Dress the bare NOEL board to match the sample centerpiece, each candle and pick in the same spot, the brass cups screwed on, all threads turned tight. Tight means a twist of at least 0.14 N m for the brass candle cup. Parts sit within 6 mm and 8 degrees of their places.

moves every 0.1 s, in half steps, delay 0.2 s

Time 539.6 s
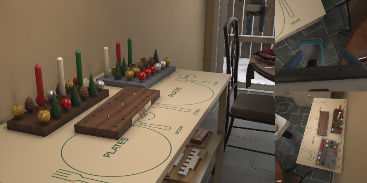C518 R635568671500600499569500572110e657450602

hold
B503500503
B510500512
B520500525
R496502501 B529501539
B536501552
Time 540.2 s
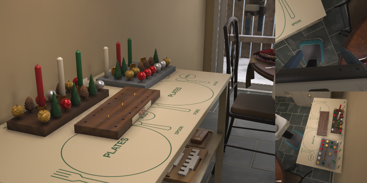C518 R630568672500600499568500574110e653450604

R497500500 B542502563
B546504570
B546504573
B544505572
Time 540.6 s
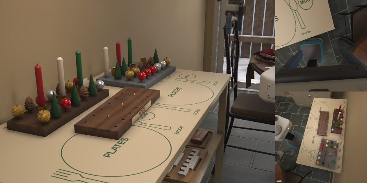C518 R599568677501600499557500582110e635450612

B540507563
B533508551
B524508534
R506498500 B514511509
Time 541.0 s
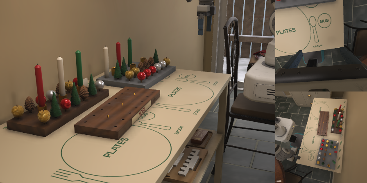C518 R568568675501600499541500591110e613450617

R504498501
R506498500
hold
hold
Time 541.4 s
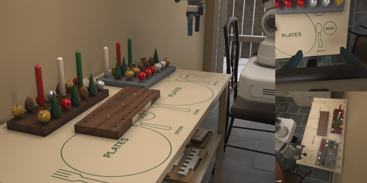C518 R566568675501600499541500591110e610450618

hold
hold
R480494506500498500460 B500500500
R456490514500494500460
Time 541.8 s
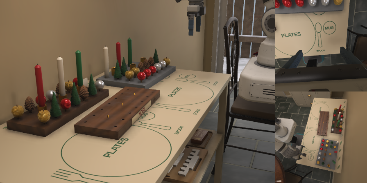C518 R566568675501600499541500591110e610450618

R430504521500490500460
R414520526500488500460
R403532529500488500460
R402536530501488501460
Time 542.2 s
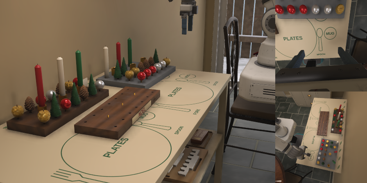C518 R553569679501600499535500594088e602454623

R406540529501488501466
R407542527501488501500
R406546529500486503500
R406548529500486503500
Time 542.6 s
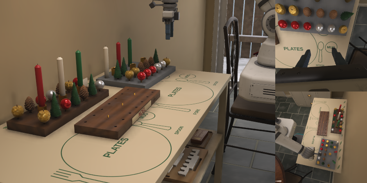C518 R530579686501600500525500597048e587465632

R409548529500488500500
R410550527501488501500
R410554527501488501500
R414554526500488503500
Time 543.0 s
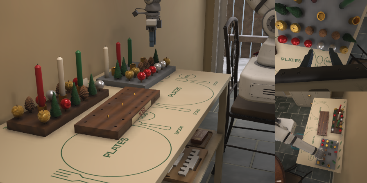C518 R510590692501600500516500599045e573481639

R424554524500488503500
R437552520501490501500
R456544514501492501500
R473534508
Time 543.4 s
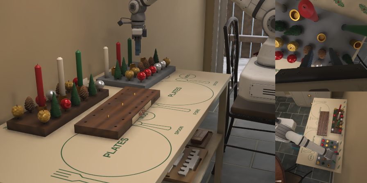C518 R495602697500600500508500600045e562500644

R490518504
hold
R500500500500498500500
hold
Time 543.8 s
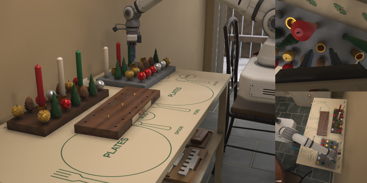C518 R493605697500600500506500600045e559506645

R500500500500500500500
R501502499
R501520499
R501542499
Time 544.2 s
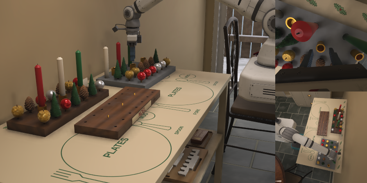C518 R493606697500600500506500600045e559506645

R499550499
R500542500
R500522500
hold
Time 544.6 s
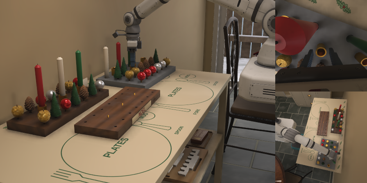C518 R493615697500600500506500600045e558511647

hold
R500498500500500500481
hold
hold
hold
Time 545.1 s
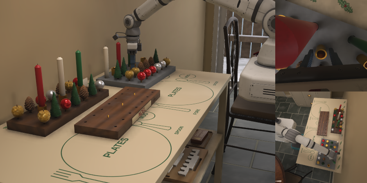C518 R492615697500600500506500600037e557511647

R500500500500500500492
hold
R501496499
R501482499500498500500
R500462497500494500500
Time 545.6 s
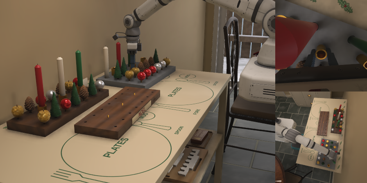C518 R493615697500600500506500600031e557511647

R500438483500484500500
R499420466500472500500
R498416442500464500500
R496426421500462500500
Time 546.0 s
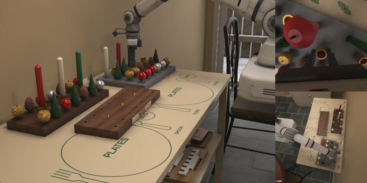C518 R492604694500600500494500600031e559502643

R494442405500462500500
R495454398500462500500
R494464394500462500500
R494470391500462500500
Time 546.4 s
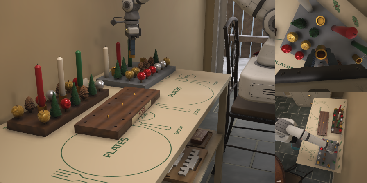C518 R491591675500600500466500594031e562487632

R494478391500462500500
R495484390499462499500
R494488388499462499500
R494492388500462500500
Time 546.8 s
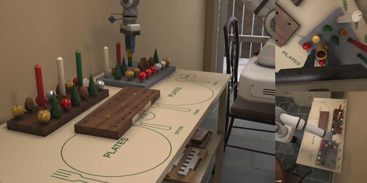C518 R490586655500600500444499583031e563478619

R494496388500462500500
R492500390500462500500
R492504390500462500500
R494508388500462500500
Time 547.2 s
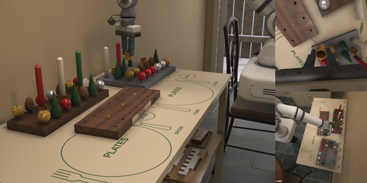C518 R488585628500600501421500561031e563473607

R495512390499462499500
R494516391499462499500
R492522393499464501500
R492528393499464501500
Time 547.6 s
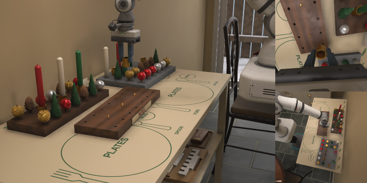C518 R487587607500600500408500540031e561473596

R495534395500462500500
R493542401500462500500
R494550414500466500500
R496556432500470500500
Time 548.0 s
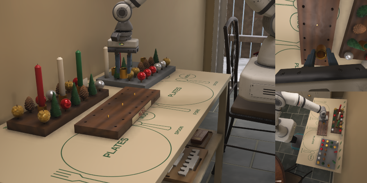C518 R485596582500600500400500509031e557477585

R496552458499476501500
R498542479499482501500
R500522494
R501506499500496500500
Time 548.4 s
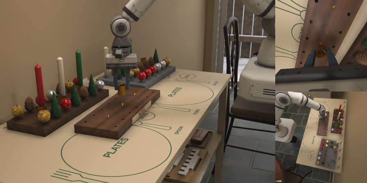C518 R484607571500600500400500490031e552483579

hold
hold
R500504500
R503512500
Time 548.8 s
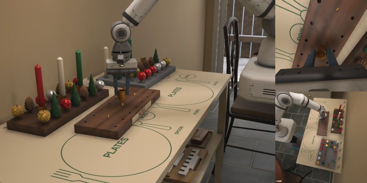C518 R484608571500600500401500488031e552484579

R503518500
R501520499
R500518500
R500514500
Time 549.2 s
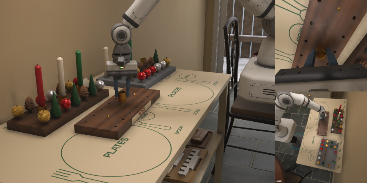C518 R484611571500600500401500489031e550486579

hold
hold
hold
hold
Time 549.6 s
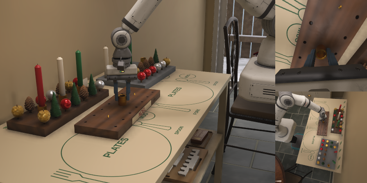C518 R484613571500600500401500489031e550487579

R500498500500546500500
R500498500500590500500
R500498500497606500500
R501498499497608500500
R501498499499610499500
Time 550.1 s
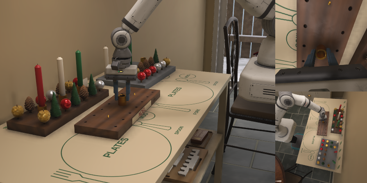C518 R484613571500600500408500539031e550487579

R501498499499608499500
R501498499499608499500
R501498499497608500500
R501498499497610500500
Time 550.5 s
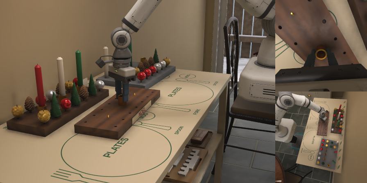C518 R484613571500600500464500593031e550487579

R501498499497610500500
R501498499497608500500
R501500499497608500500
R501500499497608500500
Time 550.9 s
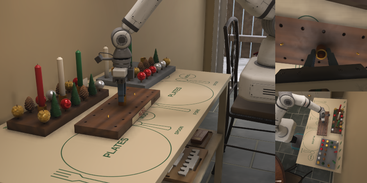C518 R484614571500600501533500594031e550487578

R501500499497608500500
R501500499497610500500
R501500499497610500500
R500500497497608500500
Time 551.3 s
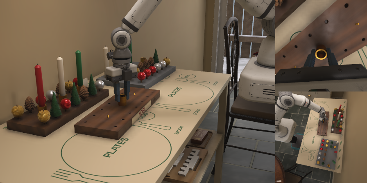C518 R484614571500600501591500542031e549487578

R500500497497608500500
R500500497497610500500
R500500497499610501500
R500500497499608501500
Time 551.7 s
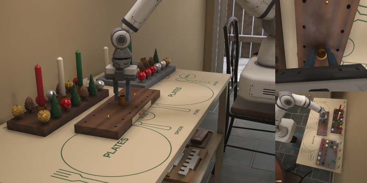C518 R484614571500600500593500464031e549487579

R500500497499600501500
R500500497499564501500
R500498497499526501500
hold
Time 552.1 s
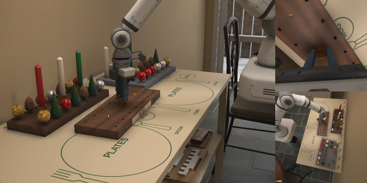C518 R484614571500600500542500409031e549487579

hold
R500498500500500500500
hold
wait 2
R501498499500496500510
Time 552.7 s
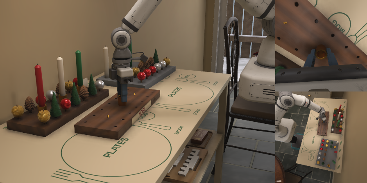C518 R484614571500600500539500408031e549487579

R500500497500486500508
R500500497500450500500
R500500500500414500500
R501500501500396500500
R501500501500392500500
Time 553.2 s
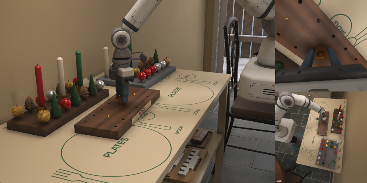C518 R484614571500600500561500421039e549487578

R500500500501390501500
R500500500501390501500
R500500500500390500500
R500498500500390500500
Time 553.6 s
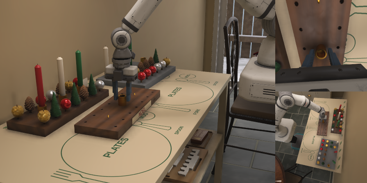C518 R484614571500600500599500489039e550487578

R500500500501390501500
R500500500503392500500
R500500500501392499500
R500498500500390500500
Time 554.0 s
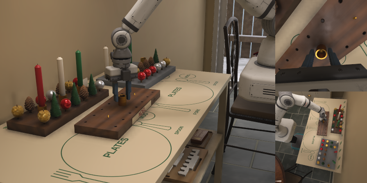C518 R484614571499600500577501564039e549487579

R501500501501390501500
R501500501501390501500
R501500499501390499500
R500498500501392499500
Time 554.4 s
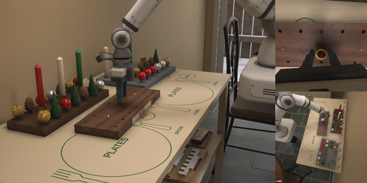C518 R484614571499600500507500600039e549487579

R500498500501392501500
R500500500501390501500
R500500500500390500500
R500500500500390500500
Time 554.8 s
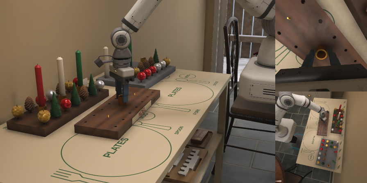C518 R484614571500600500433500574039e549487579

R500500500501392501500
R500498500501392501500
R500498500501390501500
R500500500501390501500
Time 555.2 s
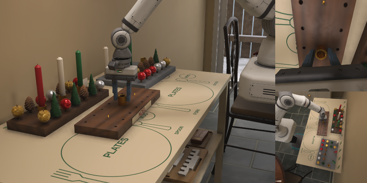C518 R484614571500600500400500493039e549487579

R501500501503390500500
R501500499501390499500
R500500500500390500500
R500500500500398500500
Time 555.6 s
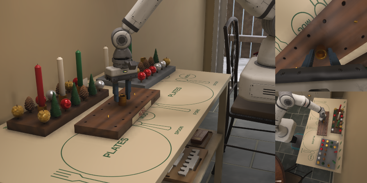C518 R484614571500600500429500429039e549487579

R500498500500434500500
R500498500500472500487
R500500500500496500500
R500500500500512500500
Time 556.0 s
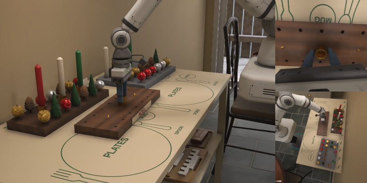C518 R484614571500600500481500402039e549487579

R501500499500548500500
R501500499500586500500
R501500499499606501492
R501500499499610501500
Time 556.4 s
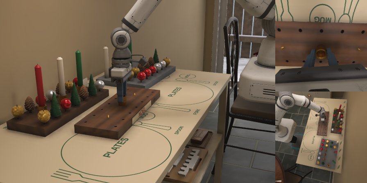C518 R484614571500600500451500413031e549487579

R501500499497612500500
R501500499497612500500
R501500499497610500500
R501500499497608500500
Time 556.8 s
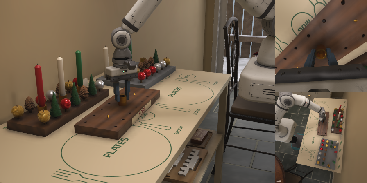C518 R484614571500600500403500476031e549487579

R500500497497610500500
R499500499497610500500
R499500499499610501500
R499500499500610500500
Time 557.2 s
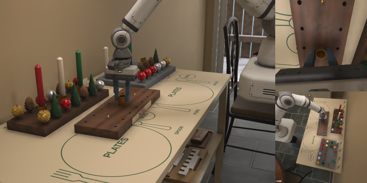C518 R484614571500600500415500553031e549487579

R499500499497610500500
R499500499497610500500
R499500499497610500500
R500500500497610500500
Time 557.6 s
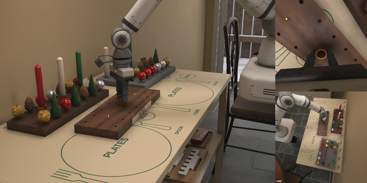C518 R484614571500600500470500595031e549487579

R500500500497608500500
R500500500497608500500
R500500500497610500500
R500500500497610500500
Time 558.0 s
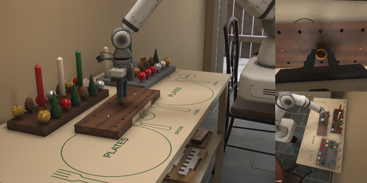C518 R484614571500600501548500588031e549487579

R500500500497610500500
R500500500499610501500
R500500500499610501500
R500500500499610501500
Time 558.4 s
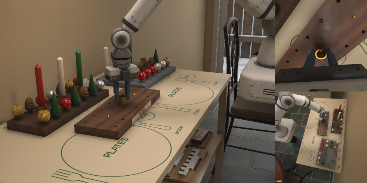C518 R484614571500600500597500525031e549487579

R500500500499610501500
R500500500499610501500
R500500500499610501500
R500500500499602501500
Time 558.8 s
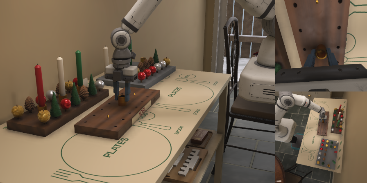C518 R484614571500600500585500447031e549487579

R500500500499564501500
hold
R500500500500504500500
hold
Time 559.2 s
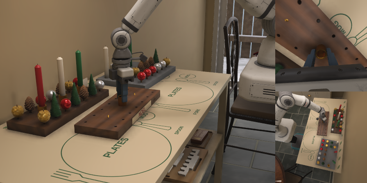C518 R484614571500600500542500409031e549487579

hold
R500500500500498500510
R500500500500488500508
R500500500500452500500
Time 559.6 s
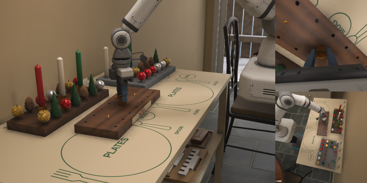C518 R484614571500600500542500409031e549487579

R500500500500414500500
R500500500500394500500
R501500499501392501500
R501500499501392501500
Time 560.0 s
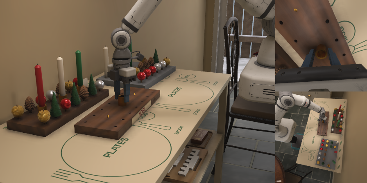C518 R484614571500600500582500443039e549487579

R500498500500390500500
R500498500500390500500
R500500500501392501500
R500500500501392501500
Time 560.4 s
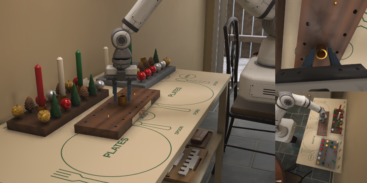C518 R484614571500600500598500520039e549487579

R500500500503390500500
R500500500501390499500
R501500499500392500500
R501500501500392500500
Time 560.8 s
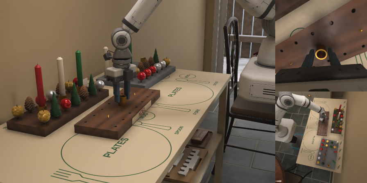C518 R484614571500600500554500584039e549487579

R501498501501390501500
R500498500501390501500
R500500500501392501500
R500500500503392500500
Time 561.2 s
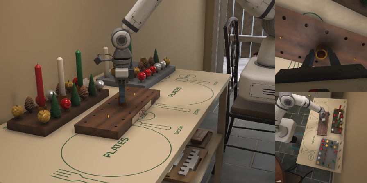C518 R484614571500600500476500597039e549487579

R500500500503392500500
R500498500500390500500
R500500500500390500500
R500500500501392501500
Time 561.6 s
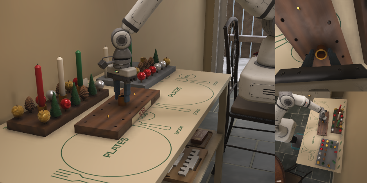C518 R484614571500600500409500542039e549487579

R501500499501392501500
R500498500501392501500
R500498500501390499500
R500500500501390499500
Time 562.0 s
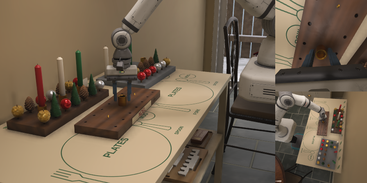C518 R484614571500600500407500464039e549487579

R500500500501392501500
R500500500501392501500
R500500500500398500500
R500500500500434500500
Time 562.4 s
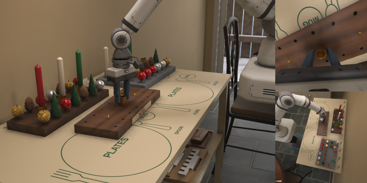C518 R484614571500600500453500412039e549487579

R501500501500472500487
R501498499500494500500
R500500500500510500500
R500500500500550500500
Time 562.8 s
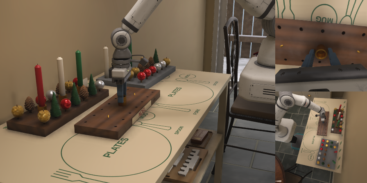C518 R484614571500600500481500402036e549487579

R500500500499588501500
R500500500499606501500
R500500500499608499492
R500500500497610500500
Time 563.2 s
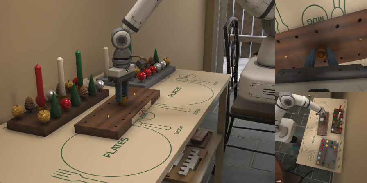C518 R484614571500600500427500432031e549487579

R500500500497610500500
R500500500499610501500
R500500500499610501500
R500500500499610501500
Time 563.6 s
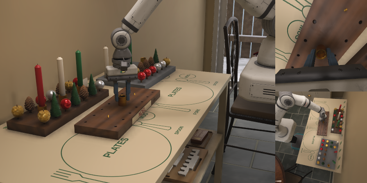C518 R484614571500600500400500506031e549487579

R500500500499610501500
R500500500497610500500
R500500500497610500500
R500500500499608499500
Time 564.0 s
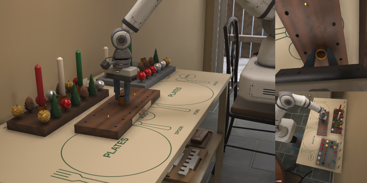C518 R484614571500600500436500577031e549487579

R500500500499608499500
R500500500499610499500
R500500500497610500500
R500500500497610500500
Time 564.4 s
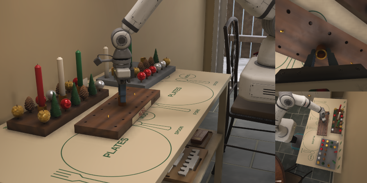C518 R484614571500600500511500599031e549487579

R500500500497610500500
R500500500497610500500
R500500500497610500500
R500500500499610501500
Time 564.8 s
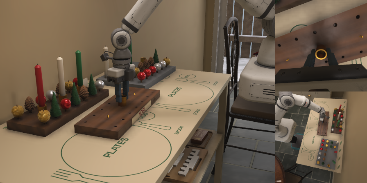C518 R484614571500600500573500568031e549487579

R500500500499610501500
R500500500499610501500
R500500500499610501500
R500500500499608501500
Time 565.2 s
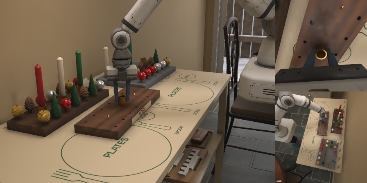C518 R484614571500600501599500484031e549488579

R500500500499608501500
R500500500499610501500
R500500500499604501500
R500500500499566501500
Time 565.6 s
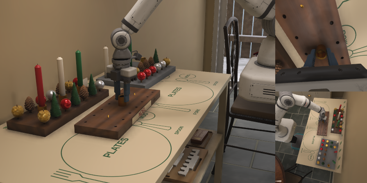C518 R484614571500600500565500424031e549488579

hold
hold
hold
R500500500500498500510
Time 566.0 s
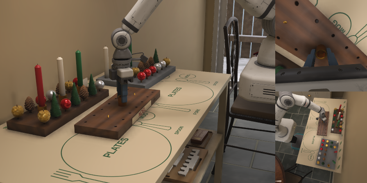C518 R484614571500600500540500409031e549487579

R500500500500488500508
R500500500500452500500
R500500500500414500500
R500500500500394500500
R501498499501390501500
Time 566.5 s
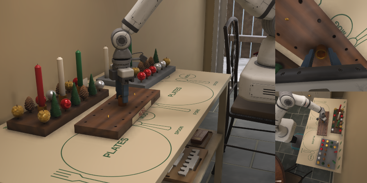C518 R484614571500600500568500427039e549488579

R501498499501390501500
R500500500500390500500
R500500500501390499500
R500500500501390501500
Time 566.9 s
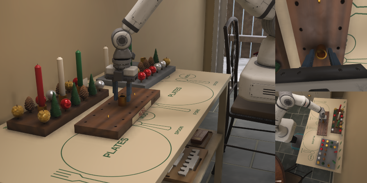C518 R485614571500600500599500489039e549487579

R500498500501390501500
R500498500500390500500
R500500500501390499500
R500500500503390500500
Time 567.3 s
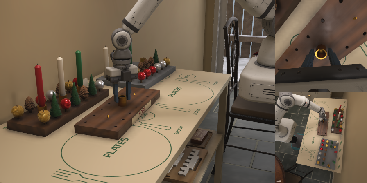C518 R484614571500600500569500572039e549487579

R500500500501390501500
R500500500500390500500
R500500500500390500500
R500500500501390501500
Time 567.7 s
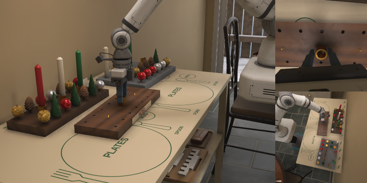C518 R484614571500600500505500600039e549487579

R503500500501390501500
R501498499503390500500
R500498500503390500500
R500500500500390500500
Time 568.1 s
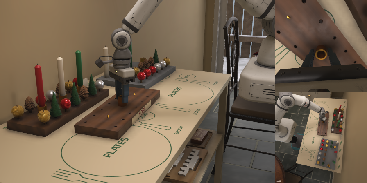C518 R485614571500600500431500572039e549487579

R500500500500390500500
R500500500501396501500
R500500500501432501500
R500500500500472500487
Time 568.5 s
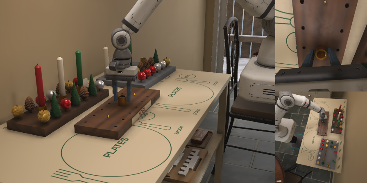C518 R484614571500600500400500491039e549487579

R500498500500496500500
R500500500500510500500
R500500500500548500500
R500500500500588500500
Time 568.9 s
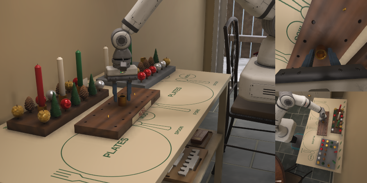C518 R484614571500600500402500482031e549487579

R500500500499608499500
R500500500497610500492
R500500500499610501500
R500500500499610499500
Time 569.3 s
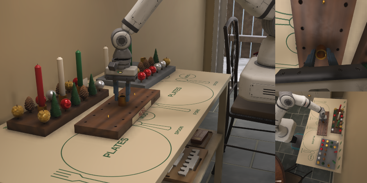C518 R484614571500600500414500551031e549487579

R500500500499610499500
R500500500497610500500
R501500499497610500500
R501500499497612500500
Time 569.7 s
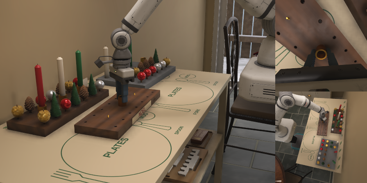C518 R484614571500600500468500595031e549488579

R501500499497612500500
R501500499497610500500
R501500499497610500500
R501500499497608500500
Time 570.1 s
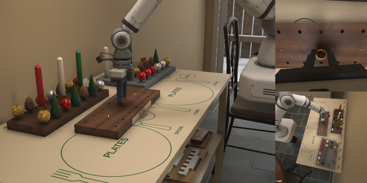C518 R484614571500600501556499583031e549488578

R501500499497594500500
R500500497497578500500
R500500497499562501500
R500500497499548501500
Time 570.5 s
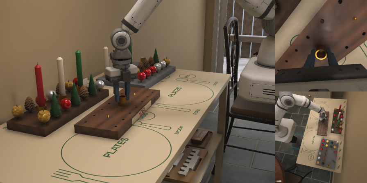C518 R484614571500600501594499535031e549488579

R500500497499528501500
hold
hold
R499500501499502501511
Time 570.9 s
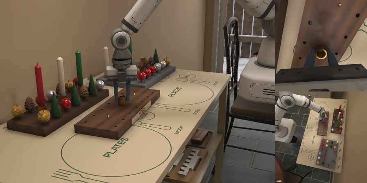C518 R484614571500600500600500507031e549488578

hold
hold
hold
R503494500
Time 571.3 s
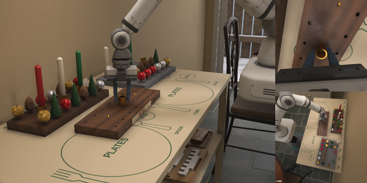C518 R484614571500600500600500506042e549488579

R501474501500498500500
R502452507500496500500
R505444532500490500500
R510452562500486500500
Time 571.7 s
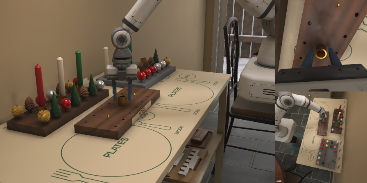C518 R484611571500600500600500507042e551484579

R510462588500482500500
R515470600501480499500
R515474606501480499500
R516480607500480500500
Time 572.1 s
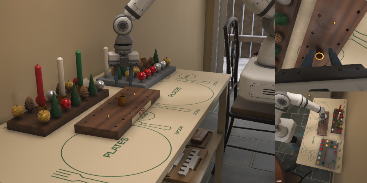C518 R486601586500600499598500518042e556478588

R515484609501480501500
R515486609503480500500
R515488609501478499500
R515490609500478500500
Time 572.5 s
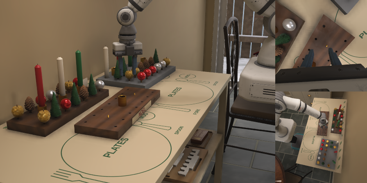C518 R490597612500600500594500535042e559475600

R515492609500480500500
R515492609503480500500
R515494609503480500500
R516496610501480499504
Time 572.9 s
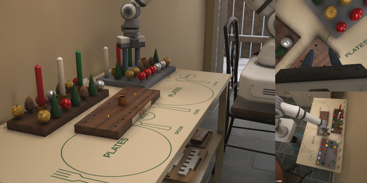C518 R493595632500600499588500547042e562476612

R516496610500480500500
R515498609501480501500
R515498609503478500500
R513500610501478499500
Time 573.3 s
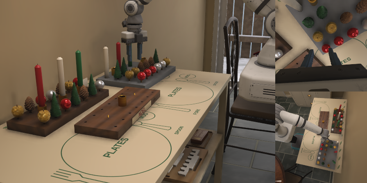C518 R496594656500600499580501560046e564479624

R515502609500480500500
R515502609500480500500
R515502609503480500500
R515506609503480500500
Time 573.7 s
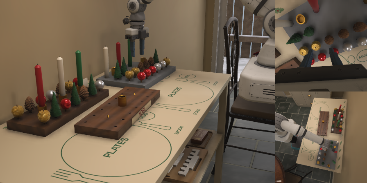C518 R499595679500600499570501572046e565486636

R515510609500480500500
R515512609500480500500
R515514609501480501500
R515518606503480500500
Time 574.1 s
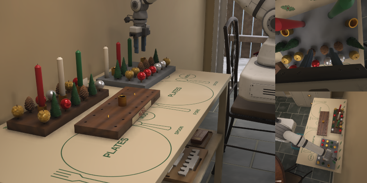C518 R503596702500600499558500582046e566498648

R513524596503480500500
R510528582500482500500
R505530558500488500500
R505530535501492501500
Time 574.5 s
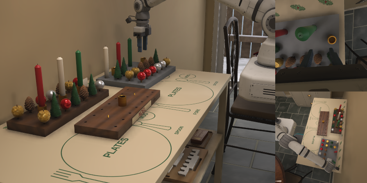C518 R506601724500600500545500589046e567518660

R500518514
hold
R500500500
hold
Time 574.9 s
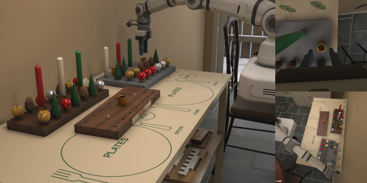C518 R506606730500600500540500592046e567526662

R500502500
R500522500
R500544500
R501548501
R501538501
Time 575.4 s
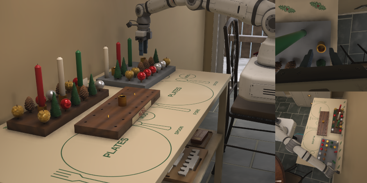C518 R506609730500600500540500592046e567529662

R500520500
hold
hold
R501500499500500500480
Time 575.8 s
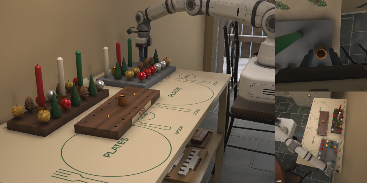C518 R506616730500600500540500592046e566533663

hold
hold
hold
hold
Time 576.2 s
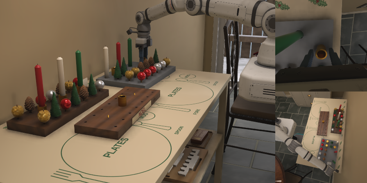C518 R506616730500600500540500592031e566532663

hold
R500496500500498500492
R500482500500496500500
R500464494500494500500
R500444475500484500500
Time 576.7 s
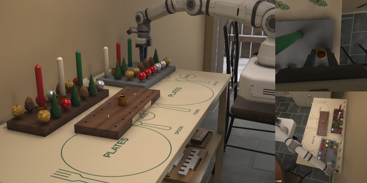C518 R506615730500600500539500592031e567531663

R498430453501474499500
R496432427501466499500
R494444408500462500500
R493456398499462499500
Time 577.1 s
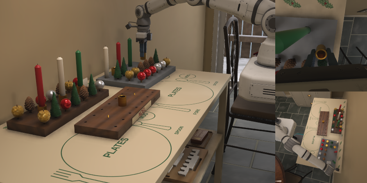C518 R506604724500600501526499597031e567512657

R492462393499462499500
R491470391500462500500
R494476391500462500500
R494480391499462499500
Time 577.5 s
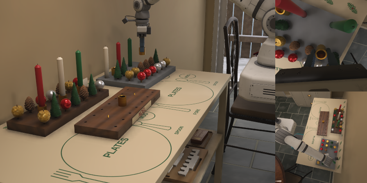C518 R504595702500600500498500600031e567492644

R491484391499462499500
R491486391500462500500
R492490390500462500500
R492492390499462499500
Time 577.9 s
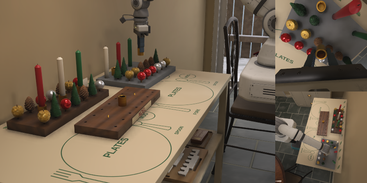C518 R502591678500600501470500595031e567480631

R492496390499462499500
R492500390499462501500
R492502390499462501500
R492504390500462500500
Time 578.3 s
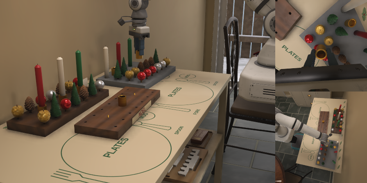C518 R500590655500600500444500583031e567474619

R491508391500462500500
R491512391500462500500
R491518391499462499500
R492526393499462499500
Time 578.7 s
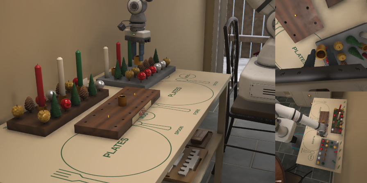C518 R498591631500600501423499563031e566471608

R493534398500462500500
R493544412499466501500
R493550429499470501500
R498548456500476500500
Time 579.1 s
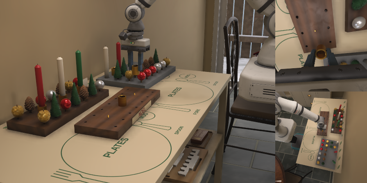C518 R496599607500600500407500537031e561473598

R500540477500482500500
R501522493
R500506500
R500498500500500500500
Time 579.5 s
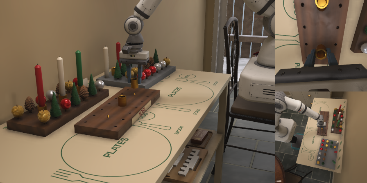C518 R496608600500600500403500524031e557478595

R500498500
R500500500
R500506500
R500512500
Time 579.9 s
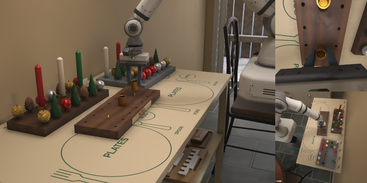C518 R496608600500600500403500524031e557478595

R500516500
R500518500
R500516500
R500514500
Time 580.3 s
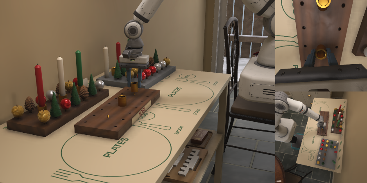C518 R496611600500600500403500524031e555480595

hold
hold
hold
R500500500500542500500
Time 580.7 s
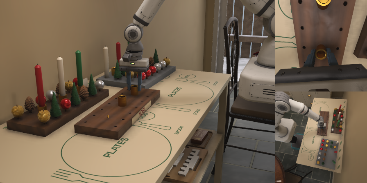C518 R496614600500600500403500524031e554481595

R500500500500586500500
R500500500499604501500
R500500500499604501500
R500500500499604501500
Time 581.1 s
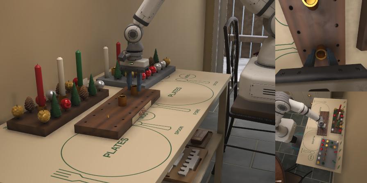C518 R496614600500600500420500560031e554481595

R500500500499604501500
R500500500497606500500
R500500500497606500500
R500500500499606499500
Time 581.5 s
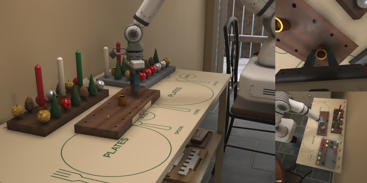C518 R496614600500600500494500600031e554481595

R500500500499604499500
R500500500499604501500
R500500500499606501500
R500500500499606501500
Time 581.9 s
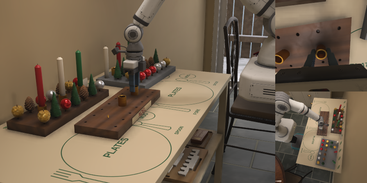C518 R496614600500600500558499582031e554481595

R500500500499604501500
R500500500499604501500
R500500500499606501500
R500500500499606501500
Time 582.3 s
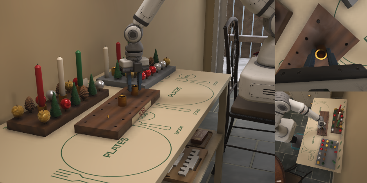C518 R496614600501600501598499518031e554481595

R500500500499604501500
R501500501499604501500
R501500501499606501500
R501500501499606501500
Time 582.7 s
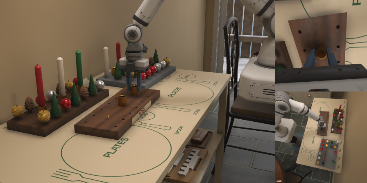C518 R496614600501600500577500436031e554481595

R501500501499598501500
R501500501500562500500
hold
R501500501500504500500
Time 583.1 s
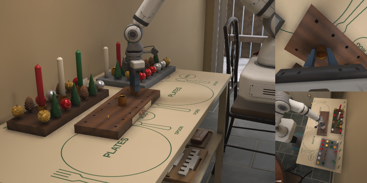C518 R495614600500600500525500403031e554481595

hold
R501500501500500500510
R501500501500496500508
R500500500500488500500
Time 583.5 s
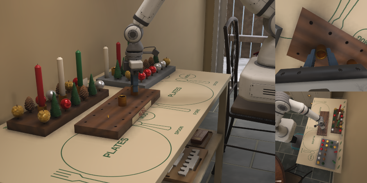C518 R496614600500600500521500402033e554481595

R501500499500452500500
R501500499500414500500
R500500500501394501500
R500500500501390501500
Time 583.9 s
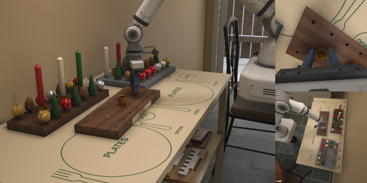C518 R496614600500600500552500415039e554481595

R500498500501390499500
R500498500501392499500
R500500500500392500500
R500500500500392500500
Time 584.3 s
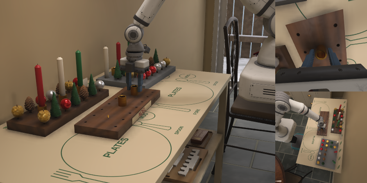C518 R496614600500600500595500469039e554481595

R500500500500390500500
R500500500500390500500
R500500500501392501500
R500498500501392501500
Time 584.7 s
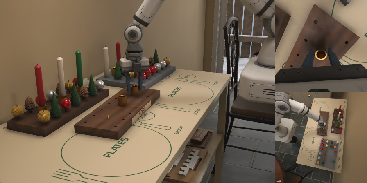C518 R496614600500600500583500556039e554481595

R501498499501390499500
R500500500501390499500
R500500500500392500500
R500500500501392501500
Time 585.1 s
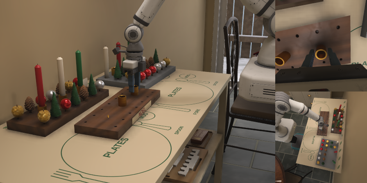C518 R496614600500600500517500599039e554481595

R500500500501390501500
R500500500500390500500
R500500500501392499500
R500498500503392500500
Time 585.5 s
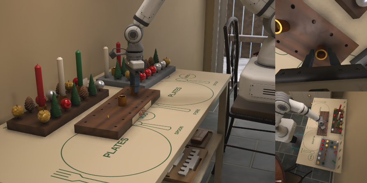C518 R495614600500600500449500586039e554481595

R500498500501390501500
R500500500500390500500
R500500500500392500500
R500500500500392500500
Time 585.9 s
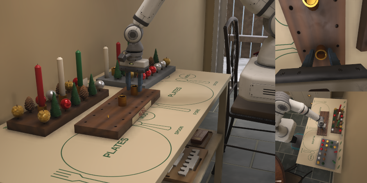C518 R495614600500600500403500523039e554481595

R500498500501390501500
R500500500501390501500
R501500499501392499500
R501500499501398499500
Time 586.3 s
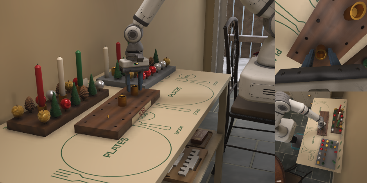C518 R495614600500600500416500446039e554481595

R500498500500434500500
R500498500499472501487
R500500500500496500500
R500500500500510500500
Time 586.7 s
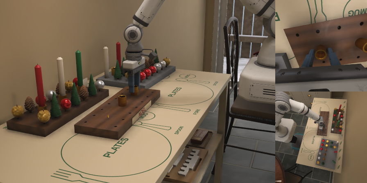C518 R495614600500600500461500408039e554481595

R500500500500548500500
R500500500500588500500
R500500500499606501500
R500500500499610501492
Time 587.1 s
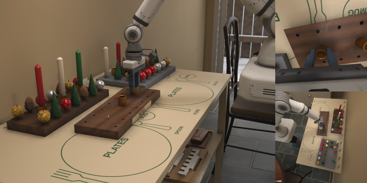C518 R496614600500600500441500419031e554481595

R500500500500610500500
R499500499499610501500
R499500499499610501500
R499500499497610500500
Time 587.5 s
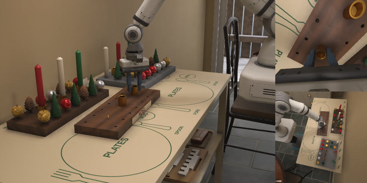C518 R496614600500600500401500487031e554481595

R499500499499610501500
R499500499499610501500
R499500499499608501500
R499500499499608501500
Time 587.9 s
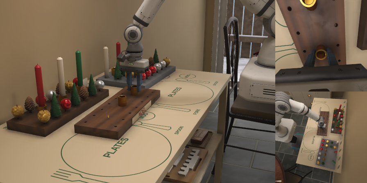C518 R496614600501600500422500563031e553481595

R499500499499610501500
R499500499499610501500
R499500499499610501500
R499500499499610501500
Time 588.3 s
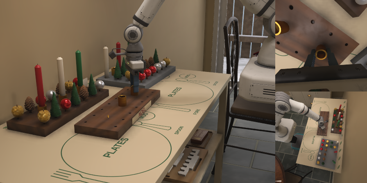C518 R496614600501600501501499600031e553481595

R499500499499610501500
R499500499499610501500
R499500499499610501500
R499500499499610501500
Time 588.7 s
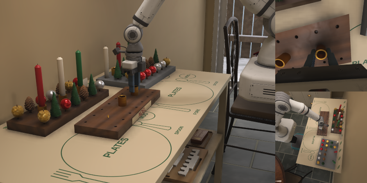C518 R496614600501600500566499575031e553482595

R500500500499610501500
R500500500500610503500
R500500500500610503500
R500500500499610501500
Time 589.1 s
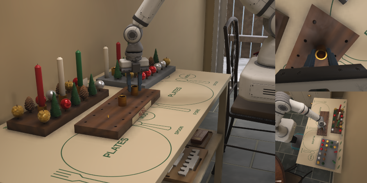C518 R496614600501600500600499494031e553482595

R500500500499608501500
R500500500499608501500
R500500500499610501500
R500500500499604501500
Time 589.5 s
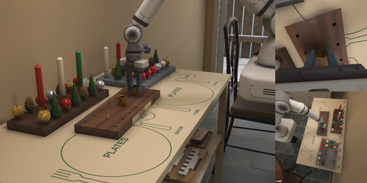C518 R496614600501600500572499431031e553482595

R500500500500566500500
hold
hold
hold
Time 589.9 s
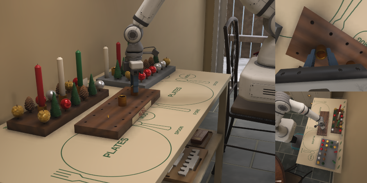C518 R496614600500600500521500402031e553481595

R500500500500498500510
R500500500500488500508
R500500500501452501500
R500498500501414501500
R501498499500394500500
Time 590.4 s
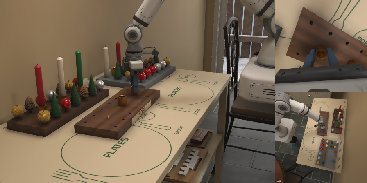C518 R495614600500600500536500407039e553481595

R500500500500392500500
R500500500500392500500
R500500500501390499500
R500500500503390500500
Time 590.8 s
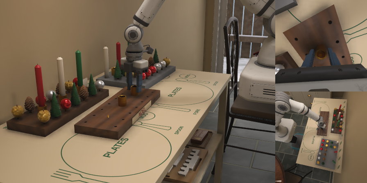C518 R495614600500600500587500450039e554481595

R500500500500392500500
R500498500500392500500
R500498500500390500500
R501500499501390501500
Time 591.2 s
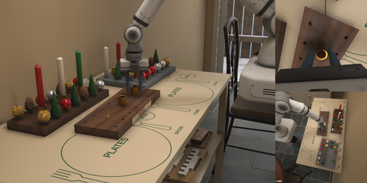C518 R495614600500600500596500528039e553481595

R500500500501392501500
R500500500501392499500
R500500500501390499500
R500500500500390500500
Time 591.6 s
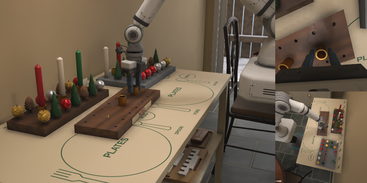C518 R495614600500600500546500589039e553481595

R501498501500392500500
R501498501501392501500
R500500500501390501500
R501500499501390499500
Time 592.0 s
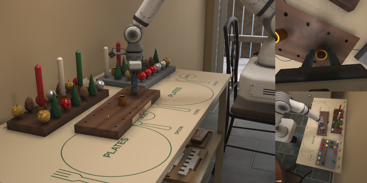C518 R495614600500600500459500591039e554481595

R500500500501392499500
R500500500501392501500
R500500500501390501500
R500498500500390500500
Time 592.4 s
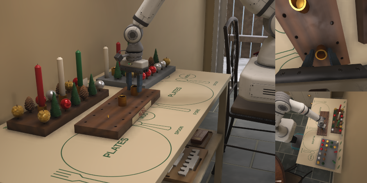C518 R495614600500600500406500534039e553481595

R500498500500392500500
R500500500500392500500
R500500500501390501500
R500500500501390501500
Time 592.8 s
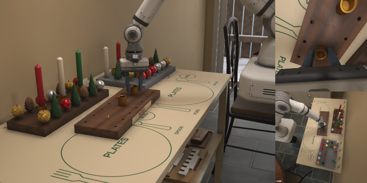C518 R495614600500600500406500465039e553481595

R500498500501398501500
R501500499500434500500
R501500499500472500487
R500500500500496500500
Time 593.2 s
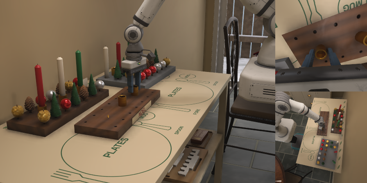C518 R495614600500600500459500409039e554481595

R501498501500510500500
R501500501500548500500
R500500500500588500500
R500500500499606499500
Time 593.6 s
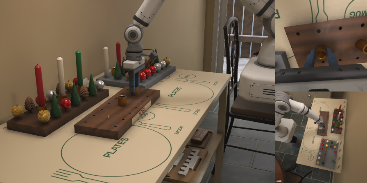C518 R495614600500600500448500414031e554481595

R501500499499610499492
R501500499500610500500
R499500499499610501500
R499500499499610501500
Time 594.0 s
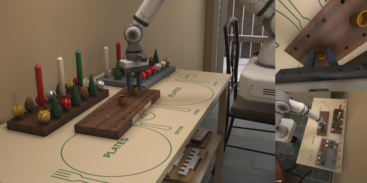C518 R496614600500600500403500477031e553481595

R499500499499610501500
R499500499499610501500
R499500499499610501500
R499500499499610501500
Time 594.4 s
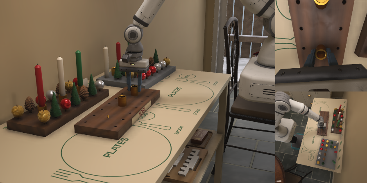C518 R496614600500600501411500546031e553481595

R499500499499610501500
R499500499499608501500
R499500499499608501500
R499500499499610501500
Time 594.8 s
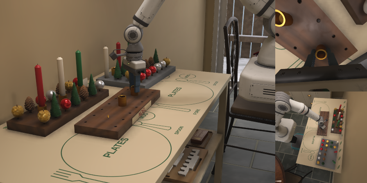C518 R496614600501600501472500596031e553482595

R499500499499610501500
R499500499499610501500
R499500499499610501500
R499500499499610501500
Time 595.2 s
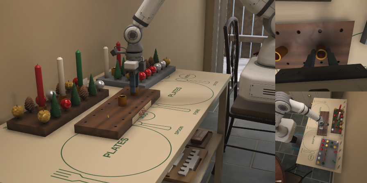C518 R496614600501600501550499587031e553482595

R499500499500610503500
R500500500500610503500
R500500500499610501500
R500500500499610501500
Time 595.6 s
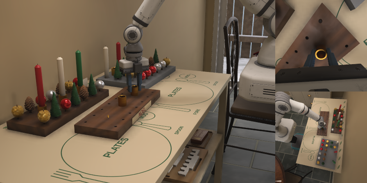C518 R496614600501600500599499514031e553482595

R500500500499610501500
R500500500499608501500
R500500500500608503500
R500500500499610501500
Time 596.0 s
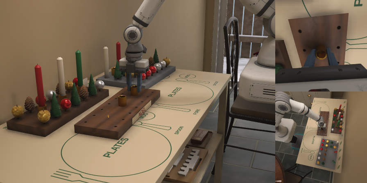C518 R496614600501600500579499438031e553482595

R500500500499604501500
R500500500500566500500
hold
hold
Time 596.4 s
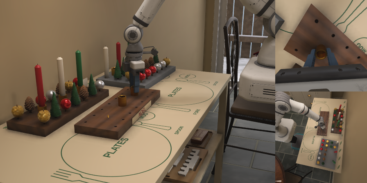C518 R495614600500600500525500403031e553482595

hold
R500500500500498500510
R500500500500488500508
R500500500500454500500
R500500500500418500500
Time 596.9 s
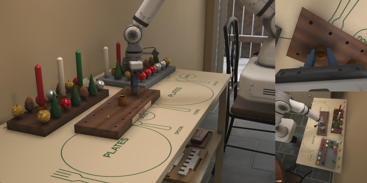C518 R495614600500600500524500403038e553482595

R500498500501400501500
R500498500501396501500
R501500499500396500500
R501500499500396500500
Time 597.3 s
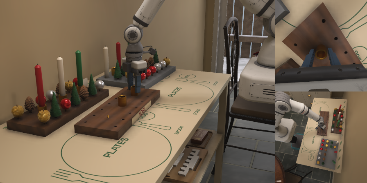C518 R495614600500600500579500439039e553481595

R500500500500396500500
R500498500501396499500
R501500501501396499500
R500500500501394501500
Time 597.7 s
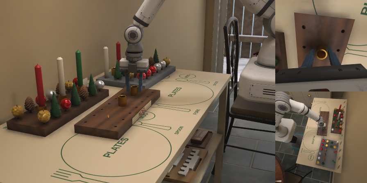C518 R495614600500600500600500502039e553482595

R500500500501396501500
R500498500500396500500
R500500500500396500500
R500500500500396500500
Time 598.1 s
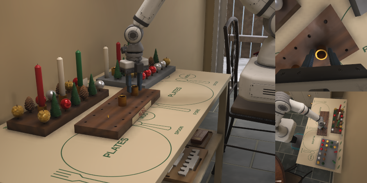C518 R495614600500600500563500577039e553481595

R501500499501396499500
R500498500503396500500
R500500500501396501500
R500500500500396500500
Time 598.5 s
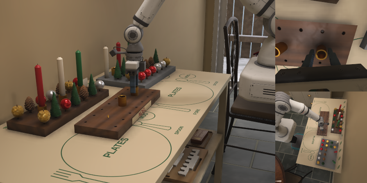C518 R495614600500600500501500600039e553482595

R501500501500396500500
R500498500500396500500
R500498500501394501500
R500500500503394500500
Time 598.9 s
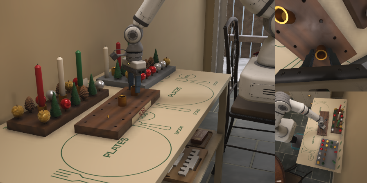C518 R495614600500600500431500573039e553482595

R500500500503396500500
R500500500500404500500
R500498500500436500500
R501500501500474500487
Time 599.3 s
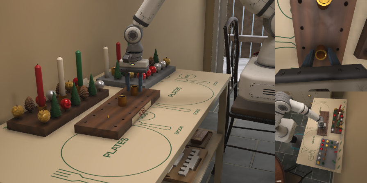C518 R495614600500600500400500504039e553482595

hold
R500500500500510500500
R500498500500546500500
R499498499500582500500
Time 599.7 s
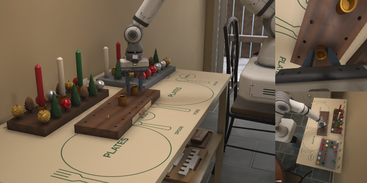C518 R496614600500600500401500485032e553482595

R499498499500598500500
R499498499499600501492
R499498499499602501500
R499498499499602501500
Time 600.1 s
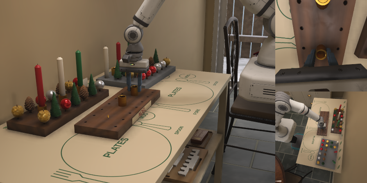C518 R496614600500600500409500542031e553482595

R499498499499602501500
R499498499499602501500
R499498499499602501500
R499498499499602501500
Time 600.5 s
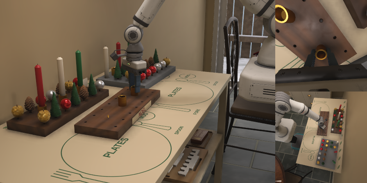C518 R496614600500600500463500593031e553482595

R499498499499602501500
R499498499499600501500
R499498499499600501500
R499498499499602501500
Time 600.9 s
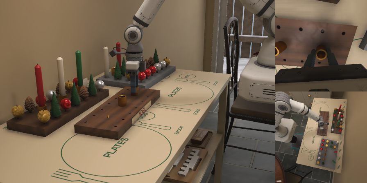C518 R496615600501600501536499593031e553482595

R499498499499602501500
R499498499499600501500
R500498500499588501500
R500498500499576501500
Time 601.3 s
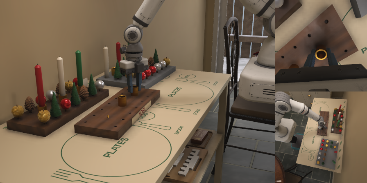C518 R496615600501600501590499544031e553482595

R500498500499562501500
R500498500500548503500
R500498500500528503500
hold
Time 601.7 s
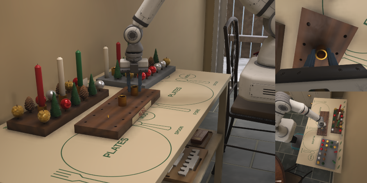C518 R496615600501600500600499494032e553482595

hold
R499500499499502501511
hold
R501500499500500500500
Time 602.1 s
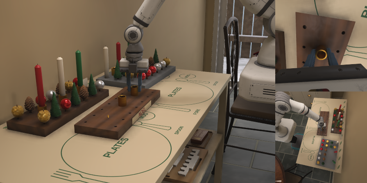C518 R496614600500600500599500487031e553482595

hold
R500494500
R499472501
R500448506500496500500
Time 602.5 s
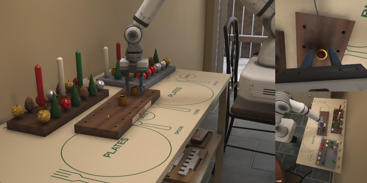C518 R495614600500600500599500486042e553481595

R498434528500490500500
R492434554500484500500
R486442578500480500500
R483450592500478500500
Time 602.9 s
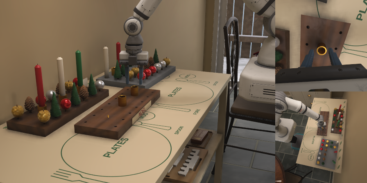C518 R495603604500600500600500491042e559475598

R482458599500478500500
R481466604500478500500
R481474606501476499500
R479478608503476500512
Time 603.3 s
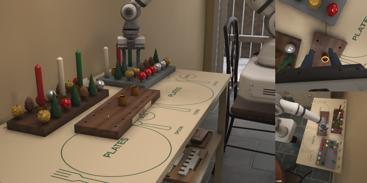C518 R491592627500600499600500509042e562475608

R479484608501478501500
R481488609500478500500
R481498609500478500500
R481506606501478501500
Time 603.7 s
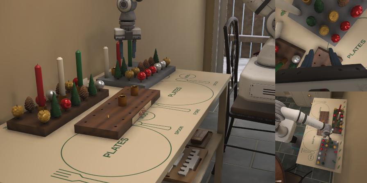C518 R487589647500600500597500524050e560481619

R483518595503480500500
R484528579501482499500
R488536553500486500500
R495534528501490501500
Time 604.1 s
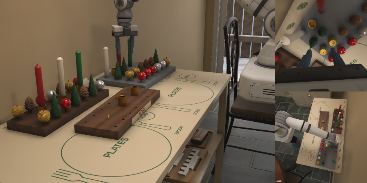C518 R483591669500600500592500539054e557493630

R499520510
hold
hold
hold
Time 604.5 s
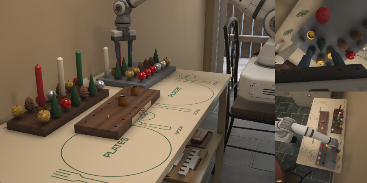C518 R482597674500600500589500545054e555497632

hold
hold
R500524500
R501550501
R500568503
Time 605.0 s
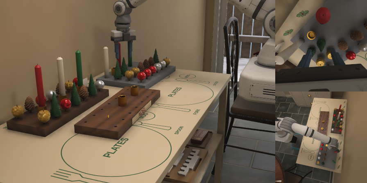C518 R482599674500600500589500545054e555498633

R499570501
R500558500
R500542500
R501522499
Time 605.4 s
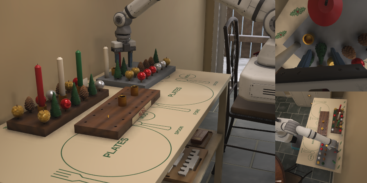C518 R482614675500600500589500545054e552506634

hold
hold
R500500500500500500480
hold
hold
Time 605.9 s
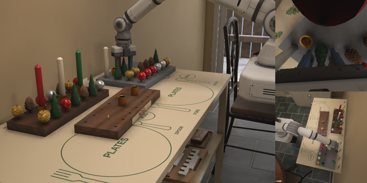C518 R482616674500600500589500545054e551507635

hold
hold
R500498500500500500492
R500496500
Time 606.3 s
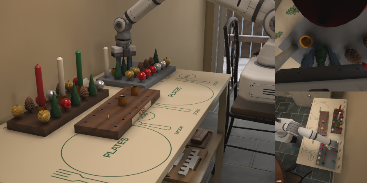C518 R482616675500600500589500545039e551507635

R500484500
R501470499
R501452499
R501438499
R501422490500494500500
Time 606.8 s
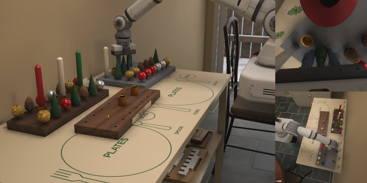C518 R482612674500600500589500545039e552504634

R501412476500488500500
R502422446499482499500
R501440421499480499500
R502462402500480500500
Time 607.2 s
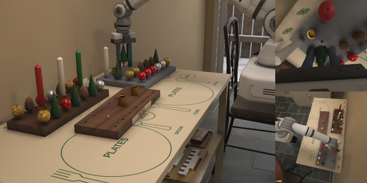C518 R482595671499600500587500550039e556492629

R502478394500480500500
R502492391500480500500
R501502390499480499500
R501510390499480499500
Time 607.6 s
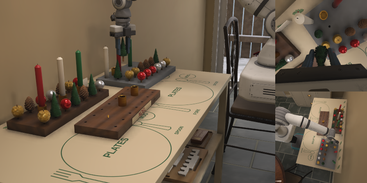C518 R482588650500600500578500562039e558482617

R502516391500480500500
R502524394500480500500
R501528395500480500500
R501534407500482500500
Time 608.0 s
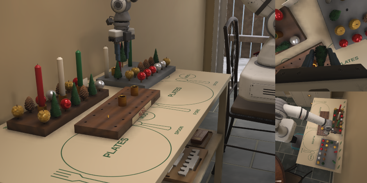C518 R482590626500600501568500573039e558478606

R501536421497484500500
R500536448497486500500
R499532469500490500500
R500520486
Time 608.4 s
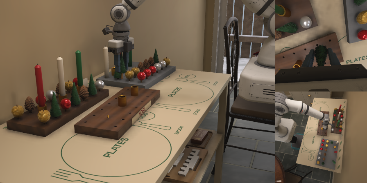C518 R482598607500600500557500582039e555480598

hold
hold
hold
hold
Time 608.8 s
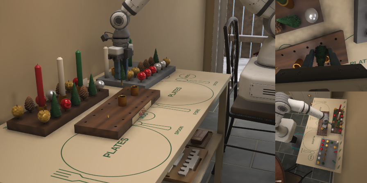C518 R482601605500600500555500583039e554481597

hold
R500512500
R500526500
R499536499
R500538500
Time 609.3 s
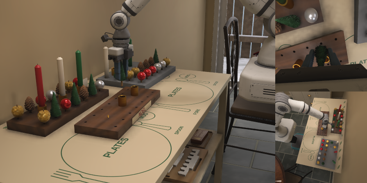C518 R482605605500600500555500583039e553483597

R500538500
R500538500
R500532500
R500524500
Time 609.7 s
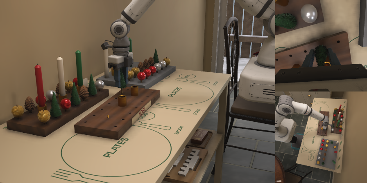C518 R482612605500600500555500583039e549488597

R501512499
hold
hold
R500500500500500500511
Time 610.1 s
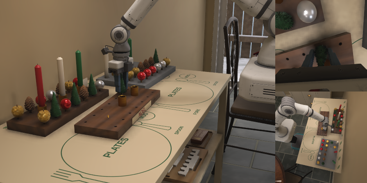C518 R482615605500600500555500583039e548489597

hold
hold
hold
R500486500
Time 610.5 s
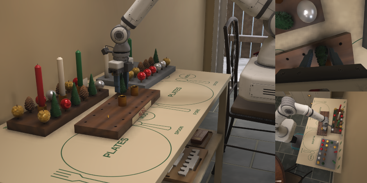C518 R482615605500600500555500583050e548490597

R500462500
R503432500
R503410500
R501398504500506500500
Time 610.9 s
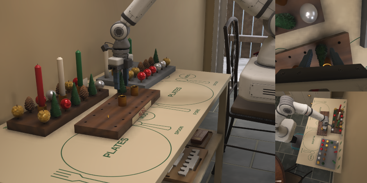C518 R482605605500600500555500583050e551485597

R497398514499516499500
R496404533499524499500
R492416554500528500500
R490428574500530500500
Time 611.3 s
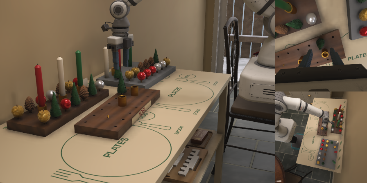C518 R482586608500600500563500577050e559475598

R486440587500532500500
R485452594500532500500
R485464596500532500500
R485472599500532500500
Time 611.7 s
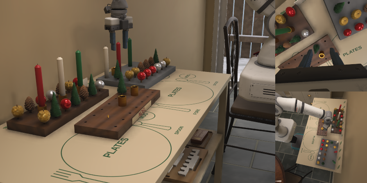C518 R479573626500600500580500561050e562474606

R483480604500532500500
R482490605500530500496
R482500605500530500500
R482512602500532500500
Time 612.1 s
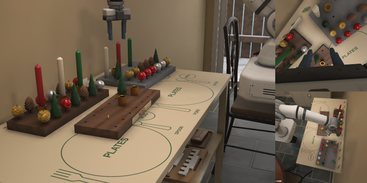C518 R476569648500600500592500540050e559481616

R485526599501532501500
R486544592501532501500
R486560584500532500500
R487578565500530500500
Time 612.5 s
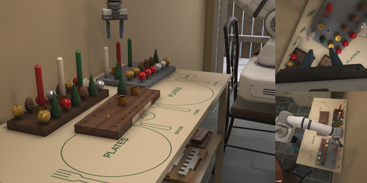C518 R472576671500600500599500514046e554494628

R491592544501530501500
R496592524501526501500
R499586510
R499574501500504500500
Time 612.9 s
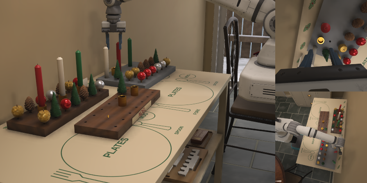C518 R471592679500600500600500496046e550511635

R499558499
R501536499
R500514500
hold
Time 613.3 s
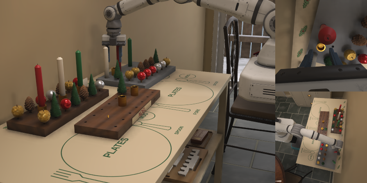C518 R471606680500600500600500494046e548517636

hold
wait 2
R501498499
hold
hold
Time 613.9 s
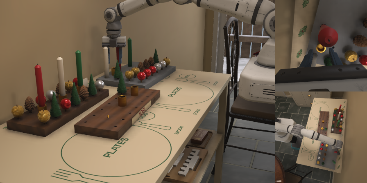C518 R471605680500600500600500494046e548517636

hold
R500522500
R499544499
R499550499
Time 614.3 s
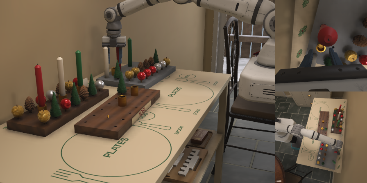C518 R471608679500600500600500494046e548518636

R499540499
R500520500
hold
R500500500
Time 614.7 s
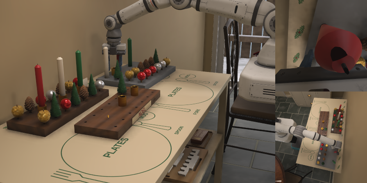C518 R470615679500600500600500494046e547523637

R503500500500500500480
hold
R500498500
hold
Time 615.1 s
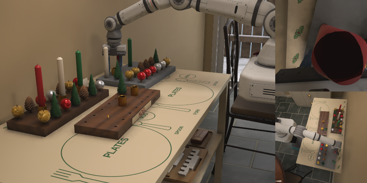C518 R471616679500600500600500494041e547523637

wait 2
R500496500500500500492
R500484500
R500462500
R501434499
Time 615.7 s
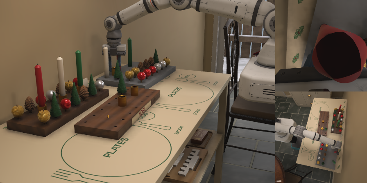C518 R471615679500600500600500494031e547523636

R501412499
R501396499
R501392499
R501394496500494500500
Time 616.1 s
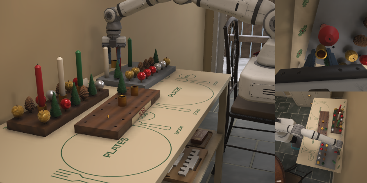C518 R470597679500600500600500494031e549513635

R503402486500488500500
R502420460500478500500
R503442433500470500500
R504462412501464499500
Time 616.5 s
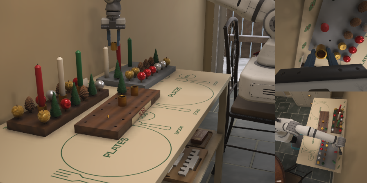C518 R471579677500600500600500500031e552502632

R504474401501462499500
R502486394500462500500
R504492392500462500500
R505498394500462500500
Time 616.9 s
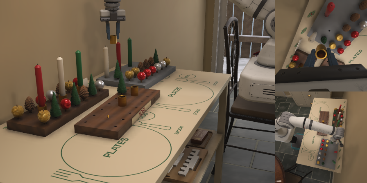C518 R471571655500600500595500530031e555488620

R504502395500462500500
R504506395499462499500
R502508394499462499500
R502510394500464500500
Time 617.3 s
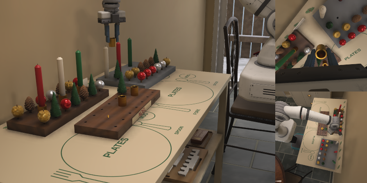C518 R471572635500600501585500553031e557481609

R504514395499464501500
R502516397499462501500
R502518397500462500500
R502520397500462500500
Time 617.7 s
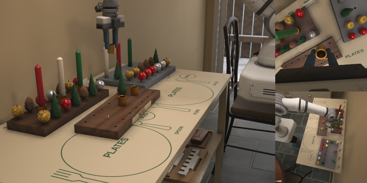C518 R472575610500600500564500577031e557477598

R504522398500462500500
R504524398500462500500
R504528398499462499500
R501530398499462499500
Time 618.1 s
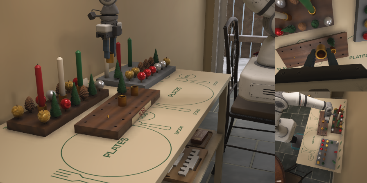C518 R472579591500600500543500590031e556478588

R501532401500462500500
R502534402500462500500
R504540404500462500500
R503546405499464501500
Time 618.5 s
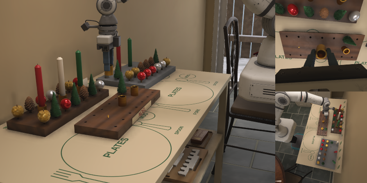C518 R473586569500600500516500599031e553482577

R503552411499464501500
R501556424500464500500
R500558439500468500500
R502554460500476500500
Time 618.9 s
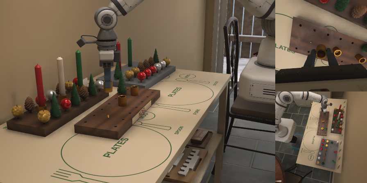C518 R473599548500600500485500599031e550489567

R501542479499482501500
R501522493499490501500
R500506500
hold
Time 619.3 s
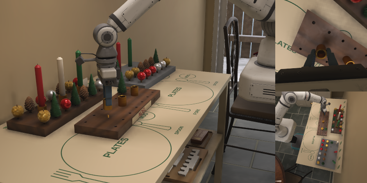C518 R473608542500600500472500596031e547495563

hold
hold
R500504500
R500512500
R500518500
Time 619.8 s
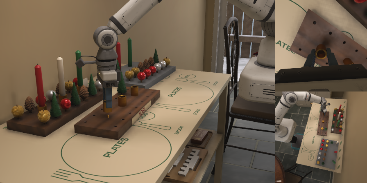C518 R473608542500600500472500596031e547496563

R501518501
R501516501
R500514500
hold
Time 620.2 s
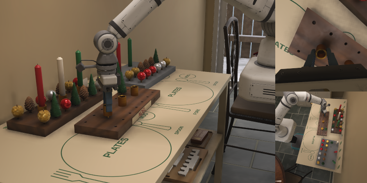C518 R473613542500600500472500596031e546498563

hold
hold
R500500500500544500500
R500500500500590500500
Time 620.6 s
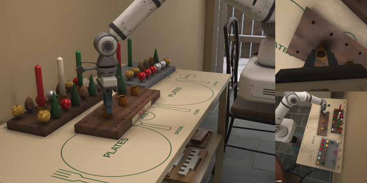C518 R473613542500600500472500596031e546499563

R500500500500610500500
R500500500499610499500
R500500500497610500500
R500500500497610500500
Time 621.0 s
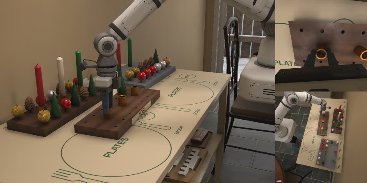C518 R473613542500600500542500591031e546499563

R500500500497610500500
R500500500497610500500
R500500500499610501500
R500500500500610500500
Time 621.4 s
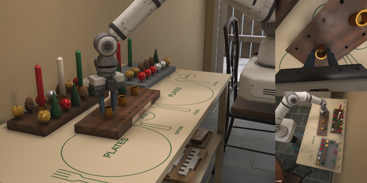C518 R473613542500600500595500532031e546499563

R500500500499610501500
R500500500499610501500
R500500500497612500500
R500500500499604499500
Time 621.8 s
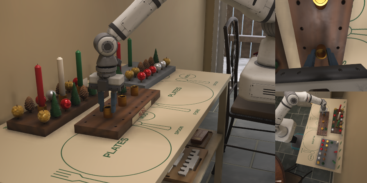C518 R473614542500600500588500453031e546499563

R500500500500564500500
R500500500500522500510
R500500500500500500508
R500500500500488500500
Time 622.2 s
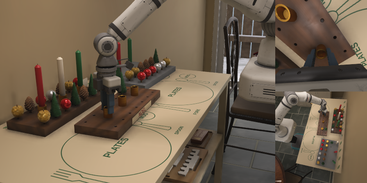C518 R473614542500600500556500417031e546499563

R500500500500452500500
R500500500500414500500
R501500499500394500500
R500500500501392501500
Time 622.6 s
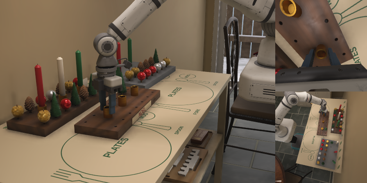C518 R473614542500600500586500448039e546499563

R501500501501392501500
R500498500500390500500
R500498500500390500500
R500500500501392501500
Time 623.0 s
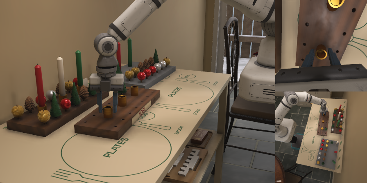C518 R473614542500600500597500526039e546499563

R500500500501392501500
R501500499501390499500
R500500500501390499500
R500500500500392500500
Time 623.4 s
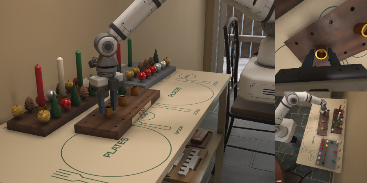C518 R473614542500600500557500582039e546499563

R501498501501392501500
R501498501501392501500
R500500500500390500500
R500500500500390500500
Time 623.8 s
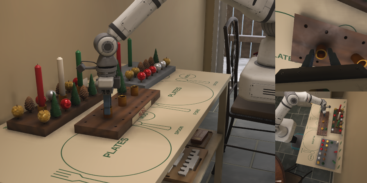C518 R473614542500600500480500598039e546499563

R500500500501392501500
R501498499501392501500
R501500499501392501500
R500500500500390500500
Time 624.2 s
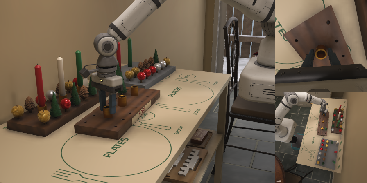C518 R473614542500600500411500545039e546499563

R500500500500390500500
R500500500501392501500
R500500500501392501500
R500498500501390501500
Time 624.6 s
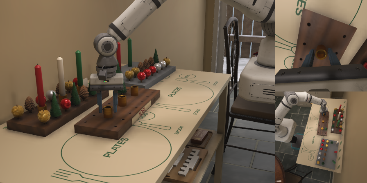C518 R473614542500600500406500467039e546499563

R500498500501390501500
R500500500501392501500
R500500500500392500500
R500500500500398500500
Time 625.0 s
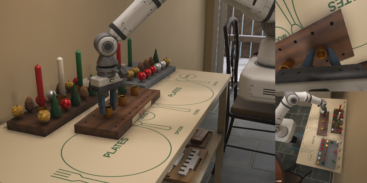C518 R473614542500600500458500409039e546499563

R501500501500434500500
R501500501500472500487
R500498500500496500500
R500498500500510500500
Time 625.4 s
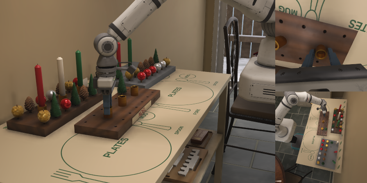C518 R473614542500600500498500400039e546499563

R500500500500548500500
R500500500500588500500
R500500500500606500500
R500500500500608500492
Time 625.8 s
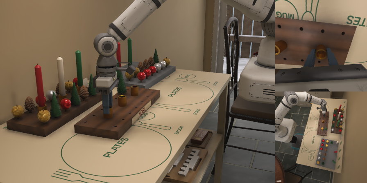C518 R473614542500600500465500406031e546499563

R500500500499610499500
R500500500499610499500
R500500500499610499500
R500500500499610499500
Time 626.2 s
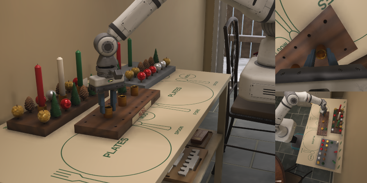C518 R473614542500600500405500470031e546499563

R500500500497610500500
R500500500499610501500
R500500500500610500500
R500500500499610499500
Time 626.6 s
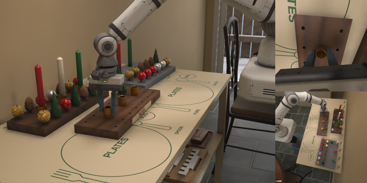C518 R473614542500600500408500539031e546499563

R500500500499610499500
R500500500499610499500
R500500500499608499500
R500500500497608500500
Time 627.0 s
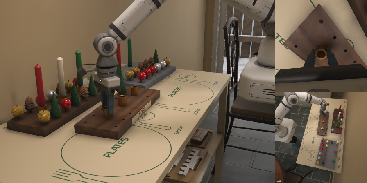C518 R473614542500600500475500597031e546499563

R500500500497610500500
R500500500497610500500
R500500500497610500500
R500500500497610500500
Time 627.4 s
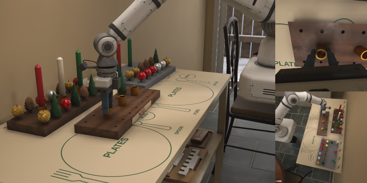C518 R473614542500600501552499585031e546499563

R500500500497610500500
R500500500497610500500
R500500500497610500500
R500500500499610501500
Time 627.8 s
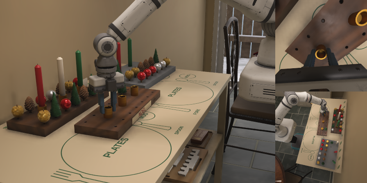C518 R473614542500600500595499531031e546499563

R500500500499610501500
R500500500499610501500
R500500500499608501500
R500500500500602500500
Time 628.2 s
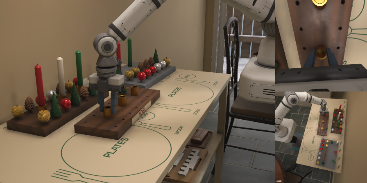C518 R473614542500600500588500452031e546499563

R500500500500566500500
hold
hold
hold
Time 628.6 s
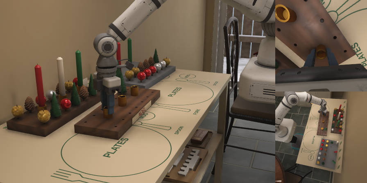C518 R473614542500600500555500416031e546499563

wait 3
R500502500
hold
hold
R500502500500498500510
R500502500500488500508
R500502500500452500500
R500500500500414500500
R500498500500396500500
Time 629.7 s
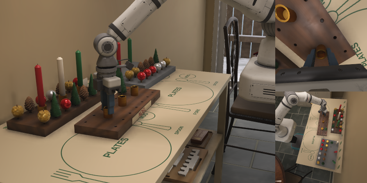C518 R473614542500600500567500426039e546499563

R500498500500392500500
R500500500501390501500
R500500500501390501500
R500498500500390500500
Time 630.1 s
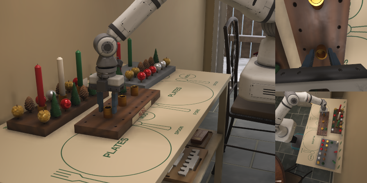C518 R473614542500600500599500485039e546499563

R500500500500392500500
R500500500500392500500
R501500499500390500500
R500498500501390501500
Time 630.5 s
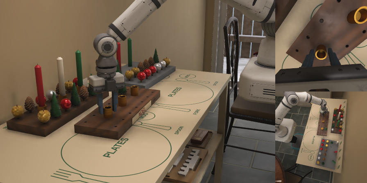C518 R473614542500600500573500569039e546499563

R501500501501392501500
R500500500501392501500
R500500500500390500500
R500500500501390499500
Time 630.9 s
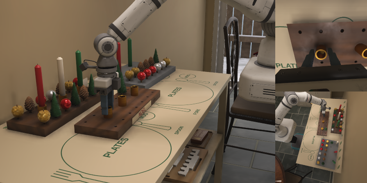C518 R473614542500600500511500599039e546499563

R500500500501392501500
R500500500501392501500
R500498500501390501500
R500498500500390500500
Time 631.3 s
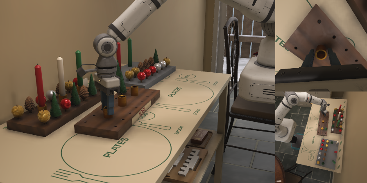C518 R473614542500600500436500577039e546499563

R500500500500390500500
R501500501501392501500
R500500500501392501500
R501498499501390501500
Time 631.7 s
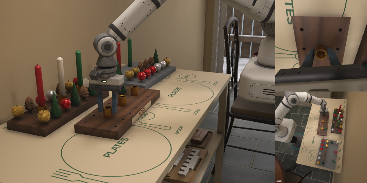C518 R473614542500600500400500497039e546499563

R500500500501390501500
R500500500501392501500
R500500500500392500500
R500500500500390500500
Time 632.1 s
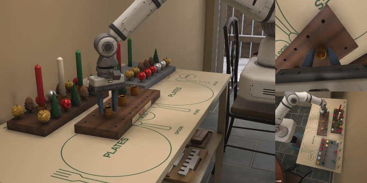C518 R473614542500600500426500433039e546499563

R500498500501398501500
R500498500501434501500
R500498500500472500487
R501500501500496500500
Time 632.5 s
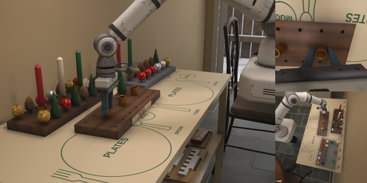C518 R473614542500600500492500400039e546499563

R501500501500510500500
R500500500500548500500
R500500500499588499500
R500500500499606499492
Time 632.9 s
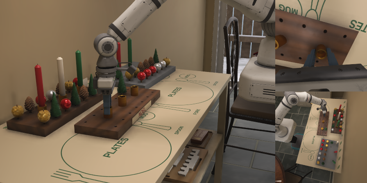C518 R473614542500600500483500401031e546499563

R500500500499610499500
R500500500499610499500
R500500500499610499500
R500500500500610500500
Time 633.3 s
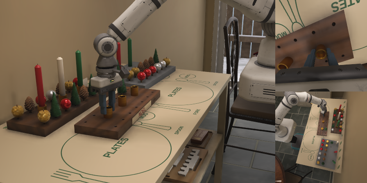C518 R473614542500600500418500443031e546499563

R500500500500610500500
R500500500497608500500
R500500500497608500500
R500500500499610499500
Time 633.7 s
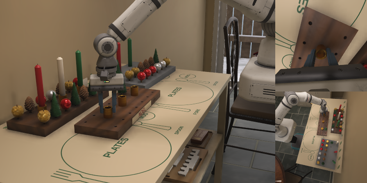C518 R473614542500600500401500510031e546499563

R500500500500610500500
R500500500499610499500
R500500500499610499500
R500500500499610499500
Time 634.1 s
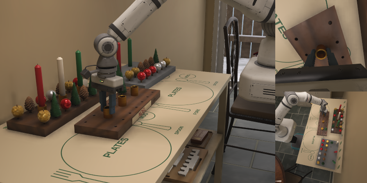C518 R473614542500600500438500579031e546499563

R500500500499610499500
R500500500497610500500
R500500500497610500500
R500500500497610500500
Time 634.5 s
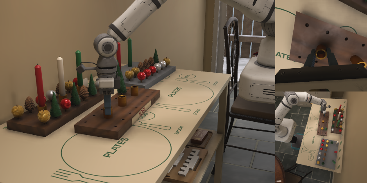C518 R473614542500600501525499597031e546499563

R500500500497608500500
R500500500497608500500
R499500501499610501500
R499500501499610501500
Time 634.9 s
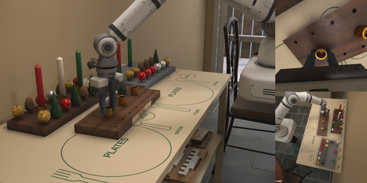C518 R473614542500600500581499558031e546499563

R500500500499610501500
R500500500499610501500
R500500500499610501500
R500500500499610501500
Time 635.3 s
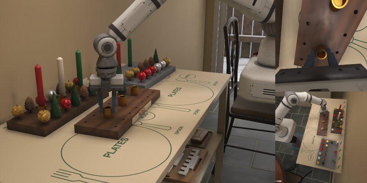C518 R473614542500600500598500481031e545499563

R500500500499602501500
R501500501500564500500
R501500501500524500500
hold
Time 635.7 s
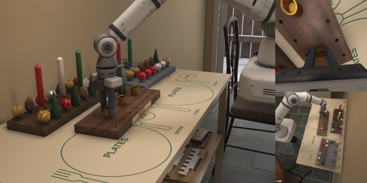C518 R473614542500600500559500419031e546499563

hold
R501500501500498500510
R501500501500488500508
R500500500500450500500
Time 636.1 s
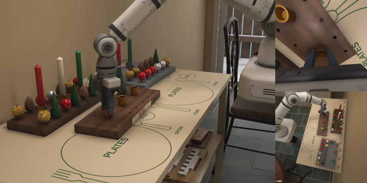C518 R473614542500600500555500416031e546499563

R499498499500414500500
R500500500500396500500
R500500500500390500500
R500500500500390500500
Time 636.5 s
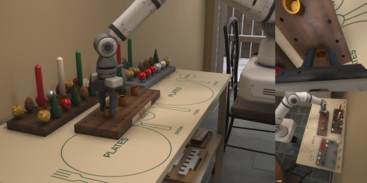C518 R473614542500600500590500456039e545499563

R500498500501390501500
R500498500501392501500
R501498499500392500500
R500500500500390500500
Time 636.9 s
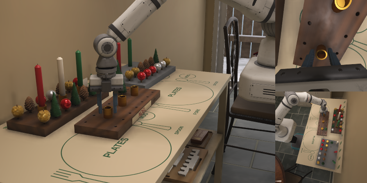C518 R473614542500600500597500526039e546499563

R500500500500390500500
R500500500501390501500
R500500500501392501500
R500500500501392501500
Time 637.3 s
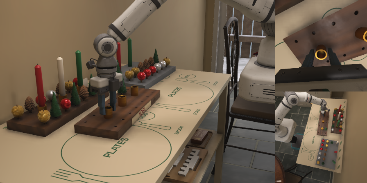C518 R473614542500600500539500592039e546499563

R500500500500390500500
R500500500501390499500
R500500500503392500500
R501498499501392501500
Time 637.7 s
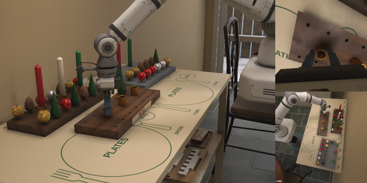C518 R473614542500600500470501596039e545499563

R503498500500390500500
R500498500500390500500
R499500501501390501500
R500500500501392501500
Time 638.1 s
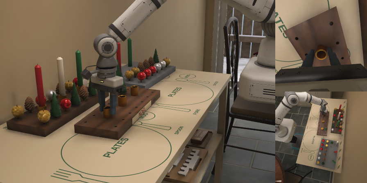C518 R473614542500600500411500545039e545499563

R501500499500392500500
R500500500500390500500
R500500500501390501500
R500498500501390501500
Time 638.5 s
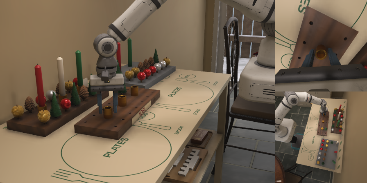C518 R473614542500600500406500467039e545499563

R500498500500392500500
R500500500500392500500
R500500500501398501500
R500500500501432501500
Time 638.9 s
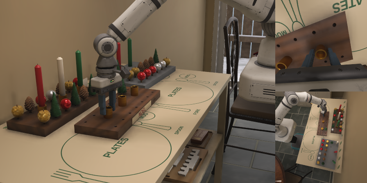C518 R473614542500600500459500409039e545499563

R500500500500472500487
R500500500500496500500
R500498500500512500500
R500498500500548500500
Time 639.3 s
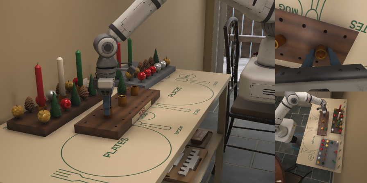C518 R473615542500600500498500400038e545499563

R501500499499586499500
R501500499497604500500
R501498499497608500492
R501498499499610499500
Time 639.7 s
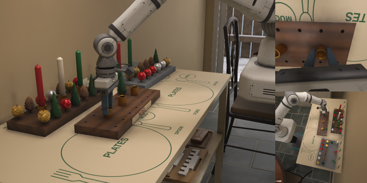C518 R473614542500600500457500410031e545499563

R501500499499610499500
R500500497497610500500
R500500497497608500500
R500500497497608500500
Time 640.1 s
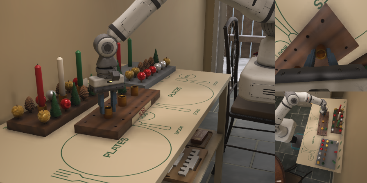C518 R473614542500600500405500469031e545499563

R500498497497608500500
R499498499499610499500
R499500499499610499500
R499500499499608501500
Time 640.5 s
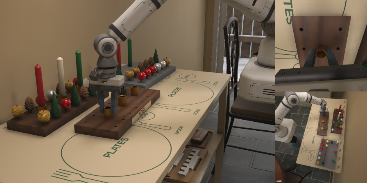C518 R473615542500600500417500555031e545499563

R499500499499608501500
R499500499497608500500
R499500499497610500500
R499500499497610500500
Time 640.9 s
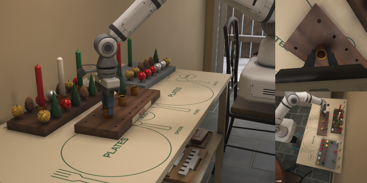C518 R473615542500600501472499596031e545499563

R499500499497608500500
R497500500497608500500
R497498500497608500500
R497500500499610501500
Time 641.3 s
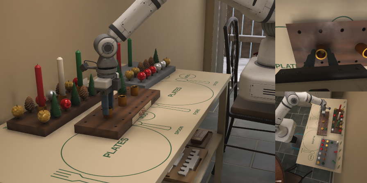C518 R473615542500600501549499587031e545499563

R499500501499608501500
R499498501499594501500
R499498501499576501500
R499498501499560501500
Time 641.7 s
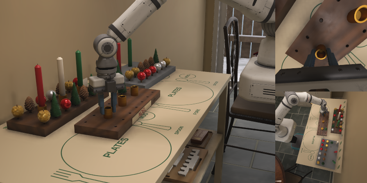C518 R473615542500600500596499527031e545499563

R500500500499548501500
R500500497499528501500
hold
hold
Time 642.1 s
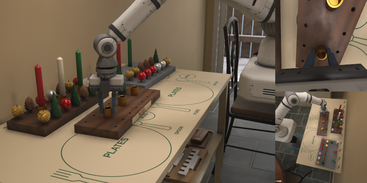C518 R473615542500600500599500487031e545499563

R499498499500502500511
hold
hold
hold
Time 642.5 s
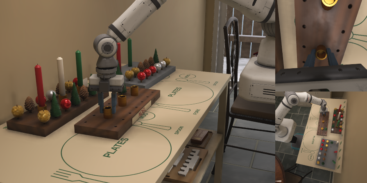C518 R473614542500600500599500485039e545499563

R501496499
R501474501
R503450506500498500500
R510436524500496500500
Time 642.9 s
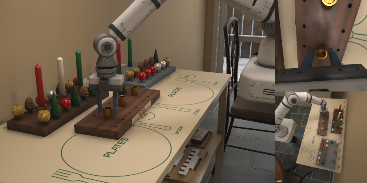C518 R473612542500600500599500484042e546498563

R518436548500494500500
R525446572500492500500
R530456587500492500500
R533466596500492500500
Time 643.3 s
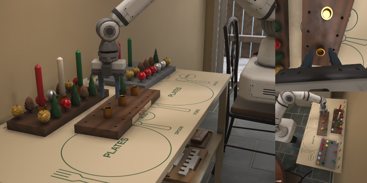C518 R476600551500600500599500489042e551487569

R534472600500492500500
R534478600501492499500
R536484601501492499500
R536488601501492499500
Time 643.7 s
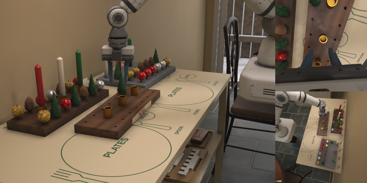C518 R483593572500600500600500494042e557477580

R536488601500492500500
R536490601500490500500
R534494603503490500500
R534496603503492500500
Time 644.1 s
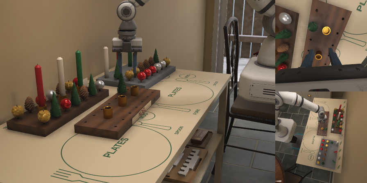C518 R491591594500600499600500501042e563471591

R533496601501492499512
R536498601500492500500
R534500603500492500500
R536502601501492499500
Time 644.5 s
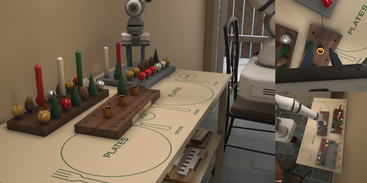C518 R500590618500600499600500508054e567468602

R534502603503492500500
R534504603503492500500
R536506601500492500500
R534510600500492500500
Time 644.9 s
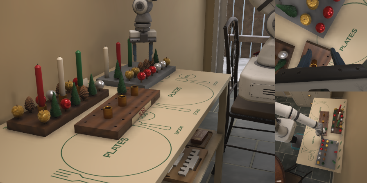C518 R507591640500600500599500514054e571468612

R533512601501492499500
R534512603501492499500
R536514601500492500500
R534520600501492501500
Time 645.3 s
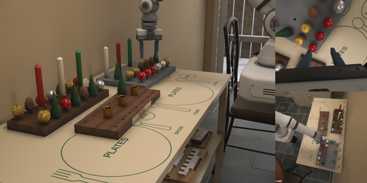C518 R514593659500600499598500520054e573471624

R533524596503492500500
R530528587501492499500
R525532575501494499500
R517534552501494501500
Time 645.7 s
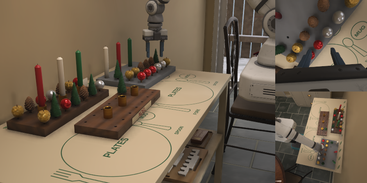C518 R521598680500600500597500526054e575476636

R509530528501496501500
R504518513
hold
hold
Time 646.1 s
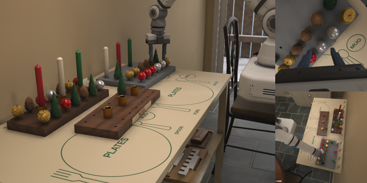C518 R523604688500600500596500528054e574481641

hold
hold
R499524499
R497548500
R497554500
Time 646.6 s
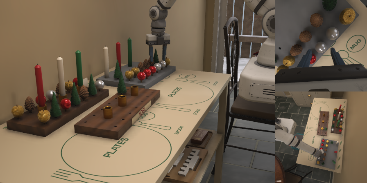C518 R523606687500600500596500528054e574482642

R500542500
R501524499
hold
hold
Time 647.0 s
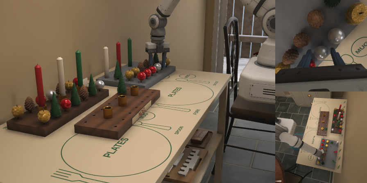C518 R523615687500600500596500528054e571488644

R500498500500500500480
hold
hold
hold
hold
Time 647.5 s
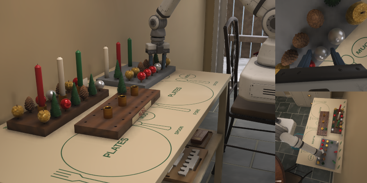C518 R523615687500600500596500528045e571488644

hold
R500498500
R500486500500500500494
R500470500
R500452497500496500500
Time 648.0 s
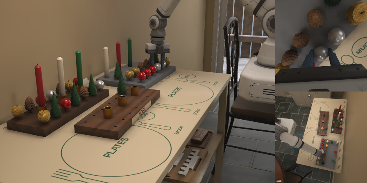C518 R523614687500600500596500528038e571487644

R498440490500494500500
R490430470500490500500
R478426448499486499500
R469432428499482499500
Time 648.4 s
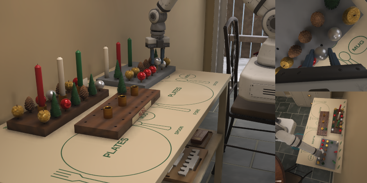C518 R522602685499600500595500532038e574479639

R463446414500482500500
R460460406500482500500
R459470402500482500500
R459476402500482500500
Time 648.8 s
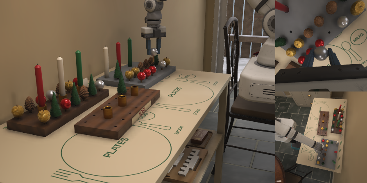C518 R515591670500600500590500543038e574471627

R459480402499482499500
R457486400497482500500
R454490400499482501500
R456492399499482501500
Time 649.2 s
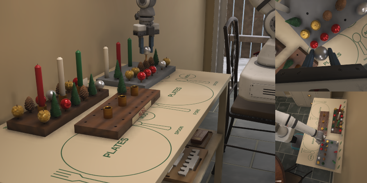C518 R505586646500600500583500556038e572468616

R456494399500482500500
R457496400500482500500
R457498400500482500500
R456500399499482501500
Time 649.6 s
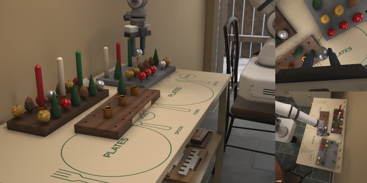C518 R495585625500600501574499567038e567468605

R456504399497482500500
R456504399497482500500
R457506400500482500500
R457508400500482500500
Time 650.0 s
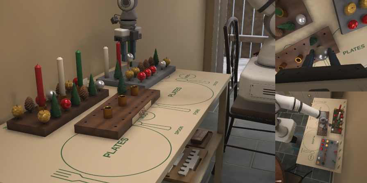C518 R486585603500600500565500576038e562472595

R456508399499482501500
R456510399499482501500
R457512400500482500500
R457514400500482500500
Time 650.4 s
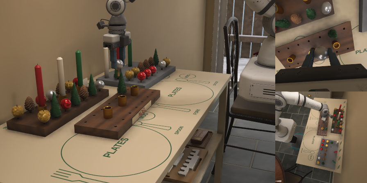C518 R476587582500600500554500584038e556478585

R456516402499482501500
R456520402499482501500
R456522402500482500500
R456526402500482500500
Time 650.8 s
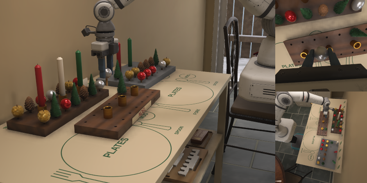C518 R468590563500600500544500590038e549489574

R459530405499482501500
R463534414499482501500
R469536428499484501500
R476536450499488501500
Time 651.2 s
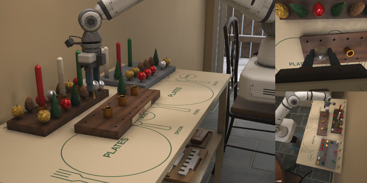C518 R458597540500600500530500596038e543505564

R487532471499492501500
R496518487
R499506496
hold
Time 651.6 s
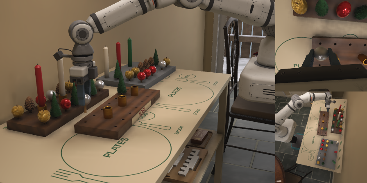C518 R455604533500600500523500597038e540516560

hold
R501510501
R501522501
R500530500
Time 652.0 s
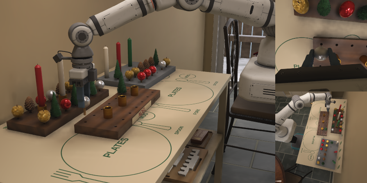C518 R455605533500600500523500597038e540516559

R500530500
R500530500
R500530500
R500526500
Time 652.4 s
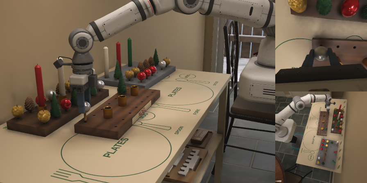C518 R455611533500600500523500597038e539520559

R500518500
R500508500
hold
hold
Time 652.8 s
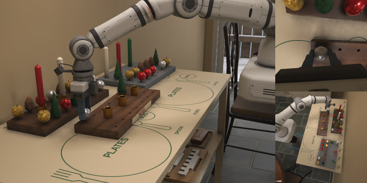C518 R455615533500600500523500597038e538523559

R500502500500500500511
hold
hold
hold
hold
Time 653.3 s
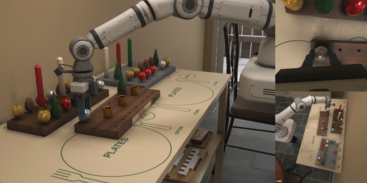C518 R455616533500600500523500597048e538523559

hold
R500484500
R500458500
R503442511
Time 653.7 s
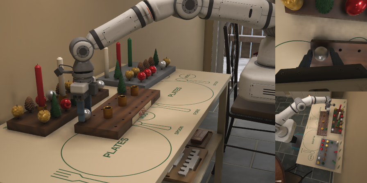C518 R455613533500600500523500597049e538522559

R506440528
R509450554501500501500
R513460582
R516468599501500501500
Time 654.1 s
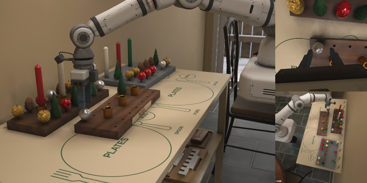C518 R456603539499600500523500597049e541511563

R516472604
R517476603501500501500
R517480606
R517482606501500501500
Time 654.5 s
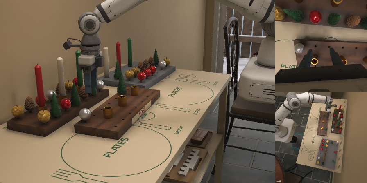C518 R460596563498600500523500597049e544498574

R516484604501500501500
R516484604500500503500
R517484606
R517486606501500501504
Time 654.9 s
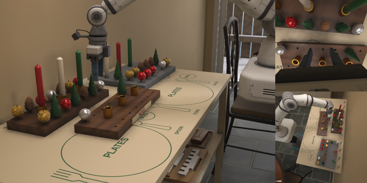C518 R463593583496600500523500597049e547490585

R516488604
R516490604501500501500
R517490606
R517492606501500501500
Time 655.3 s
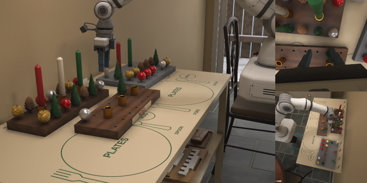C518 R467590608495600501523500597053e550486597

R517496606503500503500
R516498607
R516498607501502501500
R517502606500502503500
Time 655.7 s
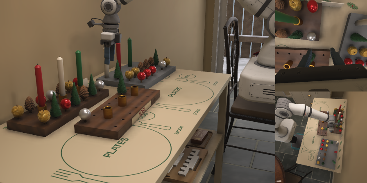C518 R470590628494600502523500597053e553485608

R516506604
R516512599501500501500
R513520587
R510526568501500501500
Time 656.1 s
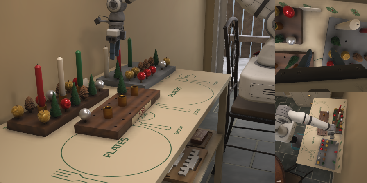C518 R474591653492600501524500597053e555488619

R506530542
R503524520501500501500
R502512507
hold
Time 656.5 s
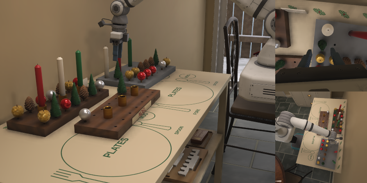C518 R475597661492600502524500597053e554492625

hold
hold
R500522500
R500548500
R499570501
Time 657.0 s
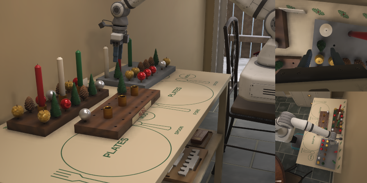C518 R475597661491600502524500597053e554493625

R499572501
R500560500
R500542500
R500522500
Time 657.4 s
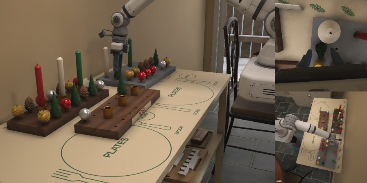C518 R475612661492600502524500597053e550501627

hold
hold
R500498500500500500481
R500498500
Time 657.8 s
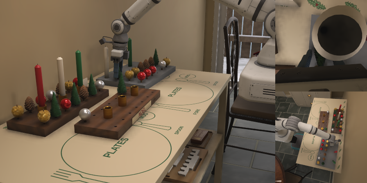C518 R475616661492600502524500597053e549503627

hold
hold
hold
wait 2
R500500500500500500492
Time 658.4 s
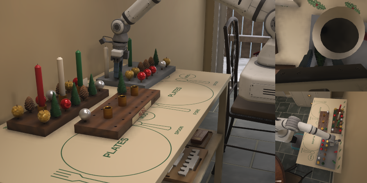C518 R475616661492600502524500597039e549503627

R500498500
R500486500
R501472499500500500504
R501460493500498500500
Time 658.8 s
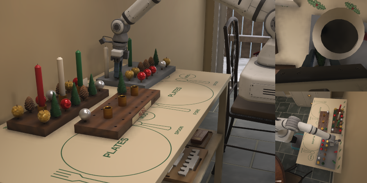C518 R475615661492600502524500597038e550502627

R500456483500496500500
R495458453500494500500
R492466422500490500500
R488472403500486500500
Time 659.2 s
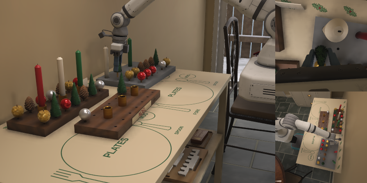C518 R475606657491600502521500598038e551496624

R487476396500486500500
R487482396500486500500
R488484394499486499500
R488486394499486499500
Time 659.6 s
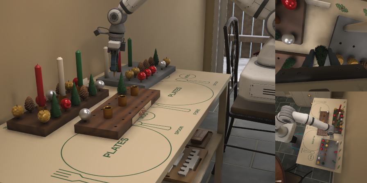C518 R472601635491600502511499599038e551489612

R487488393500486500500
R485490394500486500500
R485490394499486501500
R488492394499486501500
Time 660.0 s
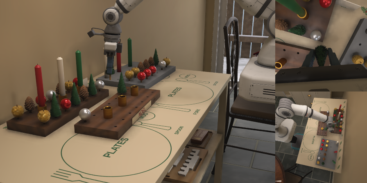C518 R469599613492600501501499600038e550487601

R488492394499488499500
R487494393499488499500
R485496394500486500500
R488498394500486500500
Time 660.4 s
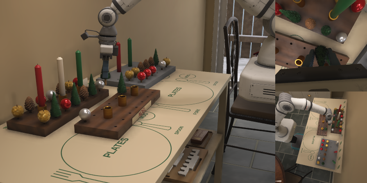C518 R466597590492600499491500600038e549487589

R488500394499486501500
R485502394499486501500
R487504396500486500500
R490508404500488500500
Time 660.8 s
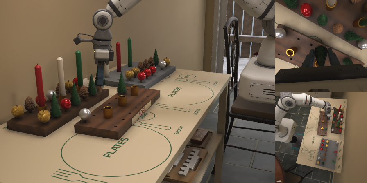C518 R462597564491600499479500598038e548490578

R490512418499490501500
R492516442497492500500
R495520462499494499500
R498514482500496500500
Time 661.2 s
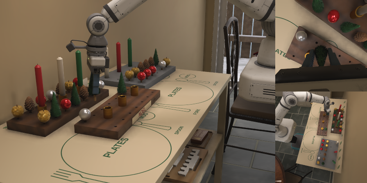C518 R461600549492600498473500596038e546496569

R500504494
hold
hold
R499514501
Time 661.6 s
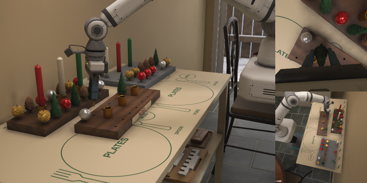C518 R460601547492600498471500596038e545497568

R499528501
R499536501
R500536500
R500536500
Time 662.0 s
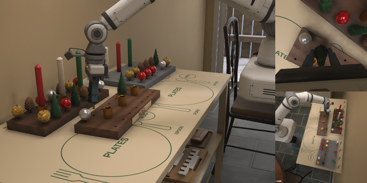C518 R460606547492600498471500596038e544500567

R500536500
R500532500
R500524500
R501514501
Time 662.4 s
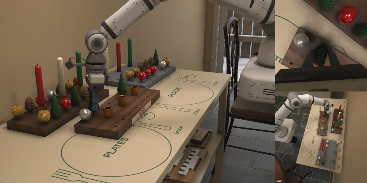C518 R460614547492600498471500596038e542505567

hold
hold
R501502501500500500512
hold
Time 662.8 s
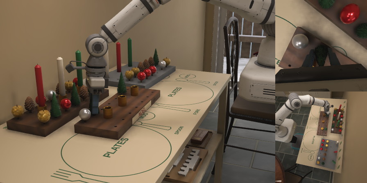C518 R460615547491600497471500596038e542505567

hold
R500500500
hold
hold
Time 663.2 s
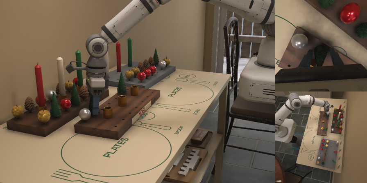C518 R460616548491600497471500596050e542505567

R500484500
R500458500
R501426499
R503404500
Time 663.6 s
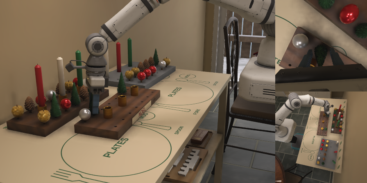C518 R460610547491600497471500596050e543503567

R506408514
R513434538501500499500
R521460568
R529478591500500497500
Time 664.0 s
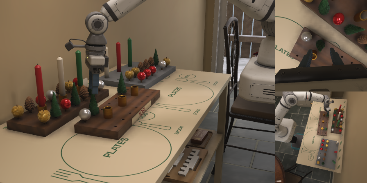C518 R462593553492600498471500596050e548492570

R533488604500500497500
R534494608
R533496607503500497500
R533496607
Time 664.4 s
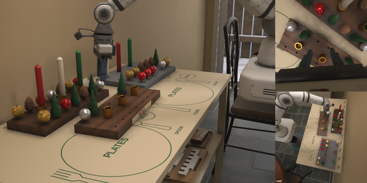C518 R468591572493600498471500596050e552483581

R534500608
R534502608500500497500
R534502608
R533502607503500497500
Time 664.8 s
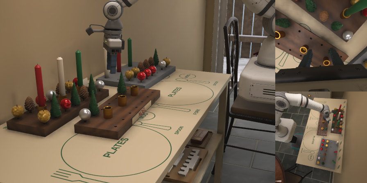C518 R475591595494600498471500596050e556478592

R534504605
R534504605501500499500
R534506608500502497500
R533506610
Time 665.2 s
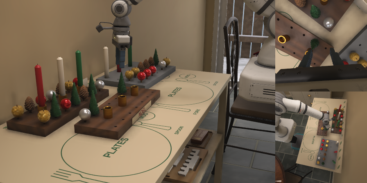C518 R484592621496600498471500596050e559476603

R533508607503500497500
R533508607
R533510607
R533512607501500499500
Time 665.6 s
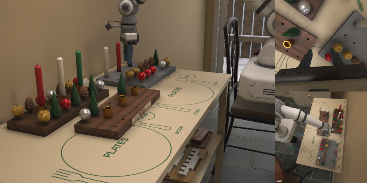C518 R491593644497600499472500596050e561477615

R534514605
R534514605503500497500
R533518601
R529520591
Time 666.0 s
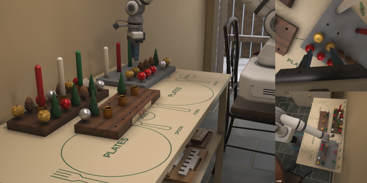C518 R498596667499600500472500596050e564481627

R521522573501500499500
R515524551
R509520528
hold
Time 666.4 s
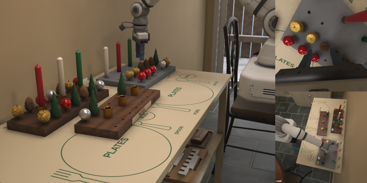C518 R502601680500600500472500596050e565487636

R501500501
hold
hold
R500518500
R499536499
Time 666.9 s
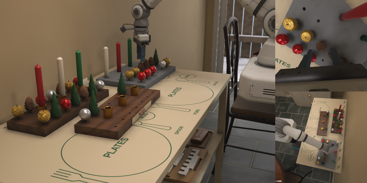C518 R503602681500600500472500596050e565488637

R497550500
R499550501
R500544500
R500530500
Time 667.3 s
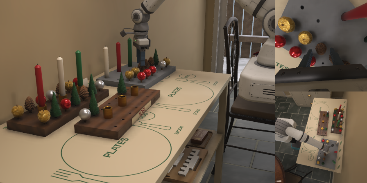C518 R502610681500600500472500596050e562493639

R501516499
hold
hold
R500498500499500499481
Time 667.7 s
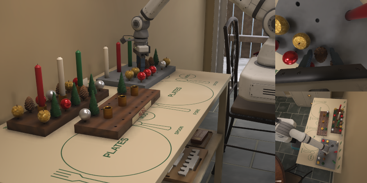C518 R502616681500600500472500596050e561495640

hold
R500500500500500500500
hold
R500498500
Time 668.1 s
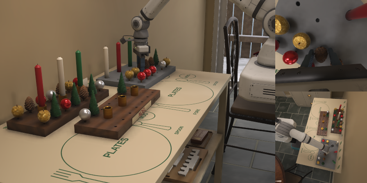C518 R502616681500600500472500596036e561496640

R500486500
R500470500500500500494
R501454499
R500440494
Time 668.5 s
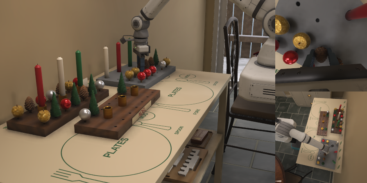C518 R502613681500600500472500596035e561494639

R494426475500498500500
R488416455500496500500
R480422434500496500500
R477436420499496499500
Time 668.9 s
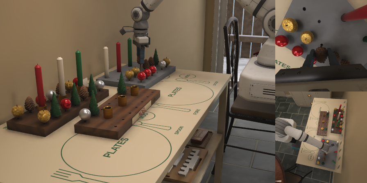C518 R501598676500600500470500595035e565484633

R473450410499496499500
R471460403500496500500
R470468402500496500500
R470476399
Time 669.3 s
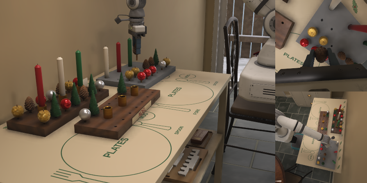C518 R495586658500600500468500595035e566476622

R470482399497496500500
R470486399499496501500
R470490396500496500500
R470496396500496500500
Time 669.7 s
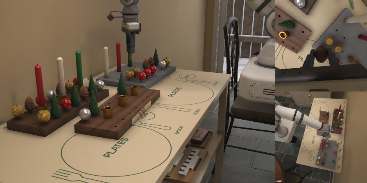C518 R489582636500600500465500594035e564473611

R468500397500496500500
R468504397497496500500
R468506397497496500500
R468510397500496500500
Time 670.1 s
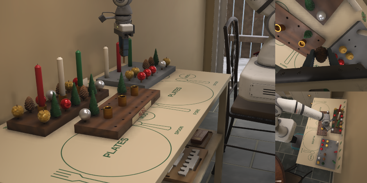C518 R483582617500600501463499593035e561474600

R468512397500496500500
R468518397499496501500
R470524399499496501500
R471528400500496500500
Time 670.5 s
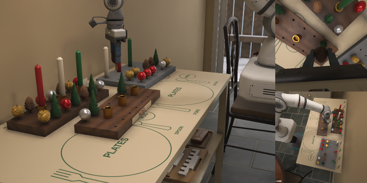C518 R476584594500600500460500592035e556478590

R471534403500496500500
R471544409
R476552424499498501500
R481554440499496501500
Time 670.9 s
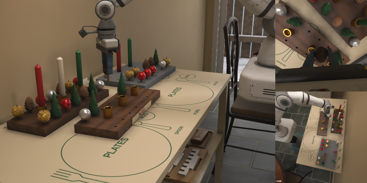C518 R469591573501600501457500590035e550487579

R488550463
R495542482
R500524494
hold
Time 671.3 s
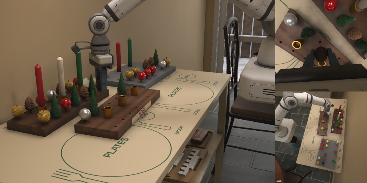C518 R466603562500600500456500590035e545495574

hold
hold
hold
R497510500
R497522500
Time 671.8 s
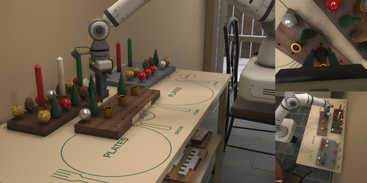C518 R466604562500600500456500590035e545496574

R499530499
R500528500
R500528500
R500530500
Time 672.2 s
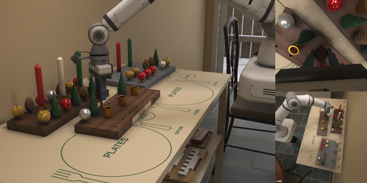C518 R466610562500600500456500590035e543499574

R500526500
R500518500
hold
R500502500
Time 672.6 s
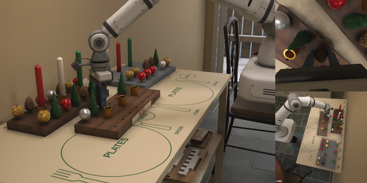C518 R466615562500600500456500590035e542502574

hold
hold
hold
hold
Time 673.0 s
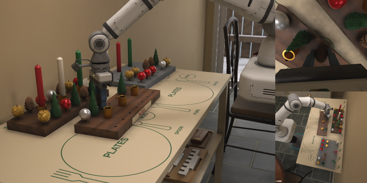C518 R466615562500600500456500590035e542502574

hold
hold
hold
hold
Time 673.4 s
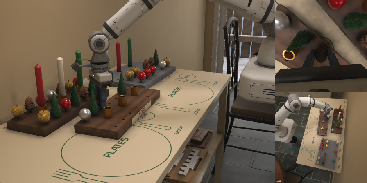C518 R466615562500600500456500590035e542502574

hold
hold
R500502500500500500512
hold
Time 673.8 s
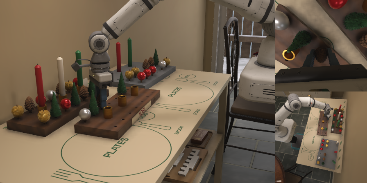C518 R466615562500600500456500590035e542502574

hold
hold
hold
hold
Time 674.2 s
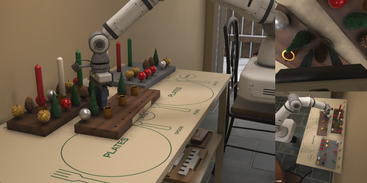C518 R466616562500600500456500590047e542503574

R500490500
R500464500
R501440501
R504426510
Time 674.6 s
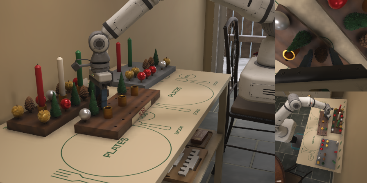C518 R465613562500600500456500590047e542501574

R510428527
R522440558
R531454583500502500500
R536466598500504500500
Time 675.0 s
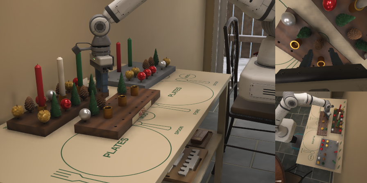C518 R468598568500600500456500590047e548490578

R537474603501504499500
R536480604501504499500
R537482605
R539484607500504500500
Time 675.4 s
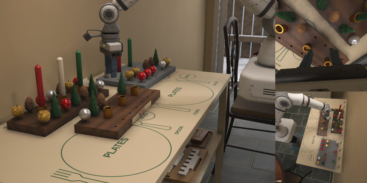C518 R475592589500600500458500591047e554481589

R537486605
R537488605501504499500
R537490605
R539490607500502500500
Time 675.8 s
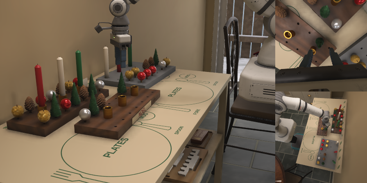C518 R483589612500600500461500592047e559475600

R537492605500504500500
R537492605
R537496605501504499506
R539496607
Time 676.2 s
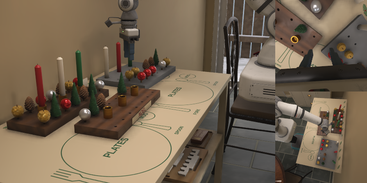C518 R492587635500600499463500593047e564473611

R539496607
R537498605501504501500
R537500605
R539500607501504499500
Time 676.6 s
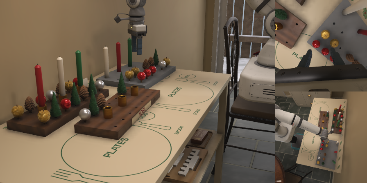C518 R501587660500600500465500594053e568474622

R539500607501504499500
R536502607
R536504607500502500500
R537508605500504500500
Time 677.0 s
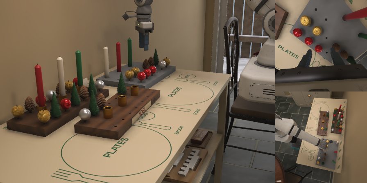C518 R509587683500600500467500594053e572477633

R537510605
R537512605503504500500
R537516603
R533524593500502500500
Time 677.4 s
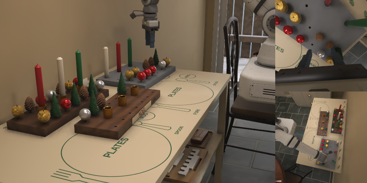C518 R517589706500600500470500595053e575485646

R525528577500502500500
R518530553
R510526530503502500500
R506516511
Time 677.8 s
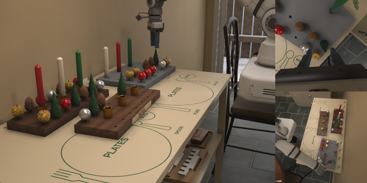C518 R522596720500600499471501596053e576495655

hold
hold
hold
R500524500
R500550500
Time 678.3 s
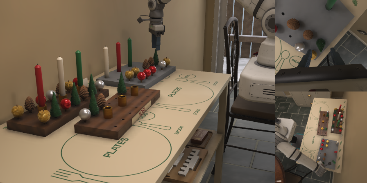C518 R523597721500600500472500596053e576496656

R500570500
R500570500
R500560500
R500542500
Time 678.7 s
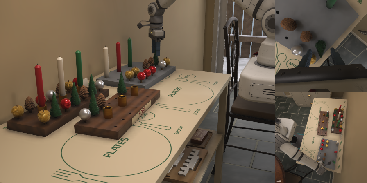C518 R523608721500600500472500596053e574503659

R500522500
hold
hold
R500498500500500500481
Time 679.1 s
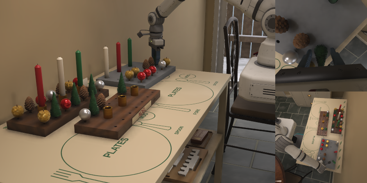C518 R523616721500600500472500596053e573506660

hold
hold
hold
hold
R500500500500500500492
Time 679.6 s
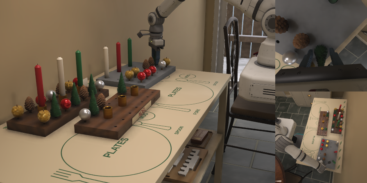C518 R523616721500600500472500596040e573506660

R500498500
R500484500
R500468500500500500504
R500450497
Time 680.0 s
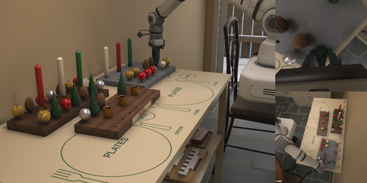C518 R523615721500600500472500596038e573506660

R498436490
R491422469
R483416445
R475422425
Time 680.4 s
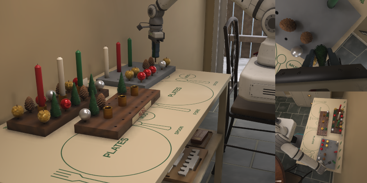C518 R521599717500600501472499596038e575497656

R472434414
R467446407
R466454403
R466462400
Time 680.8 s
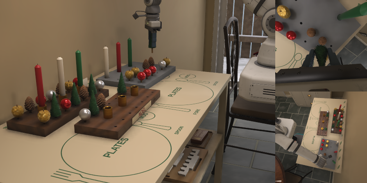C518 R516587701500600501472499596038e575483644

R466466397497500500500
R464472396
R464476396
R463480395
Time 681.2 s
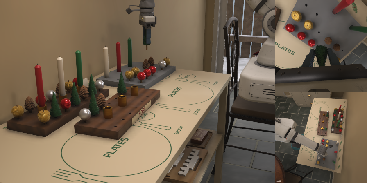C518 R507579677500600500472500596038e574474631

R464484393
R464486393
R464490393
R463492395
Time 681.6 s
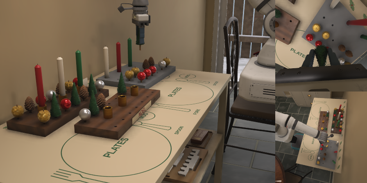C518 R499576654500600500472500596038e572470619

R463498395
R463500395
R463502395
R464506393
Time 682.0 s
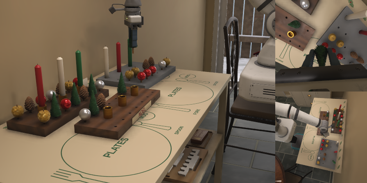C518 R491575631500600500472500596038e569468609

R464510393
R463514395
R464518396
R463524397
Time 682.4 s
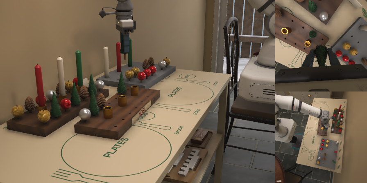C518 R483578609501600501472500596038e564471599

R464532399
R466542403
R469552409499500501500
R473562424
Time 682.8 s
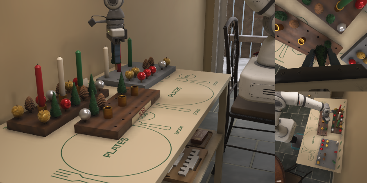C518 R476584590501600501472500596038e557477589

R479566444
R487560468
R494548483
R498528493
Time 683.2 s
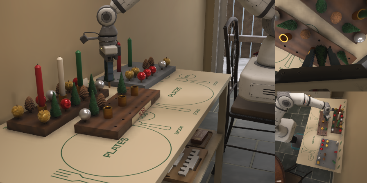C518 R472598577500600500472500596038e549487582

hold
hold
hold
hold
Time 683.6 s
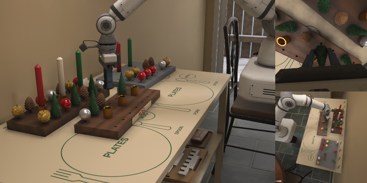C518 R471601576500600500472500596038e548489582

hold
R500512503
R499526501
R499536501
R500538500
R501538501
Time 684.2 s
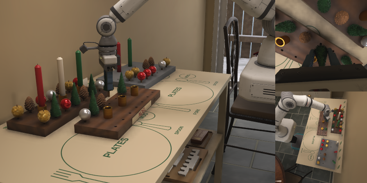C518 R471605576500600500472500596038e547491582

R500536500
R500530500
R500526500
R500512500
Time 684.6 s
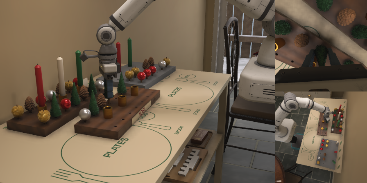C518 R471614576500600500472500596038e544496582

hold
hold
hold
R500502500500500500512
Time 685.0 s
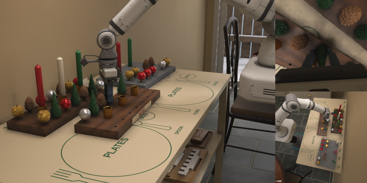C518 R471615576500600500472500596038e544497582

hold
hold
R500500500
hold
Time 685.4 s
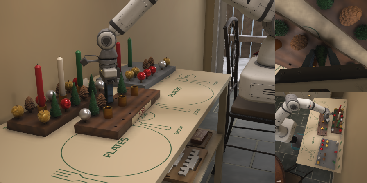C518 R471616576500600500472500596050e543497582

hold
R500484500
R500458500
R501428501
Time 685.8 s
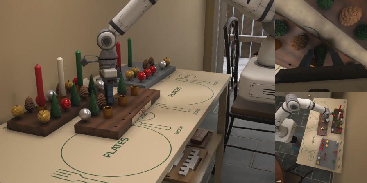C518 R471615576500600500472500596050e544496582

R503404500
R507408513
R515430534
R527460562
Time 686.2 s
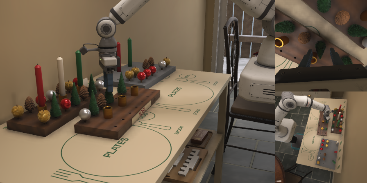C518 R472597577500600500472500596050e550486583

R538480584
R544492598
R546500602
R546506602500500500504
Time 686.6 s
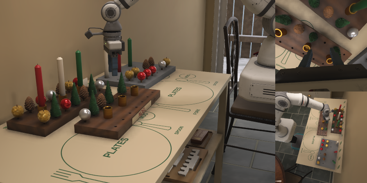C518 R479591594500600500472500596050e556478591

R546510602
R546512602
R544516601503500500500
R544518601
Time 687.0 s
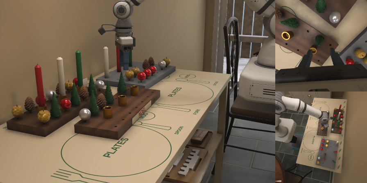C518 R489593616500600499472501596054e560475602

R544522601
R541526595
R537530583
R529530565
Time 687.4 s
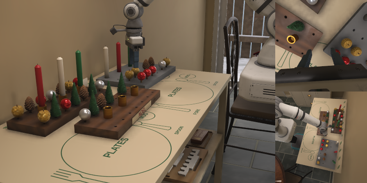C518 R498598637500600500471500596054e563475613

R519530544
R509524522
R503512508
hold
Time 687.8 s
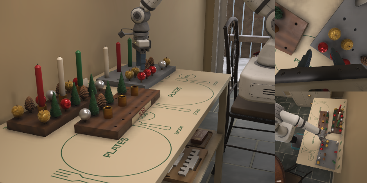C518 R503604647500600500472500596054e563478620

hold
hold
hold
R500514500
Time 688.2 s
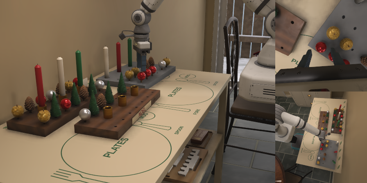C518 R503604647500600500472500596054e563478620

R500530500
R500540500
R500540500
R500534500
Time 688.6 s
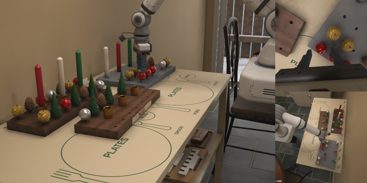C518 R503610647500600500472500596054e561481621

R500526500
R500514500
R500504500
hold
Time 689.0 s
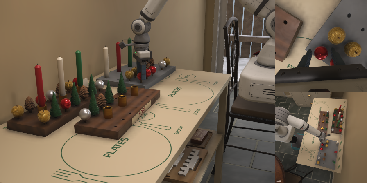C518 R503615647500600500472500596054e558485622

R500500500500500500480
hold
hold
hold
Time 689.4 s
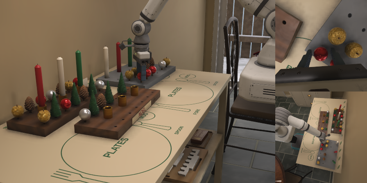C518 R503616647500600500472500596054e558485622

hold
hold
R501492499
R501478499500500500494
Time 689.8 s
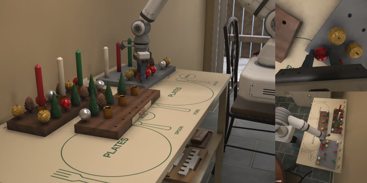C518 R503616647500600500472500596038e558485622

R500460500
R499444499
R494430486500498500500
R487414468500494500500
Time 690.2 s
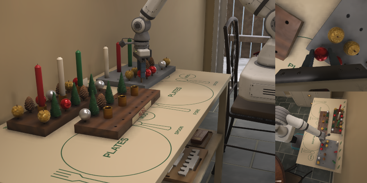C518 R503608647500600500472500596038e561480621

R478412448500494500500
R470420433499494499500
R465434421499494499500
R462446413500494500500
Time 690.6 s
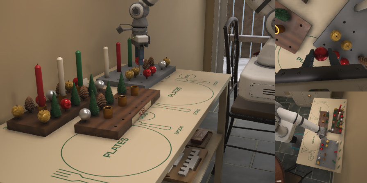C518 R498590637500600500468500595038e566472612

R460460406500494500500
R456472402500494500500
R454488400499494499500
R454504400497494500500
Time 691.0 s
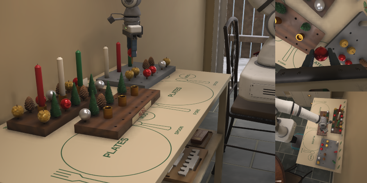C518 R489581618500600501463499593038e565469602

R457526406499494501500
R462550416499492501500
R468568433
R478578454500494500500
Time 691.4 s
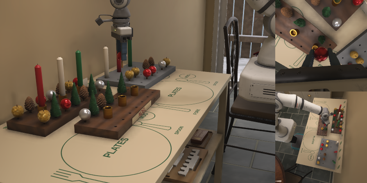C518 R481584600500600500460500592038e558476593

R488574475
R494560489499496501500
R499538496
R500516500
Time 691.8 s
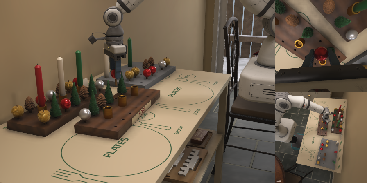C518 R477600591501600500456500590038e551485590

hold
hold
hold
R501510499
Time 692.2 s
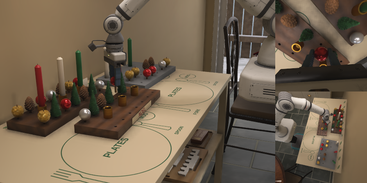C518 R477604591500600500456500590038e550486590

R501522499
R500530500
R500530500
R500530500
R500528500
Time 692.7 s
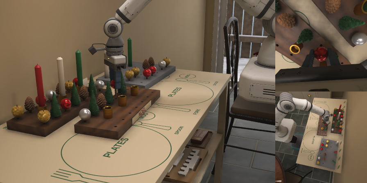C518 R477609591500600500456501590038e548489590

R500524500
R500518500
R500510500
hold
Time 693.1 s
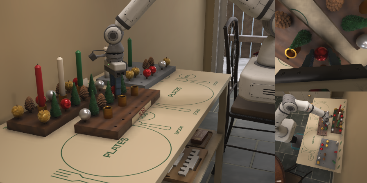C518 R477614591500600500456501590038e546492590

hold
hold
R500498500500500500511
hold
hold
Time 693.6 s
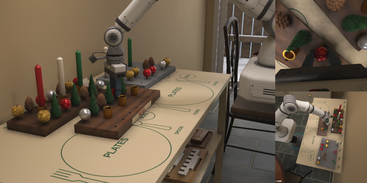C518 R477615591500600500456500590038e546492590

R500500500
R500486500
R500462500
R501434504
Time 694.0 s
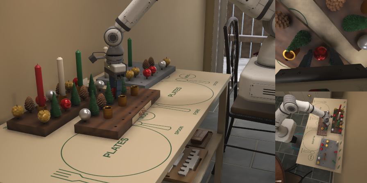C518 R477615591500600500456501590049e546492590

R504418513
R508418532
R512430556
R517450580
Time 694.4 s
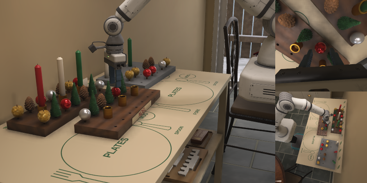C518 R477601593500600500455500590049e552483591

R517468594
R519484601
R520496603503500500500
R520506603503500500506
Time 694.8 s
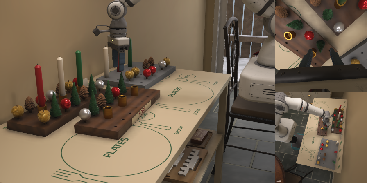C518 R481591613500600499456501590049e557478601

R519512601
R519520601
R517526600
R516530593
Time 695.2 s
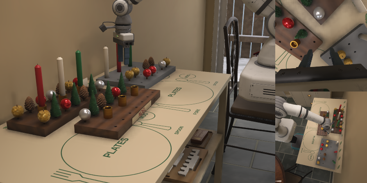C518 R485593635500600500455500590055e558480612

R516536579
R512536559
R508534538
R503524520
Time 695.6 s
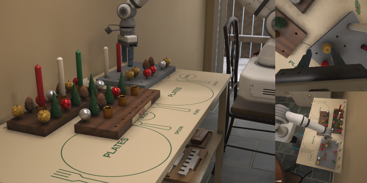C518 R489601652500600500455500590055e557485621

hold
hold
hold
hold
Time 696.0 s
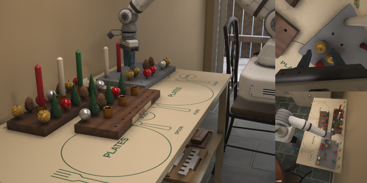C518 R489604654500600500455500590055e557487623

R500516500
R500530500
R500540500
R500540500
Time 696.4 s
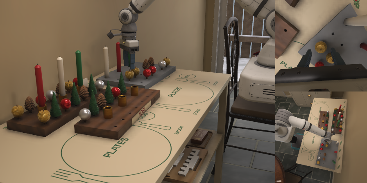C518 R489606654500600500455500590055e556489624

R501536499
R500526500
R500512500
hold
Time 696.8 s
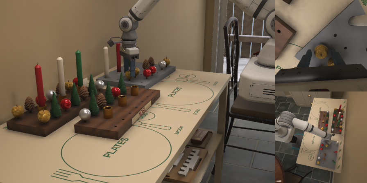C518 R489614654500600500455500590055e553493625

hold
R500500500500500500481
hold
hold
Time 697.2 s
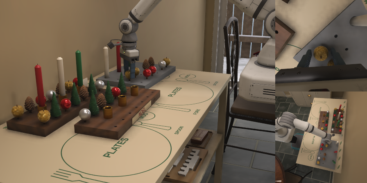C518 R489615654500600500455500590055e553494625

hold
hold
hold
R501498499
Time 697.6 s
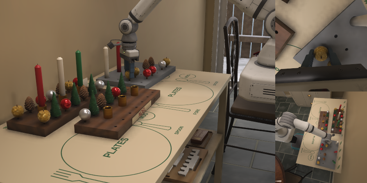C518 R489615654500600500455500590040e553494625

R501488499500500500494
R500474500
R500462500
R501456496
R501452476
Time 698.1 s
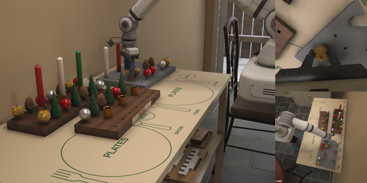C518 R489610654500600500455500590040e555491624

R499452452
R497458428
R497468414
R498480407
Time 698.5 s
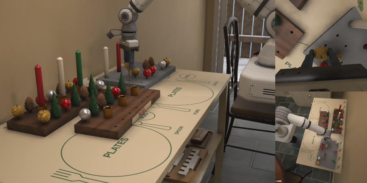C518 R489600643500600500455500590040e557483618

R497492408
R499504418
R499516432
R498524456
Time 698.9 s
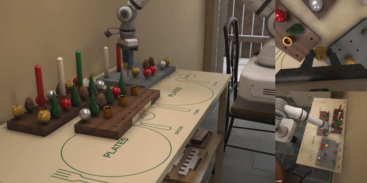C518 R488599624500600501455500590040e558479608

R498526476
R500516492
hold
hold
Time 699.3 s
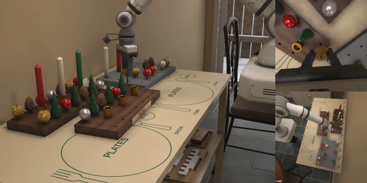C518 R488603620500600500455500590040e556481605

hold
hold
R500510500
R500522500
R499530499
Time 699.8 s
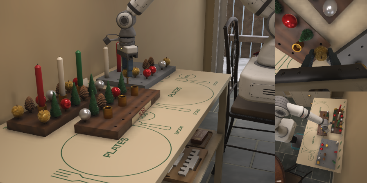C518 R488604620500600500455500590040e555481605

R499530499
R501530499
R500528500
R500524500
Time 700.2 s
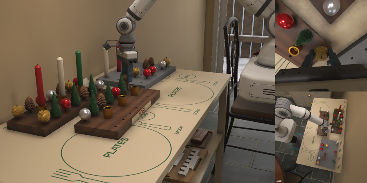C518 R488610619500600500455500590040e553485605

R500518500
R500508500
R500502500
hold
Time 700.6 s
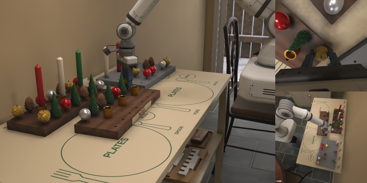C518 R488614619500600500455500590040e551487606

hold
R500500500500500500511
hold
hold
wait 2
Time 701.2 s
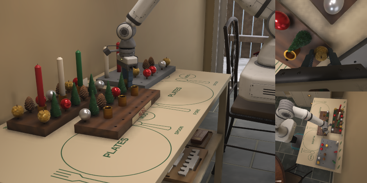C518 R488615619500600500455500590050e551487606

hold
R503486500
R503462500
R506444508
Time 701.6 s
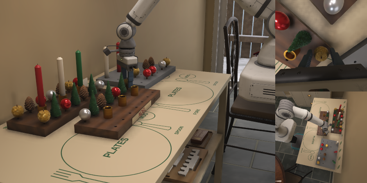C518 R488613619500600500455500590051e551487606

R512442522500504500500
R523452545500508500500
R537462569500508500500
R545474583500508500500
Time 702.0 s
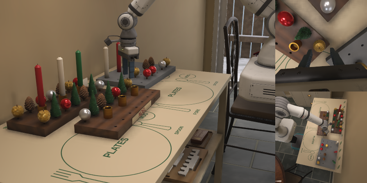C518 R490602624500600500458500591051e557479607

R548482588500510500500
R547492590500510500503
R548500591500510500500
R545508585501510499500
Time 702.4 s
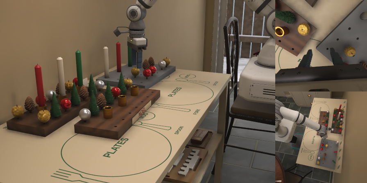C518 R501598645499600500465500594051e564475616

R538514576501508499500
R529522556500506500500
R519528535500506500500
R509522517
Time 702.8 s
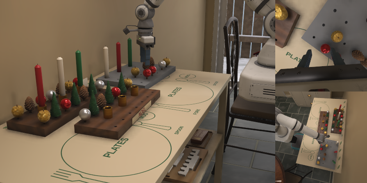C518 R509602659500600500471500596054e567477625

hold
R500502500
R500500500
hold
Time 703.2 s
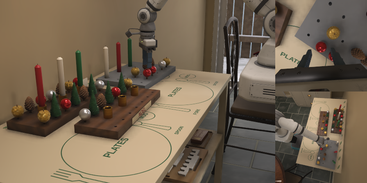C518 R510604661500600500472500596054e567478627

R500508500
R500522500
R500534500
R499540501
R500540500
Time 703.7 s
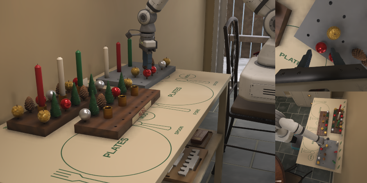C518 R510607661500600500472500596054e565481628

R500532500
R501520499
hold
hold
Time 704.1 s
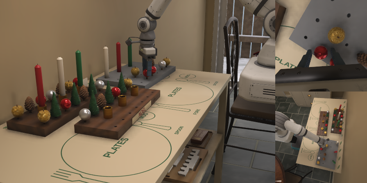C518 R510615661500600500472500596054e562485630

R500500500500500500480
hold
hold
hold
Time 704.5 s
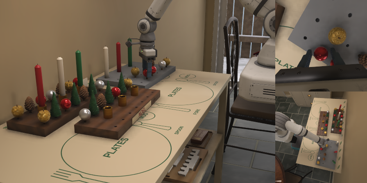C518 R510616661500600500472500596050e562485630

hold
hold
R500496500
R500484500500500500494
R501470499
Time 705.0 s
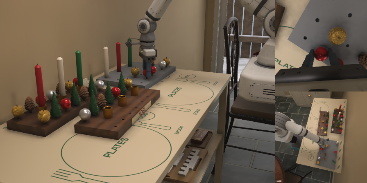C518 R510616661500600500472500596038e562485630

R500458494
R498450484
R492448456
R485452427
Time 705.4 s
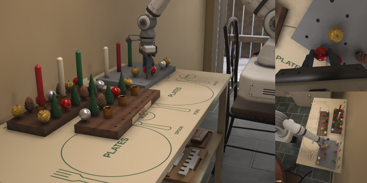C518 R509609660500600500472500596038e565480627

R481462404
R478470396
R478476393
R480480391
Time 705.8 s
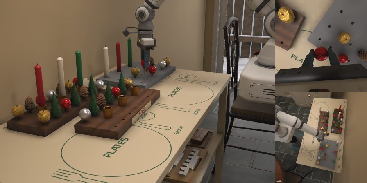C518 R506600644500600501472499596038e566473615

R480484391
R478486393
R477488392
R478490390
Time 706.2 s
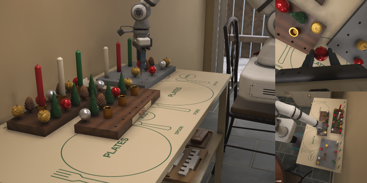C518 R501595618500600501472499596038e566470603

R480492391
R480494391
R477496392497500500500
R475496390
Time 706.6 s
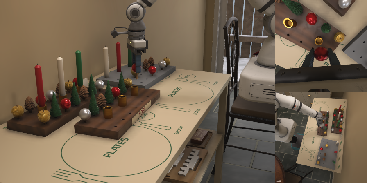C518 R497593597500600501472499596038e564470591

R478498390
R480500391
R478502390
R477502392
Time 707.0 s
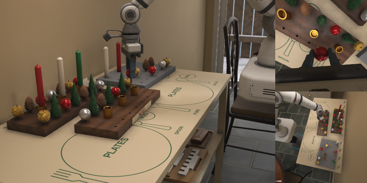C518 R491593571500600500472500596038e561472579

R477506392
R478508393
R480512391
R478518393
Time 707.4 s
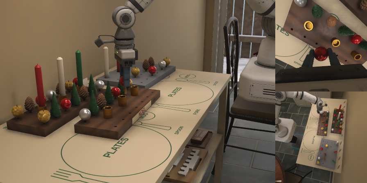C518 R486594548500600500472500596038e558479567

R480524403
R483528420
R489532445
R492530468
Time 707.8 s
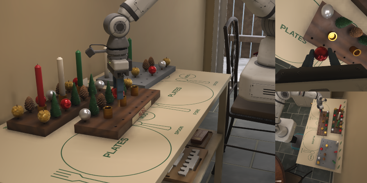C518 R482598529500600501472500596038e554488556

R497520486
R499506496
hold
hold
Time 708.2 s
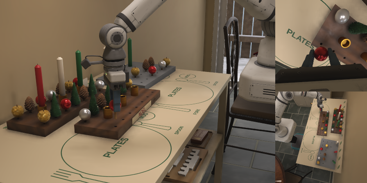C518 R481604523500600500472500596038e553492554

R501510501
R500522503
R500530503
R500530500
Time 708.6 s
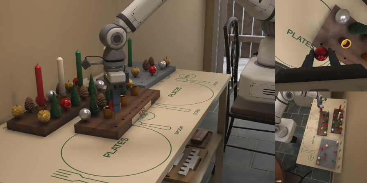C518 R481605523500600500472500596038e552494553

R500530500
R500530500
R500526500
R499518499
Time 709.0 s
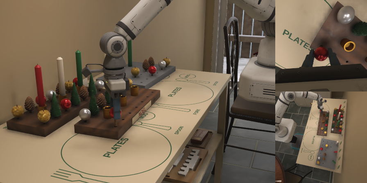C518 R481613523500600500472500596038e550497553

R500510500
hold
hold
hold
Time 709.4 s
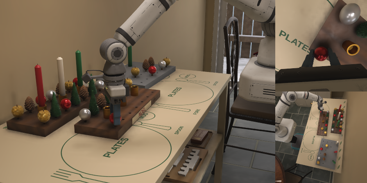C518 R481615523500600500472500596038e549499552

R500498500500500500511
hold
hold
hold
R500486500
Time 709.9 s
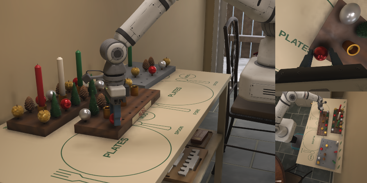C518 R481615523500600500472500596049e549499552

R501458501
R503438508
R503434523
R505442547
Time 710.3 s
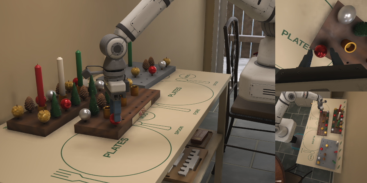C518 R481606524500600500472500596049e552494554

R508454578
R512464600
R512474609
R510480610
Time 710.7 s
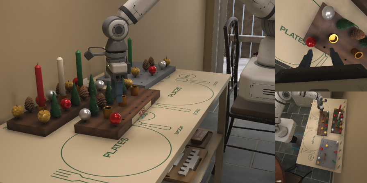C518 R483597539500600500472500596049e555484563

R510484610
R510486610
R510488610
R510490610
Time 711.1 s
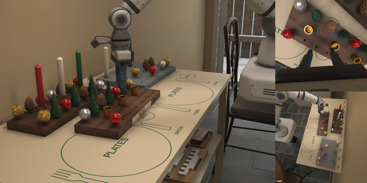C518 R485594562500600499472501596049e558477575

R512492612
R512494612
R510496610
R510498610503500500506
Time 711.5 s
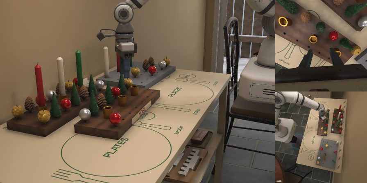C518 R487592586500600499472501596049e560473587

R512500612
R512500612
R510502610
R510504610
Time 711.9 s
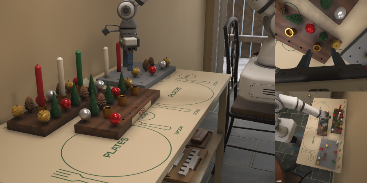C518 R490592610500600500472500596055e562473599

R510506610
R512506612
R510508610
R510514610
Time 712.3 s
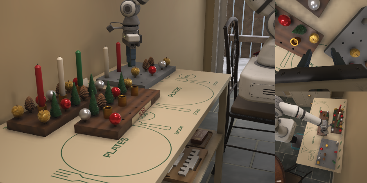C518 R492593634500600500472500596055e562475611

R510518610
R510522604
R509528592
R507532568
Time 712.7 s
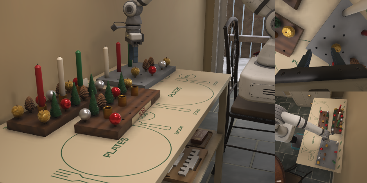C518 R495597657500600500472500596055e562481623

R505534544
R503526523
R500512508
hold
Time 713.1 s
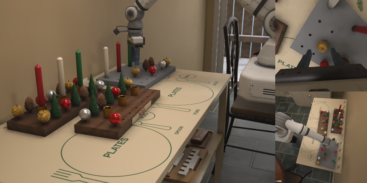C518 R496604667500600500472500596055e560487630

hold
hold
R501514499
R501530499
R501542501
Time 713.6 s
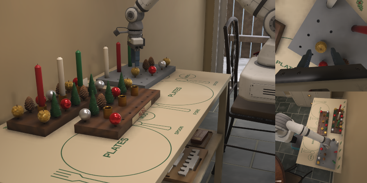C518 R496604668500600500472500596055e560488630

R499540501
R500534500
R500526500
R500514500
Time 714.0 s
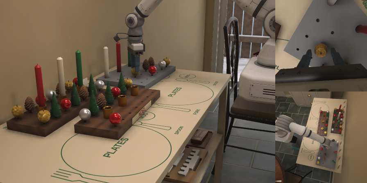C518 R496612668500600500472500596055e557493632

hold
hold
R501498499500500500481
hold
hold
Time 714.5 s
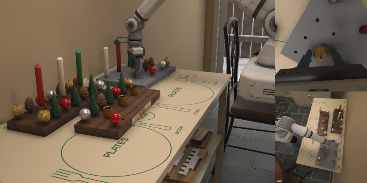C518 R496615668500600500472500596055e557494632

hold
hold
hold
R500492500
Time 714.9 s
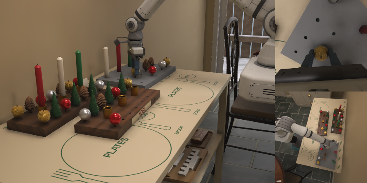C518 R496615668500600500472500596040e557494632

R500478500500500500494
R500462497
R501452490
R498448470
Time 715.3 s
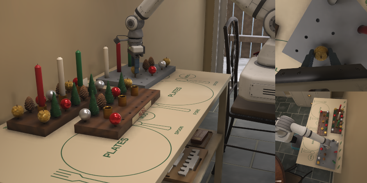C518 R496609667500600500472500596040e558491631

R497450439
R494456411
R494464397
R494472391
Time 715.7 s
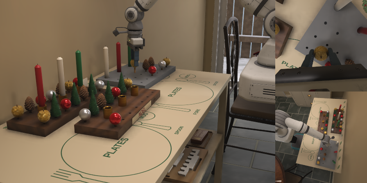C518 R495600656500600500472500596040e561482623

R492478390
R492482387
R494486388
R494486388
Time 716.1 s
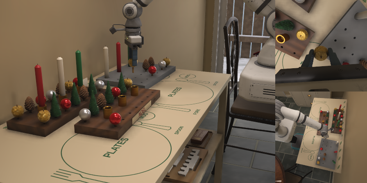C518 R493595632500600501472499596040e562475610

R492488390
R492492387
R492496387
R492496387
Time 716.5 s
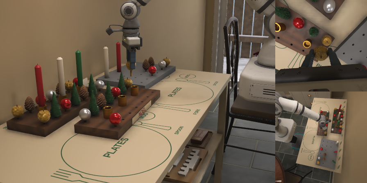C518 R491593605500600501472499596040e562472598

R494496388497500500500
R494498388
R491500388
R489504387
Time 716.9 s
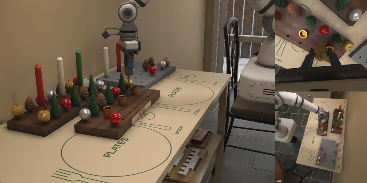C518 R490592584500600500472500596040e561472586

R492508387
R494512388
R494514388
R492520395
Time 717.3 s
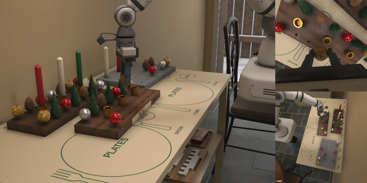C518 R488594560500600500472500596040e559475574

R493526407
R494532428
R496534455
R498526479
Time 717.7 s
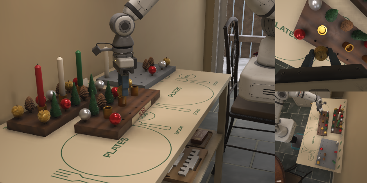C518 R487601539500600500472500596040e556482563

R500512492
R501502499
hold
hold
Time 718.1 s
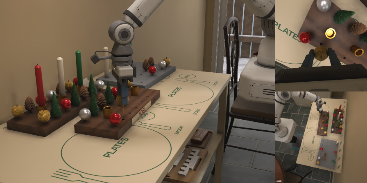C518 R487603537500600500472500596040e555485561

R500510500
R499522499
R499528499
R500530500
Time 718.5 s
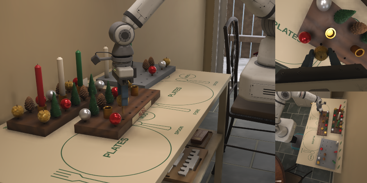C518 R486606537500600500472500596040e554486561

R500530500
R500530500
R500524500
R500518500
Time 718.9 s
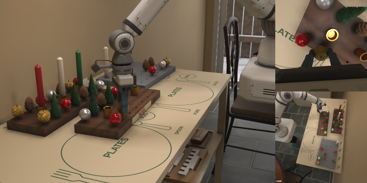C518 R486613537500600500472500596040e552490560

R501510501
hold
hold
R500502500500500500512
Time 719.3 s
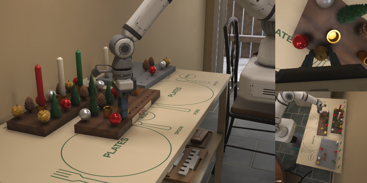C518 R486614537500600500472500596040e551491560

hold
hold
R500500500
hold
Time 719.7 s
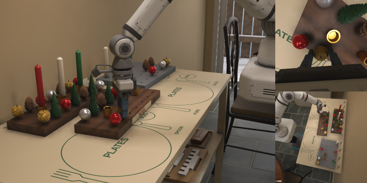C518 R486615537500600500472500596052e551491560

hold
R500484500
R500458500
R503442511
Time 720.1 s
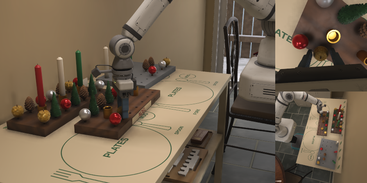C518 R486614537500600500472500596052e551490560

R506442534
R510450562
R513458587
R516468602501500499500
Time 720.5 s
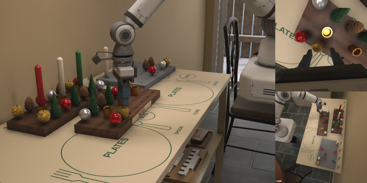C518 R487602544500600500472500596052e556482565

R516476607
R515480609
R515482609
R515484609
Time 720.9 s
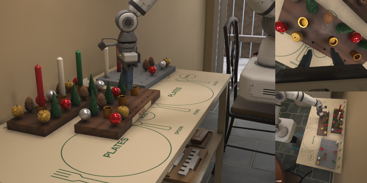C518 R491596569500600500472500596052e560474577

R515488609
R516490610
R518490609
R518492609
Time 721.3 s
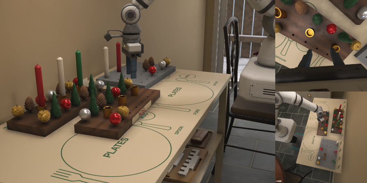C518 R494593593500600499472501596052e563470589

R515492609
R516494610
R516496610
R516496610
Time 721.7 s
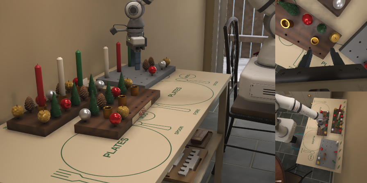C518 R498592613500600499472501596052e566469601

R515498609
R515500609
R516500610
R515502611
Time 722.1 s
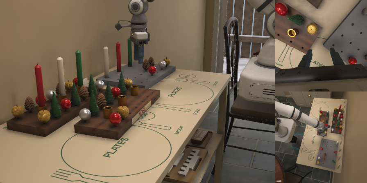C518 R501591637500600499472501596052e567471612

R516504610
R515506609
R515508609
R515510609
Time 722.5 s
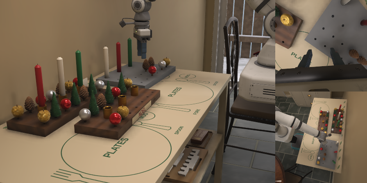C518 R505592663500600499472501596052e568475625

R518514609503500500500
R516520602
R513526590
R510530571
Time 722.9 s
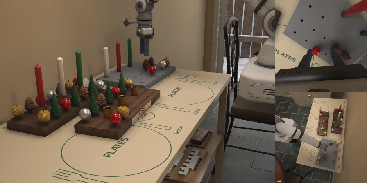C518 R508596686500600500472500596052e569483637

R506532545
R502524524
hold
hold
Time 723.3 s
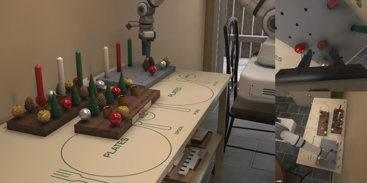C518 R509602694500600500472500596052e568490644

R501498499
hold
R500510500
R500528500
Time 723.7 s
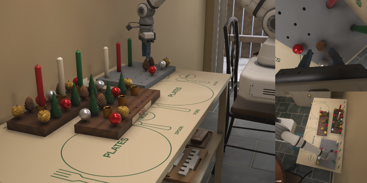C518 R509602695500600500472500596052e568490644

R500544500
R500550500
R500546500
R500538500
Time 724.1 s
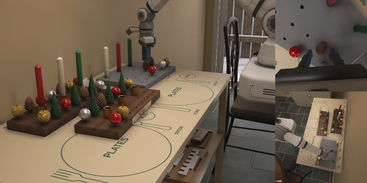C518 R509610694500600500472500596052e566495645

R500524500
R501510499
hold
hold
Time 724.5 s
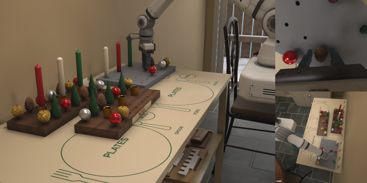C518 R509616694500600500472500596052e565498647

R500500500500500500479
hold
hold
R500498500
hold
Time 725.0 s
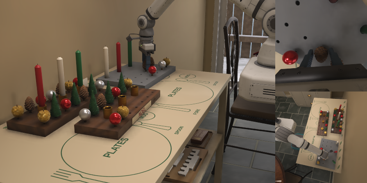C518 R509616694500600500472500596037e565498647

hold
R500492500500500500494
R500478500
R500464494
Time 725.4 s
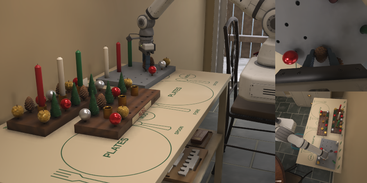C518 R509615694500600500472500596036e565498646

R500456486
R497458463500498500500
R493462429
R490468404500496500500
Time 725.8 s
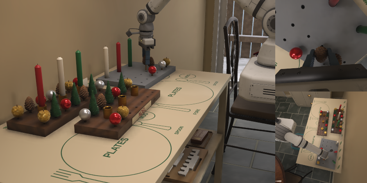C518 R509607691500600500471500596035e566491643

R488474391
R488480391497496500500
R487482390497496500500
R487484390499496499500
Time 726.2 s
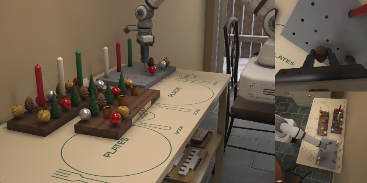C518 R506601669500600500469500595035e566481631

R487486390500496500500
R488488391500496500500
R490488390
R488490388497496500500
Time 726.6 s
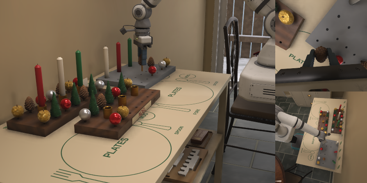C518 R503598643500600501466500594035e566474618

R487490390
R487492390500496500500
R487492390500496500500
R488494388499496501500
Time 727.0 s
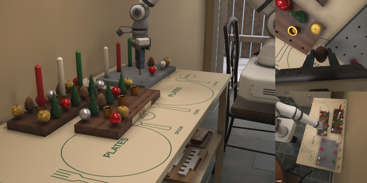C518 R501596622500600500464500593035e565471605

R487496390497496500500
R487498390499496499500
R487498390500496500500
R488500388500496500500
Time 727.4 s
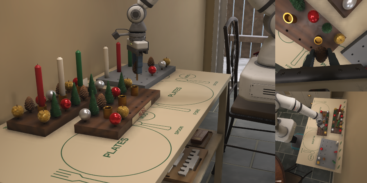C518 R498595598500600500461500592035e564470593

R488502388499496501500
R487506390497496500500
R488512391499496499500
R488516397500496500500
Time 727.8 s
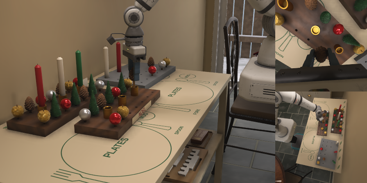C518 R495596574500600500458500591035e562472581

R490522407499496501500
R492526428
R494530455
R497524477500498500500
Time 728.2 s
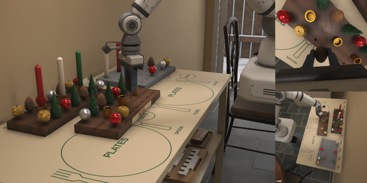C518 R493601555500600500456500590035e559477571

R500512492
R499502499
hold
hold
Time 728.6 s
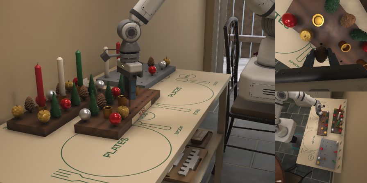C518 R492604552500600500455500589035e557479569

R500510500
R500522500
R500528500
R500530500
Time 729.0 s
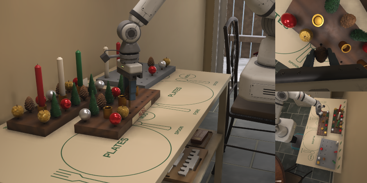C518 R492607552500600500455500589035e556481568

R500530500
R500530500
R500526500
R500518500
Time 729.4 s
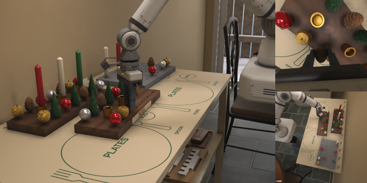C518 R492614552500600500455500589035e553485568

R501510501
hold
hold
R501502501500500500512
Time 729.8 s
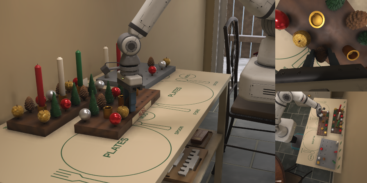C518 R492615552500600500455500589035e552486567

hold
hold
hold
R499484499
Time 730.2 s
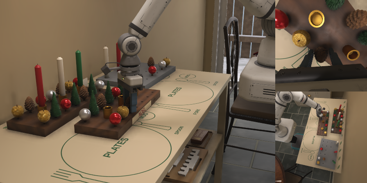C518 R492616552500600500455500589047e552486568

R500458500
R503438506
R506430514500502500500
R509440537
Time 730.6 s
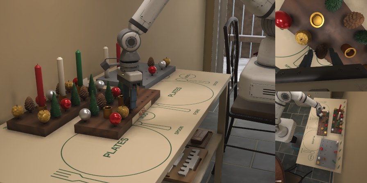C518 R492606553500600500455500589047e555481569

R517460569500502500500
R526476594500504500500
R527486604
R526490606501504499500
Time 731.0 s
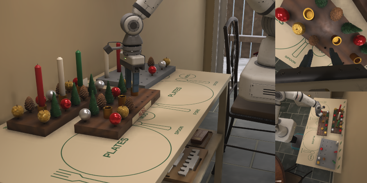C518 R495599565499600500457500590047e561473576

R526492606
R527494604501504499500
R527494604
R526496606500504500500
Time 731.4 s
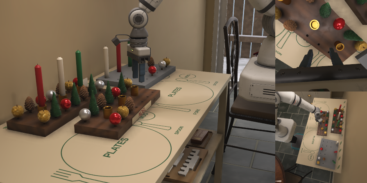C518 R502597591500600500460500592047e565469588

R527498607
R526498606501504501500
R526498606503504500500
R526500606501504499506
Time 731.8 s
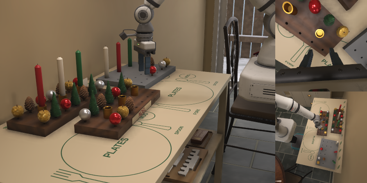C518 R507596611500600499462501592047e568467600

R526500606
R527500604500504500500
R527502604
R526502606503504500500
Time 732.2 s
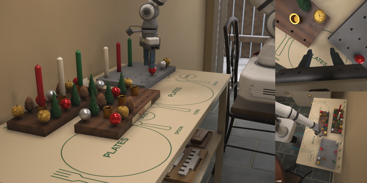C518 R513596636500600499465501594053e571467611

R526502606
R526502606501504499500
R527506604500504500500
R526508606
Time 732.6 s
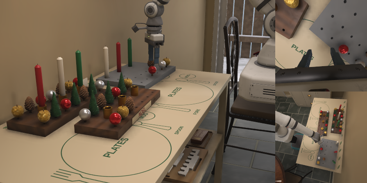C518 R518597656500600500467500594053e574469623

R526506606503504500500
R526508606
R527510604500504500500
R524514599500504500500
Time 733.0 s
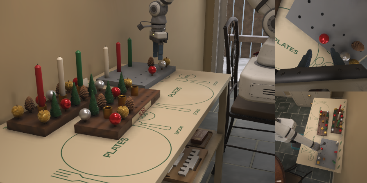C518 R524598678500600500469500595053e576474635

R523516589
R518518570503502500500
R512520551
R506516528500502500500
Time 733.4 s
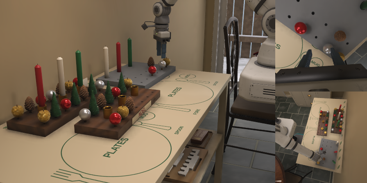C518 R529602697500600500471500596053e578482646

hold
hold
hold
R500500500
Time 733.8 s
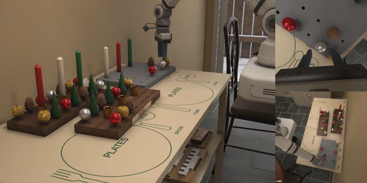C518 R530604701500600499472501596053e578484648

R500502500
R500514500
R500530500
R499540501
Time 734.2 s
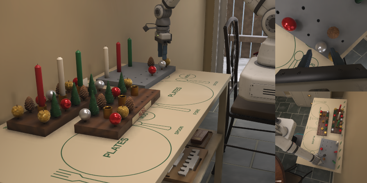C518 R530606701500600500472500596053e578485649

R500542500
R500534500
R501526499
R500514500
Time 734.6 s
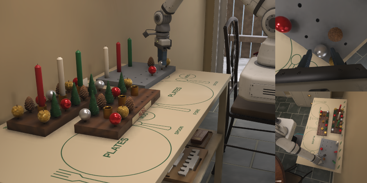C518 R530614701500600499472501596053e575490651

hold
hold
R500498500500500500481
hold
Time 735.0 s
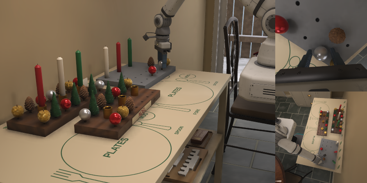C518 R530616701500600500472500596053e575491652

hold
hold
hold
hold
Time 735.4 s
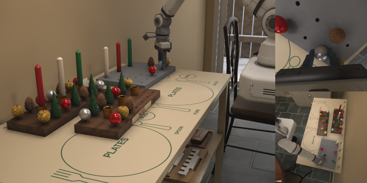C518 R530615701500600500472500596038e575491652

R500498500500500500494
R500486500
R500472497
R500458494
R498450484
R491448458
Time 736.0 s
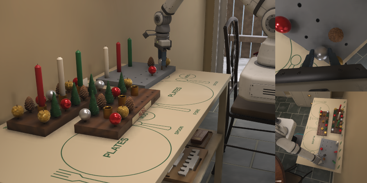C518 R530610701500600500472500596038e576487650

R483452431
R480462408
R477470400
R475476396
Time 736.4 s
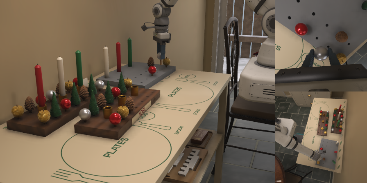C518 R526600685500600500472500596038e577478640

R475480393
R475484393
R477486394
R475488396
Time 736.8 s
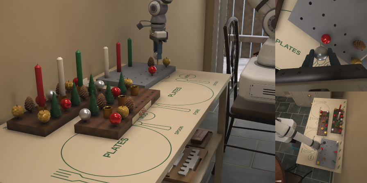C518 R521596665500600500472500596038e576470627

R474488394
R475492393
R475494393
R475496393
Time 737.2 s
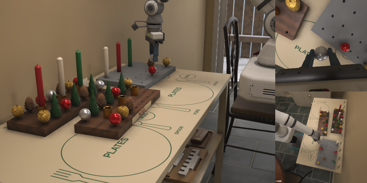C518 R515594639500600500472500596038e574466615

R475496393
R475498393
R474500394
R474502394
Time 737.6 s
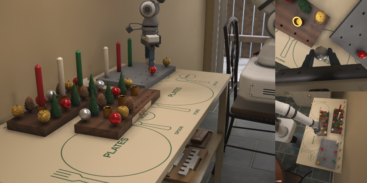C518 R510593616500600501472500596038e572465603

R475504393
R475506393
R474508394
R474512394
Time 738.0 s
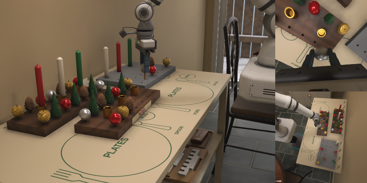C518 R504594593500600501472499596038e568466592

R475518396
R479524407
R482528421
R486530445
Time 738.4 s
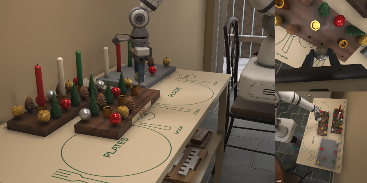C518 R499598575500600501472499596038e563470581

R492530468
R497520486
R500506497499500501500
hold
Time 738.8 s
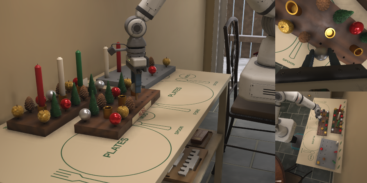C518 R497604566500600500472500596038e560475576

hold
R500512500
R500522500
R500528500
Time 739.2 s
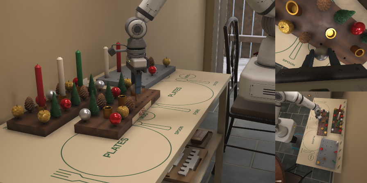C518 R498604566500600500472500596038e559475576

R500530500
R500530500
R500530500
R500524500
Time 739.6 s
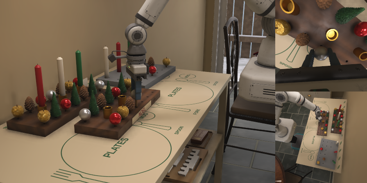C518 R498612566500600500472500596038e556479576

R500518500
R500510500
R500504500
hold
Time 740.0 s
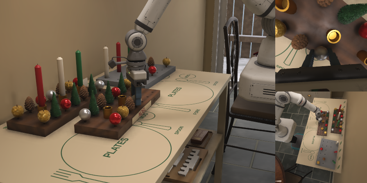C518 R498615566500600500472500596038e554481575

hold
R500500500
hold
hold
hold
R500500500500500500511
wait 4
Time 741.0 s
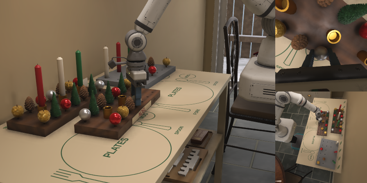C518 R498615566500600500472500596045e554481575

hold
R500490500
R500466500
R503446508
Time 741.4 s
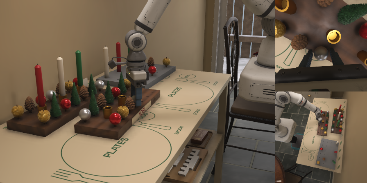C518 R497614566500600500472500596049e554481575

R508444524
R509452548
R513466576
R516476599
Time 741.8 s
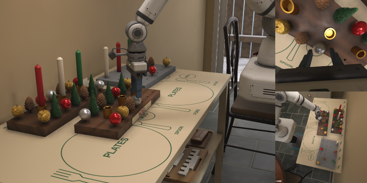C518 R498604570500600500472500596049e560474579

R519484607
R519486607
R517490606
R517492606
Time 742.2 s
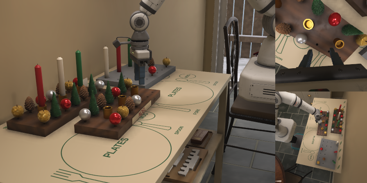C518 R502600590500600499472501596049e564469591

R519494607
R519496607503500500504
R519498607
R517498606
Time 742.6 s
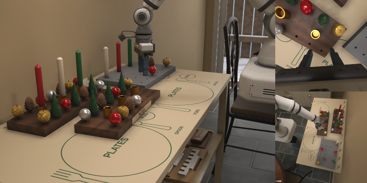C518 R506598613500600499472501596049e567468603

R519500607
R519502607
R519502607
R517504606
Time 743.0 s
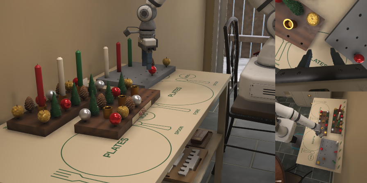C518 R510598636500600500472500596053e569470615

R517508606
R517512603
R516514593
R514518575
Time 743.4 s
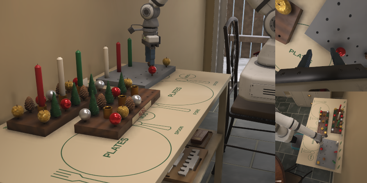C518 R514600662500600500472500596053e571474627

R509520551
R505518530
R502510513
hold
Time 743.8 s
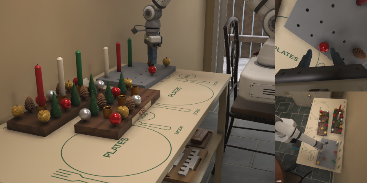C518 R516603673500600500472500596053e570479634

R500500500
hold
R500506500
R500518500
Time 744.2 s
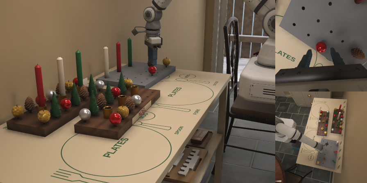C518 R516604674500600500472500596053e570479634

R500532500
R500540500
R500540500
R500532500
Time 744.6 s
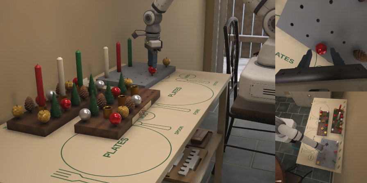C518 R516611674500600500472500596053e568483636

R500522500
R500510500
hold
R500498500500500500481
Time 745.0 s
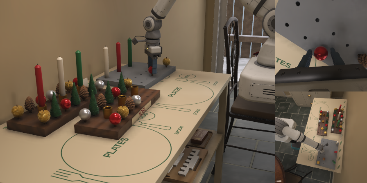C518 R516616674500600500472500596053e566486637

hold
hold
hold
hold
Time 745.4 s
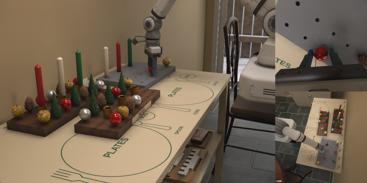C518 R516615674500600500472500596039e566486637

hold
R500500500500500500494
R500488500
R501474499
R500462494
R500456486
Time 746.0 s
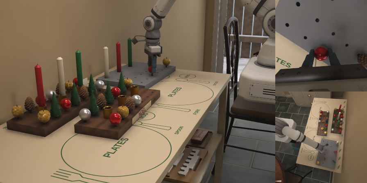C518 R516612674500600500472500596038e567484637

R494456458
R490462427
R488472403
R487478393
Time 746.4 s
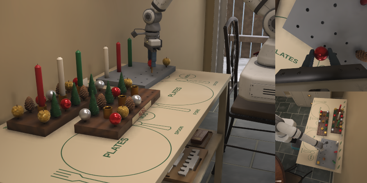C518 R515603663500600500472500596038e569477630

R485482391
R484484393
R487488393
R487492393
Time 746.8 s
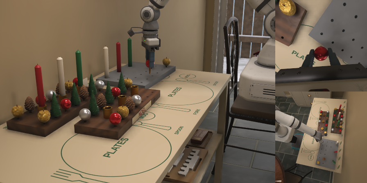C518 R512600643500600501472499596038e569471617

R485494391
R484494390
R485496391497500500500
R485498391
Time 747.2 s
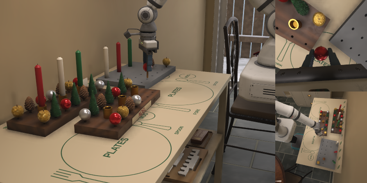C518 R509599619500600501472499596038e568468604

R485502391
R485504391
R487508401
R487514413
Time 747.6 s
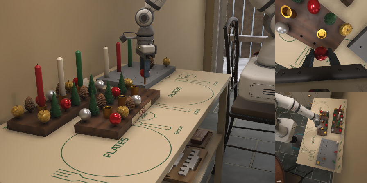C518 R505599596500600500472500596038e566468592

R490520435
R494524458
R497516480
hold
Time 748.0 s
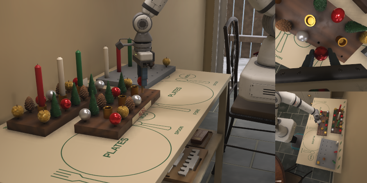C518 R503603582500600500472500596038e563471585

hold
hold
R500510500
R501522499
R500528500
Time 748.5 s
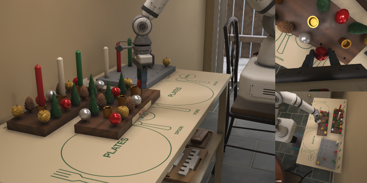C518 R503604581500600500472500596038e562472584

R500530500
R500530500
R500528500
R500524500
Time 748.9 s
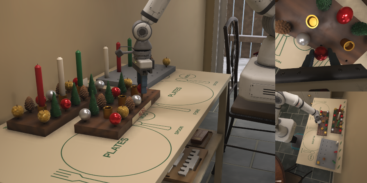C518 R503610581500600500472500596038e558476584

R500518500
R500510500
hold
hold
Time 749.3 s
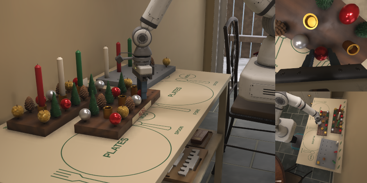C518 R503615581500600500472500596038e556478584

R500500500500500500511
hold
hold
hold
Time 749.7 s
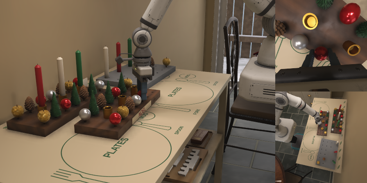C518 R503615581500600500472500596049e556478584

R500486500
R501462499
R503446508
R503444525
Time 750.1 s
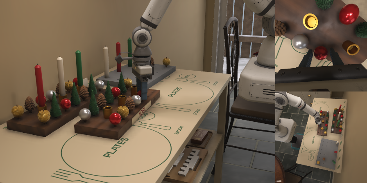C518 R503610581500600500472500596049e558476584

R505454552500502500500
R509468580500504500500
R510478599500504500500
R510482604500504500500
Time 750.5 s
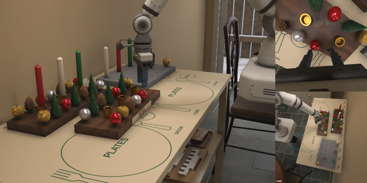C518 R504602591500600500473500596049e564470590

R510486604501504499500
R512488603501504499500
R509490603501504499500
R510492604501504501500
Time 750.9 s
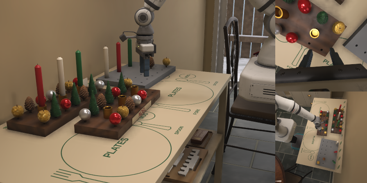C518 R507598616500600499476501597049e567468601

R510494604501504501500
R510494604500504500500
R510496604501504499503
R510496604503504500500
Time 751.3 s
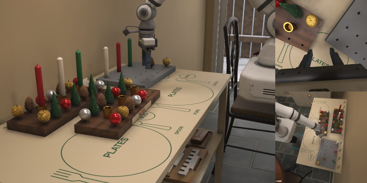C518 R509597638500600499479501598049e569469613

R510496604501504501500
R510496604500504500500
R510498604501504499500
R509500603501504499500
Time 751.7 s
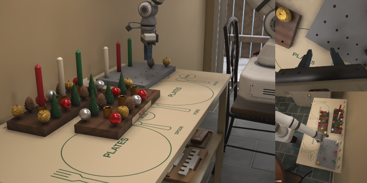C518 R511596658500600499482501598052e570473624

R509502603501504501500
R510502604501504501500
R510504604500504500500
R510506602501504499500
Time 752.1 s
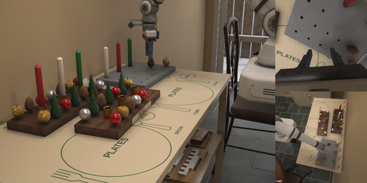C518 R513597683500600500485500599052e571479636

R510510596501504499500
R509514586501504501500
R507516568501504501500
R504520548
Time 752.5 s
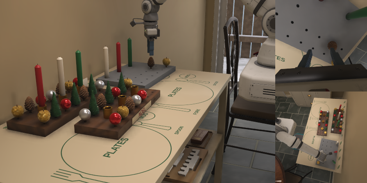C518 R515599701500600500487500599052e572489647

R502516527
hold
hold
hold
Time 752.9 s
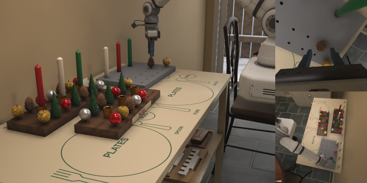C518 R516602708500600500488500599052e572494651

R500500500
R500504500
R500518500
R501536499
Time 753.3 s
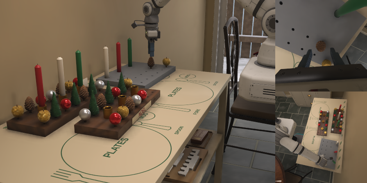C518 R516603708500600500488500599052e572494651

R500548500
R500550500
R500544500
R500532500
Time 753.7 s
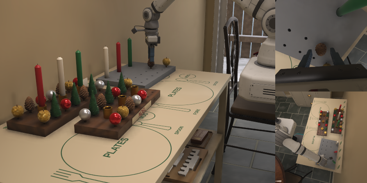C518 R516613708500600500488500599052e570499653

R500516500
hold
hold
R500498500500500500479
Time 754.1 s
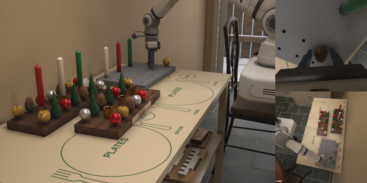C518 R516616708500600500488500599052e569501653

hold
hold
R501500499
hold
hold
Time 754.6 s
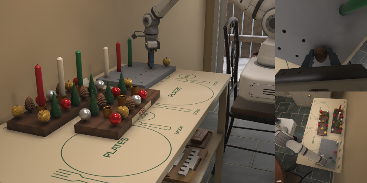C518 R516616708500600500488500599037e569501653

R500492500
R500480500500500500493
R500466497
R500458492
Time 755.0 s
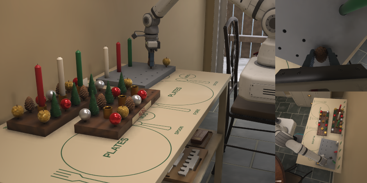C518 R516613708500600500488500599036e569500653

R499458469
R497464439499498499500
R496470412499496499504
R494476400500494500500
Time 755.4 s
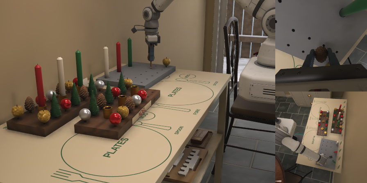C518 R516606701500600500488500599036e571492648

R494482397500494500500
R495484395
R495488395497496500500
R494488394497494500500
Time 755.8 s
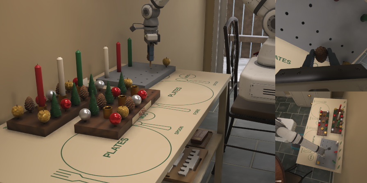C518 R514601679500600501485499599036e570481636

R494490394
R494492394500496500500
R494494394500494500500
R492496395
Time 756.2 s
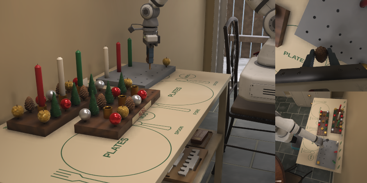C518 R513599657500600500481500598036e570473624

R492496395499496499500
R494498394497494500500
R494498394499494501500
R495500395500496500500
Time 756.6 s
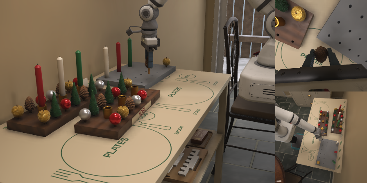C518 R511599631500600500477500597036e569469612

R494504394500496500500
R492506395
R494508403497496500500
R496512412497494500500
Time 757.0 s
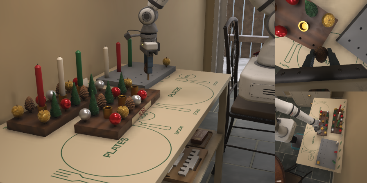C518 R509599609500600501474499597036e568467600

R497516431
R496520452500498500500
R498518473
hold
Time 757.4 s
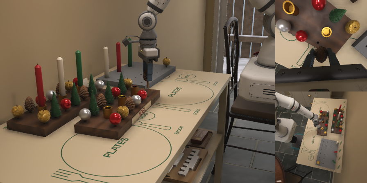C518 R509603596500600500472500596036e565469593

hold
hold
hold
R499510501
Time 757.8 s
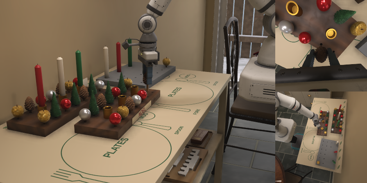C518 R509604595500600500472500596036e564469592

R499522501
R497528500
R497530500
R500530500
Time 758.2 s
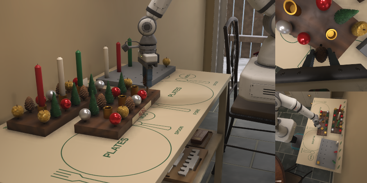C518 R508608595500600500472500596036e562472592

R500530500
R500524500
R500518500
R500510500
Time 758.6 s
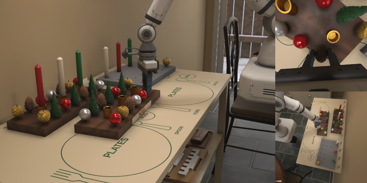C518 R508614595500600500472500596036e558475592

hold
hold
R500500500
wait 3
R500500500500500500511
hold
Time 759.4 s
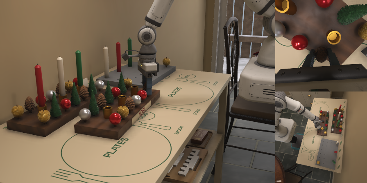C518 R508615595500600500472500596036e558476592

hold
hold
R500490500
R500464500
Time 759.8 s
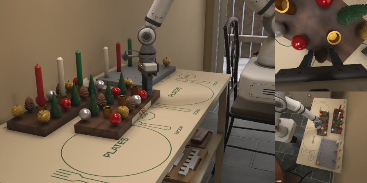C518 R508615595500600500472500596047e558476592

R501442504
R506432514
R509438534500502500500
R517454566500504500500
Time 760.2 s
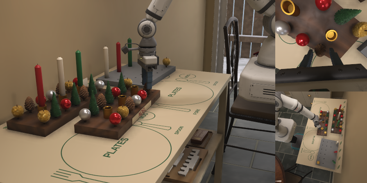C518 R509603597500600500472500596047e564470593

R523472594500504500500
R525484607500504500500
R526490608501504499500
R526492608501504499500
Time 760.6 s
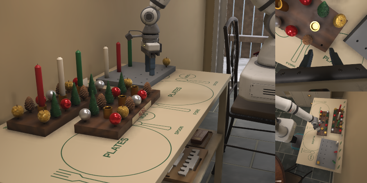C518 R513597614500600500475500597047e571465602

R525494610500504500500
R526496608500504500500
R526496608501504499500
R526498608503504500500
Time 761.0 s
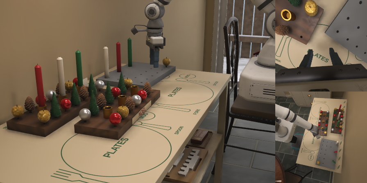C518 R518596638500600499478501597047e574465614

R525500610503506500509
R526500608
R526502608500504500500
R526502608500504500500
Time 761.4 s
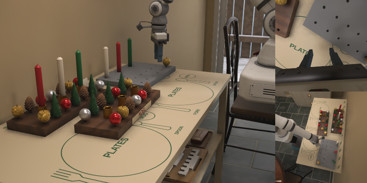C518 R525596664500600500481500598056e577468625

R526504608501506499500
R525506607503506500500
R525508607
R526510608500504500500
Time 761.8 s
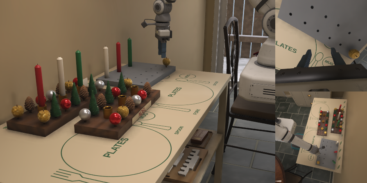C518 R529597684500600500485500599056e580474637

R525514604500504500500
R520518594500504500500
R517518577503504500500
R514520555
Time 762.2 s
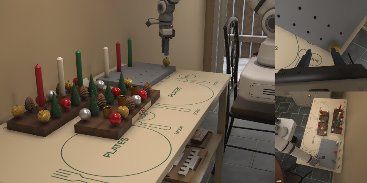C518 R535601708500600499488501599056e582483650

R508520532
R503512514500502500500
hold
hold
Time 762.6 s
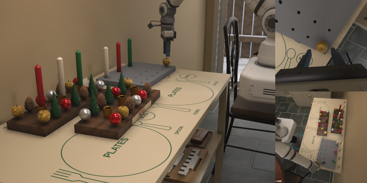C518 R536604714500600500489500599056e582488655

hold
hold
R500516500
R501530501
R501540501
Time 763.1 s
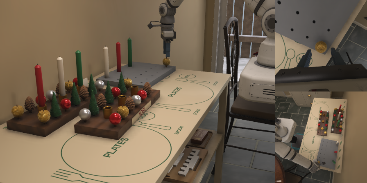C518 R536604714500600500489500599056e582489655

R500540500
R501536499
R500526500
R500514500
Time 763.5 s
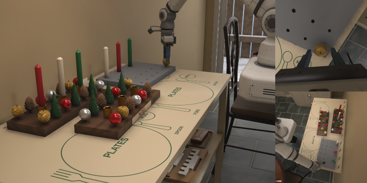C518 R537612714500600500489500599056e580493657

hold
hold
R500498500500500500480
hold
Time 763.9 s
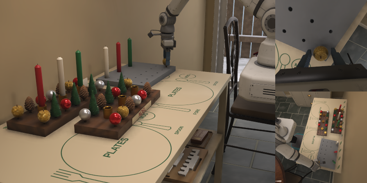C518 R537615714500600500489500599056e580494658

hold
hold
hold
hold
R500498500
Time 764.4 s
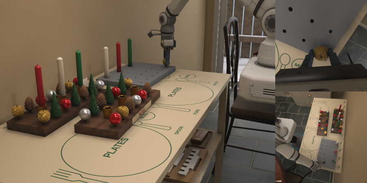C518 R537615714500600500489500599040e580494658

R500486500500500500494
R501470499
R500460492500498500500
R497456480
R489460451500498500500
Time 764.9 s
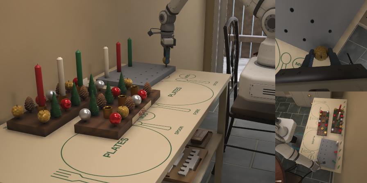C518 R537610714500600500489500599040e581491656

R483466420500496500500
R480472400500494500500
R478478393
R478484393499496499500
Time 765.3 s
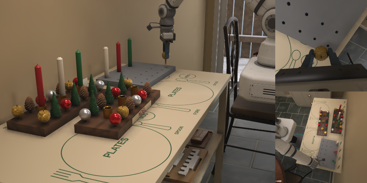C518 R534603702500600500486500599040e580481647

R478486393499494499500
R478490393499494501500
R478492393499496501500
R477492392499496499500
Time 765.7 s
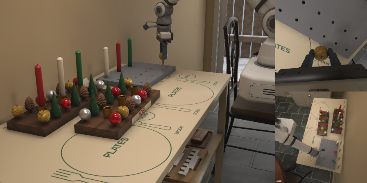C518 R529600679500600500483500598040e578472634

R477492392499494499500
R478496393499494501500
R478498393499494501500
R477498392
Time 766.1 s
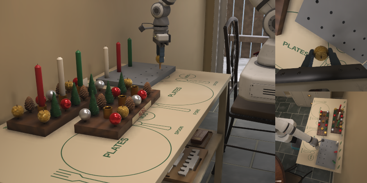C518 R524598656500600500479500598040e576467622

R477500392499496499500
R478504393499494501500
R478506396499494501500
R480510403
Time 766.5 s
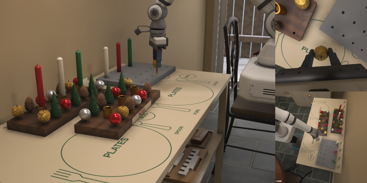C518 R519598633500600500476500597040e573465610

R481514415499496499500
R486520439
R492520462499498501500
R495514482
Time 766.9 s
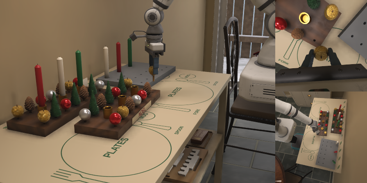C518 R515601612501600500472500596040e569466601

hold
hold
hold
R501510501
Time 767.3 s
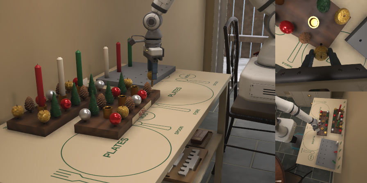C518 R514603610500600500472500596040e567467600

R501522501
R501528501
R499530501
R500530500
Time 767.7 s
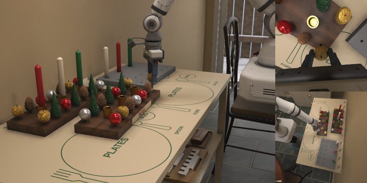C518 R514608610500600500472500596040e565470601

R500530500
R500526500
R500518500
R500510500
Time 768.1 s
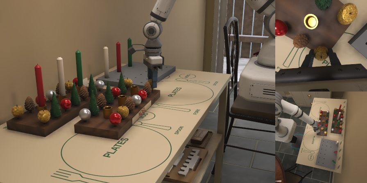C518 R514614610500600500472500596040e561473601

hold
hold
R500500500
hold
hold
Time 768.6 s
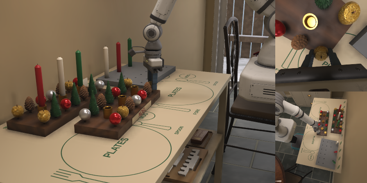C518 R514614610500600500472500596040e561474601

hold
R500500500500500500511
hold
hold
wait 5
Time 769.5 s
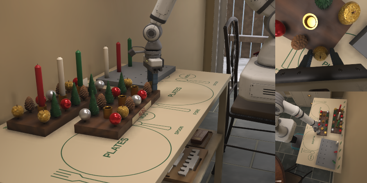C518 R514614610500600500472500596051e561474601

R500490500
R500468500
R500446506
R498438520500506500500
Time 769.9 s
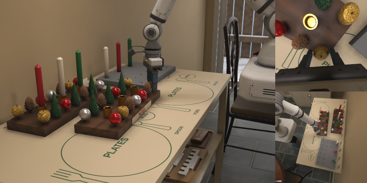C518 R514610610500600500472500596051e562472601

R489438543500512503500
R484444568499514504500
R482450585499516504500
R478458595499518504500
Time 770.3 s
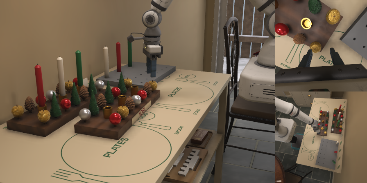C518 R512599618498600499479500598051e570466604

R476464597500518503500
R476468597500518503500
R475470598501516504500
R476472599501516504500
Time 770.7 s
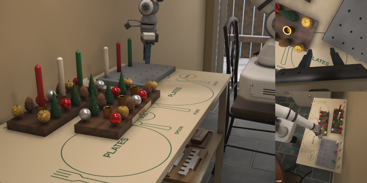C518 R506590641495600499493501600051e573467613

R478474601500518506500
R475476601500518506500
R475478601501518504484
R475480601501516504500
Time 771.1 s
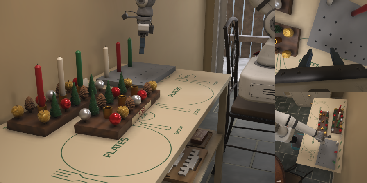C518 R501584663491600500506501600051e572470623

R478482601501516504500
R476482602501518504500
R475484601501518504500
R475486601501518504500
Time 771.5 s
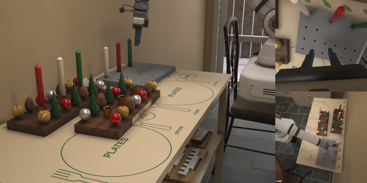C518 R497581682489599502517500598035e571478633

R476488602503518506500
R476490605503516506500
R476496599501516504500
R478502590501516504500
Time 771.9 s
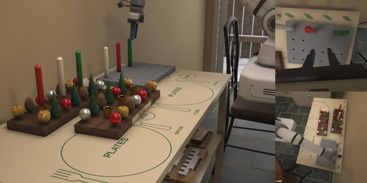C518 R491578707486599504531500595035e568491644

R482506574501512504500
R487510551503508503500
R492512531503506503500
R496508516
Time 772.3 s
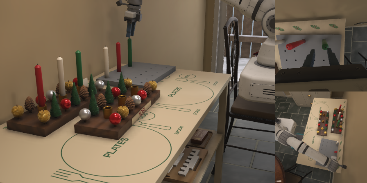C518 R488580721485599506539500592035e564508653

hold
hold
hold
hold
R499520499
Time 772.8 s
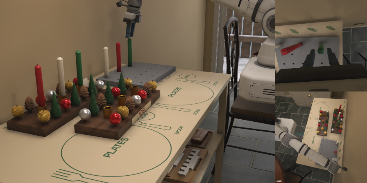C518 R488581722484598507540500592035e564511654

R499544499
R500560500
R501560501
R503552500
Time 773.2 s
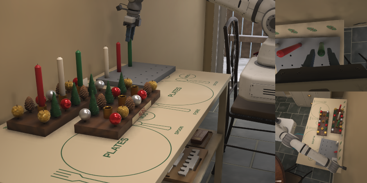C518 R487589722484598507540500592035e563513654

R500538500
R500518500
R500506500
hold
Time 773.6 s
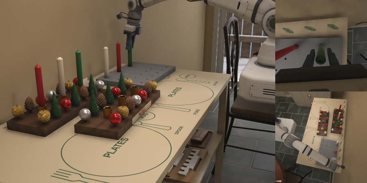C518 R488597722484598507540500592035e563517655

R500500500500500500480
hold
hold
hold
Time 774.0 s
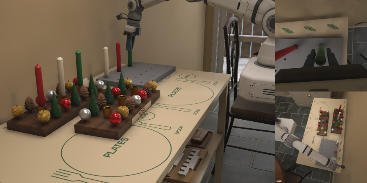C518 R488598722484598507540500592021e563517655

R500496500
R500484500
R501470499500500500491
R500454494
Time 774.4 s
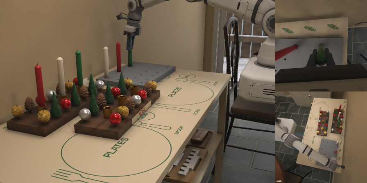C518 R488597722484598507540500592021e563517655

R500444486
R498436462500498500500
R497438436500494500500
R496442415500494500500
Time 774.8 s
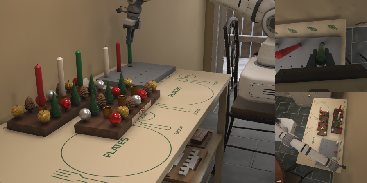C518 R487584717484598507539500592021e564508652

R493452404499494499500
R493462398499494499500
R491468394500494500500
R492472393500494500500
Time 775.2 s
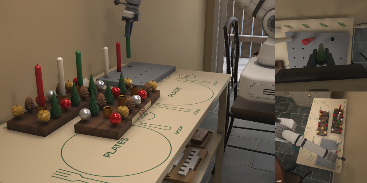C518 R486575699484599506535500594021e566489640

R492474393499494499500
R492478393499494499500
R492480393499494501500
R494482391499494501500
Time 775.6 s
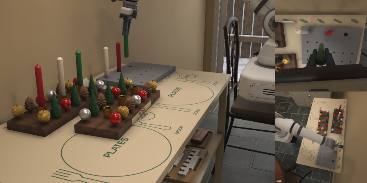C518 R484570676484599506531500595021e568477627

R492482393
R491486391499494499500
R491488391499494499500
R491488391500494500500
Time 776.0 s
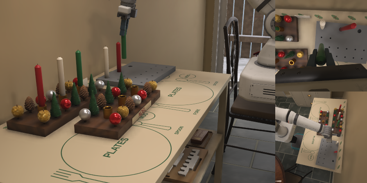C518 R482566653483598505527500596021e570469616

R491490391500494500500
R492490390500494500500
R494492391500494500500
R492494393497494500500
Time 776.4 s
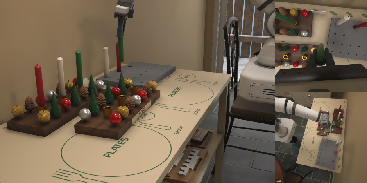C518 R480564629483598505523499597021e571465605

R491496391497494500500
R491498391500494500500
R492498390500494500500
R492500390500494500500
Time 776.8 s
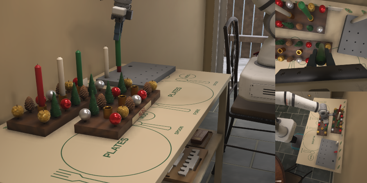C518 R478563603483598504518499598021e572463595

R491502391497494500500
R491506391497494500500
R491508391500494500500
R491512391500494500500
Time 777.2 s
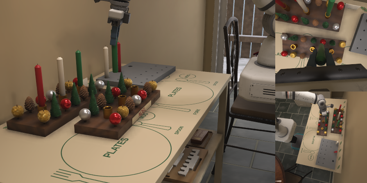C518 R476564580483599502514500599021e570464585

R492516393
R491520394499496501500
R491526397500494500500
R491534408500494500500
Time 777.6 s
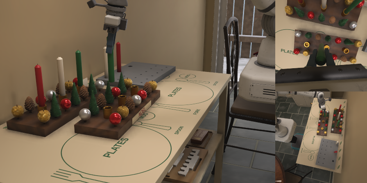C518 R474567559483598502511500599021e567468575

R494542425499494501500
R496542452
R500536475499498499500
R498522490499498499500
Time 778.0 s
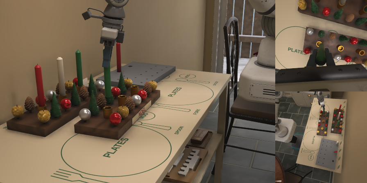C518 R472577543482598501507500600021e563474567

hold
R501500501
hold
hold
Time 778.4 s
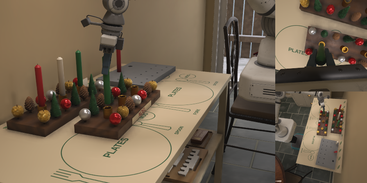C518 R472579542483599501506500600021e561476566

R500508500
R500516503
R500524503
R500524500
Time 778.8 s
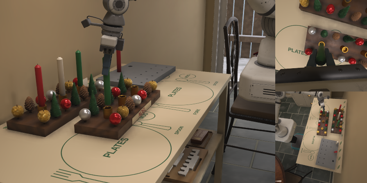C518 R472581542483599501506500600021e561476566

R500524500
R500524500
R500522500
R500516500
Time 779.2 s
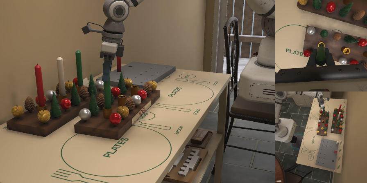C518 R472587542483599501506500600021e559478565

hold
hold
hold
R500500500501500501511
hold
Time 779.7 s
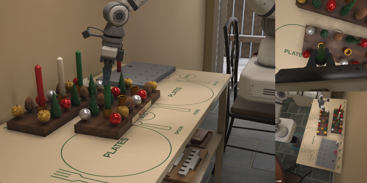C518 R472588542483599501506500600021e558479565

R500500500500500500500
hold
hold
hold
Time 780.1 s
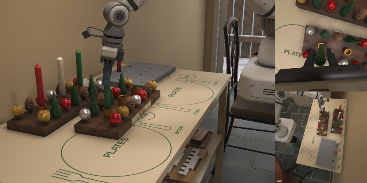C518 R472588542483598501506500600032e558479565

R501484499
R500458500
R501428501
R501410504
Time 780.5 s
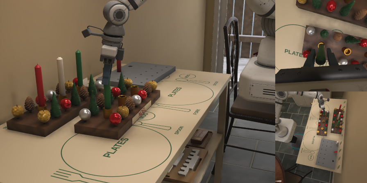C518 R472584542483598501506500600032e559478566

R500414520
R497436547500500497500
R493458574500500494500
R490472596
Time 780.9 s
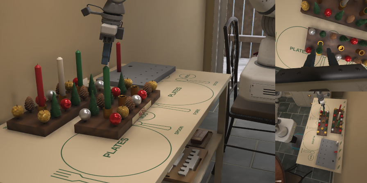C518 R472566549484599501506500600032e565471569

R491482608500500497500
R491488613501500496500
R489494612500500494500
R489498612
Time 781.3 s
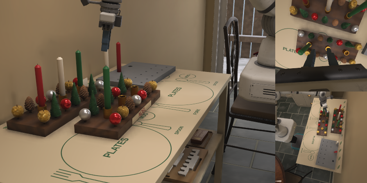C518 R470563572487599501506500600032e565469579

R491500613501500496500
R491500610501500496500
R489504609501500496504
R489506612501500496500
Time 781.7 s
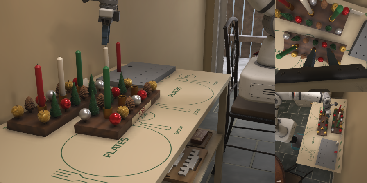C518 R468563593490599500506500600032e562471590

R489508612501502496500
R491510610500502497500
R491512610500500497500
R491514610501500496500
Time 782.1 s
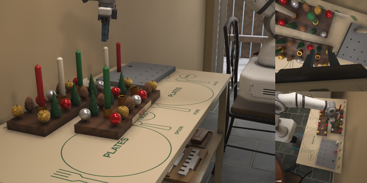C518 R466565617493600500506500600036e558477601

R491518610501500496500
R489520609501500496500
R489524609501500496500
R489528609501500496500
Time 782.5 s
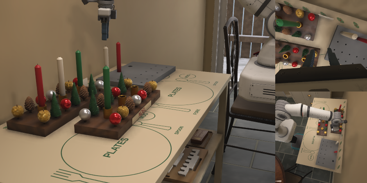C518 R464568641496600500506500600036e553487613

R491534602500500497500
R492538589500500497500
R494538567500500497500
R497538541
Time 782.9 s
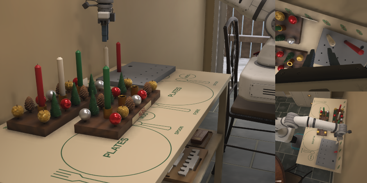C518 R462575662499600500506500600036e548504625

R498528520
R499512507
hold
hold
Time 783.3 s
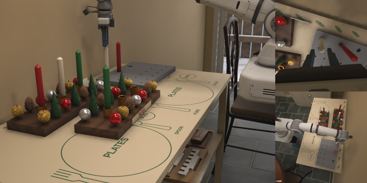C518 R461581668500600500506500600036e546513629

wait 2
R501520501
R501544501
R500560500
R500562500
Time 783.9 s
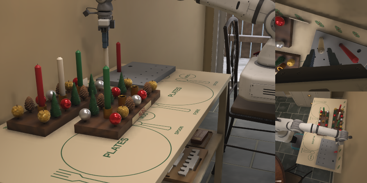C518 R462586668499600500506500600036e546514629

R500550500
R500536500
R500518500
R500506500
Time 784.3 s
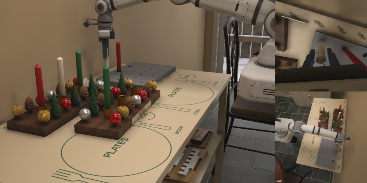C518 R461597668500600500506500600036e545518629

hold
R500498500501500499480
hold
hold
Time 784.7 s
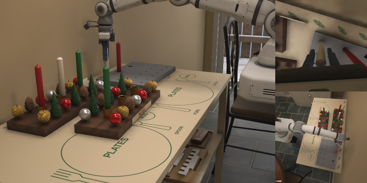C518 R461597668500600500506500600036e544519629

hold
hold
hold
R500494500
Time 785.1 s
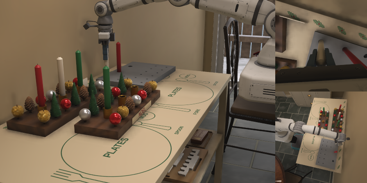C518 R461597668500600500506500600021e544519629

R501480499
R501462499499500501492
R503448497
R505438486
R511428463
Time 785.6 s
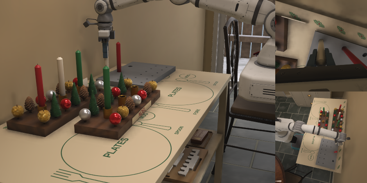C518 R461591668500600500506500600021e545515629

R516426440
R520432422
R522446413
R522456408
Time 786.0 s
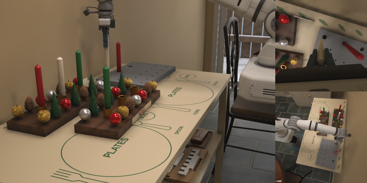C518 R464576657499600500506500600021e550498622

R525462405
R525468402
R524474401
R524478401
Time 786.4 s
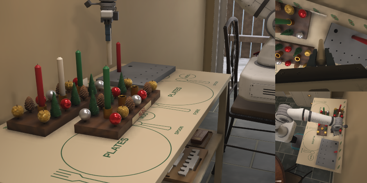C518 R469568636499600500506500600021e556482611

R524482401499500499500
R525486399
R525492399
R526496398
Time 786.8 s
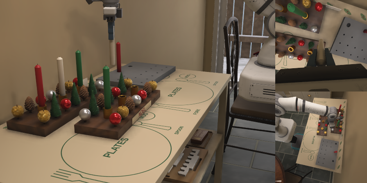C518 R474564615500600500506500600021e561473600

R524502398
R524508398
R524516401
R524526403
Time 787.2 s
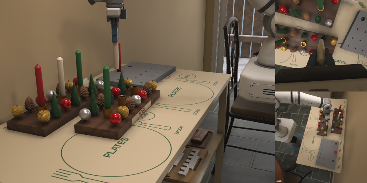C518 R478564596500600500506500600021e566468590

R521536415
R517548430
R512550453
R505544474
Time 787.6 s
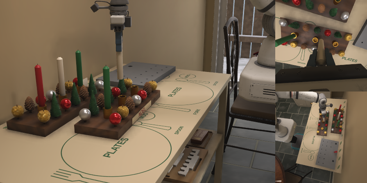C518 R483570576500600500506500600021e566468582

R503532491
hold
hold
hold
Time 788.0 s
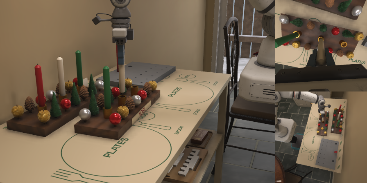C518 R484579571500600500506500600021e564470580

hold
R499508499
R499518499
R499524499
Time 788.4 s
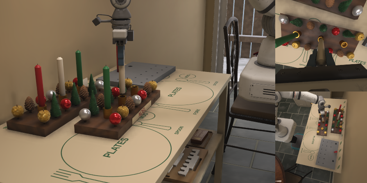C518 R484580571500600500506500600021e563470580

R500524500
R500524500
R500524500
R500520500
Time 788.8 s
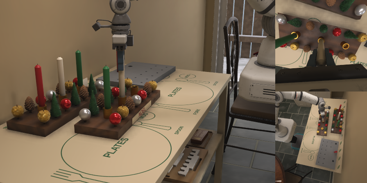C518 R484585571500600500506500600021e561473580

R500516500
hold
hold
R500502500500500500511
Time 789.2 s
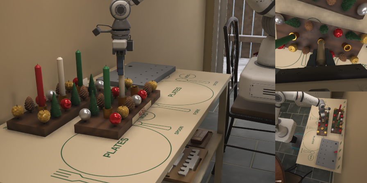C518 R484588571500600500506500600021e560474580

hold
hold
hold
R503494500
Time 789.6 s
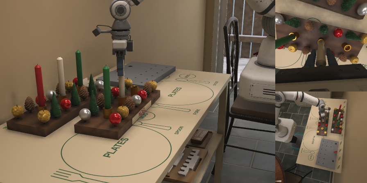C518 R484588571500600500506500600032e560474580

R503472500
R500446500
R500422503
R500412508
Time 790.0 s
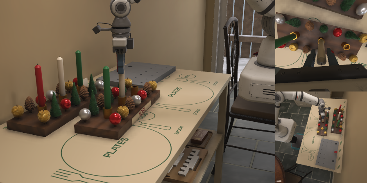C518 R484583571500600500506500600032e562472580

R498426531
R497448558500500500500
R493466585
R492476601500500503500
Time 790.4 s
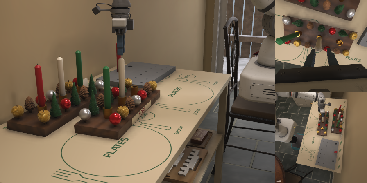C518 R483566580499600500506500600032e568466584

R492484609
R492490612
R491494610501500501500
R491496610503500503500
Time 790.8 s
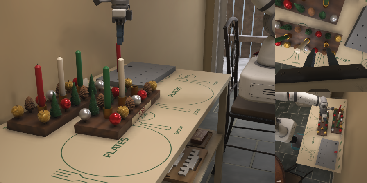C518 R482563600498600499506501600032e568466593

R491500610
R491502610500500503504
R491506610500500503500
R492506609
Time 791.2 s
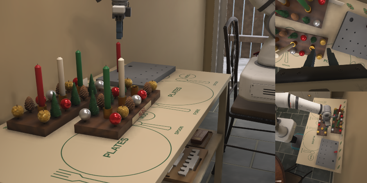C518 R480563627496600500506501600036e567469604

R492508609501500501500
R491510610503500503500
R491512610501500504500
R491514608
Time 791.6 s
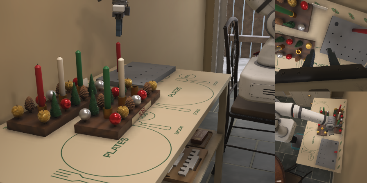C518 R478565648495600500506500600036e564475615

R491518608
R491522608501500501500
R491526608501500504500
R492528603
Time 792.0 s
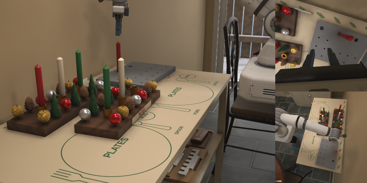C518 R476569671494600500506500600036e560486628

R493534593
R492538578501500501500
R494538552
R496534530
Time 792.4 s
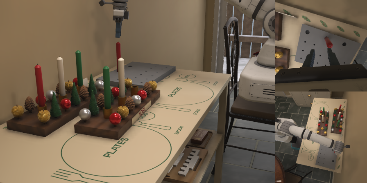C518 R475576691492600500506500600036e556503639

R499520513
hold
hold
R501498499
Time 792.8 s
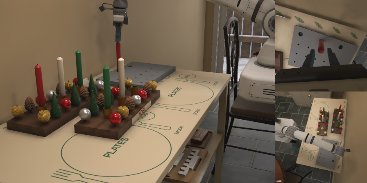C518 R474581695492600500506500600036e555509642

hold
R500504500
R500520500
R500542500
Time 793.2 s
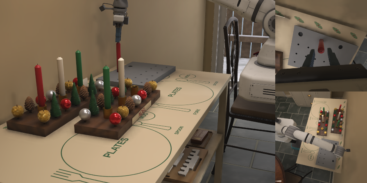C518 R474582695492600501506500600036e555509642

R500556500
R500560500
R500552500
R500538500
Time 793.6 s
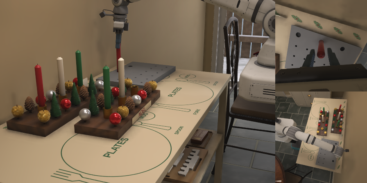C518 R474592695492600500506500600036e554513643

R501520499
hold
hold
R500498500500500503480
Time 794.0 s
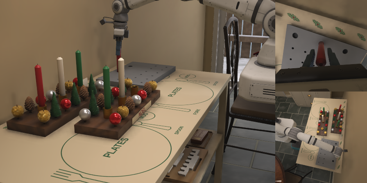C518 R475597695492600501506500600036e554514643

hold
R501498501500500500500
hold
hold
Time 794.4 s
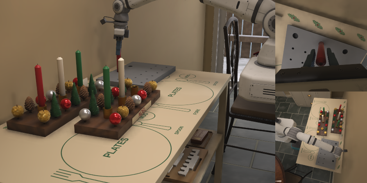C518 R475597695491600501506500600022e554514643

hold
R500498500
R500488500
R500472500500500500490
R501458496
R503450489
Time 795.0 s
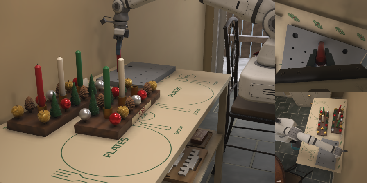C518 R474595695491600500506500600021e554513643

R508446466
R515446442
R520452419
R522462408
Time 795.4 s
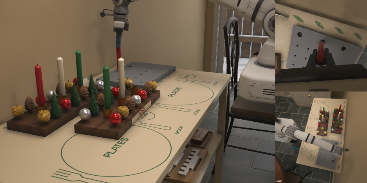C518 R476584688491600501506500600021e557501638

R522472402
R524476401
R524480401
R522484399
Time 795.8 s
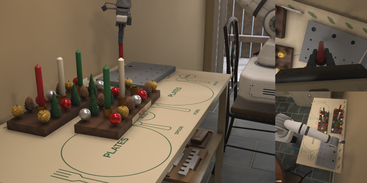C518 R480578671491600501506500600021e562483626

R524488398
R524490398
R524490398
R522494399
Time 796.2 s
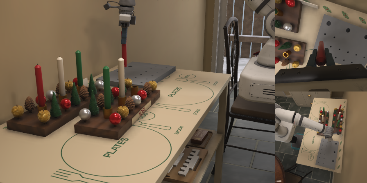C518 R485575646491600501506499600021e567471614

R524496398
R522498396
R524502398
R522506402
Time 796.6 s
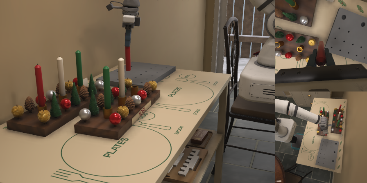C518 R490574624491600501506499600021e572464604

R518510412
R516514423
R512520445
R508520466
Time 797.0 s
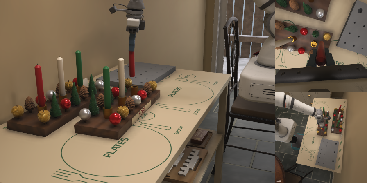C518 R494575607491600501506499600021e574461595

R504514484
hold
hold
hold
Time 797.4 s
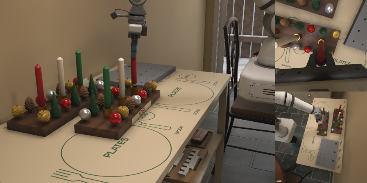C518 R495579600491600501506500600021e574462593

R500508500
R500516500
R500522500
R500524500
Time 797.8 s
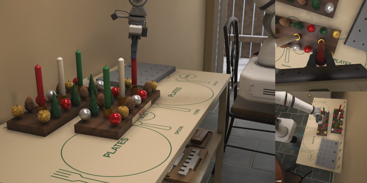C518 R495581600491600501506500600021e573462593

R500526500
R497524500
R500520500
R500514500
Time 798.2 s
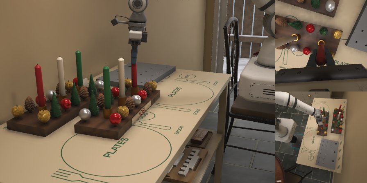C518 R495586600492600501506500600021e570465594

R500508500
hold
hold
R500500500
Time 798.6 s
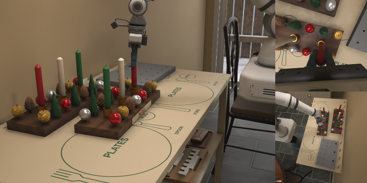C518 R495588600491600501506500600021e569465594

hold
hold
hold
R500500500500500500511
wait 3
R500492500
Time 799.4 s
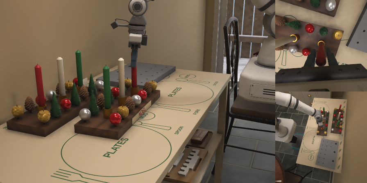C518 R495588600491600501506500600032e569465594

R500470500
R500446500
R503424500
R508412500
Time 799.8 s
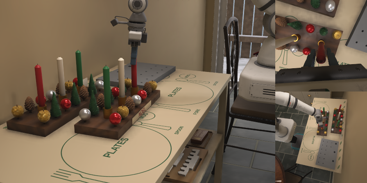C518 R495580600491600501506500600032e572463593

R525414497500500497500
R544420495500500494500
R558426492498500493500
R569430492498500493528
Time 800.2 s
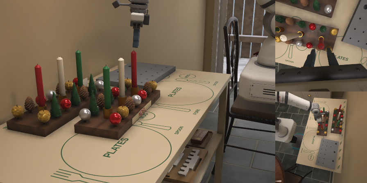C518 R500564600493600501506500600032e584455592

R578434492500500494500
R579444490500500494500
R573460490500500494500
R561478492500500494500
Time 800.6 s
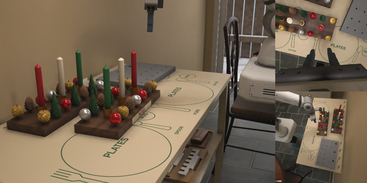C518 R517549598497600500506500600049e601448591

R542500494
R524514498500500497500
R508512500
hold
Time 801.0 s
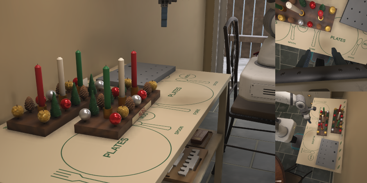C518 R525549597499600500506500600060e608446590

hold
hold
hold
hold
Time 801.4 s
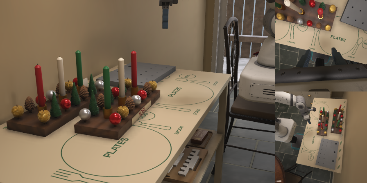C518 R525549597500600500506500600060e608446590

hold
hold
hold
hold
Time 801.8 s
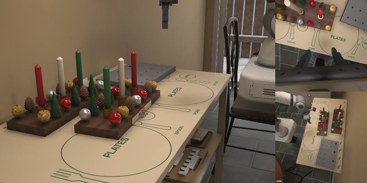C518 R525549597500600500506500600060e608446590

hold
hold
hold
hold
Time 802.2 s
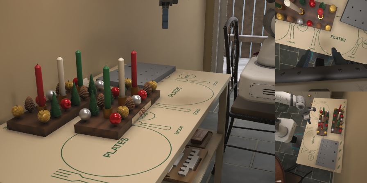C518 R525549597500600500506500600060e608446590

done
